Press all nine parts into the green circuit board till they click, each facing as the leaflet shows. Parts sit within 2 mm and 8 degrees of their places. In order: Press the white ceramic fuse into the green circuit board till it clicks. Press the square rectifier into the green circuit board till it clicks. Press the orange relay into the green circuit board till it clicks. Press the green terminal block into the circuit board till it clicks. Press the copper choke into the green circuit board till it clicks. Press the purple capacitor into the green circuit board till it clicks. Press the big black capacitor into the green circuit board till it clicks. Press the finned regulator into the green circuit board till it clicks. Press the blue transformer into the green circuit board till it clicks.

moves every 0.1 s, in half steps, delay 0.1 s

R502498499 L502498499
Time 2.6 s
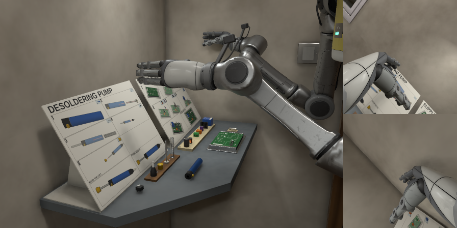C515 R539505591401504515514476596104t509490633i525612635m507613635r489613631e643568528 L494522451463511592593508537104t509510633i525388635m507387635r489387631e600565375

Ri499500500m500498500
Ri497500500m499479498r500489501
Ri494500500m498453484r499455493
Ri493500499m500443458r499437468
Rm501460454r500448443
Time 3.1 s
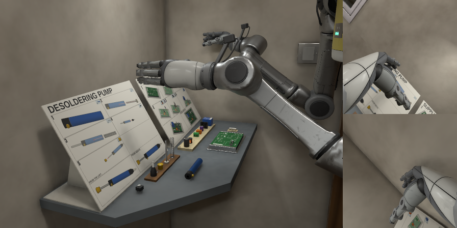C515 R539505591401504515514476596087t509490633i520612635m505575625r488580629e643568528 L494522451463511592593508537104t509510633i525388635m507387635r489387631e600565375

Rm502484469r500477451
Rm501496488r501496478
Rm500499493r501500493
Rm500500495r501501497
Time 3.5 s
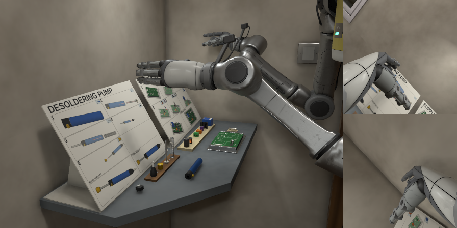C515 R539505591401504515514476596074t509490633i517612634m507547585r488543575e643568528 L494522451463511592593508537104t509510633i525388635m507387635r489387631e600565375

hold
B500501500
B500508501
R503498497 B500519503
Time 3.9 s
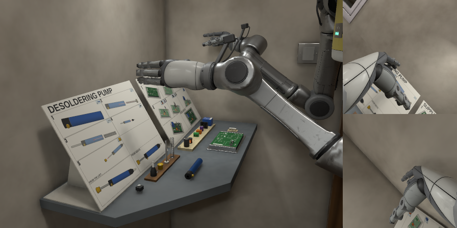C515 R539505591401504515514476596074t509490633i517612634m507547580r489544572e643568528 L494522451463511592593508537104t509510633i525388635m507387635r489387631e600565375

B500532505
B500544508
B500554509
B500561510
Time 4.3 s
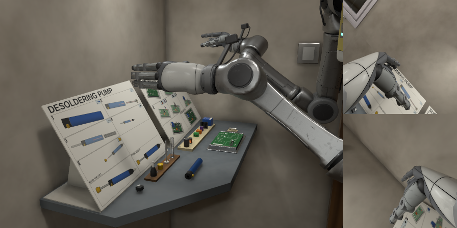C515 R535505574401504513512476596074t509490633i517612634m507547580r489544572e640568516 L491522434461511591592508538104t509510633i525388635m507387635r489387631e599565362

B500564511
B499566511
B499564511
L504498499 B500560510
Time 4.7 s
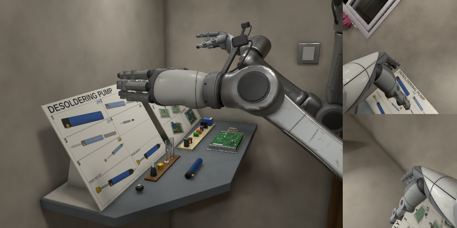C515 R527505544401504510509476597074t509490633i517612634m507547580r489544572e635568490 L488522402458511590591508541104t509510633i525388635m507387635r489387631e598565335

B500553509
B500544507
B500532506
B500519503
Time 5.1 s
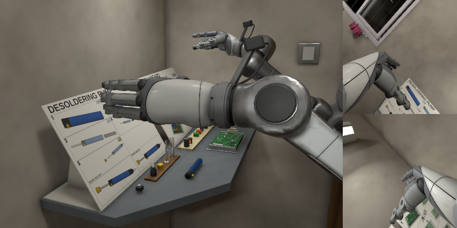C515 R522505519400504508507476597074t509490633i517612634m507547580r489544572e630568467 L486522376456510589590507543104t509510633i525388635m507387635r489387631e598565311

hold
hold
B500500501
B500502501
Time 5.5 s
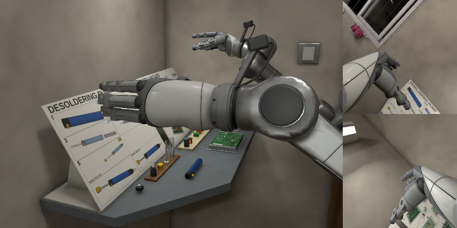C515 R522505517400504508507476597074t509490633i517612634m507547580r489544572e630568462 L487522374456511589590508544104t509510633i525388635m507387635r489387631e598565306

B500504501
B500505500
B500506501
B500506501
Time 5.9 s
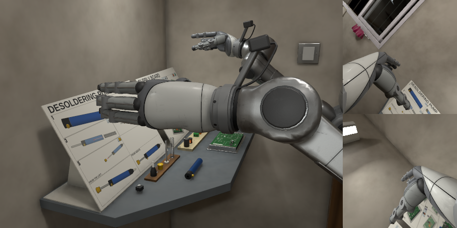C515 R521505514400504507506476597074t509490633i517612634m507547580r489544572e629568461 L486522371456511589590508544104t509510633i525388635m507387635r489387631e598565304

B500507501
B500507501
B500508501
B500509502
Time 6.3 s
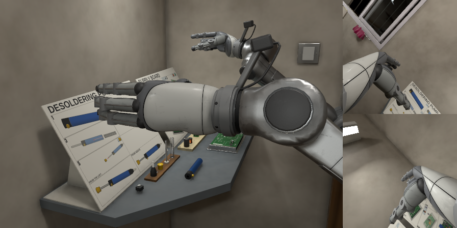C515 R520505511400504507506476597074t509490633i517612634m507547580r489544572e629568458 L486522368455511589589508544104t509510633i525388635m507387635r489387631e598565301

B500510502
B500510502
B500511501
B500511502
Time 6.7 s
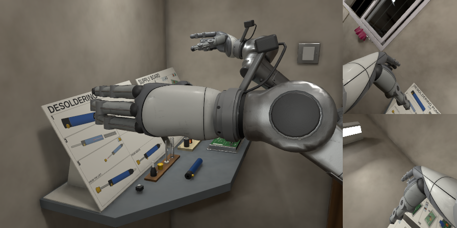C515 R519505506400504507505476597074t509490633i517612634m507547580r489544572e628568454 L486522363455511589589508545104t509510633i525388635m507387635r489387631e598565297

B500511502
B501511502
B501511502
B500511502
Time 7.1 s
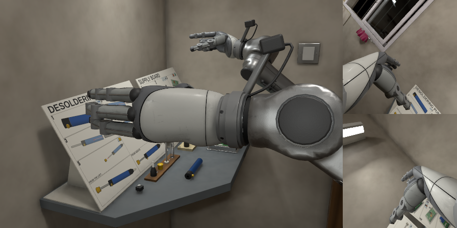C515 R518505501400504506505476597074t509490633i517612634m507547580r489544572e627568449 L486522358454511588589508545104t509510633i525388635m507387635r489387631e598565292

B500511502
B500511502
B500511502
B500510501
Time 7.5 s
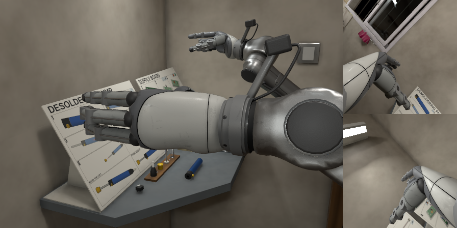C515 R517505496400504505504476597074t509490633i517612634m507547580r489544572e627568444 L485522352454511588589508546104t509510633i525388635m507387635r489387631e598565287

B500510501
R502498499 B500509502
B500509502
B500508501
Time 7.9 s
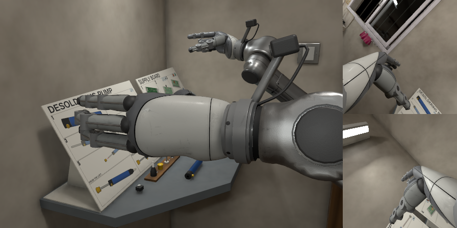C515 R516505491400504505504476597074t509490633i517612634m507547580r489544572e626568440 L485522347453511588588508546104t509510633i525388635m507387635r489387631e599565283

B500507501
B500506501
B500506501
B500505501
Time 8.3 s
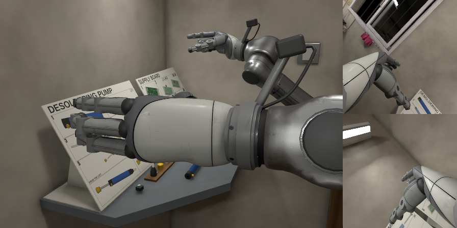C515 R516505488400504505504476597074t509490633i517612634m507547580r489544572e626568437 L485522344453511588588508546104t509510633i525388635m507387635r489387631e599565280

B500504501
hold
B500502500
hold
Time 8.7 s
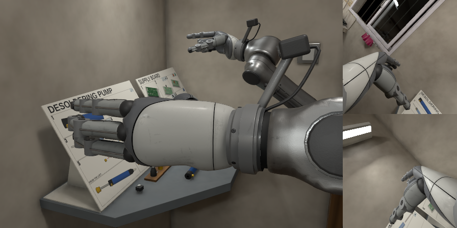C515 R516505486400504505503476597074t509490633i517612634m507547580r489544572e625568435 L485522342453511588588508546104t509510633i525388635m507387635r489387631e599565278

hold
hold
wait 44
R502500499 L502502499
R502512499e498514501 L502512499e498512501
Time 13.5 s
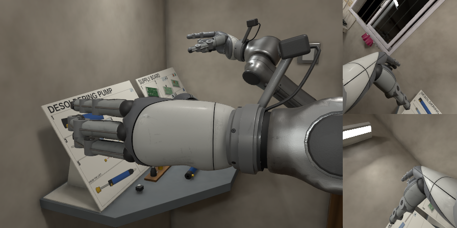C515 R516505486400504505503476597074t509490633i517612634m507547580r489544572e625568435 L485522342453511588588508546104t509510633i525388635m507387635r489387631e599565278

R504526499e498530501 L504526499e498530499
R503542497e498542499 L503540497e498542501
R501550498e500546492 L501550498e503546503
R502550499e500546492 L502550499e502544501
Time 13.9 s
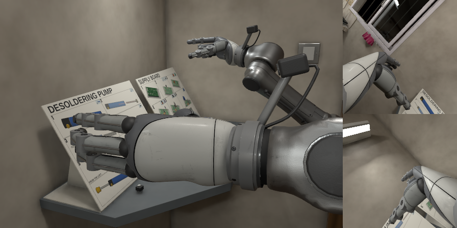C515 R516511486400504505503476597074t509490633i517612634m507547580r489544572e626573435 L485527342453511588588508546104t509510633i525388635m507387635r489387631e599571278

R502546499e499544496 L502546499e500544500
R504544499e499544498 L502544499e500544500
R504542499e498544501 L502542499e498544501
R502540499e496544501 L502540499e498544501
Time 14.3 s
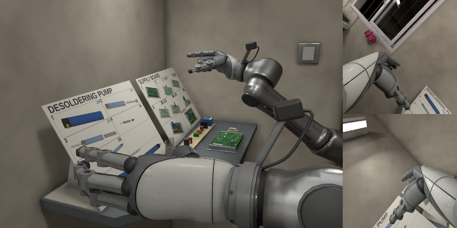C515 R516521486400504505503476597074t509490633i517612634m507547580r489544572e626582433 L485538342453511588588508546104t509510633i525388635m507387635r489387631e600580278

R501540498e496544501 L502540499e498542501
R501534498e495542506 L501536498e496542499
R504522499e493536512 L503522497e491534497
Re495518510 L504506499
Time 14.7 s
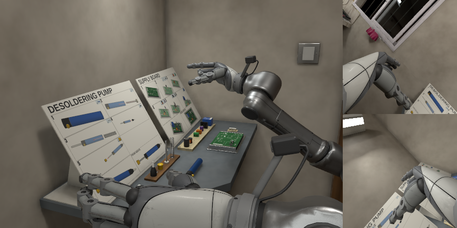C515 R516530486400504505503476597074t509490633i517612634m507547580r489544572e626591434 L485547342453511588588508546104t509510633i525388635m507387635r489387631e600589278

hold
R501496498
hold
hold
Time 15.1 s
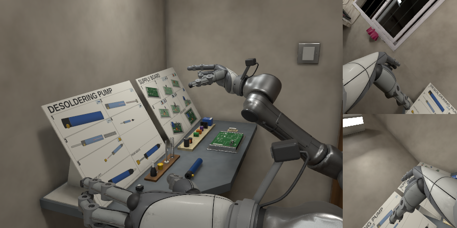C515 R516531486400504505503476597074t509490633i517612634m507547580r489544572e625594435 L485548342453511588588508546104t509510633i525388635m507387635r489387631e599591278

hold
hold
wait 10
R512502505499502498500t501505501i500491502e512498511
R521506513499504496500t501509501i499488502e526494523
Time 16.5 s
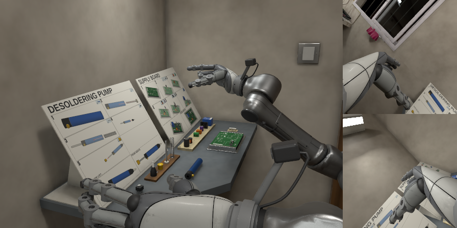C515 R516531486400504505504476597073t509490633i517612634m507547580r489544572e625594435 L485548342453511588588508546104t509510633i525388635m507387635r489387631e599591278

R533518527496506493500t502511500i500486501e543490533
R543532539495508491500t502510500i500489500e552490526
R553542551494510487500t502509500i500490500
R559548555491512484500t502510500i500490500
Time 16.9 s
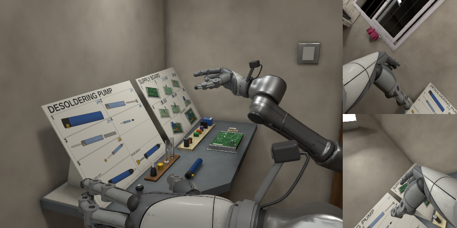C515 R523537493401510509507479597051t511503634i516595636m507547580r489544572e634592440 L485548342453511588588508546104t509510633i525388635m507387635r489387631e599591278

R560552559490514482500t502510500i500490500
R560552559491514484500t502511500i500490500
R560552559491514484500t502510500i500490500
R560552559491514484500t502509500i500489500
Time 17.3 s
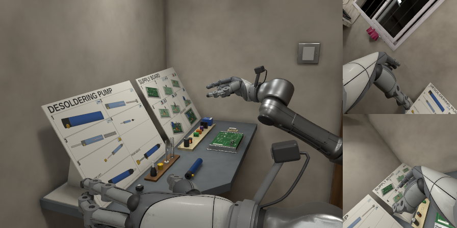C515 R535548506404522517514484598032t513516634i516582636m507547580r489544572e645590442 L485548342453511588588508546104t509510633i525388635m507387635r489387631e599591278

R560552561488514483500t501507500i500489500
R560552561488514483500t501508500i500494499
R560552559489514485500t501509500i500494499
R560552559489514485500t502510500i500496500
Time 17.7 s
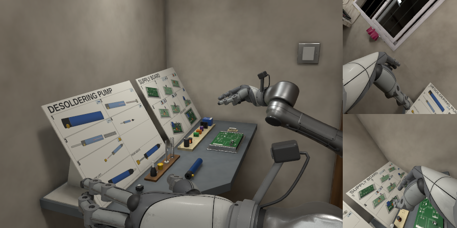C515 R548560519409535523521490597016t515526634i517570635m507547580r489544572e654587444 L485548342453511588588508546104t509510633i525388635m507387635r489387631e599591278

R560552559489514485500t500505498i501490498m500500499r500500499
R560550559489516485500t500499500i499500500m499500500e529482518
R560550559487516485500t500500501i500501501m500500501
R560550559487514485500m500500501
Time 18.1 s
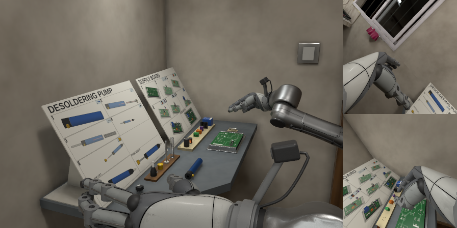C515 R560572533416546529530495595008t516532633i517565635m506547580r489544571e661583447 L485548342453511588588508546104t509510633i525388635m507387635r489387631e599591278

R554546555490512486500t500502500i500498500r500500501
R546538547490510488500t500502500i499500500
R533528532493508492500
R522516518496506495500i500501500
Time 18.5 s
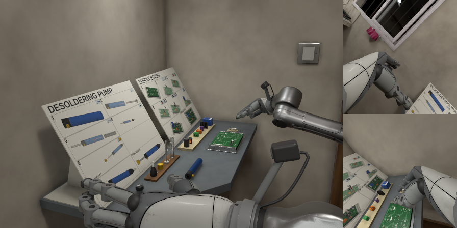C515 R570582544423556531537500593007t516534634i517566636m507547581r489544572e665580451 L485548342453511588588508546104t509510633i525388635m507387635r489387631e599591278

R511506507e504496507
hold
hold
hold
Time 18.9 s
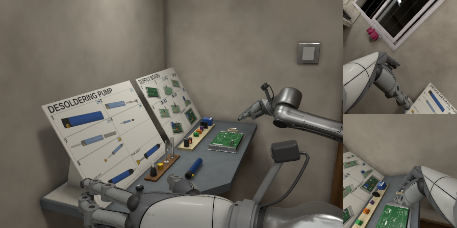C515 R572584546424557532539500592006t516534634i517566636m507547581r489544572e666579452 L485548342453511588588508546104t509510633i525388635m507387635r489387631e599591278

hold
hold
R503496497
R503496495
R503496495
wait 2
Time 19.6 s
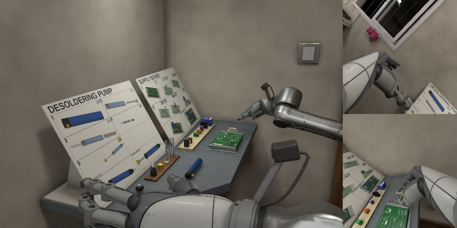C515 R572583545424557532539500592006t516534634i517566636m507547581r489544572e666579452 L485548342453511588588508546104t509510633i525388635m507387635r489387631e599591278

hold
R502496506498500494500
R500496513495500489500
R496496526492500480500
R493498538487500472500t500501500i500499500
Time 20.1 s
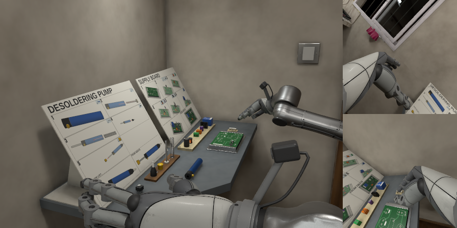C515 R572583547427561531539500592006t516534634i517566636m507547581r489544572e666578455 L485548342453511588588508546104t509510633i525388635m507387635r489387631e599591278

R491506545486502467500t500502500
R491522545485502465500e469458583
R491538545485500465500
R493550544486500467500
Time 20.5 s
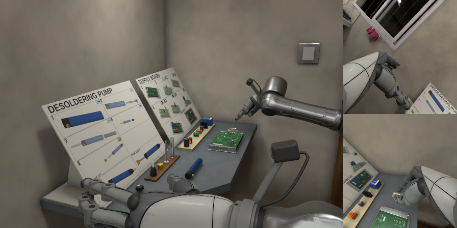C515 R571587556442578525539500592004t516536634i517565636m507547581r489544572e661570471 L485548342453511588588508546104t509510633i525388635m507387635r489387631e599591278

R494548535487500472500
R496538526492500480500
R500524513496500487500
R502512501
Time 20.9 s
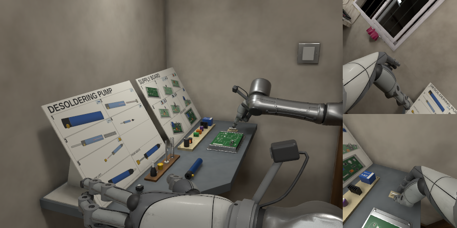C515 R569598563459590517539500592004t516536634i517565636m507547581r489544572e653566481 L485548342453511588588508546104t509510633i525388635m507387635r489387631e599591278

R501504498
hold
hold
hold
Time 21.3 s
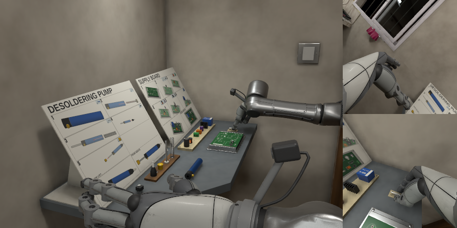C515 R570600564461591517539500592004t516536634i517565636m507547581r489544572e652566481 L485548342453511588588508546104t509510633i525388635m507387635r489387631e599591278

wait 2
R496500501500502500500
R491504505
R491506505
R498504501
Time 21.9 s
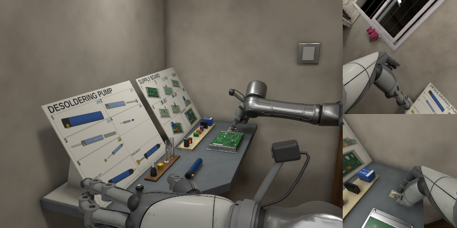C515 R568600565461591517540500592004t516536634i517565636m507547581r489544572e650566481 L485548342453511588588508546104t509510633i525388635m507387635r489387631e599591278

hold
hold
Rt500502500i500498500
Rt501505500i501495500
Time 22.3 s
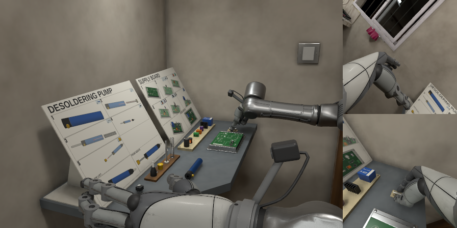C515 R568601565462591517540500592004t516536634i517565636m507547581r489544572e649566481 L485548342453511588588508546104t509510633i525388635m507387635r489387631e599591278

Rt501505500
Rt501505500i501494500
Rt501505500i500499500
Rt500501499i500497499
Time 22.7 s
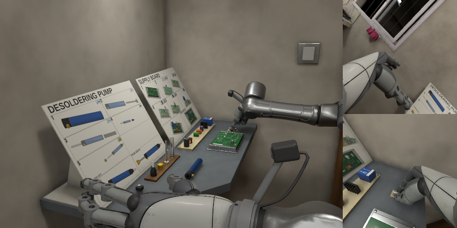C515 R568601565462591517540500592000t517541635i518562636m507547581r489544572e649566481 L485548342453511588588508546104t509510633i525388635m507387635r489387631e599591278

Rt501506498i501492497m500500498r500500499
Rt501511496i502486495m500500496r500500497
R502496499t502515495i503483494
R501488498t502515495m500500497r500500497e502492506
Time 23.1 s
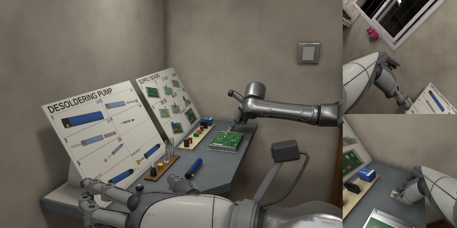C515 R568601565462591517540500592000t517541635i517562636m507547579r489544570e649566481 L485548342453511588588508546104t509510633i525388635m507387635r489387631e599591278

R501478496t501515495m500500497r500500497e507488508
R501466489500492500500t501515495m500500497r500500497
R499462482500484500500t501515494m500500497r500500497
R495470470500474500500t501515495i501485494m500500497r500501497
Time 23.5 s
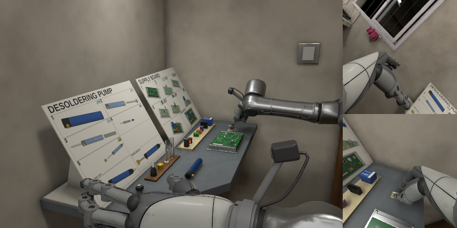C515 R568598564461591516538500592000t517542634i519559636m507547575r489544566e651564483 L485548342453511588588508546104t509510633i525388635m507387635r489387631e599591278

R495484462500464500500t501514495m500500497r500501497
R493494458501460502500t501514495m500500497r500501497
R493496456499460502500t501515495m500500497r500501497
R491498457498460501500t501515495m500501497e543470504
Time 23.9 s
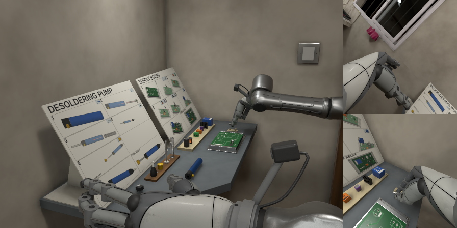C515 R566594557459591507516499599000t517542634i517559635m507547571r489545563e659561482 L485548342453511588588508546104t509510633i525388635m507387635r489387631e599591278

R491498457500460500500t501515495r500501499e540466507
R491498457500460500500t501515495e536466508
R491498457499460502500t501515495e534464508
R491496457499460502500t501515495
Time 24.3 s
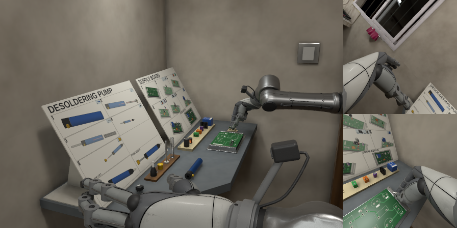C515 R564594548459591495488500599000t517542634i517559635m507548568r489546560e667555483 L485548342453511588588508546104t509510633i525388635m507387635r489387631e599591278

R491498457500460500500t501515495
R491498457500460500500t501515494
R491498457498460501500t501515494
R491496457499460502500t501515494
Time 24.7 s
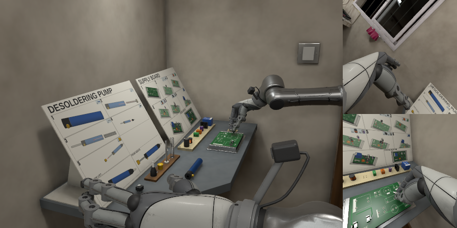C515 R562594538462591484460500592000t517542635i517559636m507548568r489546560e672546486 L485548342453511588588508546104t509510633i525388635m507387635r489387631e599591278

R489496457499460502500t501514495
R489498457498460501500t501514495
R491498457500460500500t500514495
R489498457500460500500t500515495
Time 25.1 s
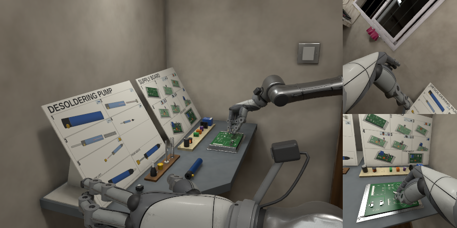C515 R559594529468591473436500577000t517542634i517559635m507548568r489546560e674535492 L485548342453511588588508546104t509510633i525388635m507387635r489387631e599591278

R489498457498460501500t500514495
R489496457498460501500t500515495
R492498459500462500500t500515495e453404546
R492504467500470500500t500515495e451420538
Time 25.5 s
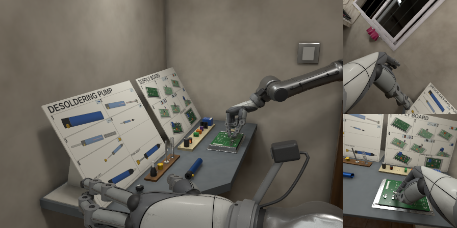C515 R557594520477591465417500555000t517542634i518559635m507548568r489546560e670519500 L485548342453511588588508546104t509510633i525388635m507387635r489387631e599591278

R494508475500478500500t500515495e460450525
R498508486500486500500t500515495
R500504494t500515495
Rt500515494
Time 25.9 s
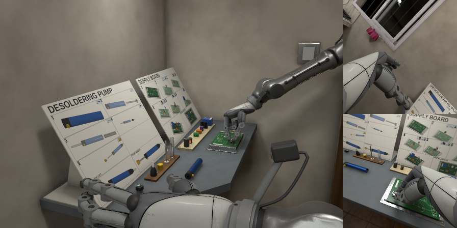C515 R556596515483591462408500540000t517542634i518559635m507548568r489546560e663508505 L485548342453511588588508546104t509510633i525388635m507387635r489387631e599591278

Rt500515494
Rt500515494
Rt500515495
R501498498t499515495
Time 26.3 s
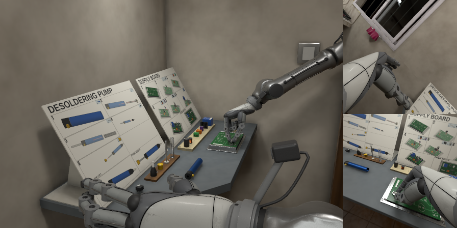C515 R556596515483591462408500540000t517542634i517559635m507548568r489546560e662508505 L485548342453511588588508546104t509510633i525388635m507387635r489387631e599591278

Rt499515495
Rt499515495
Rt499515495
Rt499515495
Rt499515494
R503498497500504500500t499515494
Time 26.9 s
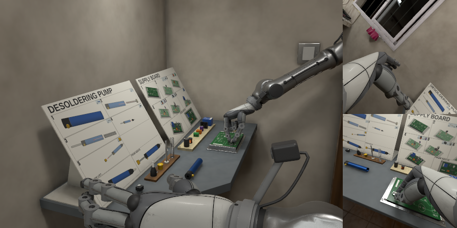C515 R556596515483591462408500540000t517542634i518559635m507548568r489546560e662508505 L485548342453511588588508546104t509510633i525388635m507387635r489387631e599591278

R503500497498508501500t499515495
Rt499515495
R501502498t499515495
R501504498t499515495
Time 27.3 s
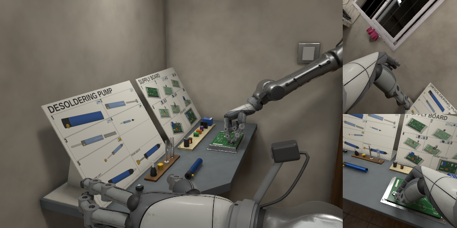C515 R556597514482590461410500543000t517542634i518559635m507548568r489546560e664510504 L485548342453511588588508546104t509510633i525388635m507387635r489387631e599591278

R501504498t498512496i502488496
Rt500504499i501495499
Rt500499500i500501500
hold
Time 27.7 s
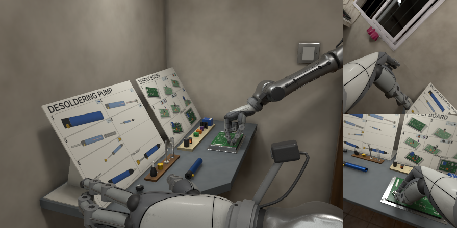C515 R556597514482590461410500543000t517542635i517559636m507548568r489546560e664511504 L485548342453511588588508546104t509510633i525388635m507387635r489387631e599591278

Rt500499500
Rt500499500i500501500
Rt500498500i500503500
Rt499496499i499505499
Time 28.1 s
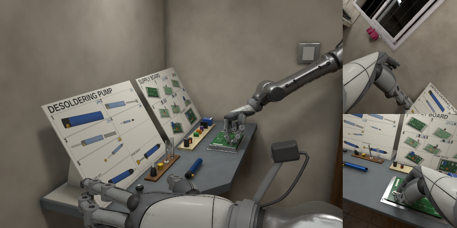C515 R556598514482590461410500543000t517539635i518561636m507548568r489546560e664511504 L485548342453511588588508546104t509510633i525388635m507387635r489387631e599591278

hold
Ri499502500m500500502r500499502
Rm500499505r500499505
R500490500m500499504r500497507
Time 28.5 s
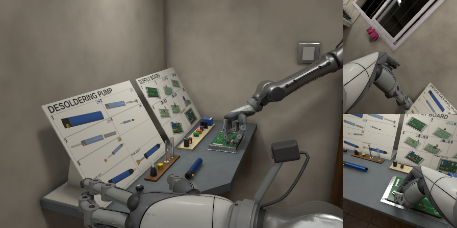C515 R556598514482590461410500543005t516536634i517566635m507548569r489546562e664511504 L485548342453511588588508546104t509510633i525388635m507387635r489387631e599591278

R500484500t500500501i500499500m500499510r500498509e497486503
R500484500t500503501i500496500r500499506e497486503
R502488499t501504500i501495500e497490503
R502496499t501506500i501495500e495494504
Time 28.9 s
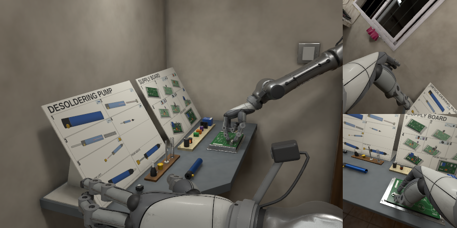C515 R556595515482590461410500543002t516537635i517563636m507547579r489543571e663509505 L485548342453511588588508546104t509510633i525388635m507387635r489387631e599591278

R501500498t501505500i501495500e498502501 L501498498
R501504498t501504500i501495500e496502501
R501506498t501505500i500495500
R501506498t500503499i500497499
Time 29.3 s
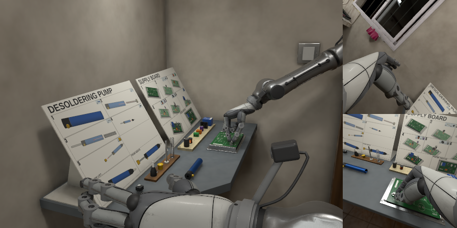C515 R556596515482590461410500543000t517542635i518557636m507547580r489543571e663509505 L485548342453511588588508546104t509510633i525388635m507387635r489387631e599591278

R501508498t501507497i501494497m500500498r500500498
R502510499t501507497m500500497r500500497
R504510499t501508497i501498498m500500496r500500497
Rt501509497i500499499m500500497r500500497
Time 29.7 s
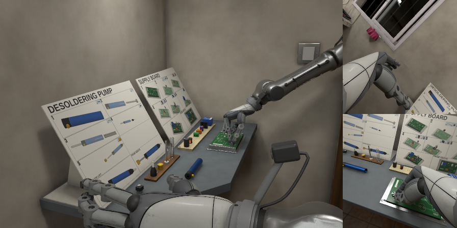C515 R555597515481590461410500543000t517541634i519553635m507547578r489543569e662509505 L485548342453511588588508546104t509510633i525388635m507387635r489387631e599591278

Rt501509497i500500499m500500497r500501497
hold
hold
R503500497t501505499
R501492496t500501500m500500501r500500501
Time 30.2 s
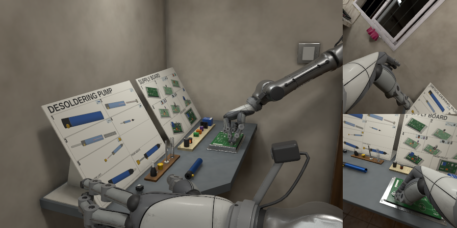C515 R555597515481590461410500543000t517542634i519553635m507547574r489544566e662509505 L485548342453511588588508546104t509510633i525388635m507387635r489387631e599591278

R495484489498506501500t500499500i500501500
R486474481497512503500
R471458465492520507500t500497500i499508502m500500502r500499502
R458444450488528508500t500500499i499507502m500500504r500499503
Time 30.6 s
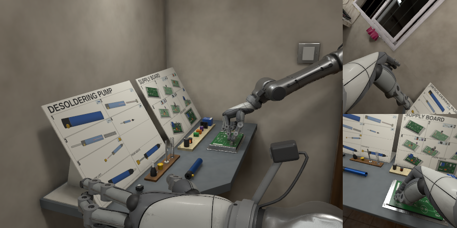C515 R553593513478589461412500548000t517539635i519551634m507547575r489544567e665513503 L485548342453511588588508546104t509510633i525388635m507387635r489387631e599591278

R450440444486534510500t500498499i498512502m500500504r500499503
R445448444487536512500t499494500i498511501r500500503
R445468442487536512500t498491500i498512500
R444484440489536512500t498490500i498513500m500500501
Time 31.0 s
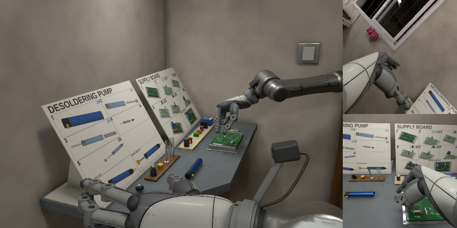C515 R541582501462583460427500568003t516535634i517561637m507547579r489543571e668535495 L485548342453511588588508546104t509510633i525388635m507387635r489387631e599591278

R445496437491536513500t499494500i499508499
R445498437493536512500t500498500
R443500438495536510500t500501500
R443500438496536507500t500502500
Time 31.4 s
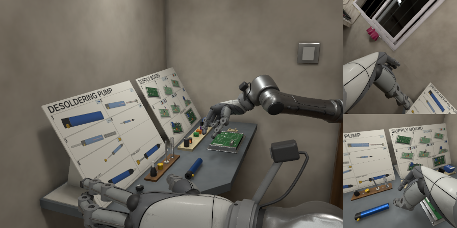C515 R529581489445577467447499585015t515528634i516570635m507547580r489544571e658563481 L485548342453511588588508546104t509510633i525388635m507387635r489387631e599591278

R443500436498536507500t500503500
R443500436499536504500
R443502436501536502500t500501500e391562418
R441502436500536500500e388548421
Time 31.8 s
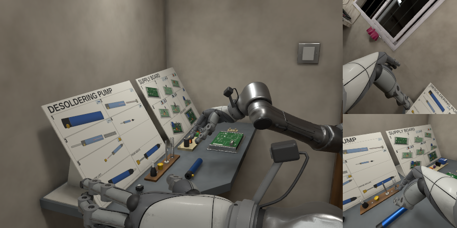C515 R516581477435574481472499596012t515531634i516571635m507547580r489544571e639582463 L485548342453511588588508547104t509510633i525388635m507387635r489387631e599591278

R441500436501536498500e384536422
R440500435503536495500e382524423
R440500435502536493500e380512424
R439500437501536491500e381500425
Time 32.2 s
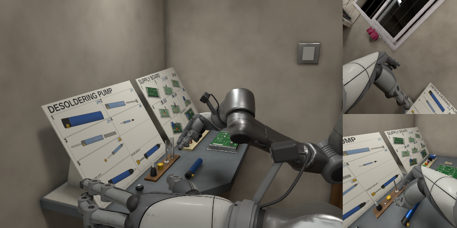C515 R504581465433575500499499600012t515531634i516571635m507547580r489544571e615590447 L485548342453511588588508547104t509510633i525388635m507387635r489387631e599591278

R438502440501536489500e381490425
R438508440498536488500e385480426
R439520437498536486500e392474426
R439532437496536487500e400468426
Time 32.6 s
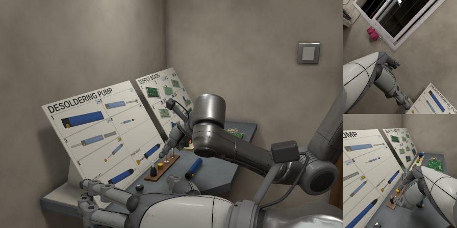C515 R491582452441579516525499597012t515531634i516571635m507547580r489544571e591589431 L485548342453511588588508547104t509510633i525388635m507387635r489387631e599591278

R440548441496536487500e409462427
R441558445494534487500
R452556454495528489500
R469544466495520491500
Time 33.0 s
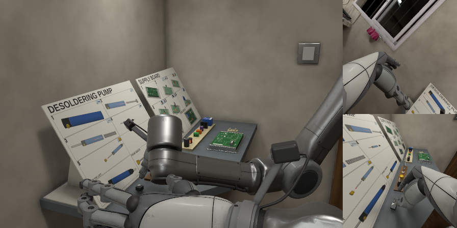C515 R479593440454585527549498587012t515531634i516571635m507547580r489544571e572581415 L485548342453511588588508547104t509510633i525388635m507387635r489387631e599591278

R484528482496510495500
R496514495
R502504501498500501500
R502500501
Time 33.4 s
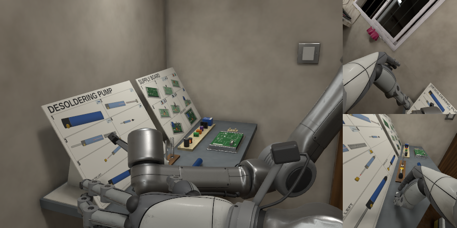C515 R476599437459587529555497584012t515531634i516571635m507547580r489544571e566577409 L485548342453511588588508547104t509510633i525388635m507387635r489387631e599591278

hold
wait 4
R502498501
R503498503
hold
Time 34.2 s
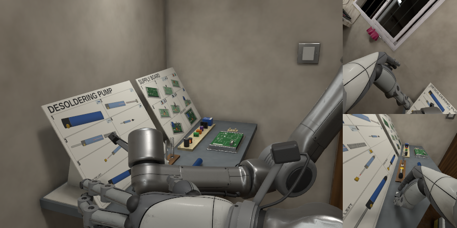C515 R476599437459587529555498584012t515531634i516571635m507547580r489544571e566577409 L485548342453511588588508546104t509510633i525388635m507387635r489387631e599591278

R503498503
hold
hold
R502502501
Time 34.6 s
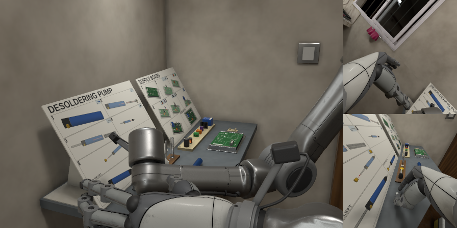C515 R476599438459587529555498584012t515531634i516571635m507547580r489544571e566577410 L485548342453511588588508546104t509510633i525388635m507387635r489387631e599591278

R502506501t500501500i500499500
R502508501t501504500i501496500
R502506499
Rt501504500i500496500
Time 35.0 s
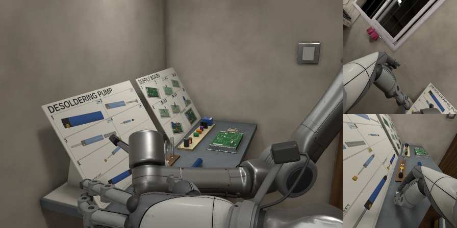C515 R476600438459587529555498584009t516533634i517568635m507547580r489544571e566577410 L485548342453511588588508546104t509510633i525388635m507387635r489387631e599591278

Rt501504500i500496500
R502498501i500496500
Rt500505499i500495499
R502490501t502517494i503483493m500500497r500500498
R506478505500498500500t503529488i505472487r500500497
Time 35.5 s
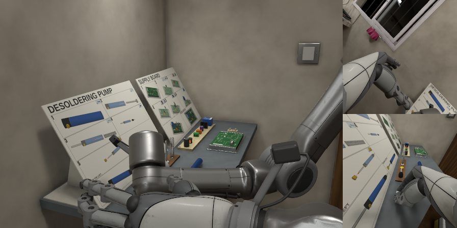C515 R476601438459587529555498584005t516535635i517565636m507547580r489544571e566577409 L485548342453511588588508546104t509510633i525388635m507387635r489387631e599591278

R513456517500490500500t504532485i506470485m500500496r500500497
R527442534500482500500t503532486i505470485m500500497r500500497
R544432556500474500500t504531486i505469485m500500497r500500497e537526560
R555434571500466500500t503531486m500500497r500500497e551530577
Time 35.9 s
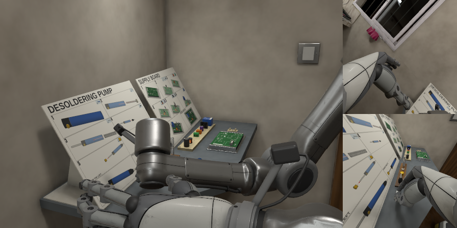C515 R478593441457587526549498587002t516537634i518564635m507547576r489544568e569579413 L485548342453510588588508546104t509510633i525388635m507387635r489387631e599591278

R562446579500462500500t504531486m500500497r500501497e563528583
R562462579500460500500t503531486m500500497r500501497e571526581
R561480577500460500500t503531486m500500497r500501497e579524580
R560494580500462500500t503531486m500500497r500501497e587520580
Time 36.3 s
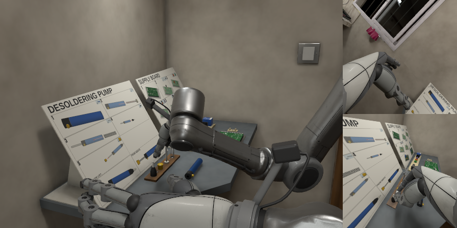C515 R490582456452587513524499597002t516537634i517564635m507547572r489544564e581585429 L485548342453511588588508546104t509510633i525388635m507387635r489387631e599591278

R560498580501462502500t503531486m500500497e593512578
R562498579501460502500t503531486m500501498r500501499e597504577
R561498577500460500500t503531486m500501498r500501499e599496577
R561498577500462500500t503531486e599488577
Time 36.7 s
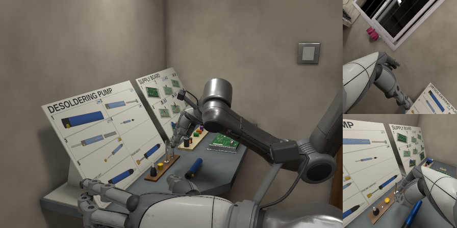C515 R502581472450587499495499600002t516537634i517564635m507548569r489546561e601588446 L485548342453511588588508546104t509510633i525388635m507387635r489387631e599591278

R561498577501462502500t503531486e602480575
R559498578501460502500t503531486e602472575
R559496578501460502500t503531486e601460572
R561498577500462500500t503531486e598452568
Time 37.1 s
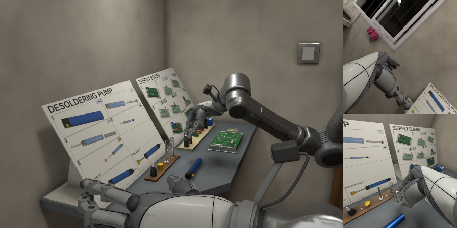C515 R514581488453587485467498594003t516537634i517564635m507548568r489546560e622584462 L485548342453511588588508546104t509510633i525388635m507387635r489387631e599591278

R562498579500462500500t503531486
R560500580498462501500t503531486
R559508578499462502500t503531486
R559522578499462502500t503531486
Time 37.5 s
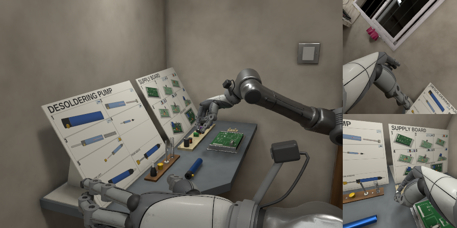C515 R526581504459587472441499581003t516537634i517564635m507548568r489546560e642572477 L485548342453511588588508546104t509510633i525388635m507387635r489387631e599591278

R560538580500462500500t503531486
R560550580500462500500t503531486
R557552577500462500500t503531486
R553544572499466502500t503531486e500458534
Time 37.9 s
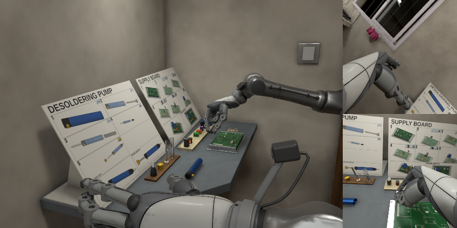C515 R538589519469587461421499561003t516537634i517564635m507548568r489546560e654558487 L485548342453511588588508546104t509510633i525388635m507387635r489387631e599591278

R542528554499476502500t503531486
R527514534500484500500t503531486
R513504515t503531486
Rt503531486
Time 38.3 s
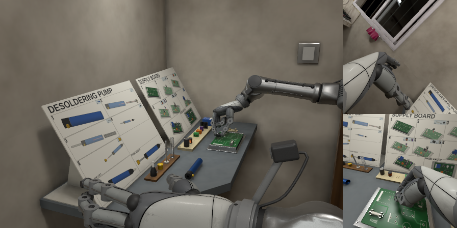C515 R547596531476586455410498544003t516537634i517564635m507548568r489546560e654551492 L485548342453511588588508546104t509510633i525388635m507387635r489387631e599591278

R504498499t503531486
Rt503531486
Rt503531486
Rt503531486
R501498498t503531486
R501498496t503531486
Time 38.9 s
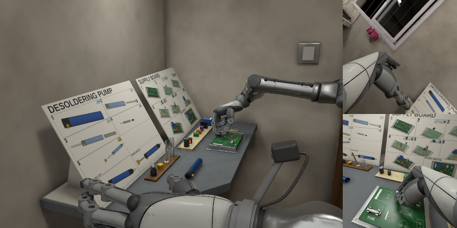C515 R547596532477586455410498544003t516537634i517564635m507548568r489546560e653551493 L485548342453511588588508546104t509510633i525388635m507387635r489387631e599591278

Rt503531486
Rt503531486
Rt503531486
Rt502531486
Rt502531486
Rt502531486
Rt502531486
Rt502531486
Rt502531486
R501498498500498500500t502531486
Rt502531486
R501500498502498501500t502531486
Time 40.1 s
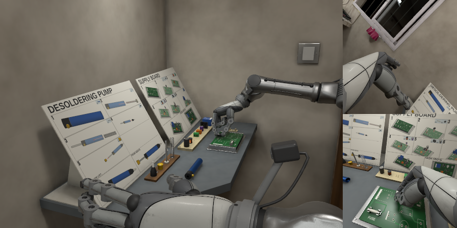C515 R547596531477586455410498543003t516537634i517564635m507548568r489546560e653551493 L485548342453511588588508546104t509510633i525388635m507387635r489387631e599591278

R503502497t502531486
R503504497t502531486
R501504498t502531486
R501504498t502531486
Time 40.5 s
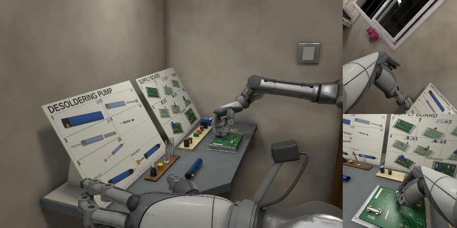C515 R547597531477587456409498542003t516537634i517564635m507548568r489546560e653551492 L485548342453511588588508546104t509510633i525388635m507387635r489387631e599591278

Rt502531486
Rt502531486
Rt502531486
Rt502531486
Rt501518494i503482493
Rt500502500i500498500
Rt500499500i500501500
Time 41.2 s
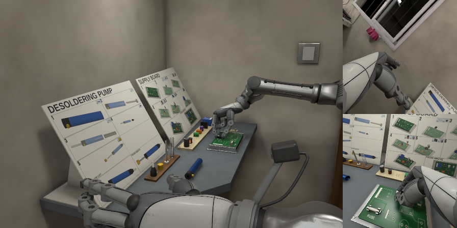C515 R547598531477587456409498542003t516537634i517564635m507548568r489546560e653552492 L485548342453511588588508546104t509510633i525388635m507387635r489387631e599591278

hold
Rt500499499i500500499
hold
Rt500498500i500501500
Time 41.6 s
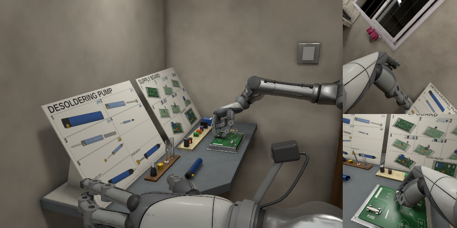C515 R547598531477587456409498542006t516536634i517567635m507548567r489546560e653552492 L485548342453511588588508546104t509510633i525388635m507387635r489387631e599591278

Rt500498500
R502492499t500498500i500501500
R500480500
R498474501t500501501i500498500m499499513r500497511
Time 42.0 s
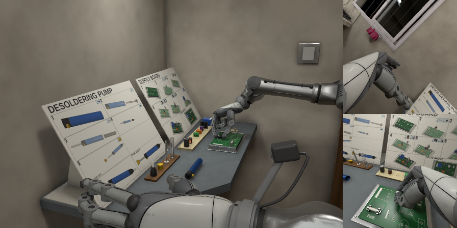C515 R547598531477587456409498542008t516534633i517568635m507548567r489546560e653552492 L485548342453511588588508546104t509510633i525388635m507387635r489387631e599591278

R500480500t500502501i500496500
Rt500503501
Rt500504500i500496500r500500503
Rt501505500i501496500
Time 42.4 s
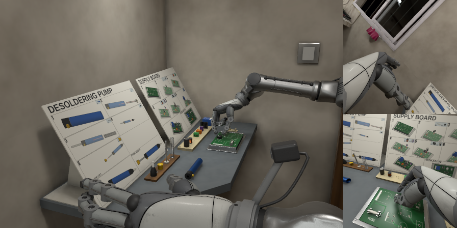C515 R547594532477587456409498542005t516535634i517565635m506547580r489543570e653550493 L485548342453511588588508546104t509510633i525388635m507387635r489387631e599591278

R501500498t501505500i501496500
R501504498t501504500i501496500
R501508498t501504500i500496500
R502510499t501504500i500496500
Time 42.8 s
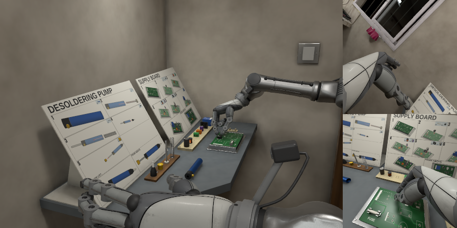C515 R547595532477587456409498542000t517541634i518560635m506547580r489543571e653550493 L485548342453511588588508546104t509510633i525388635m507387635r489387631e599591278

R502510499t501504500i500496500
R502514499t501512496i502489496m500500499r500500499
R502516499t503525488i505476487m501500496r500500497
R502518499t504535480i507467478
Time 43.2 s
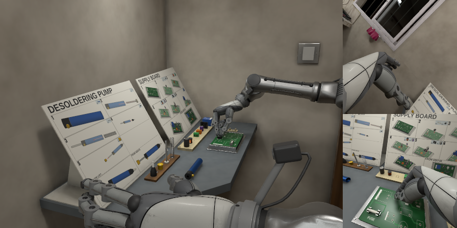C515 R547596532477587456409497542000t517543635i518556636m506547580r489543571e653551493 L485548342453510588588508546104t509510633i525388635m507387635r489387631e599591278

Rt504535480i507467479m500500497r500500497
Rt504536481i507467480m500500497r500500497
Rt505535481m500500497r500500497
Rt504535481m500500497r500500497
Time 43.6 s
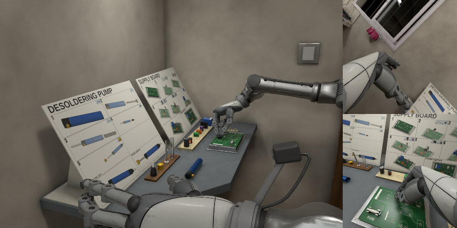C515 R547596532477587456410497543000t517543634i518557635m507547576r489543567e652551493 L485548342453510588588508546104t509510633i525388635m507387635r489387631e599591278

R502510499t504532484i507470482
R501500498t501517493i503484492m500500502r500500502
R499490502t500504498i500497498r500500505
R493482511t499493500i499508500r500500506
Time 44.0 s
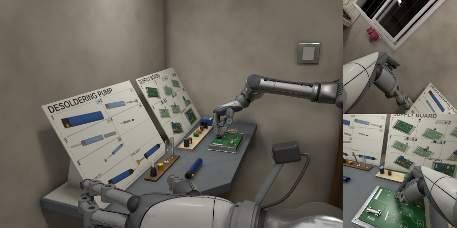C515 R547596532477587456410498543000t517543634i518557635m507547573r489543565e653551493 L485548342453511588588508546104t509510633i525388635m507387635r489387631e599591278

R482474524t498489500i498514501m500500502
R468470539500500500500t498487500i498517502m500500502
R459478550t498491500m500500502
R454490556m500500502
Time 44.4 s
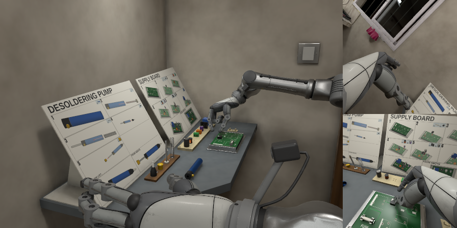C515 R543592537477587455409498542010t515532634i516569635m507547577r489543571e647549496 L485548342453511588588508547104t509510633i525388635m507387635r489387631e599591278

R457504557m500500502
R458514555
R464518547502502499500t500501500m500500502
R474514533t500501500
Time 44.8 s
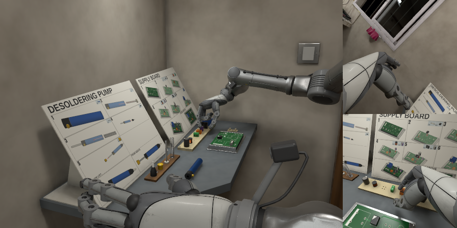C515 R533593549477586454409499542017t515527634i516573636m507547579r489543571e630546501 L485548342453511588588508547104t509510633i525388635m507387635r489387631e599591278

R485508519
hold
hold
hold
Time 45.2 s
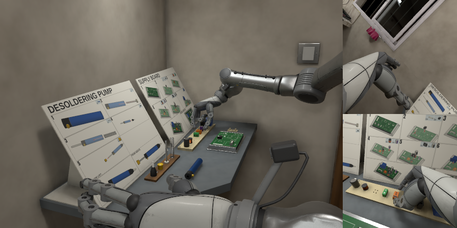C515 R529596554477586455410499543016t515528634i516574636m507547580r489543571e621545501 L485548342453511588588508546104t509510633i525388635m507387635r489387631e599591278

hold
hold
R501500496
R500502494
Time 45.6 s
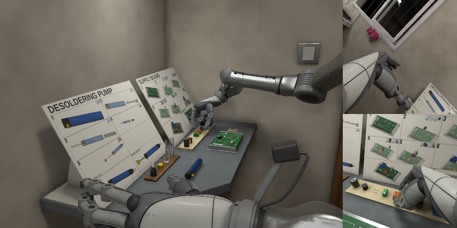C515 R529596554477587455410499543016t515528634i516574636m507547580r489543571e622545501 L485548342453511588588508546104t509510633i525388635m507387635r489387631e599591278

R500506492
R500508492501500502500t500501500i500497499
R500508494t500504500i500493499
R501504496i500494500
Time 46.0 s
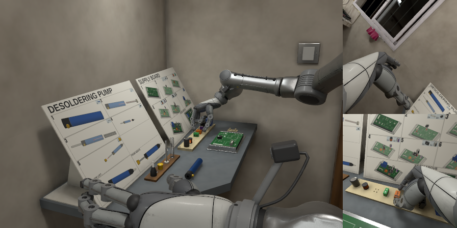C515 R529598553477587456410498543015t515529634i516572635m507547580r489543571e622546501 L485548342453511588588508546104t509510633i525388635m507387635r489387631e599591278

Rt500504500
R501498498t501503500i501496500
Rt500506499i501493498m500500499
R501496498t502520493i504479492m500500497r500501497
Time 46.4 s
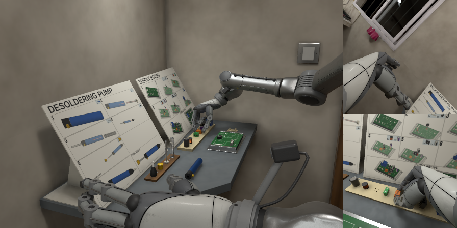C515 R529598553477587456410498543009t515532634i517567636m507547581r489543571e622546501 L485548342453511588588508546104t509510633i525388635m507387635r489387631e599591278

R501488498t504533486i506468484m500500496r500500497
R503478497500502500500t504535484i506467483r500500497
R510466493500510500500t504535484i506466482m500500497r500500497
R517460487500518500500t504535485i506466483m500500497r500500497
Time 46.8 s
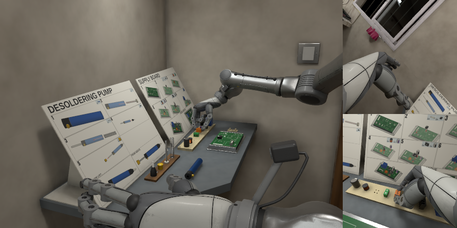C515 R529596552476587456410498544006t516534633i517566635m507548577r489544568e622546501 L485548342453511588588508546104t509510633i525388635m507387635r489387631e599591278

R525468478500528500500t504534485m500500497r500500497
R529484472500534500500t504535485m500500497r500501497
R531494470500538500500t504535484m500500497r500501497
R531498470499540502500t504535484m500500497r500501497
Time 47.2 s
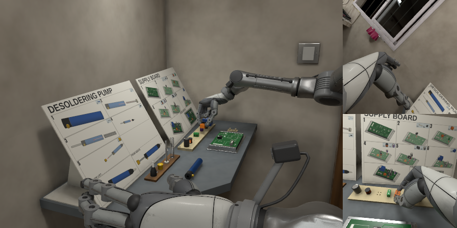C515 R533591549468587462421498562006t516534634i517565635m507548573r489544563e637547499 L485548342453511588588508546104t509510633i525388635m507387635r489387631e599591278

R531500470499540502500t504535484m500500497r500501498
R531500470500540500500t504535484m500500497
R529500470500540500500t504534484m500501497r500502499
R529500470500540500500t504534485
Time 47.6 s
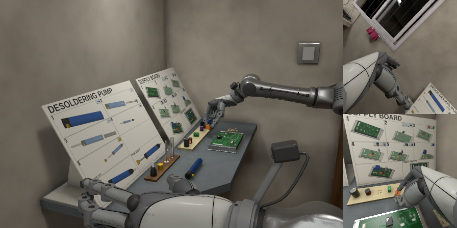C515 R539591543458587473443498582006t516534634i517566635m507548569r489546561e650555491 L485548342453511588588508546104t509510633i525388635m507387635r489387631e599591278

R531500470500540500500t504534485
R531500470500540500500t504534485
R529500470500540500500t504534485
R529500470500540500500t504534485
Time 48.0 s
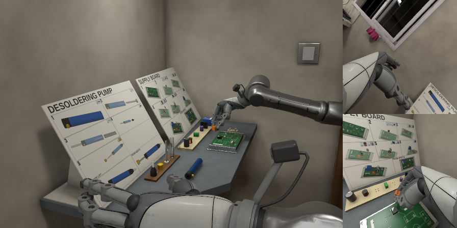C515 R545590538452587486469498595007t516534634i517566635m507549567r489547560e653567479 L485548342453511588588508546104t509510633i525388635m507387635r489387631e599591278

R528500468500542500500t504534485
R528502468498542501500t504534485
R526502469499540498500t504534485
R526502469499540498500t504534485
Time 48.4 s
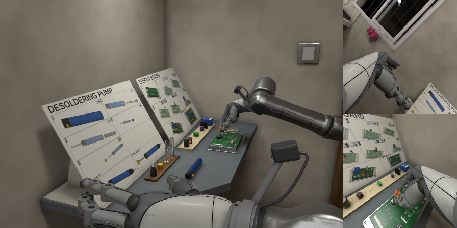C515 R551590533449586501498498600007t516534634i517566635m507549567r489547560e650577467 L485548342453511588588508546104t509510633i525388635m507387635r489387631e599591278

R527502471499540498500t504534485
R527506471499540498500t504534485
R527514471499538498500t504534485
R523520472499536498500t504534485e471524454
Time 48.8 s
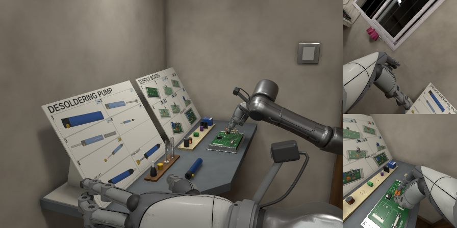C515 R557591528452586515526498596007t516534634i517566635m507549567r489547560e645585456 L485548342453511588588508546104t509510633i525388635m507387635r489387631e599591278

R516520478499528498500t504534485e477516467
R512514484499518498500t504534485
R505506490500510500500t504534485
Rt504534485
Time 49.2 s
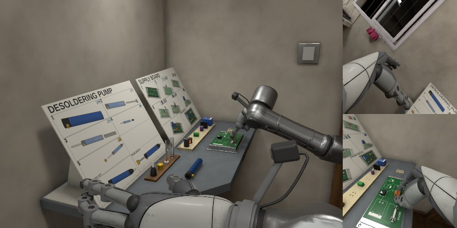C515 R560594525455586524543498590007t516534634i517566635m507549567r489547560e641588449 L485548342453511588588508546104t509510633i525388635m507387635r489387631e599591278

Rt504534485
Rt504534485
Rt505534485
Rt505534485
Rt505534485
Rt505534485
Rt505534485
Rt505534485
R504498499t505534485
R506500498t505534485
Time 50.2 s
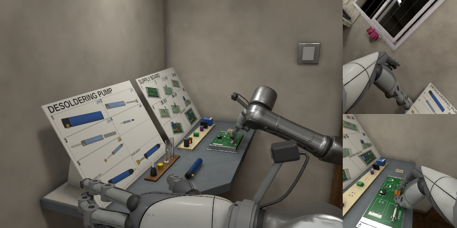C515 R560595524455586524544498590007t516534634i517566635m507549567r489547560e640589448 L485548342453511588588508546104t509510633i525388635m507387635r489387631e599591278

R506500498498500501500t505534485
Rt505534485
R503500497t505534485
R503504497t505534485
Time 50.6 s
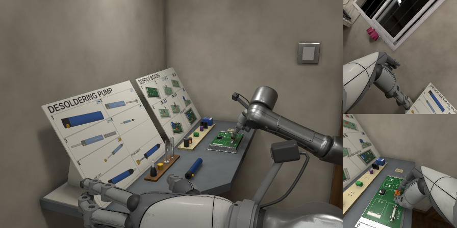C515 R561595524455586523544499590007t516534634i517566635m507549567r489547560e640589448 L485548342453511588588508546104t509510633i525388635m507387635r489387631e599591278

R503506497t505534485
R502508499t505534485
R502508499t505534485
R502510499t505534485
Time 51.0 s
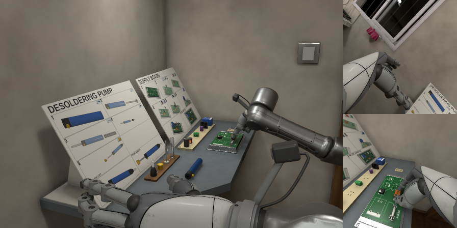C515 R561596524455586523544499590007t516534634i517566635m507549567r489547560e641589447 L485548342453511588588508546104t509510633i525388635m507387635r489387631e599591278

R502512499t505534485
R500514500499500498500t505534485
R500516500t505534485
R500516500t505534485
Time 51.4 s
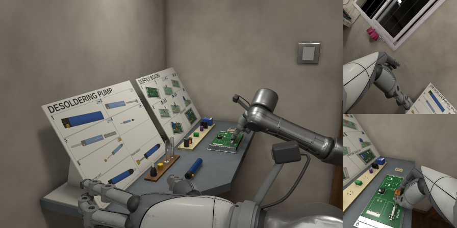C515 R561596524455586524544498590007t516534634i517566635m507549567r489547560e641589446 L485548342453510588588508546104t509510633i525388635m507387635r489387631e599591278

Rt505534485
R502512499t505534485
Rt505534485
Rt505534485
R502510499t504528489i505472487
R502506499t501511497i501489497
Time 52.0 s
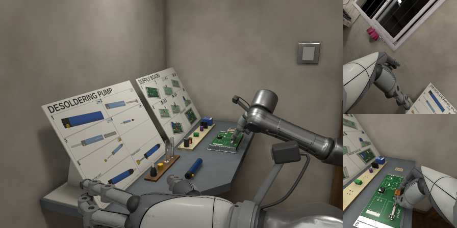C515 R561597524455586524544498590007t516534634i517566635m507549567r489547560e641589446 L485548342453510588588508546104t509510633i525388635m507387635r489387631e599591278

R502500499t500499500i501500500
R502498499i501500500
Ri500501500
Rt500500499
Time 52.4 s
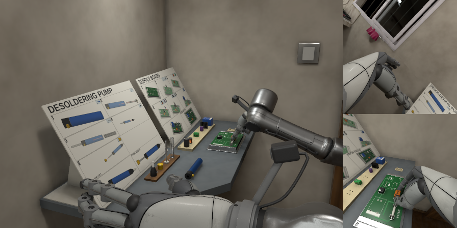C515 R561597524456587523544498590010t516532634i517568635m507549567r489547560e641589446 L485548342453511588588508546104t509510633i525388635m507387635r489387631e599591278

R501496498t500498500i500502500
R501488498t499497500i500503500
R502480499i500503500
R497476503500492500500m500499503r500499503e506492521
R490476507501484502500t500499500i500502500m500499506r500499505
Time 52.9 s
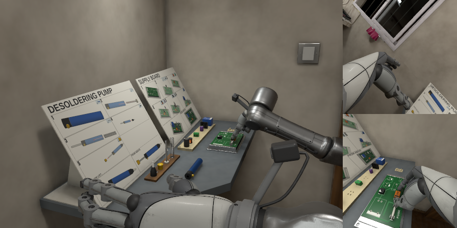C515 R561595524456587523544498590014t515529634i517571635m507549567r489547560e640589447 L485548342453511588588508546104t509510633i525388635m507387635r489387631e599591278

R483484512501474502500i499501500m500499506r500499506
R477492515501466502500i499501500m499500507r500499506
R474496518501460502500m499499506r500498505
R472496519501458504500m500500505r500498504e535472546
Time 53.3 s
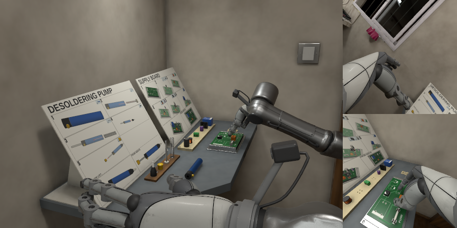C515 R557592526452586515528498596015t515529634i516573635m507547574r489546567e644586453 L485548342453511588588508546104t509510633i525388635m507387635r489387631e599591278

R472496519501458504500e534468548
R472498519501460504500m500500502e529466548
R472498519499460504500
R472496519499460504500
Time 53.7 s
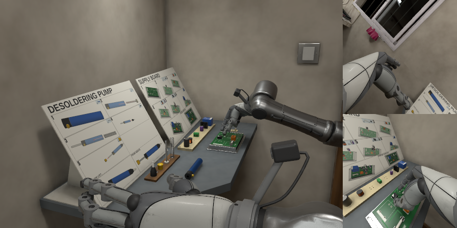C515 R550592530448586501498498600015t515529634i516573636m507547579r489544571e650580463 L485548342453511588588508546104t509510633i525388635m507387635r489387631e599591278

R470496519499460504500
R470496519499460502500
R470496519499458502500
R470496519499458504500
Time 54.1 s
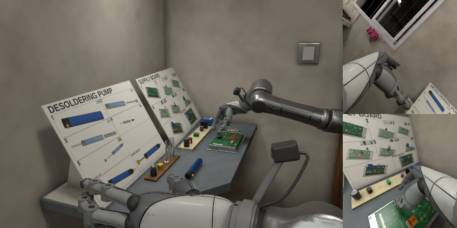C515 R543593534449585485470499595015t515529634i516573636m507547580r489544571e653571475 L485548342453511588588508546104t509510633i525388635m507387635r489387631e599591278

R470496519499460504500
R470496519499460502500
R470496519501460502500
R470496519499460502500
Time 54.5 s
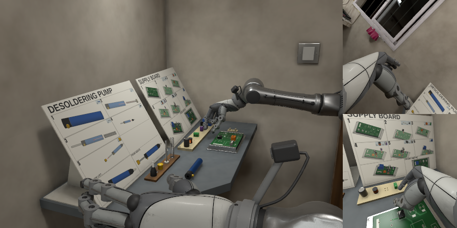C515 R537593537455584469443499582015t515529634i516573636m507547580r489544571e652558488 L485548342453511588588508546104t509510633i525388635m507387635r489387631e599591278

R470498519499460502500
R468498520499460502500
R468506518499462502500
R470510518499464502500
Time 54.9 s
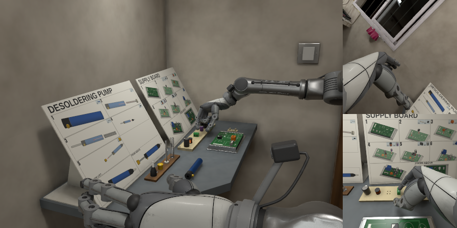C515 R530593541465583456422499562015t515529634i516573636m507547580r489544571e642546499 L485548342453511588588508547104t509510633i525388635m507387635r489387631e599591278

R477510513500472500500
R485506507500482500500t500500501
R494500502500490500500
hold
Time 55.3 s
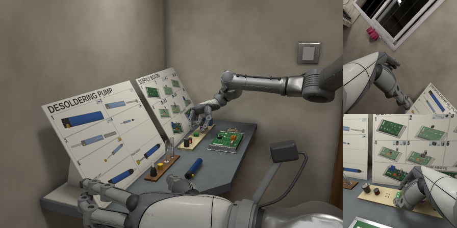C515 R525596544473582449411499545015t515528634i516573636m507547580r489544571e627545501 L485548342453511588588508546104t509510633i525388635m507387635r489387631e599591278

hold
hold
hold
R501500498
R501502498
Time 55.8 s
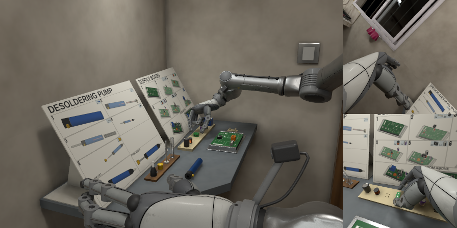C515 R525596544474582448410499543015t515528635i516573636m507547580r489544571e626545502 L485548342453511588588508546104t509510633i525388635m507387635r489387631e599591278

R501506498
R502508499502500501500t501503500i500498500
R502508499t501506500i500495500
R501506498t501506500i500495500
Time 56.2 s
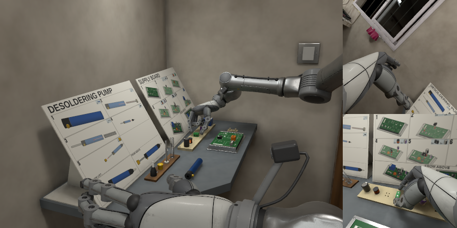C515 R525597544474582449410499543014t515529635i516573636m507547580r489544571e625545501 L485548342453511588588508546104t509510633i525388635m507387635r489387631e599591278

Rt501505500i500494500
Rt500500499i500494500
Rt501508498i501492498
Rt503523492i504479492m500500497r500500497
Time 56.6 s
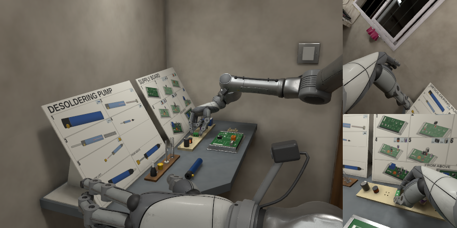C515 R525598544474582449410498543008t516533635i516568636m507547580r489544571e625546501 L485548342453511588588508546104t509510633i525388635m507387635r489387631e599591278

R501488498t504536484i506468484
R504476499500502500500t505538482i507466482m500500496r500500497
R508464498500510500500t505538483i506465482m500500497r500500497
R511460496500518500500t504537483m500500497r500500497
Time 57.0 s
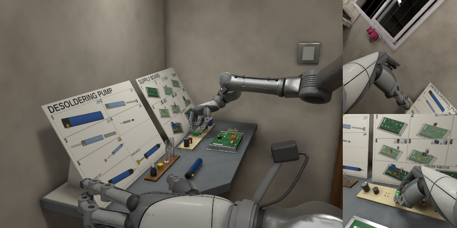C515 R525597544474582449410498544005t516535634i517566635m507547577r489544568e626545501 L485548342453511588588508546104t509510633i525388635m507387635r489387631e599591278

R517470495500526500500t505537483m500500497r500500497
R522484495500534500500t505537482m500500497r500501497
R524494495500538500500t505537483m500500497r500501497
R523498493501540502500t505537483m500500497r500501497
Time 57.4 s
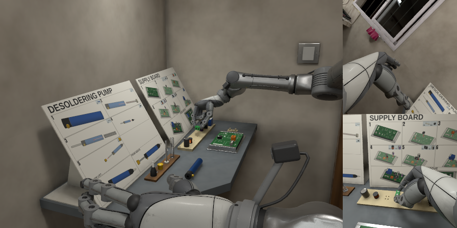C515 R527591544466582455419499559005t516535634i517566635m507547573r489544564e637543501 L485548342453511588588508546104t509510633i525388635m507387635r489387631e599591278

R520498492499540502500t505537483m500500497r500501498
R520498492499540502500t505537483m500501497
R520498492500540500500t505537483r500502499
R520500492500540500500t505537483m500501498
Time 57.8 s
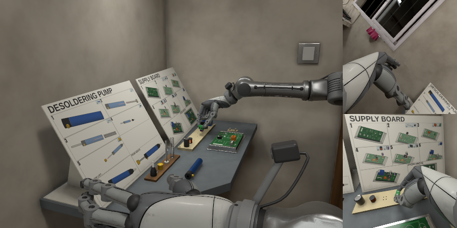C515 R531591543454582466439499580006t516535634i517566635m507547569r489545561e647549496 L485548342453511588588508546104t509510633i525388635m507387635r489387631e599591278

R521500494501540502500t505537483
R521500494501540502500t505537483
R521500494500540500500t505537483
R521500494499540498500t505537483
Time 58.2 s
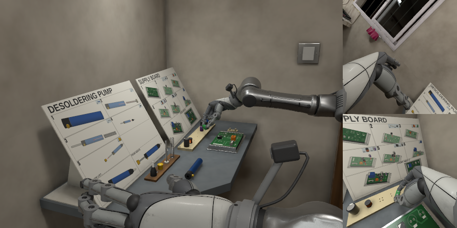C515 R535591543445582481465498594006t516535634i517566635m507548567r489547560e649562486 L485548342453511588588508546104t509510633i525388635m507387635r489387631e599591278

R519500492499540498500t505537483
R519502492500540500500t505537483
R519502492502540499500t505537483
R519500492499540498500t505537483
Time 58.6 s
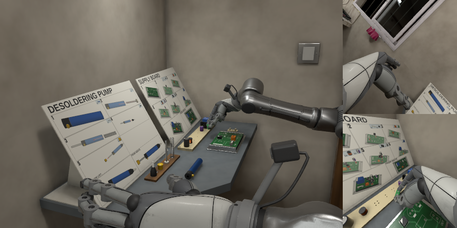C515 R539590543442582497493499600006t516535634i517566635m507548567r489547560e645572476 L485548342453511588588508546104t509510633i525388635m507387635r489387631e599591278

R517500493499540498500t505537483
R517502493499540498500t505537483
R517502493499540498500t505537483e458524471
R517500493499540498500t505537483e457520475
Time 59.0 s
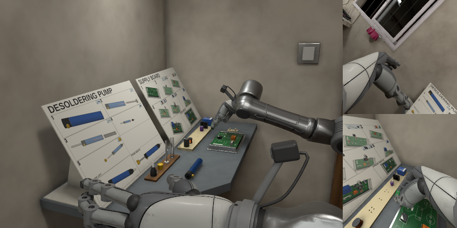C515 R543590542444582514522499598006t516535634i517566635m507548567r489547560e638580467 L485548342453511588588508546104t509510633i525388635m507387635r489387631e599591278

R517500493499540498500t505537483e453518477
R517502493499540498500t505537483e451518477
R517502493499540498500t505537483
R517502493499540498500t505537483
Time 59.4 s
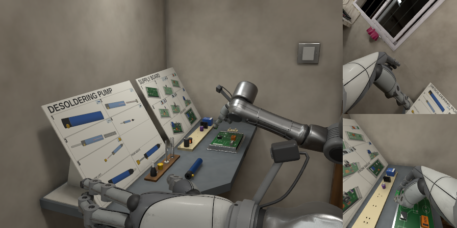C515 R547590542450581529548499587006t516535634i517566635m507548567r489547560e629584462 L485548342453511588588508547104t509510633i525388635m507387635r489387631e599591278

R517500493499540498500t505537483
R515500493499540498500t505537483
R515500493499540498500t505537483
R515502493498540499500t505537483e446498495
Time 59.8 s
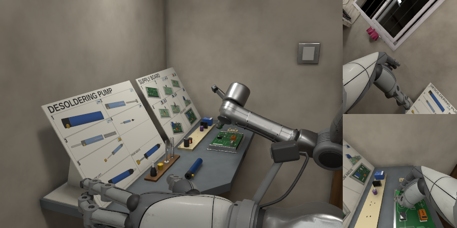C515 R551590542460581542571499570006t516535634i517566635m507548567r489547560e619586458 L485548342453511588588508546104t509510633i525388635m507387635r489387631e599591278

R515502493498540499500t505537483e448494499
R515500495499540498500t505537483e444494496
R515498495499540498500t505537483e430496482
R513498494499540498500t505537483e415496469
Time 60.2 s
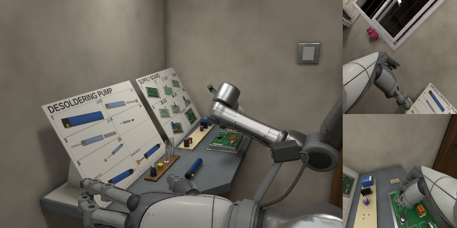C515 R554591542473581552588499547006t516535634i517566635m507548567r489547560e609586457 L485548342453511588588508546104t509510633i525388635m507387635r489387631e599591278

R512500492498540499500t505537483e410492465
R513500494498542499500t505537483e411486469
R515500495499542498500t505537483e413478474
R513502496499540498500t505537483e416474478
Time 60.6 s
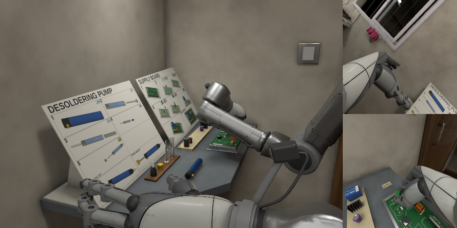C515 R558590541489581557598499520006t516535634i517566635m507548567r489547560e593584450 L485548342453511588588508547104t509510633i525388635m507387635r489387631e599591278

R513500496499540498500t505537483e419468483
R513500494498540499500t505537483e422464490
R513502496498540501500t505537483e425460496
R513504496500540500500t505537483e432456502
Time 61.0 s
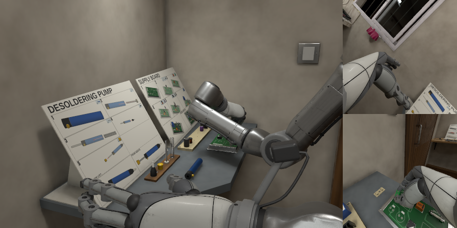C515 R562590541506582558600499491006t516535634i517566635m507548567r489547560e577579446 L485548342453511588588508547104t509510633i525388635m507387635r489387631e599591278

R513512496499538498500t505537483e442456507
R513518496499536498500t505537483e454460514
R510516497500528500500t505537483e467470514
R506508498500518500500t505537483e478478511
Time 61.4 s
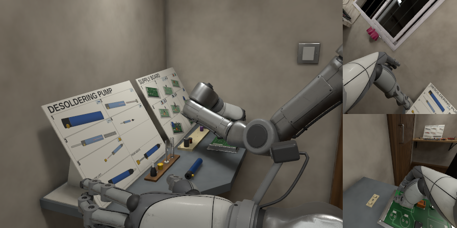C515 R565593541522581554593498464006t516535634i517566635m507548567r489547560e565570447 L485548342453511588588508547104t509510633i525388635m507387635r489387631e599591278

R503502497t505537483e487488506
R503500497t505537483
Rt505537483
Rt505537483
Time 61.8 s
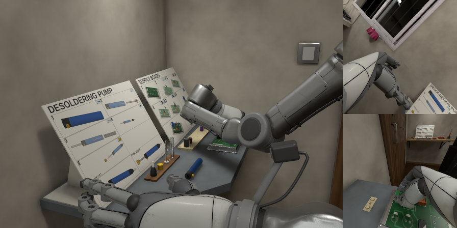C515 R566595541526581552590498457006t516535634i517566635m507548567r489547560e562568448 L485548342453511588588508546104t509510633i525388635m507387635r489387631e599591278

Rt505537483
Rt505537483
Rt505537483
Rt505537483
Rt505537483
Rt505537483
Rt505537483
R501498498t505537483e489492497
R501498496499502502500t505537483e486488494
R501498496t505537483e486490494
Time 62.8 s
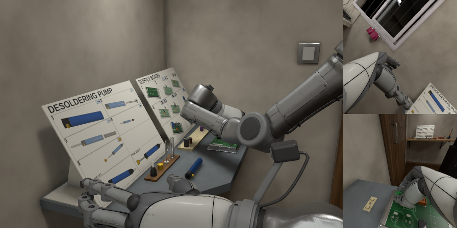C515 R566595541526582551590498457006t516535634i517566635m507548567r489547560e562567448 L485548342453511588588508546104t509510633i525388635m507387635r489387631e599591278

R501500498500500500500t505537483e488492495
R501502498t505537483e490494495
R501504498t505537483e490492495
R501504498t505537483e491492497
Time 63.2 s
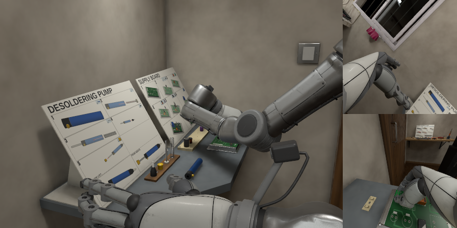C515 R566596540526582551590499456006t516535634i517566635m507548567r489547560e559566447 L485548342453511588588508546104t509510633i525388635m507387635r489387631e599591278

Rt505537483e493494498
Rt505537483
Rt505537483
Rt505537483
Rt505537483
R501500498t505537483
R501504498t505537483
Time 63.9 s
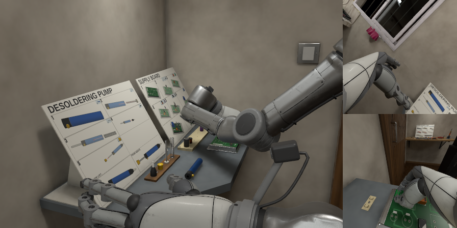C515 R566596540526582551590499456006t516535634i517566635m507548567r489547560e558565446 L485548342453511588588508546104t509510633i525388635m507387635r489387631e599591278

R504508499t505537483
R504512499t505536483
R502516499t505536484
R502518499t505536484
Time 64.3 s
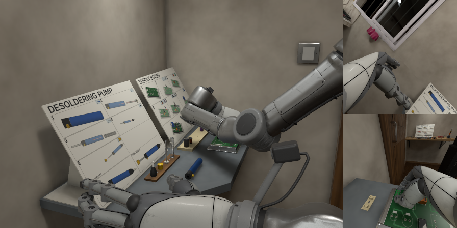C515 R566597540526582552590499456006t516535634i517566635m507548567r489547560e559565446 L485548342453511588588508546104t509510633i525388635m507387635r489387631e599591278

R502518499t505536484
Rt505536484
R502516499t504537483
Rt504537483
Rt504530488i505471487
R502508499t501512496i501488496
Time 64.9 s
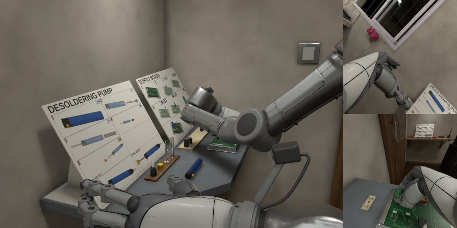C515 R566597540526581552590499456006t516535634i517566635m507548567r489547560e559565446 L485548342453510588588508546104t509510633i525388635m507387635r489387631e599591278

R501500498t500499500i501500500
R501498498i501500500
Ri501500500
R503496497t500499500i499500500
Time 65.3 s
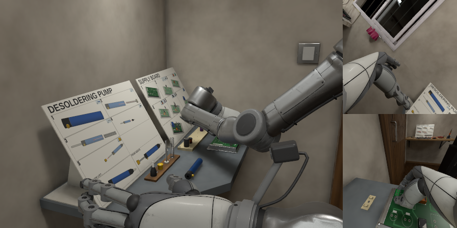C515 R566597540526582551590499456009t516533634i518569636m507548567r489547560e559565446 L485548342453511588588508546104t509510633i525388635m507387635r489387631e599591278

R503494497t500498500i500501500
R502488499t499495500i499504500m500499503r500499503
R499482498m500499507r500499505
R496476495500492500500i499502500m500498508r500499506
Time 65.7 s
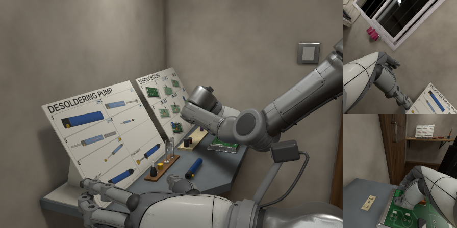C515 R566596540526582551590499456014t515530634i517572636m507548569r489546562e558565446 L485548342453511588588508546104t509510633i525388635m507387635r489387631e599591278

R489476491500484500500t500501500i499499500m500500506r500499506
R482484489500474500500m499501504r500498505
R475492487502466499500m499501504r500498504
R473498485502462499500m500500502
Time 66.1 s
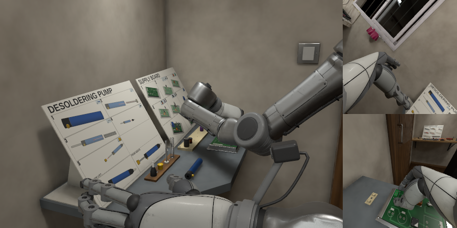C515 R562593539519582554595499470014t515530634i516572636m507547577r489544570e558567442 L485548342453511588588508546104t509510633i525388635m507387635r489387631e599591278

R470498484500462500500m500500502
R471498486500460500500m500500502
R471498486502460501500
R471498486502460501500
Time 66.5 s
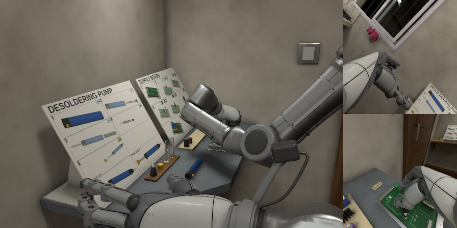C515 R555593536503582557600498498014t515530634i516572636m507547580r489543571e561572433 L485548342453511588588508546104t509510633i525388635m507387635r489387631e599591278

R471498486500460500500
R471498486500462500500
R471498486500462500500
R471498488502460499500
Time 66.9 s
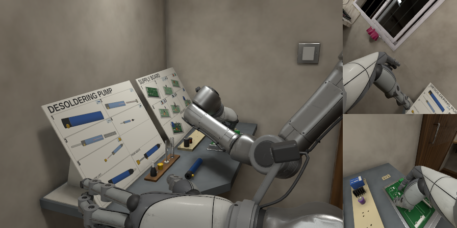C515 R548593534486582555597499526014t515530634i516572636m507547580r489543571e565576425 L485548342453511588588508546104t509510633i525388635m507387635r489387631e599591278

R471498488502460499500
R469496488501460502500
R471498488501460502500e533522492
R469496488501460502500e539524498
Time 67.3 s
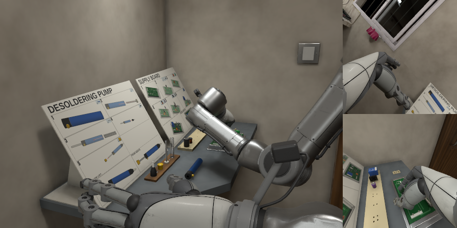C515 R540592531471582549585499553013t515530634i516572636m507547580r489543571e569579419 L485548342453511588588508546104t509510633i525388635m507387635r489387631e599591278

R472498490500462500500e544524506
R470498490500460500500e546522513
R472500490500460500500e541520512
R472498490501460502500
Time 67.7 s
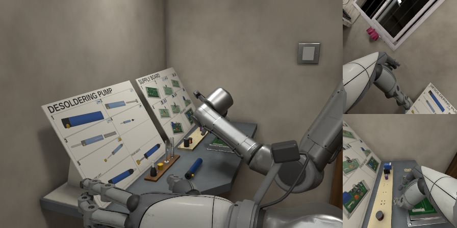C515 R533593529459582539567498574013t515530634i516572636m507547580r489543571e578584420 L485548342453511588588508546104t509510633i525388635m507387635r489387631e599591278

R470498490501460502500
R468498491501460502500
R470502490498460501500
R470510490498462501500
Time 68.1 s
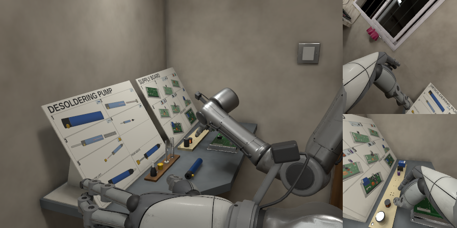C515 R526593526449582526543498590013t515530634i516572636m507547580r489543571e584587422 L485548342453511588588508546104t509510633i525388635m507387635r489387631e599591278

R472516492501464502500
R479516494501472502500
R488510495500482500500
R495504497498490501500
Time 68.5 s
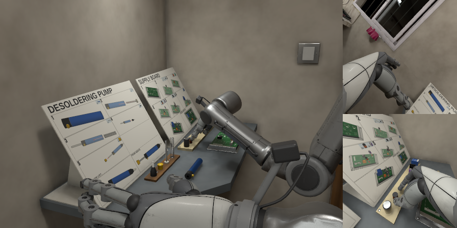C515 R520596524445582514521498598013t515530634i516572636m507547580r489543571e588589425 L485548342453511588588508546104t509510633i525388635m507387635r489387631e599591278

hold
hold
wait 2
R496502501
R490506503t500501500i500496499
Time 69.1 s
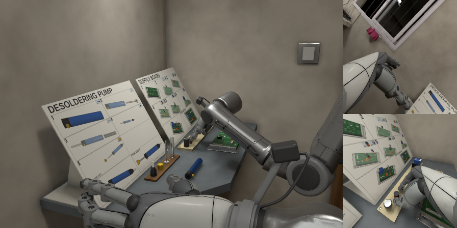C515 R519597524444582512518499598013t515530634i516572636m507547580r489543571e589589426 L485548342453511588588508546104t509510633i525388635m507387635r489387631e599591278

R492504502t501505500i501493499
R498502501i501494500
Rt501504500i501496500
Rt500504500i500496500
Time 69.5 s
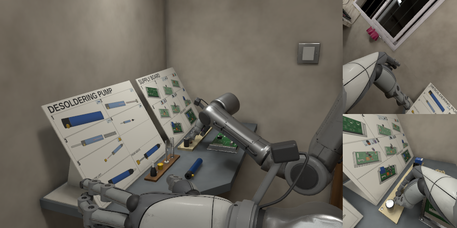C515 R517598524444582512518499598007t516534634i517566635m507547580r489543571e589588426 L485548342453511588588508546104t509510633i525388635m507387635r489387631e599591278

Rt500500499i500499500
Rt501510497i502489497m500500498r500500499
R502490499t502520493i504479492m500500496r500500497
R504478499501498502500t503527489i505473487
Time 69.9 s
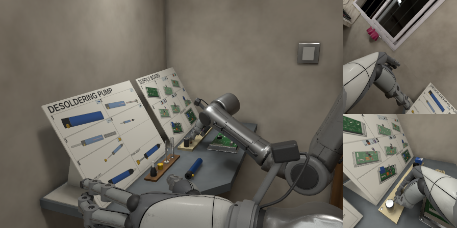C515 R518598524444582512518499598004t516535634i518564636m507547579r489543570e589588426 L485548342453511588588508546104t509510633i525388635m507387635r489387631e599591278

R511464501501492502500t503527490i504474488m500500497r500500497
R522462504500484500500t503527489i504474488m500500497r500500497
R533472507500472500500t503528489m500500497r500500497
R540484509500464500500t503528489m500500497r500500497e564512552
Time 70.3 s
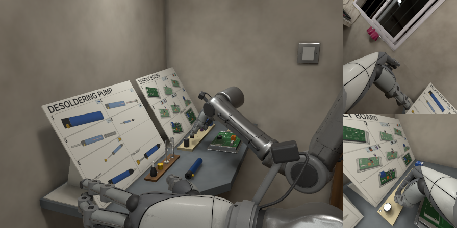C515 R520592525443582507510499599003t516536634i517562635m507547575r489543566e590589429 L485548342453511588588508546104t509510633i525388635m507387635r489387631e599591278

R545492509500460500500t503528489m500500497r500501497
R545496509500460500500t503528489m500500497r500501497
R545496509500460500500t503528489m500500497
R545496509500458500500t503528489m500500497r500501498
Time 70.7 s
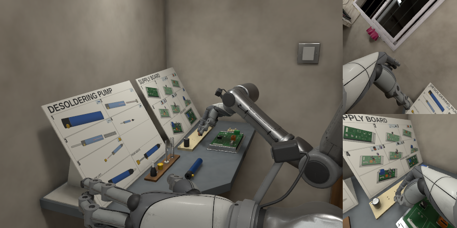C515 R529591526444582492483498598003t516536634i517563635m507548571r489544562e604591440 L485548342453511588588508546104t509510633i525388635m507387635r489387631e599591278

R545496509498458501500t503528489m500501497
R545496509499460502500t503528489r500501499
R545496511499460502500t503528489r499502499
R545496509501458502500t503528489
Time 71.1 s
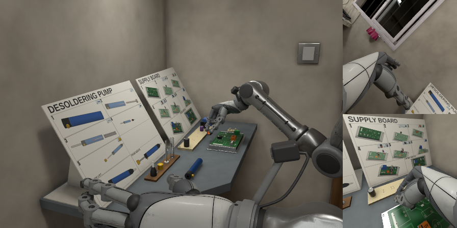C515 R537591528448582476455498589004t516536634i517563635m507549568r489546561e619589452 L485548342453511588588508546104t509510633i525388635m507387635r489387631e599591278

R545496509500458500500t503528489
R545496509498460501500t503528489
R543496510498460501500t503528489
R543498510501460502500t503528489
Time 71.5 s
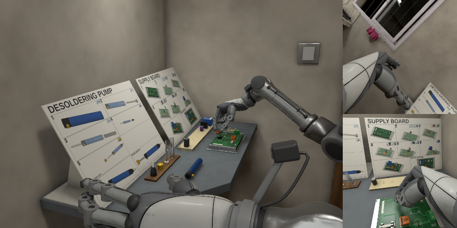C515 R546590529458582461431498572004t516536634i517563635m507549568r488547560e632583463 L485548342453511588588508546104t509510633i525388635m507387635r489387631e599591278

R543498510500460500500t503528489
R542498508498460501500t503528489
R542498508498460501500t503528489
R542502508500460500500t503528489e505464543
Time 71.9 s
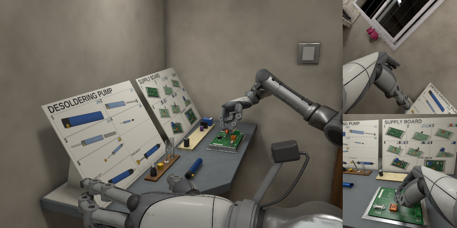C515 R555591531471582451413498549004t516536634i517563635m507549568r488547560e639575474 L485548342453511588588508546104t509510633i525388635m507387635r489387631e599591278

R542510508500462500500t503528489
R537516505500464500500t503528489
R528514504500472500500t503528489
R520508502500482500500t503528489
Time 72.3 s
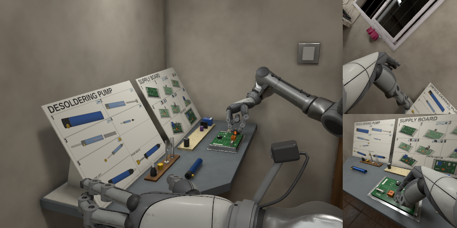C515 R564594532485582445403498524004t516536634i517563635m507549568r488547560e640568482 L485548342453511588588508546104t509510633i525388635m507387635r489387631e599591278

Rt503528489
R504498499t503528489
Rt503528489
Rt503528489
Rt503528489
Rt503528489
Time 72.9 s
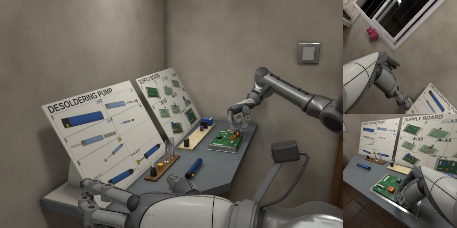C515 R565594533488582444402498519004t516536634i517563635m507549568r488547560e639566484 L485548342453511588588508546104t509510633i525388635m507387635r489387631e599591278

Rt502528489
Rt502528489
Rt502528489
Rt502528489
R501498498502498499500t502528489
R499498496503498497500t502528489
R498498494505500494500t502528489
R498498494505500494500t502528489
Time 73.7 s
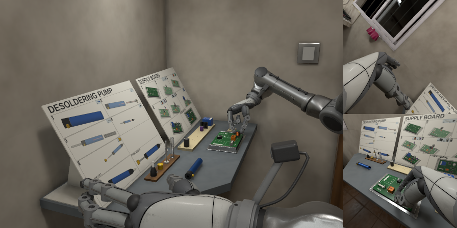C515 R565595533489583445402499518004t516536634i517563635m507549568r488547560e639566484 L485548342453511588588508546104t509510633i525388635m507387635r489387631e599591278

R501502496t502528489
R501504498t502528489
R502506499t502528489
R502504499t502528489
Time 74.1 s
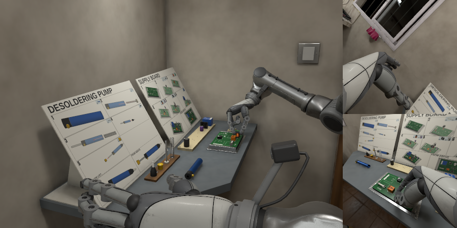C515 R565596532491584446402501518004t516536634i517563635m507549568r488547560e639566484 L485548342453511588588508546104t509510633i525388635m507387635r489387631e599591278

R501502498t502528489
Rt502528489
Rt502528489
Rt502528489
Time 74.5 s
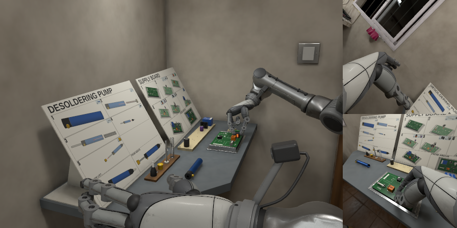C515 R565596532491584446402501518004t516536634i517562635m507549568r488547560e639566484 L485548342453511588588508546104t509510633i525388635m507387635r489387631e599591278

Rt502528489
R501502498t502528489
R501504498t502528489
R501510498t502527489
R501514498t502527489
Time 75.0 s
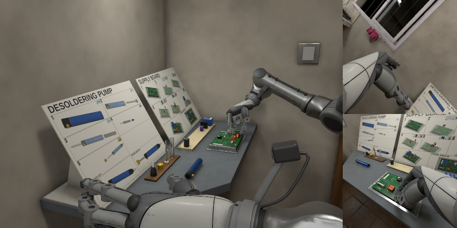C515 R565596532491584446402501518004t516536634i517562635m507549568r488547560e639566484 L485548342453511588588508546104t509510633i525388635m507387635r489387631e599591278

R501516498t502527489
R501518498t502527489
Rt503527489
Rt503528489
Rt503528489
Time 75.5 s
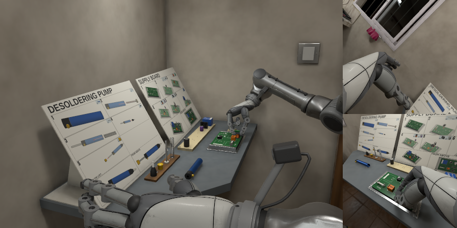C515 R565597532491584447402501518004t516535634i517562635m507549568r488547560e639566484 L485548342453510588588508546104t509510633i525388635m507387635r489387631e599591278

Rt503528489
Rt502522492i504479491
R501508498t501509498i502492498
R501500498t500499500i499500500
R501498498i499501500
Ri499501500
R503496497t500501500
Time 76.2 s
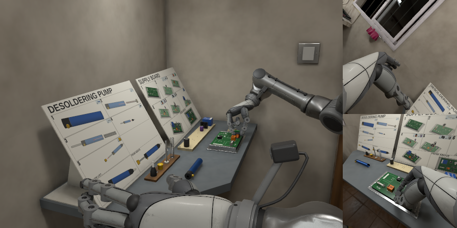C515 R565597533491584446402501518007t516533634i518563635m507549568r488547560e639566484 L485548342453511588588508546104t509510633i525388635m507387635r489387631e599591278

R503492497t500499500i499503500
R501486498t499496500i499507500m500500502r500499503
R500476500i499507500m500497505r501497506
R487464512502504501500m500500506r501497507
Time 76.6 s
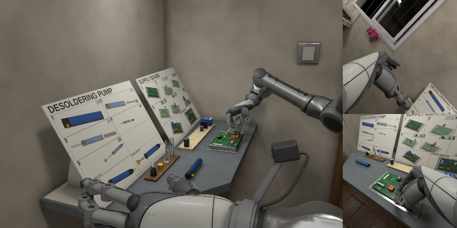C515 R565596533491584446402501518010t515531634i517567635m507549568r488547561e639566484 L485548342453511588588508546104t509510633i525388635m507387635r489387631e599591278

R472456525504508501500t500502500i499500500m500500510r501498508
R453462544506512500500t501506499i501495499m500500507r500499505
R438478559508516500500t500501500i500499500m500500505r500500503
R429488568510518499500t500503499i500497499
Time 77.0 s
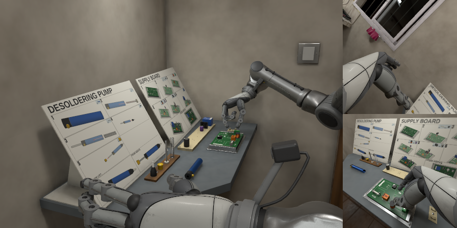C515 R559589538488585449403500523011t515531634i516570635m507547579r490543570e635563488 L485548342453511588588508546104t509510633i525388635m507387635r489387631e599591278

R427496568512518498500t500508498i501492498m500500498r500500498
R427506568512518498500t500499500i500501500m499500501r500500501
R430516565512518498500t500502500i501497500m499500500r500500499
R442526555512516498500t499495502i499505502m500500502r500500501
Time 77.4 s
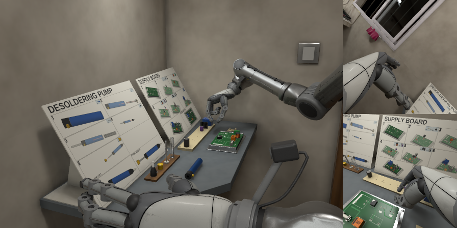C515 R543589553483588456406500535003t516536633i517565634m507547579r489543570e621556495 L485548342453511588588508547104t509510633i525388635m507387635r489387631e599591278

R458534540510514499500i499503501
R477528522
R492516509t500499500
R500506500504502501500
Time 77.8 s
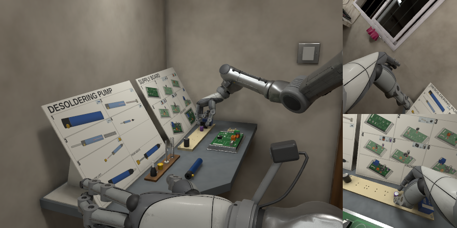C515 R533595562481590461410499543010t515532635i516569636m507547581r489543571e609551497 L485548342453511588588508546104t509510633i525388635m507387635r489387631e599591278

hold
hold
hold
hold
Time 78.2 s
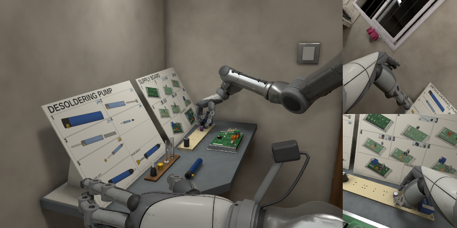C515 R533596563480591463410498543011t515532634i516569636m507547581r489543571e609551496 L485548342453511588588508546104t509510633i525388635m507387635r489387631e599591278

R500500492
R498504486t500502500i500498500
R498504488t501505500i501495500
R500502494t501505500i501495500
Rt501505500i501494500
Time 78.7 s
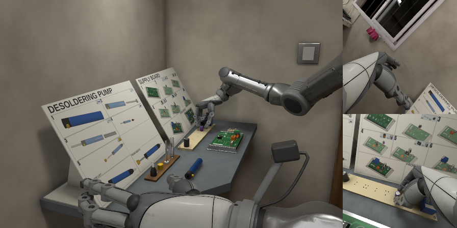C515 R532597561480591463410498543008t516534634i517567636m507547581r489543571e610553495 L485548342453511588588508546104t509510633i525388635m507387635r489387631e599591278

Rt500500499i500499500
Rt501508497i501491497m500500498r500500499
Rt502517494i503482493m500500496r500500497
R501488498t503524491i504477490
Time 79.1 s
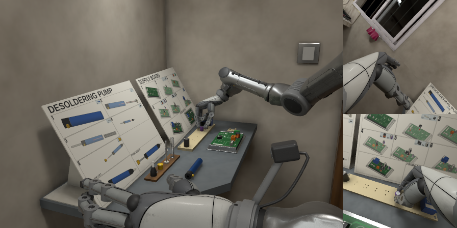C515 R532597561480591463410498543004t516536634i517564636m507547580r489543571e610553495 L485548342453511588588508546104t509510633i525388635m507387635r489387631e599591278

R503476497t502523492m500500497r500500497
R507466496500508500500t502523492m500500497r500500497
R512462490500518500500t502522492m500500497r500500497
R519472486500528500500t503522492m500500497r500500497
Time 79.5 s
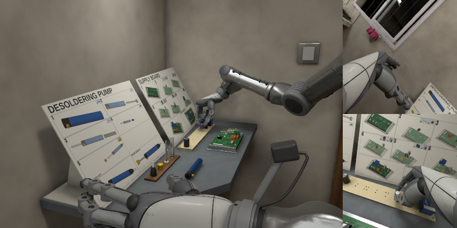C515 R533594561479591463411498545001t516538634i522563635m507547576r489543567e611554495 L485548342453511588588508546104t509510633i525388635m507387635r489387631e599591278

R522484483499534502500t503522492m500500497r500501497
R522494483499538502500e529554458
R522498483500540500500t504522492m500500497r500501498e520552454
R522500483500540500500
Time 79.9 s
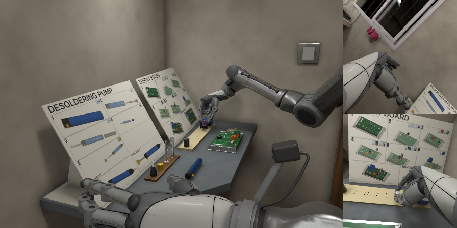C515 R536590558471591469424497565001t517538634i522563636m507547572r489544563e620563488 L485548342453511588588508546104t509510633i525388635m507387635r489387631e599591278

R522498483500540500500m500501497r500501498
R521498481500540500500
R521500481500540500500
R521500481500538500500t505522492i499477490m500501499r499501499
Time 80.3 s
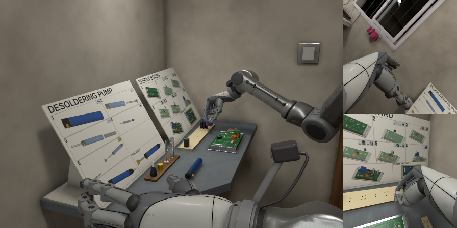C515 R540590556463591479446497584001t517538634i522563636m507548568r489545561e623573479 L485548342453511588588508546104t509510633i525388635m507387635r489387631e599591278

R519500482499538498500
R519500482499540498500t506522492
R519500482500540500500t506522491i501478490
R519498482500540500500t506522491
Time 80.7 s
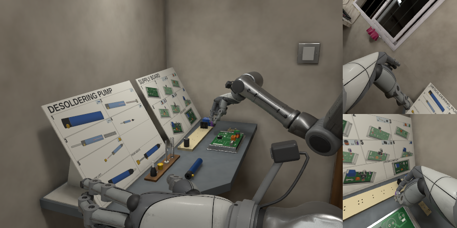C515 R544590553459590490472498596002t516538634i519563635m507549568r488546560e621580469 L485548342453511588588508546104t509510633i525388635m507387635r489387631e599591278

R519500482499540498500t506522491i504479491
R518500482499540498500t506522491
R517500480499540498500t506522492
R518502482499540498500t506522492i504478491
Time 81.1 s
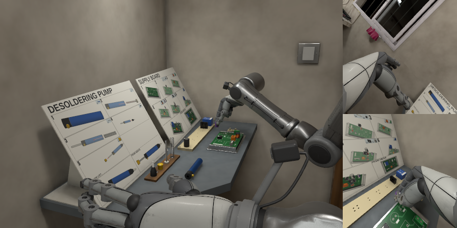C515 R548590550457590502501498600002t517538633i517563635m507549567r488546560e616585459 L485548342453511588588508546104t509510633i525388635m507387635r489387631e599591278

R518504482499538498500t506522492
R518512482499538498500t506522492
R516518483499536498500t506522492
R510518486499528498500t506522492
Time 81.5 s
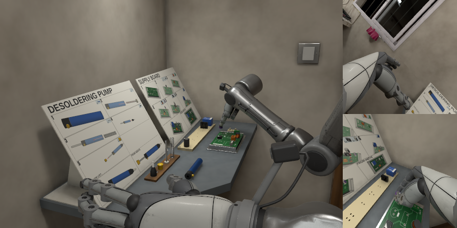C515 R552591547459590514529498596002t516538634i517563635m507549567r488546560e609588451 L485548342453511588588508546104t509510633i525388635m507387635r489387631e599591278

R507512489499518498500t506522492
R505506494t506522492
R501500498500502500500t506522492
Rt506522492
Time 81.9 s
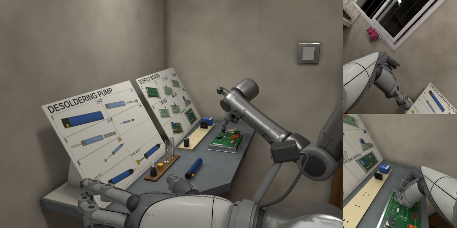C515 R554594546462591519542498591002t516538634i517563635m507549567r488546560e606589447 L485548342453511588588508546104t509510633i525388635m507387635r489387631e599591278

R501498498t506522492
Rt506522492
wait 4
R501498498502500499500
R503498497
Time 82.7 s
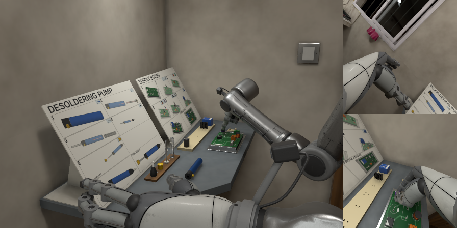C515 R554594546462591519542498591002t516538634i517563635m507549567r488546560e606589447 L485548342453511588588508546104t509510633i525388635m507387635r489387631e599591278

hold
hold
R504502499502500501500
R503504497
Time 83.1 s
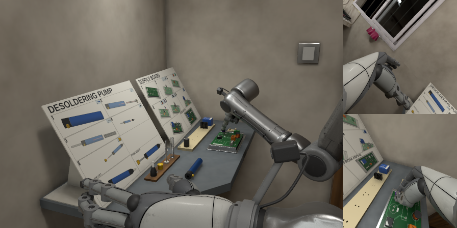C515 R554594546463590520542497591002t516538634i517563635m507549567r488546560e606589447 L485548342453511588588508546104t509510633i525388635m507387635r489387631e599591278

R501504498500500500500
R501506498
R502508499
R502510499
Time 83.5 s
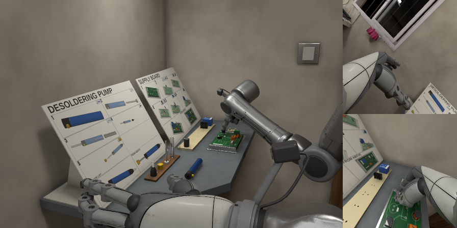C515 R555595545462590521542497591002t517538634i517563635m507549567r488546560e607589446 L485548342453511588588508546104t509510633i525388635m507387635r489387631e599591278

R502512499
R502514499
R500516500
R499516498
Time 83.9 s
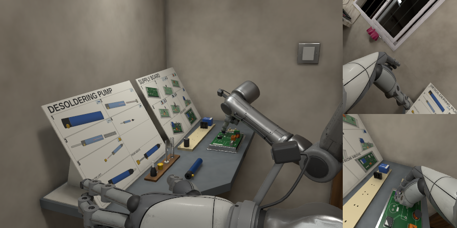C515 R555595545462590521542497591002t517538634i517563635m507549567r488546560e607589446 L485548342453511588588508546104t509510633i525388635m507387635r489387631e599591278

hold
R502510499
hold
hold
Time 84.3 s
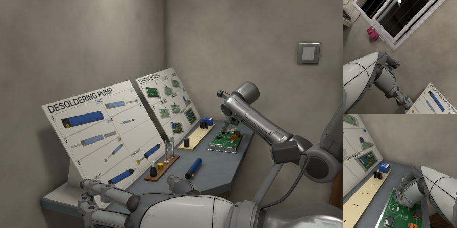C515 R555596545462590521542496591002t517538634i517563635m507549567r488546560e607589445 L485548342453511588588508546104t509510633i525388635m507387635r489387631e599591278

R502504499t503511497i502488496
R502498499t500499500i500499500
Ri500501500
R501498498
R501496498t500500499i500501500
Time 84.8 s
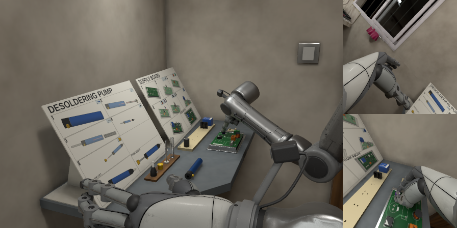C515 R555596546462590521542497591005t516536634i517565636m507549567r488546560e607589446 L485548342453511588588508546104t509510633i525388635m507387635r489387631e599591278

R501494498t500499500
R502486499t500498500i500502500
R501478498500498500500t500498500
R494472494501492502500m500500501r500500501
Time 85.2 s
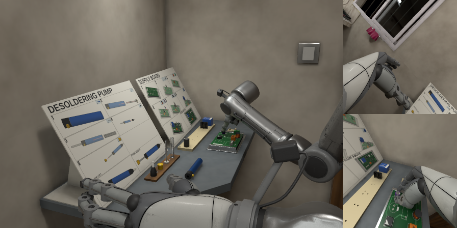C515 R555595545462590520542497591007t516535634i517566636m507549567r488546560e606589446 L485548342453511588588508546104t509510633i525388635m507387635r489387631e599591278

R488472487501484502500t500499500i499501499m500499505r500498505
R478480482501472504500t499495501i499505500m500499504r500499506
R473490479501464504500m500500506r501499506e530502510
R470496478501462504500m500500503r501499506
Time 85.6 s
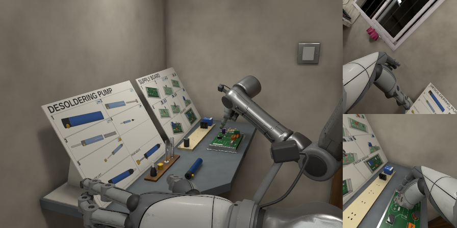C515 R551590543459590516532497595010t516533634i517569635m507548571r489545564e607589447 L485548342453511588588508546104t509510633i525388635m507387635r489387631e599591278

R468498478502460506500m500498505
R466498477500458506500m500498504r500499503
R468498476500460506500m500499504
R468496476499460504500
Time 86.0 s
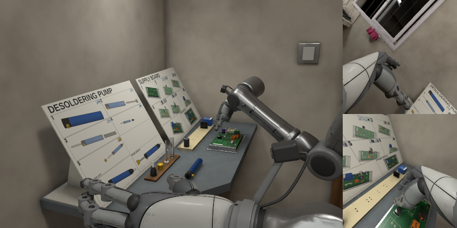C515 R544590538454589504504497600014t515529635i516573636m507546577r489544570e614589449 L485548342453511588588508546104t509510633i525388635m507387635r489387631e599591278

R466496477497460505500m499501502r500500501
R466496477498458507500
R466498477498458507500
R466496477497460505500
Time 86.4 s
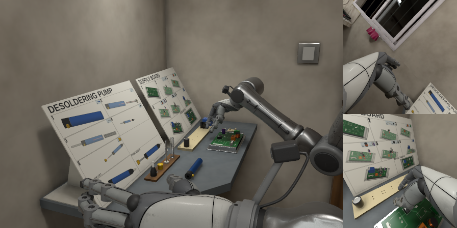C515 R536590533452587490475498597015t515529635i517573636m507547579r489543571e619588454 L485548342453511588588508546104t509510633i525388635m507387635r489387631e599591278

R466496477497460505500m500500501
R466498477497460505500
R466498477497460505500
R466496479497460505500
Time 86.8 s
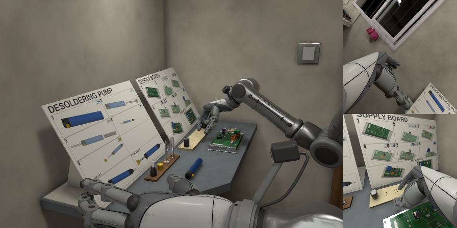C515 R529591528455586475448498586015t515529635i517573636m506547580r489543572e621584461 L485548342453511588588508546104t509510633i525388635m507387635r489387631e599591278

R464496478495460506500
R464498478495460504500
R464500478497460503500
R464506478497460503500
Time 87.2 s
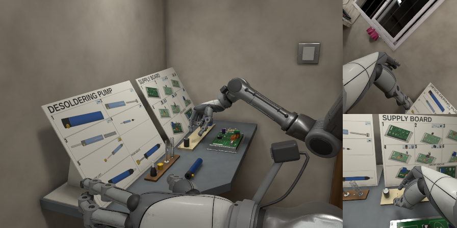C515 R521591523462584460426499567015t515529635i517573636m506547580r489543572e620579470 L485548342453511588588508546104t509510633i525388635m507387635r489387631e599591278

R467512481497464503500
R474512485497474503500
R486508490497484503500
R494500494498492501500
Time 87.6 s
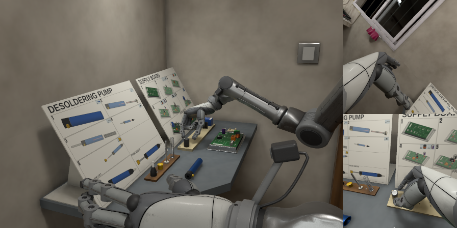C515 R515593518472582450412499547015t515529635i517573636m506547580r489543572e615574476 L485548342453511588588508546104t509510633i525388635m507387635r489387631e599591278

hold
hold
hold
hold
R498502492
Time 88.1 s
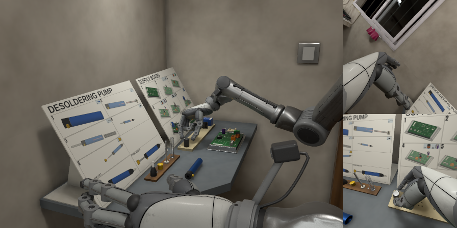C515 R514594518474582449410499544015t515529635i517573636m506547580r489543572e614573477 L485548342453511588588508546104t509510633i525388635m507387635r489387631e599591278

R494506487502500501500t501503500i500497500
R495506489t501506500i500494500
R501504496t501506500i500494500
R502500499t501506500i500494500
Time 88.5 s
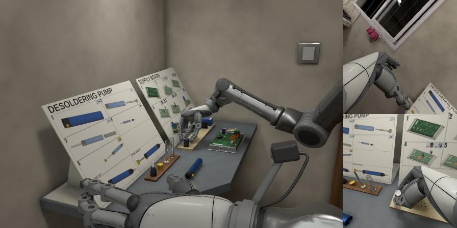C515 R513595516474582449410498544009t516533635i517569636m506547580r489543572e614574476 L485548342453511588588508546104t509510633i525388635m507387635r489387631e599591278

Rt500502499i500497499
Rt501511496i502489496m500500498r500500498
R502496499t502520493i503481493m500500496r500500497
R502488499t503526491i504476491r500500497
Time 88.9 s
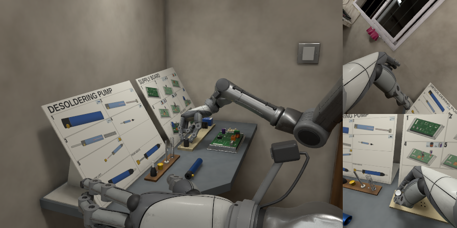C515 R513595516474582449410498544007t516534634i517567635m507547579r489544570e614574476 L485548342453511588588508546104t509510633i525388635m507387635r489387631e599591278

R504476499t503525491m500500497r500500497
R506466498500508500500t502524491m500500497r500500497
R510462499500516500500t502524491m500500497r500500497
R515470502500526500500t502524491m500500497r500500497
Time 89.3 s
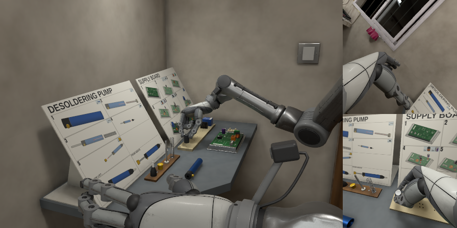C515 R513591517472582450412498547006t516535634i517566636m507547575r489544566e614574476 L485548342453511588588508546104t509510633i525388635m507387635r489387631e599591278

R518482505500534500500t502524491m500500497r500501497
R520494504498538501500t502524491m500500497r500501497
R520498504498540501500t502524491m500500497r500501497
R520498502500540500500t502524491m500500497r500501498
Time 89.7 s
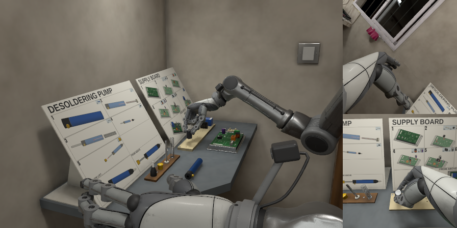C515 R517588518461582458426499567006t516535634i517566636m507547571r489545563e618579471 L485548342453511588588508546104t509510633i525388635m507387635r489387631e599591278

R520498502502540499500t502524491m500501497
R520498502502540499500t502523491r500502499e486530446
R520500502500540500500t502523491m500501499e479526446
R518500503500538500500t502523491e477522446
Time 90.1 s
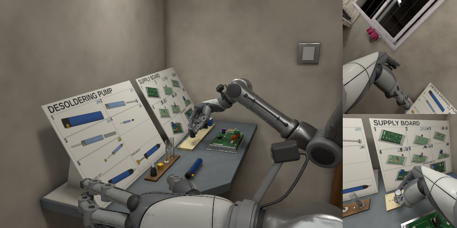C515 R520588520450582472449498586006t516535634i517566636m507548568r489546561e618585461 L485548342453511588588508546104t509510633i525388635m507387635r489387631e599591278

R518498503500538500500t502523491e474518449
R518498503500540500500t502523492e470518451
R518500503500540500500t502523492
R517500501502540499500t502523492
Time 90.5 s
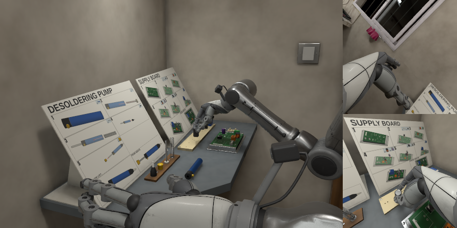C515 R524588522444581486475499597006t516535634i517566636m507548568r489547560e613589450 L485548342453511588588508546104t509510633i525388635m507387635r489387631e599591278

R518500503501540498500t502524492
R516498504499540498500t503524491e482504476
R516498504499540498500t503524491e503500497
R516498504502540499500t503524491e505500503
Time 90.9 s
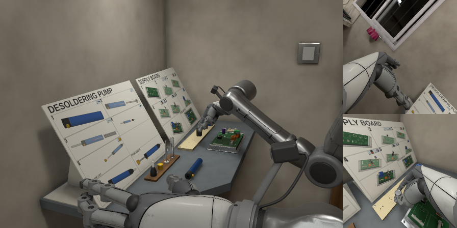C515 R527588524443582503504499600006t516535634i517566636m507548568r489547560e608591441 L485548342453511588588508546104t509510633i525388635m507387635r489387631e599591278

R518500503500540500500t503524491e499500502
R516500504500540500500t503523491e490498503
R516498504499540498500t503523491e475496495
R514498504499538498500t503523491e469496493
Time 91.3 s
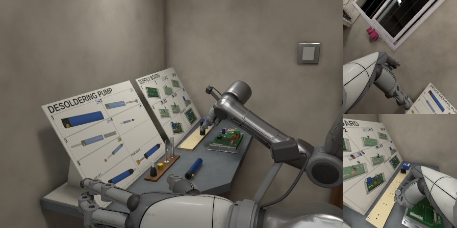C515 R530588526446582520532498595006t516535634i517566636m507548568r489547560e609591442 L485548342453511588588508546104t509510633i525388635m507387635r489387631e599591278

R514500504500538500500t503523492e476494505
R514498504500540500500t503523492e475494508
R516498504500540500500t503523492
R516498504499540498500t503523492
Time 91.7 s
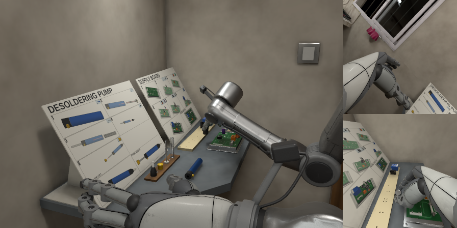C515 R534588528453582534558499582006t516535634i517566636m507548568r489547560e604590442 L485548342453511588588508546104t509510633i525388635m507387635r489387631e599591278

R514498504499540498500t503524491
R512498505500538500500t503524491
R514498506500540500500t503524491
R514498506499540498500t503523492
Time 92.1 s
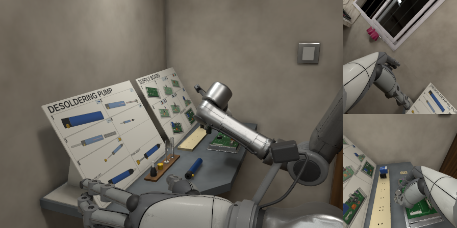C515 R537588529465582546578499562006t516535634i517566636m507548568r489547560e595588440 L485548342453511588588508547104t509510633i525388635m507387635r489387631e599591278

R514498506499540498500t503523492
R514498506500540500500t503523491
R514498506500540500500t503524491
R512496507500540500500t503523492e446472502
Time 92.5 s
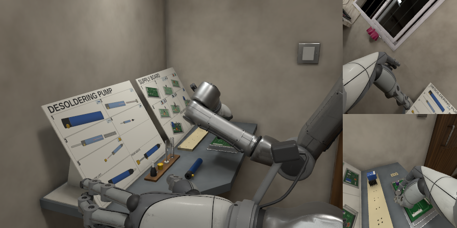C515 R540588531480582554593499537006t516535634i517566636m507548568r489547560e585585441 L485548342453511588588508546104t509510633i525388635m507387635r489387631e599591278

R512498507500538500500t503523492i504476490e436468496
R514498506500540500500t503523492e436466496
R514498506500540500500t503523492e435462499
R513496509500540500500t503524491e433456500
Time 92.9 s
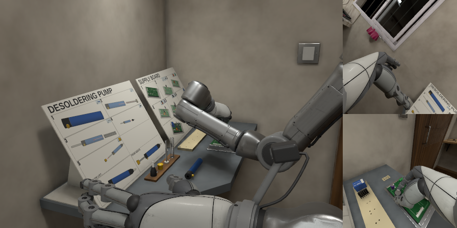C515 R544588533496582558600499509006t516535634i520566636m507548568r489547560e574579440 L485548342453511588588508547104t509510633i525388635m507387635r489387631e599591278

R513498509500540500500t503524491e434450503
R515500508500540500500t503524491e438448509
R514502506500538500500e444446515
R515510508500538500500e455448524
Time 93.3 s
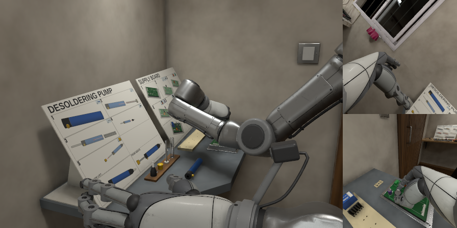C515 R547588535512582556598499480006t516535634i520566636m507548568r489547560e560569441 L485548342453511588588508547104t509510633i525388635m507387635r489387631e599591278

R513516509500536500500e464450532
R510514505500526500500e475462527
R507508502500516500500e484474517
R504502499500508500500
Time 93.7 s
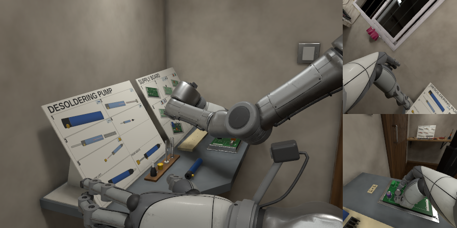C515 R549592537524582552591499459006t516535634i520566636m507548568r489547560e553560446 L485548342453511588588508546104t509510633i525388635m507387635r489387631e599591278

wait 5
Rt506524491
R503496497t506524491
Rt507524491
R503498497501504502500t507524491
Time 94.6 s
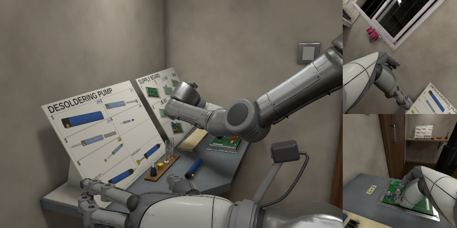C515 R550592537525582551590499457006t516535634i520566636m507548568r489547560e552558447 L485548342453511588588508546104t509510633i525388635m507387635r489387631e599591278

R502498499504510507500t507524491e486484502
R502498499505514511500t507524491e477474499
R501498498505514511500t507524491e474470497
R501498496505512509500t508524491
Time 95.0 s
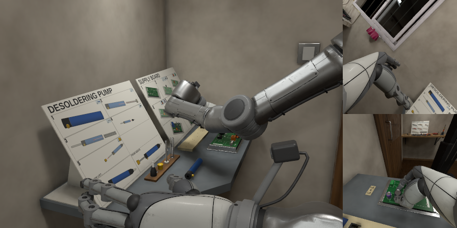C515 R550592537525582552587505451006t516535634i520566636m507548568r489547560e550556447 L485548342453511588588508546104t509510633i525388635m507387635r489387631e599591278

R501500498t508524491
R504502499501502502500t508524491
R502504499t508524491
R501504498t509524491
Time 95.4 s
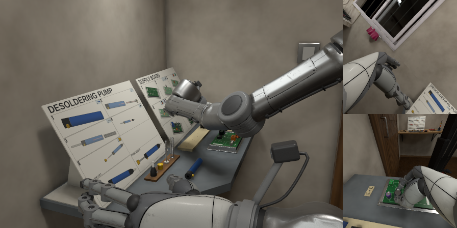C515 R550593537524582552585508447006t516535634i520566636m507548568r489547560e548553447 L485548342453511588588508546104t509510633i525388635m507387635r489387631e599591278

R501506496t509523492
R501508498t509523492
R501512498t509524492
R502514499t509524491
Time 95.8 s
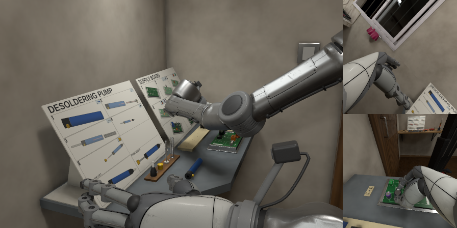C515 R550593537525582552585508447006t516535634i520566636m507548568r489547560e548553447 L485548342453511588588508546104t509510633i525388635m507387635r489387631e599591278

R501516498t509524491
R502518499t510524491
Rt502523492
Rt502523492
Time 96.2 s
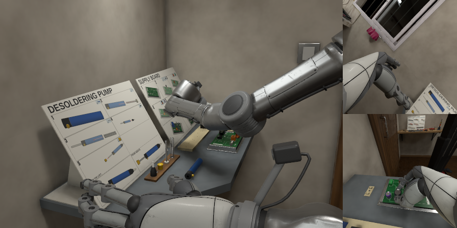C515 R550593537525581553584509447006t516535634i521566635m507548568r489547560e548553447 L485548342453510588588508546104t509510633i525388635m507387635r489387631e599591278

Rt502523492
Rt502524492
R501516498t502524492
R501512498t502524492
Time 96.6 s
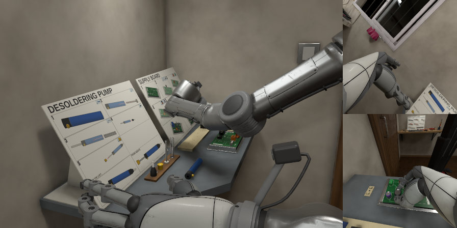C515 R550593537525581553584509447006t516535634i521565635m507548568r489547560e548553447 L485548342453510588588508546104t509510633i525388635m507387635r489387631e599591278

R502506499t502524492
R502500499t502524492
R502496499t502524491
R502492499t502524491
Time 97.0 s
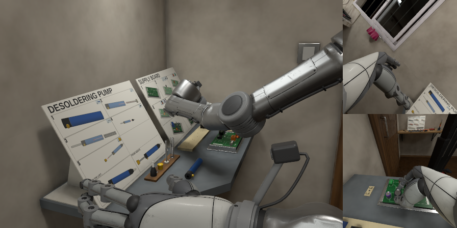C515 R550593537524582552585508447006t516534634i520565635m507548568r489547560e548553447 L485548342453511588588508546104t509510633i525388635m507387635r489387631e599591278

Rt502524491
R503492497t503524491
Rt503524491
R501496498t502524491
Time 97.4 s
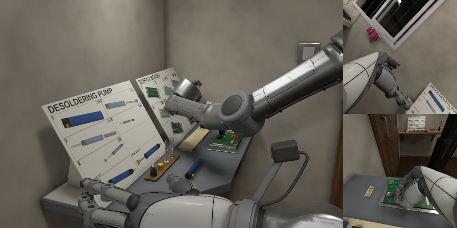C515 R550592537524582552585508447006t516535634i520565635m507548568r489547560e548553447 L485548342453511588588508546104t509510633i525388635m507387635r489387631e599591278

Rt502524491
Rt502524491
Rt502524491
Rt502524491
Rt502524491
Rt502524491
R503498497498500501500t502524491
R503498497494500500500t502524491
R504500499491500499500t502524491
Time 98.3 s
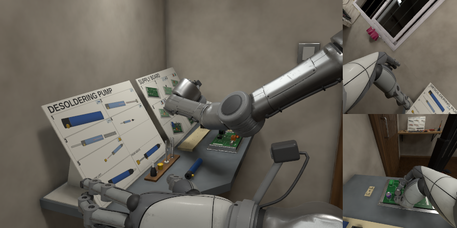C515 R550592537524582551585508447006t516535634i520565635m507548568r489547560e548553447 L485548342453511588588508546104t509510633i525388635m507387635r489387631e599591278

R504502499t502524491
R502504499t502524491
R501504498t502524491
R503506497t502524491
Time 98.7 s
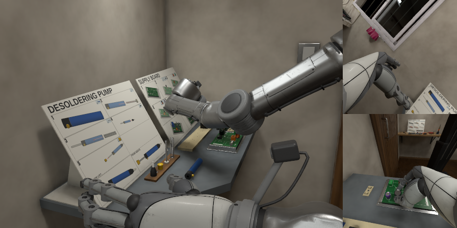C515 R550593537525584548585505447006t516535634i520565635m507548568r489547560e548552448 L485548342453511588588508546104t509510633i525388635m507387635r489387631e599591278

R501508498498500501500t502524492
R501508498t502524492
R502510499t502524492
Rt502524491
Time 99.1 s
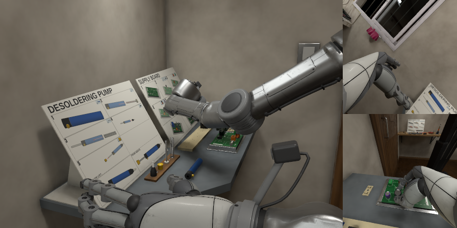C515 R550593537525584548585505447006t516534634i520565635m507548568r489547560e548552449 L485548342453511588588508546104t509510633i525388635m507387635r489387631e599591278

Rt502524491
R503508497t502524491
Rt502524492
Rt502524492
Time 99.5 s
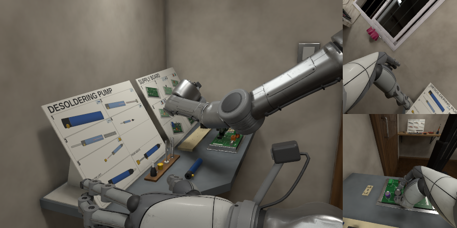C515 R550594537525584548585505447006t516535634i520565635m507548568r489547560e548552449 L485548342453511588588508546104t509510633i525388635m507387635r489387631e599591278

R502508499t502524492
R502510499t502524491
R502512499t502524491
R504514499t502524492
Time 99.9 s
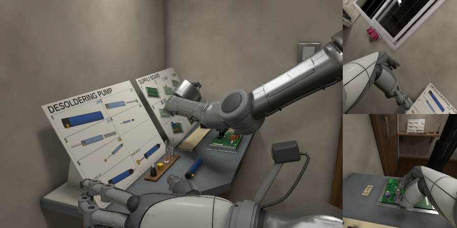C515 R550594537525584548585505447006t516534634i520565635m507548568r489547560e548552449 L485548342453511588588508546104t509510633i525388635m507387635r489387631e599591278

Rt502524492
Rt502524492
Rt502524491
Rt502525491i500478491
Rt502525491
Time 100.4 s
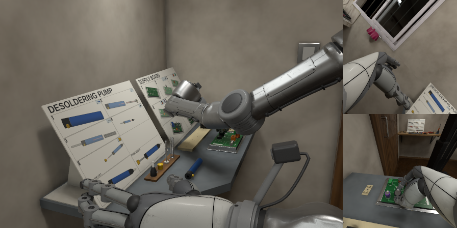C515 R550594537525584548585505447006t516534634i520565635m507548568r489547560e548552449 L485548342453511588588508546104t509510633i525388635m507387635r489387631e599591278

Rt501515495i501486495
R501504498t500503499i503497499
R501500498t500501500i503501500
R501498498t500501500
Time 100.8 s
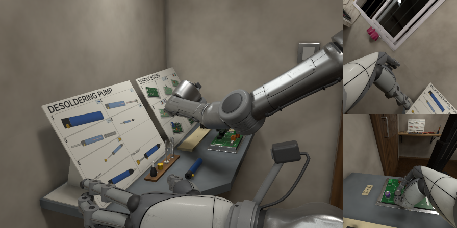C515 R550594537525584548585505447008t516533634i519566635m507548568r489547560e548553449 L485548342453511588588508546104t509510633i525388635m507387635r489387631e599591278

Rt500499500i501501500
R503496497
R503490497500498500500t500497499i501503500
R502482499500494500500t499497499
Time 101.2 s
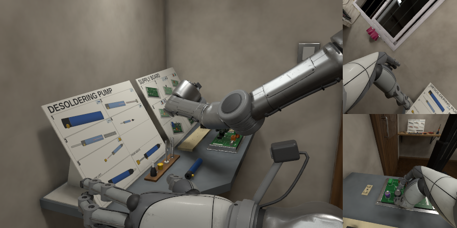C515 R550594537525584547585505447011t515531634i521568635m507548568r489547560e548553449 L485548342453511588588508546104t509510633i525388635m507387635r489387631e599591278

R501474502500486500500t500498500i500502500e493500485
R500466506498474501500i498502500m500499505r500498505e493504477
R500468508498466501500t499496500i496506500m500499506r500497507
R499478511498462501500t499495500i497507500m500500506r500497507
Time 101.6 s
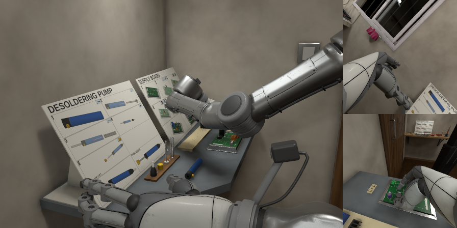C515 R549589538518585549591505459015t515529634i520571635m507548571r489545563e547553445 L485548342453511588588508546104t509510633i525388635m507387635r489387631e599591278

R500490513498460501500t499495500i498506500m500500507r500499506
R500496513498460499500i499503500m500500506
R502498512498460499500
R499496511498462499500m500500502r500500501
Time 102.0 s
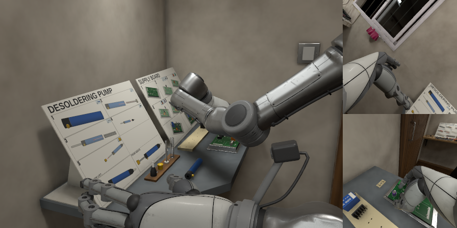C515 R548587541504586550599504487023t514523634i517578635m507547579r489544570e549558440 L485548342453511588588508546104t509510633i525388635m507387635r489387631e599591278

R499498511496462501500
R499498511496460499500
R500496513498460499500
R500496513499460498500
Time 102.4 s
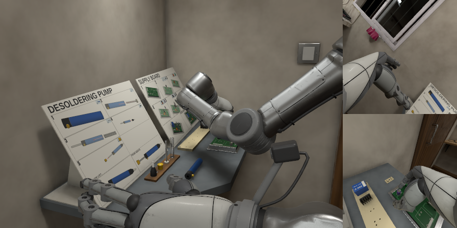C515 R547587544490588546599503515024t514523634i517578635m507547580r489544571e552562436 L485548342453511588588508546104t509510633i525388635m507387635r489387631e599591278

R500498513498460499500
R500498513498460499500
R498496515498462499500
R498496515499462498500
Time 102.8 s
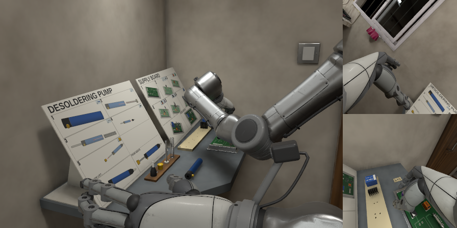C515 R546587547479589540590503543024t514523634i517578635m507547580r489544571e555566435 L485548342453511588588508546104t509510633i525388635m507387635r489387631e599591278

R498496515499460498500
R498496513498460499500
R500496513498460499500
R500496513499460498500
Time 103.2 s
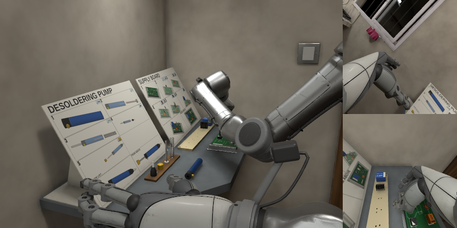C515 R544587550470590530574502567024t514523634i517578635m507547580r489544571e558568436 L485548342453511588588508546104t509510633i525388635m507387635r489387631e599591278

R498496513499460498500
R498496513499462496500
R498498515499462496500
R496498516499460498500
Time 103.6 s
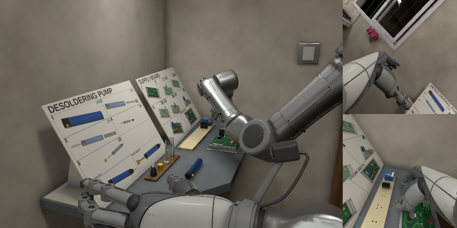C515 R544587553466592520552501585024t514523634i517578635m507547580r489544571e562570439 L485548342453511588588508546104t509510633i525388635m507387635r489387631e599591278

R496496514499460498500
R498496513499460498500
R498496513501460498500
R498496513501460498500
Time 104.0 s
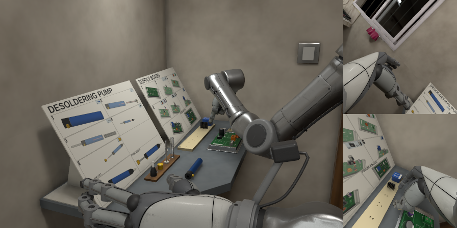C515 R542587556464593509526501597024t514523634i517578635m507547580r489544571e566572446 L485548342453511588588508546104t509510633i525388635m507387635r489387631e599591278

R496496514499460498500
R496496516499460498500
R496496514501462498500
R498496513501462498500
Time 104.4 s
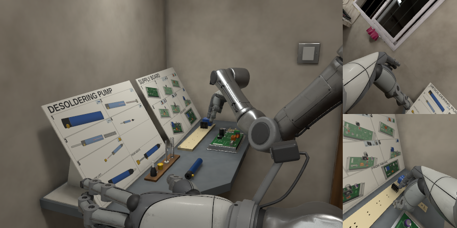C515 R541587559465594499497500600024t514523634i517578635m507547580r489544571e572572454 L485548342453511588588508546104t509510633i525388635m507387635r489387631e599591278

R496496514501460498500
R496498514501460498500e522486544
R496498514501460498500
R498498513499462498500
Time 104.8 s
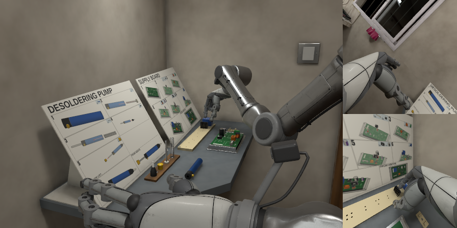C515 R539587562469595491468499595024t514523634i517578635m507547580r489544571e577571462 L485548342453511588588508546104t509510633i525388635m507387635r489387631e599591278

R498496513502462499500
R495496512502460499500
R495496512502460499500
R496496514502462499500
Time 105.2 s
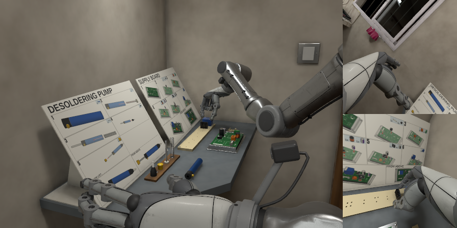C515 R538587565475595484442499582024t514523634i517578635m507547580r489544571e583567472 L485548342453511588588508546104t509510633i525388635m507387635r489387631e599591278

R496498514502462499500
R495502512504460499500
R495510512504460499500
R495520512502462499500
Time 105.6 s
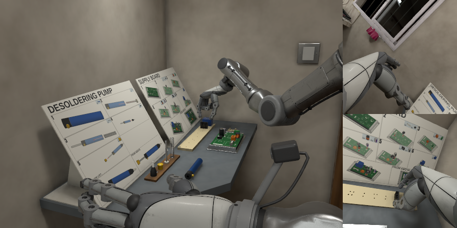C515 R537588568481596480421498562024t514523634i517578635m507547580r489544571e587561481 L485548342453511588588508546104t509510633i525388635m507387635r489387631e599591278

R497524509502468499500
R500516506502478499500
R501508502502488501500
R502500499501494502500
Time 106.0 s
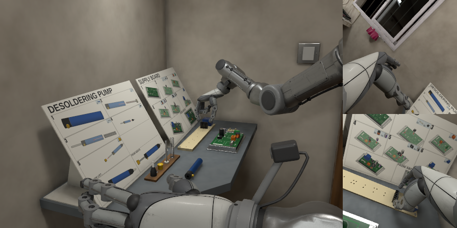C515 R536592570487597478410498544024t514523634i517578635m507547580r489544571e590553489 L485548342453511588588508546104t509510633i525388635m507387635r489387631e599591278

hold
hold
hold
hold
R501500498
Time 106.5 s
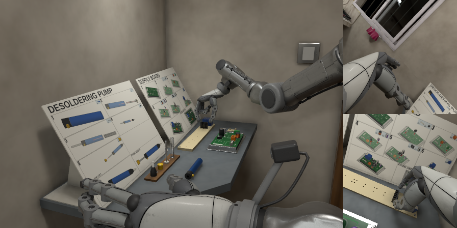C515 R536593570486596478410497542024t514523634i517578635m507547580r489544571e590552490 L485548342453511588588508546104t509510633i525388635m507387635r489387631e599591278

R501504498
R501506498
R502508499500502500500t500501500
R502508499t501505500i500496500
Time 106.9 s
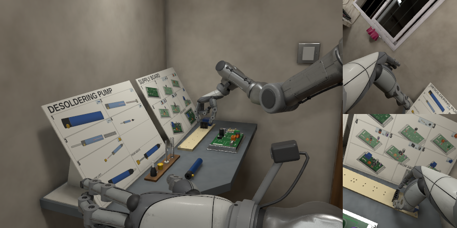C515 R536594570486596478410497543024t514523634i517578635m507547580r489544571e590552490 L485548342453511588588508546104t509510633i525388635m507387635r489387631e599591278

R501506498
hold
Rt500503500i499496500
Rt500498500
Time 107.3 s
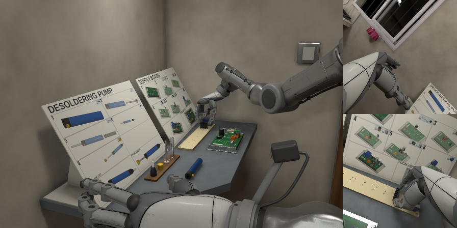C515 R536596570486596478410497543018t515527634i517575635m507547580r489544571e590552490 L485548342453511588588508546104t509510633i525388635m507387635r489387631e599591278

R503494497i500496500
R503486497t501513497i502488497m500500499r500500499
R503476497502502499500t503528492i504476491m500500496r500500497
R506456492502508499500t504538486i506467485
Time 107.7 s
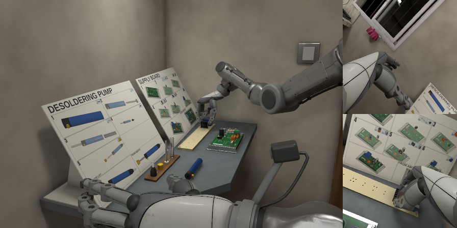C515 R536594570486597478410497544015t515528634i517571635m507547579r489544570e590552490 L485548342453511588588508546104t509510633i525388635m507387635r489387631e599591278

R509442483500516500500t504536486m500500497r500500497e487522479
R515438474500526500500t504537485i506467485m500500497r500500497e483534465
R520448469498534501500t504537485m500500497r500500497e482542455
R523466466498538501500t504537485i506466485m500500497r500500497
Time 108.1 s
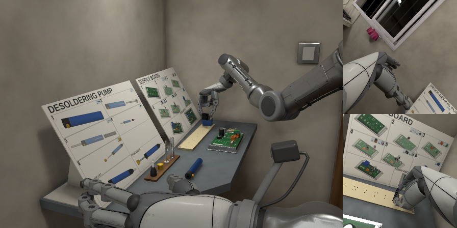C515 R538583567483597481417497556014t515529634i517570635m507547575r489544566e588557485 L485548342453511588588508547104t509510633i525388635m507387635r489387631e599591278

R523482466498538501500t504536486m500500497r500501497
R523494466499538498500t504536485m500500497r500501497
R521498466499540498500t504536485m500500497r500501497
R521498464500540500500t504536485m500500497r500501498
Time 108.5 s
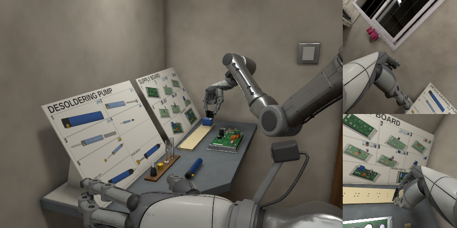C515 R542580560478597486436497577014t515529634i518570635m507548571r489545562e586567474 L485548342453511588588508546104t509510633i525388635m507387635r489387631e599591278

R521498464498538501500t504536485m500501498
R523498466498538499500t504536485r499502499
R523498466499540498500t504536485m500501499
R521498466499540498500t504536485
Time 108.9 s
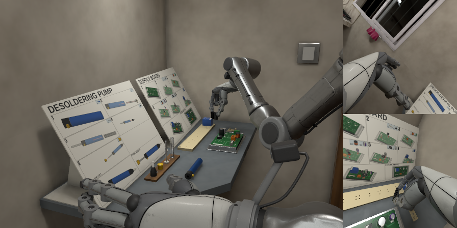C515 R547580554475596492460497592014t515530634i518571635m507548568r489546560e582574462 L485548342453511588588508546104t509510633i525388635m507387635r489387631e599591278

R519498465500538500500t504536485
R521498464500538500500t504536485
R521500464499540498500t505536485
R521498466499540498500t505536485
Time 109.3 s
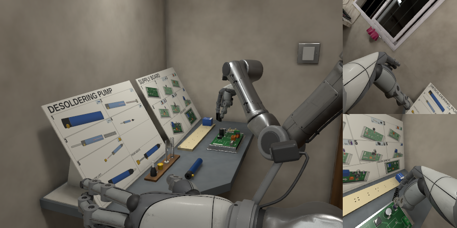C515 R551580547473596500487497599014t515530634i518571635m507549568r488547560e578578451 L485548342453511588588508546104t509510633i525388635m507387635r489387631e599591278

R519498465499538498500t505536485
R521502464499538498500t505536485
R521508464499540498500t505536485
R519520467499540498500t505536485
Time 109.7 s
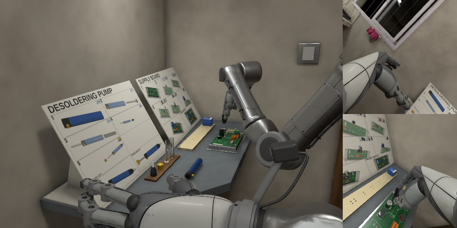C515 R555581541474596507516497599014t515530634i518571635m507549568r488547560e574579441 L485548342453511588588508546104t509510633i525388635m507387635r489387631e599591278

R517534468499538498500t505536485
R515544473500530500500t505536485
R513544479500522500500t505536485
R509532489499514498500t505536485
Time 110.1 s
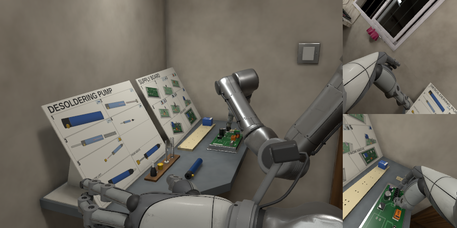C515 R558588535476596513539497592014t515530634i518571635m507549568r488547560e572580430 L485548342453511588588508546104t509510633i525388635m507387635r489387631e599591278

R505516494t506536485
R501506498t506536485
Rt506536485
Rt506536485
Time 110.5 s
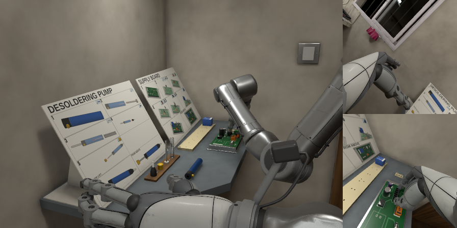C515 R559592534478597514543497590014t515530634i518571635m507549568r488547560e573581427 L485548342453511588588508546104t509510633i525388635m507387635r489387631e599591278

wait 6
R504498499
R506498498501500502500
R506498498
R505500496
R505500496
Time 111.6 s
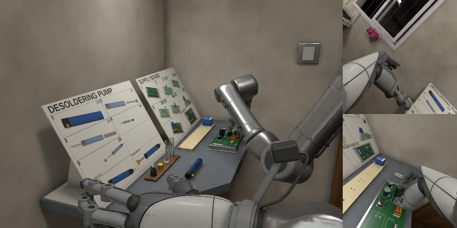C515 R559592534477596514543497590014t515530634i518571635m507549568r488547560e573581427 L485548342453511588588508546104t509510633i525388635m507387635r489387631e599591278

R504502499
R502502499
R502504499
hold
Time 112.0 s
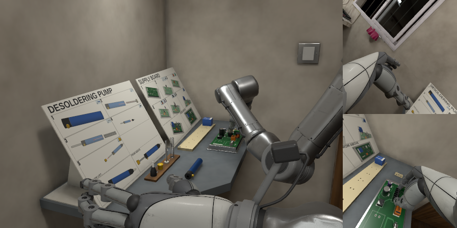C515 R560593534477596514543497590014t515530634i518571635m507549568r488547560e574582427 L485548342453511588588508546104t509510633i525388635m507387635r489387631e599591278

hold
hold
R502496499
R502492499
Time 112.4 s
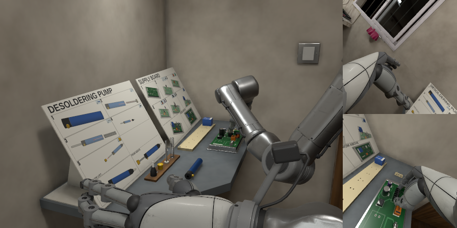C515 R560593534477596514543497590014t515530634i518571635m507549568r488547560e574582427 L485548342453511588588508546104t509510633i525388635m507387635r489387631e599591278

hold
R502496501
R502500499
R502502499
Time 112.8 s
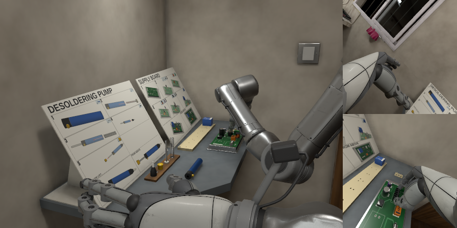C515 R560592534477596514543497590014t515530634i518571635m507549568r488547560e573581427 L485548342453511588588508546104t509510633i525388635m507387635r489387631e599591278

R501504498
R503504497
Rt508536485
hold
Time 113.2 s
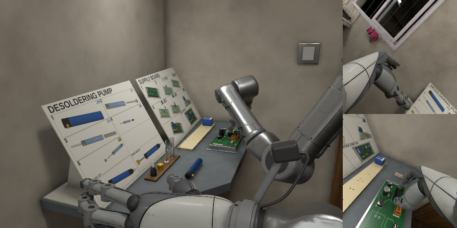C515 R560593534477596514543497590014t515530634i518571635m507549568r488547560e574582427 L485548342453511588588508546104t509510633i525388635m507387635r489387631e599591278

Rt509536485i504466485
Rt509536485
R500502500t509536485
R500496500t509536485
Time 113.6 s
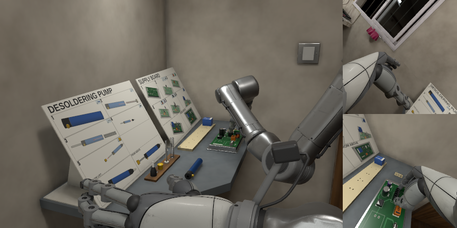C515 R560593534477596514543497590014t515530634i517571635m507549568r488547560e574582427 L485548342453511588588508546104t509510633i525388635m507387635r489387631e599591278

R501492498t509536485
R499492498t509536485
Rt509536485
R501500498t509536485
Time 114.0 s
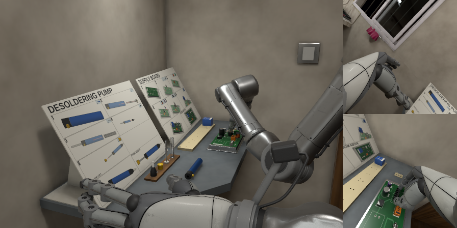C515 R559592534477596514543497590014t515530634i516571635m507549567r488547560e573581427 L485548342453511588588508546104t509510633i525388635m507387635r489387631e599591278

R501502498t509536485
R501504498t508536485
R501504498t508536485
hold
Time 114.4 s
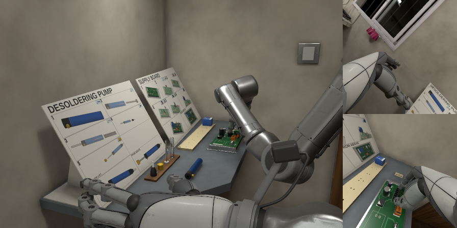C515 R559593534477596514543497590014t515530634i516571635m507549567r488547560e573581427 L485548342453511588588508546104t509510633i525388635m507387635r489387631e599591278

hold
R500498500
R500494500
R498494501
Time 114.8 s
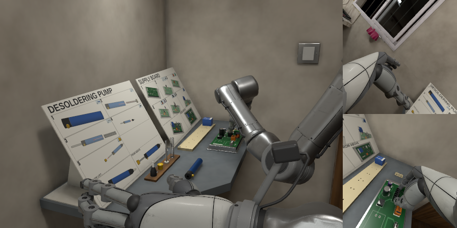C515 R559593534477596514543497590014t515530634i516571635m507549567r488547560e573581427 L485548342453511588588508546104t509510633i525388635m507387635r489387631e599591278

R501496502
R500500500
R502502499
R501504498
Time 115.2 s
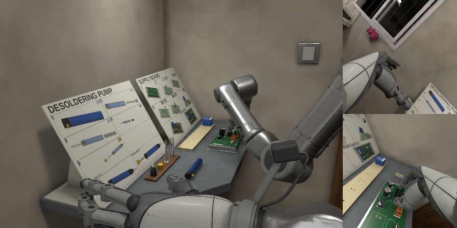C515 R559593535477596514543497590014t515530634i516571635m507549567r488547560e573581427 L485548342453511588588508546104t509510633i525388635m507387635r489387631e599591278

R501504498
R502504499
R502504499
hold
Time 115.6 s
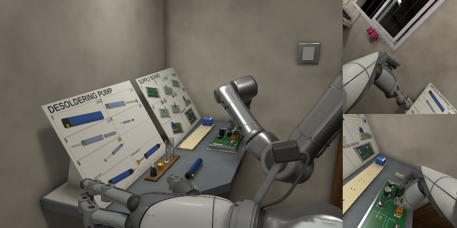C515 R559593535477596514543497590014t515530634i516571635m507549567r488547560e573581427 L485548342453511588588508546104t509510633i525388635m507387635r489387631e599591278

hold
R502498499
R501492498
R501492498
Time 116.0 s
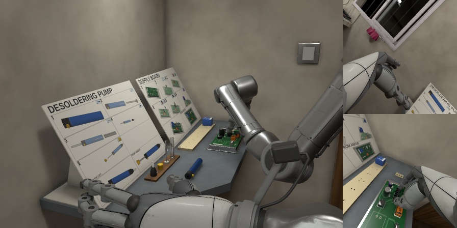C515 R559593535477596514543497590014t515530634i516571635m507549567r488547560e573581427 L485548342453511588588508546104t509510633i525388635m507387635r489387631e599591278

R503494495
R503500497
R503502497
R502504499
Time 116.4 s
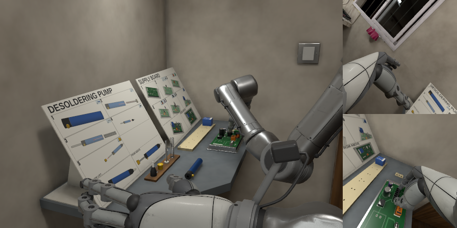C515 R559592534477596514543497590014t515530634i516571635m507549567r488547560e573581427 L485548342453511588588508546104t509510633i525388635m507387635r489387631e599591278

R502504499
hold
hold
hold
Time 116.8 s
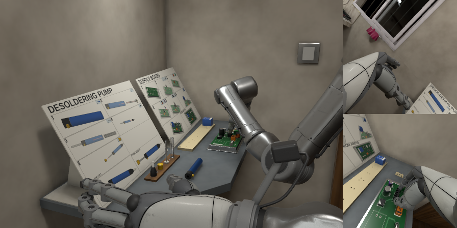C515 R559593534477596514543497590014t515530634i516571635m507549567r488547560e573581426 L485548342453511588588508546104t509510633i525388635m507387635r489387631e599591278

R501502498
R501506498
R501510498
R501514498
R500518500
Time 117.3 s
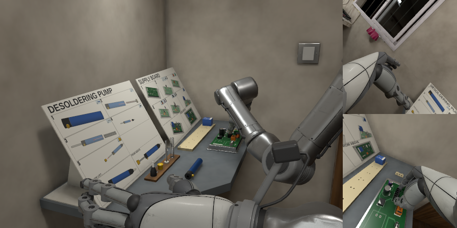C515 R559594534477596514543497590014t515530634i516571635m507549567r488547560e574582426 L485548342453511588588508546104t509510633i525388635m507387635r489387631e599591278

R500520500
hold
hold
R500508500t505527491i504474491
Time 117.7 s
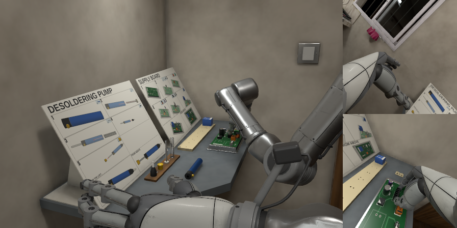C515 R559595534477596515543496590014t515530633i516571635m507549567r488547560e574582426 L485548342453510588588508546104t509510633i525388635m507387635r489387631e599591278

R501500498t502510498i501491498
R501500498t500499500i501500500
R502500499i501500500
R501498498t500499500i500500499
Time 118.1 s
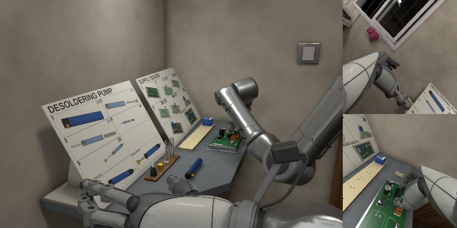C515 R559594534477596514543497590016t515529634i516573635m507549567r488547560e574582426 L485548342453511588588508546104t509510633i525388635m507387635r489387631e599591278

R501494498
R501486498t500498500i500502500
R502478499t499497499i500503500
R501468502i500503500
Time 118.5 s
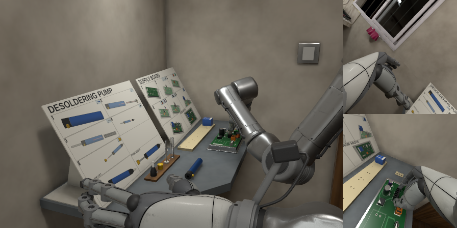C515 R559593534477596514543497590018t515528634i516575635m507549567r488547560e574582426 L485548342453511588588508546104t509510633i525388635m507387635r489387631e599591278

R499464509501500502500t499497500i500503500m500499503r500499503
R493474531502500506500t499497501m500499506r500499505
R484486557503500510500m500500506r500499506
R477494582506500513500m500500507r501499506
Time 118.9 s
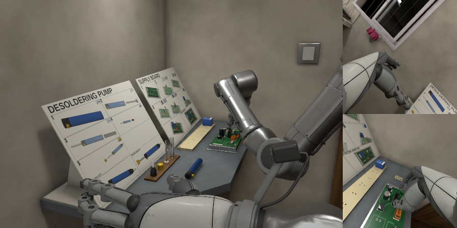C515 R558588537476596514543497590024t514523633i516578635m507548571r488546563e571579430 L485548342453511588588508546104t509510633i525388635m507387635r489387631e599591278

R473498596508500514500m500500506r501499505
R471498603509500516500m500499505r500498504
R471498603509500516500
R470502601509500516500
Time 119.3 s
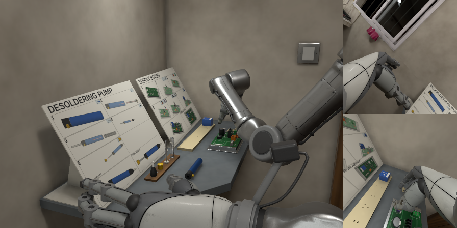C515 R552587556467593518543498590025t514522634i516579635m507547579r489544570e570575445 L485548342453511588588508546104t509510633i525388635m507387635r489387631e599591278

R471508597509500516500r500500501
R476516580507500515500
R484522557505500511500
R492520530
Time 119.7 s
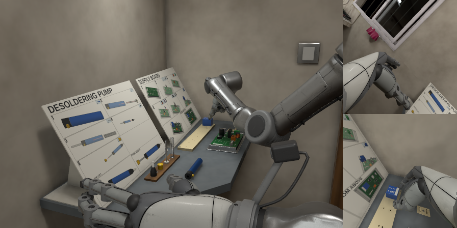C515 R545589577458588521543499590025t514522634i516579635m507547580r489544571e570568460 L485548342453511588588508546104t509510633i525388635m507387635r489387631e599591278

R499512511
R502504499
hold
hold
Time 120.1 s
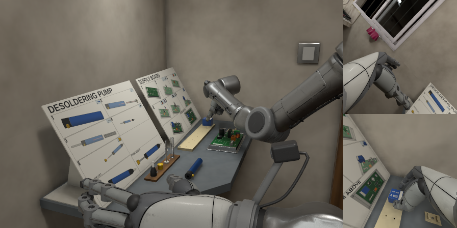C515 R544593581456587522543498590025t514522634i516579635m507547580r489544572e572567462 L485548342453511588588508546104t509510633i525388635m507387635r489387631e599591278

hold
hold
R499500498
R498502499
R496506501
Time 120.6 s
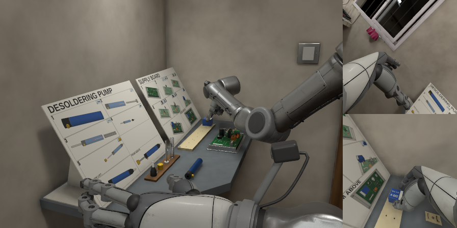C515 R543593581456587523543498590025t514522634i516579635m507547580r489544572e572567462 L485548342453511588588508546104t509510633i525388635m507387635r489387631e599591278

R494508502501502502500t500502500
R498508501t501505500i500496500
R499504498
Rt501504500
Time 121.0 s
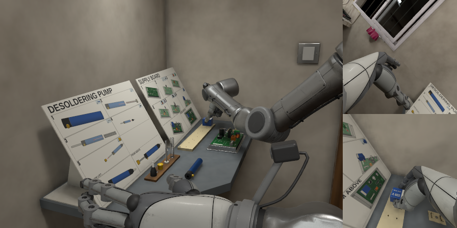C515 R542595582455586523544499590021t514525634i516577635m507547580r489544572e572567463 L485548342453511588588508546104t509510633i525388635m507387635r489387631e599591278

Rt500499500i500496500
hold
Rt500501500i500501500
R503488497t501515497i501488497m500500499r500500498
R503476495502502499500t503529491i504475491m500500497r500500497
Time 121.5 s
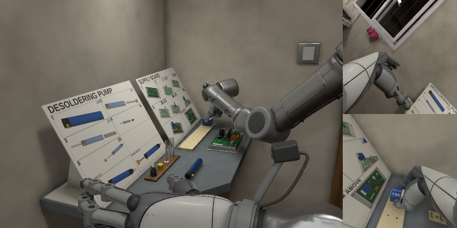C515 R542596582455586523544499590019t514525634i516574635m507547580r489544572e572567462 L485548342453511588588508546104t509510633i525388635m507387635r489387631e599591278

R502456485502508499500t504537486i506465486m500500496r500500497
R502444472500516500500t504535486r500500497
R501446456500528500500t504535486i506465485m500500497r500500497
R500458446500536500500t504536486m500500497r500500497
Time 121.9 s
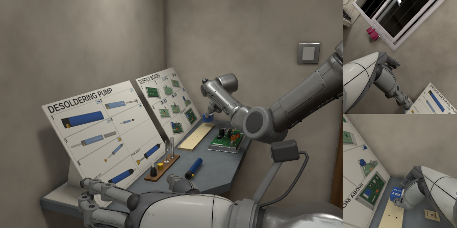C515 R542589579457586526549498587015t515529634i516573635m507547576r489544568e569566460 L485548342453511588588508546104t509510633i525388635m507387635r489387631e599591278

R501476441500538500500t503535486m500500497r500501497
R501488441500540500500t503535485m500500497r500501497
R499496442499542498500t503536485m500500497r500501497
R499496442499542498500t503535486m500500497r500501497
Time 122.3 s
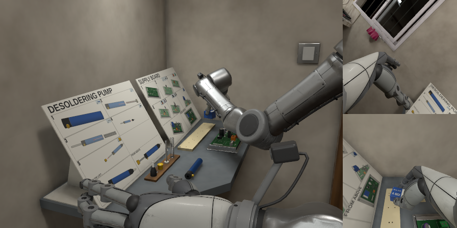C515 R543583568465586537570498571014t515530634i517573635m507547572r489545564e561566450 L485548342453511588588508546104t509510633i525388635m507387635r489387631e599591278

R498498440500540500500t503535486m500501497
R500498439500540500500t503535486r500501498
R500496439500540500500t503535486r500501499
R499496442499542498500t503535486m500501499
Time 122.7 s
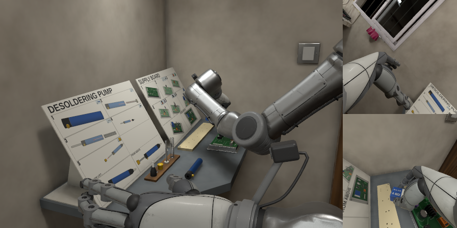C515 R543583557477586545588498548015t515530634i517573635m507548568r489546561e557566441 L485548342453511588588508546104t509510633i525388635m507387635r489387631e599591278

R499498442498542499500t503535486
R499498442498540501500t503535486
R499496442500540500500t503535486
R499496442499540498500t503535486
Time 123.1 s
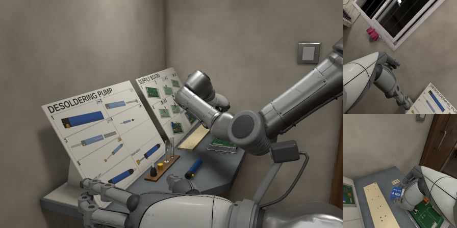C515 R543583545491586550598499521015t515530634i517573635m507549567r489546560e552563436 L485548342453511588588508546104t509510633i525388635m507387635r489387631e599591278

R499496442498542501500t503535486
R501500441498542501500t503535486
R501508443500540500500t503535486
R500520444499540498500t503535486
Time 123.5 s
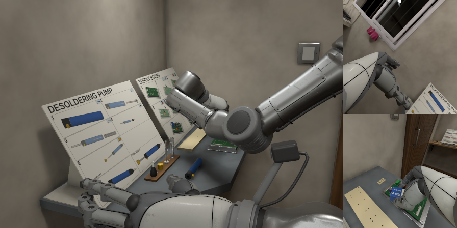C515 R543583533505586550600499492015t515530634i517573635m507549567r489546560e548560433 L485548342453511588588508546104t509510633i525388635m507387635r489387631e599591278

R500530446498540501500t503535486
R499534448498538501500t503535486
R500526460498528501500t503535486e487484498
R500514473498518499500t503535486e487484498
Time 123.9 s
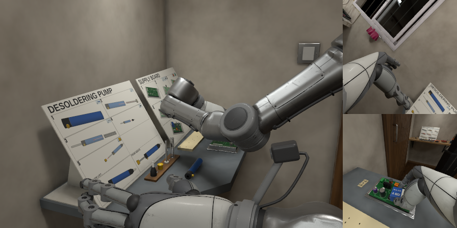C515 R544589522519586547593499464015t515530634i517573635m507549567r489546560e546558431 L485548342453511588588508546104t509510633i525388635m507387635r489387631e599591278

R502504485500510500500t503535486e492488500
R503500495500504500500t503535486e496494501
Rt503535486
Rt503535486
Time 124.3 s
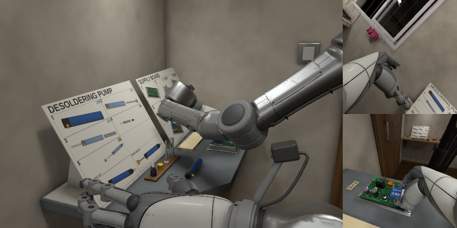C515 R544592519523586545590498457015t515530634i517573635m507549567r489546560e545556430 L485548342453511588588508546104t509510633i525388635m507387635r489387631e599591278

R501496498t503535486
Rt503535486
Rt503535486
Rt503535486
Rt503535486
Rt503535486
Rt503535486
Rt503535486e493490498
R501498496502502499500t503535486
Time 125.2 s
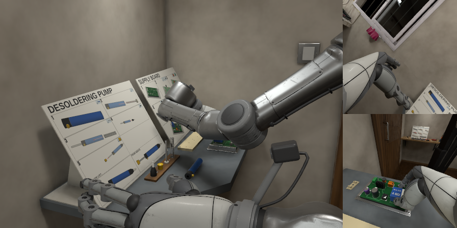C515 R544592519523586545590498457015t515530634i517573635m507549567r489546560e544555431 L485548342453511588588508546104t509510633i525388635m507387635r489387631e599591278

R499498496t503535486e491488499
R501500498t503535486e494492500
R501500498t503535486
R501502498t503535486
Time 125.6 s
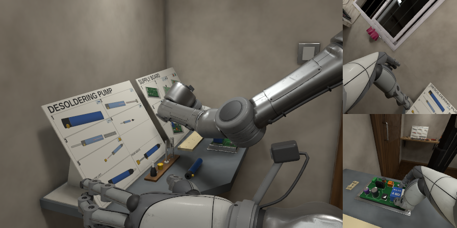C515 R544592519524586545590498456015t515530634i517573635m507549567r489546560e543554430 L485548342453511588588508546104t509510633i525388635m507387635r489387631e599591278

R501502498t503535486
Rt503535486
Rt504535486
Rt504535486
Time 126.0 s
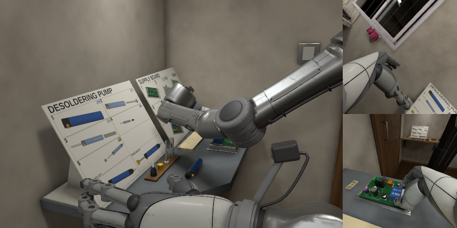C515 R543593519524586545590498456015t515530634i517573635m507549567r489546560e543554430 L485548342453511588588508546104t509510633i525388635m507387635r489387631e599591278

Rt504535486
R504498499t504535486
R504500499t504535486
R501504498t504535486
R501508498t504535486
R501512498t504535486
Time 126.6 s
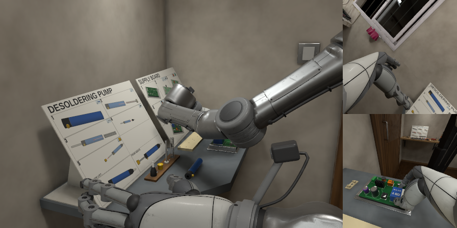C515 R544594519524586545590498456015t515530634i517573635m507549567r489546560e543554430 L485548342453511588588508546104t509510633i525388635m507387635r489387631e599591278

R501516498t504535486
R502518499t504535486
R502518499t504535486
Rt504535486
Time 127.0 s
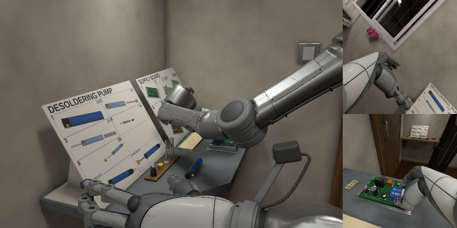C515 R544594518524586546590499456015t515530634i518573635m507549567r489546560e544554430 L485548342453510588588508546104t509510633i525388635m507387635r489387631e599591278

Rt504535486
Rt504535486
Rt503529490i503472490
R502508499t501511497i501489497
R504500499t500499500i501500500
R503498497i501500500
R501498498i500501500
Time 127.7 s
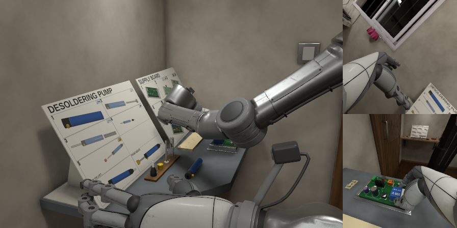C515 R544594519524586545590499456017t515529634i518574635m507549567r489546560e544554430 L485548342453511588588508546104t509510633i525388635m507387635r489387631e599591278

Rt500499500
R504494499t500498500i500502500
R504486499t500497500i500502500
R501478498
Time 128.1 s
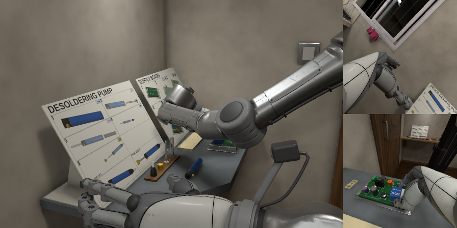C515 R544594518524586545590498456020t515527634i518576635m507549567r489546560e544554430 L485548342453511588588508546104t509510633i525388635m507387635r489387631e599591278

R501466498t499493500i499505500m500499505r500498504
R505454494t499491500i499509500m500498508r500499506e481476493
R510442486i499507500m500498508r500499506e475468478
R518434476m499500506r500499506e478474469
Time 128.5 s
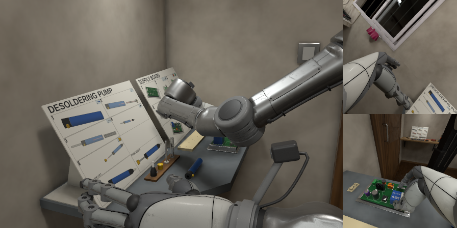C515 R544588518524586545590498456029t514520634i517582635m507547572r489545564e542552429 L485548342453511588588508546104t509510633i525388635m507387635r489387631e599591278

R524434468i499500500m499500505r500499505e478474461
R526438463e479474458
R524450468m500500502e488482466
R520464475
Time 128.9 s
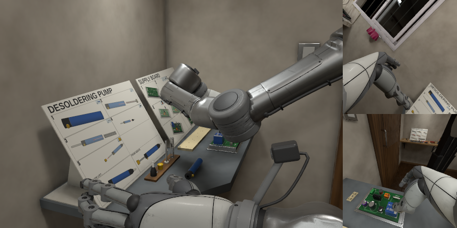C515 R548575512523586545590499456034t513516634i516585635m506547579r489544570e537546420 L485548342453511588588508546104t509510633i525388635m507387635r489387631e599591278

R512482486r500499501
hold
hold
R502498499
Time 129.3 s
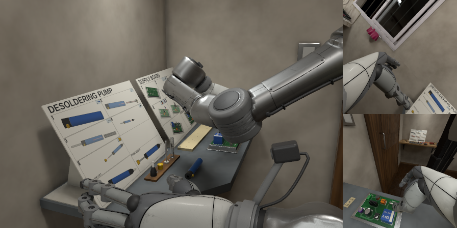C515 R550570509523586545590499456034t513516634i516585635m506547580r489543572e537545417 L485548342453511588588508546104t509510633i525388635m507387635r489387631e599591278

hold
hold
hold
hold
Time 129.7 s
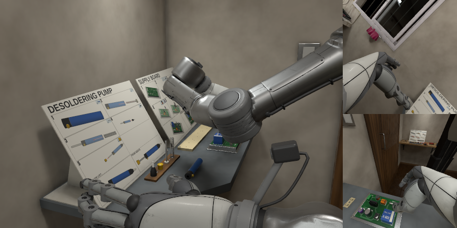C515 R550570509524586545590498456034t513516634i516585635m506547580r489543572e537545417 L485548342453511588588508546104t509510633i525388635m507387635r489387631e599591278

hold
hold
hold
hold
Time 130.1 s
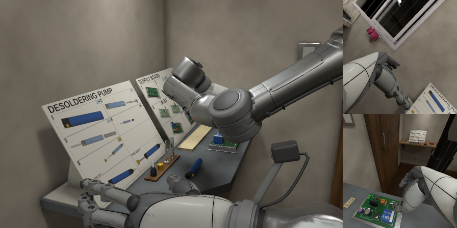C515 R550570509524586545590498456034t513516634i516585635m506547580r489543572e537545417 L485548342453511588588508546104t509510633i525388635m507387635r489387631e599591278

done
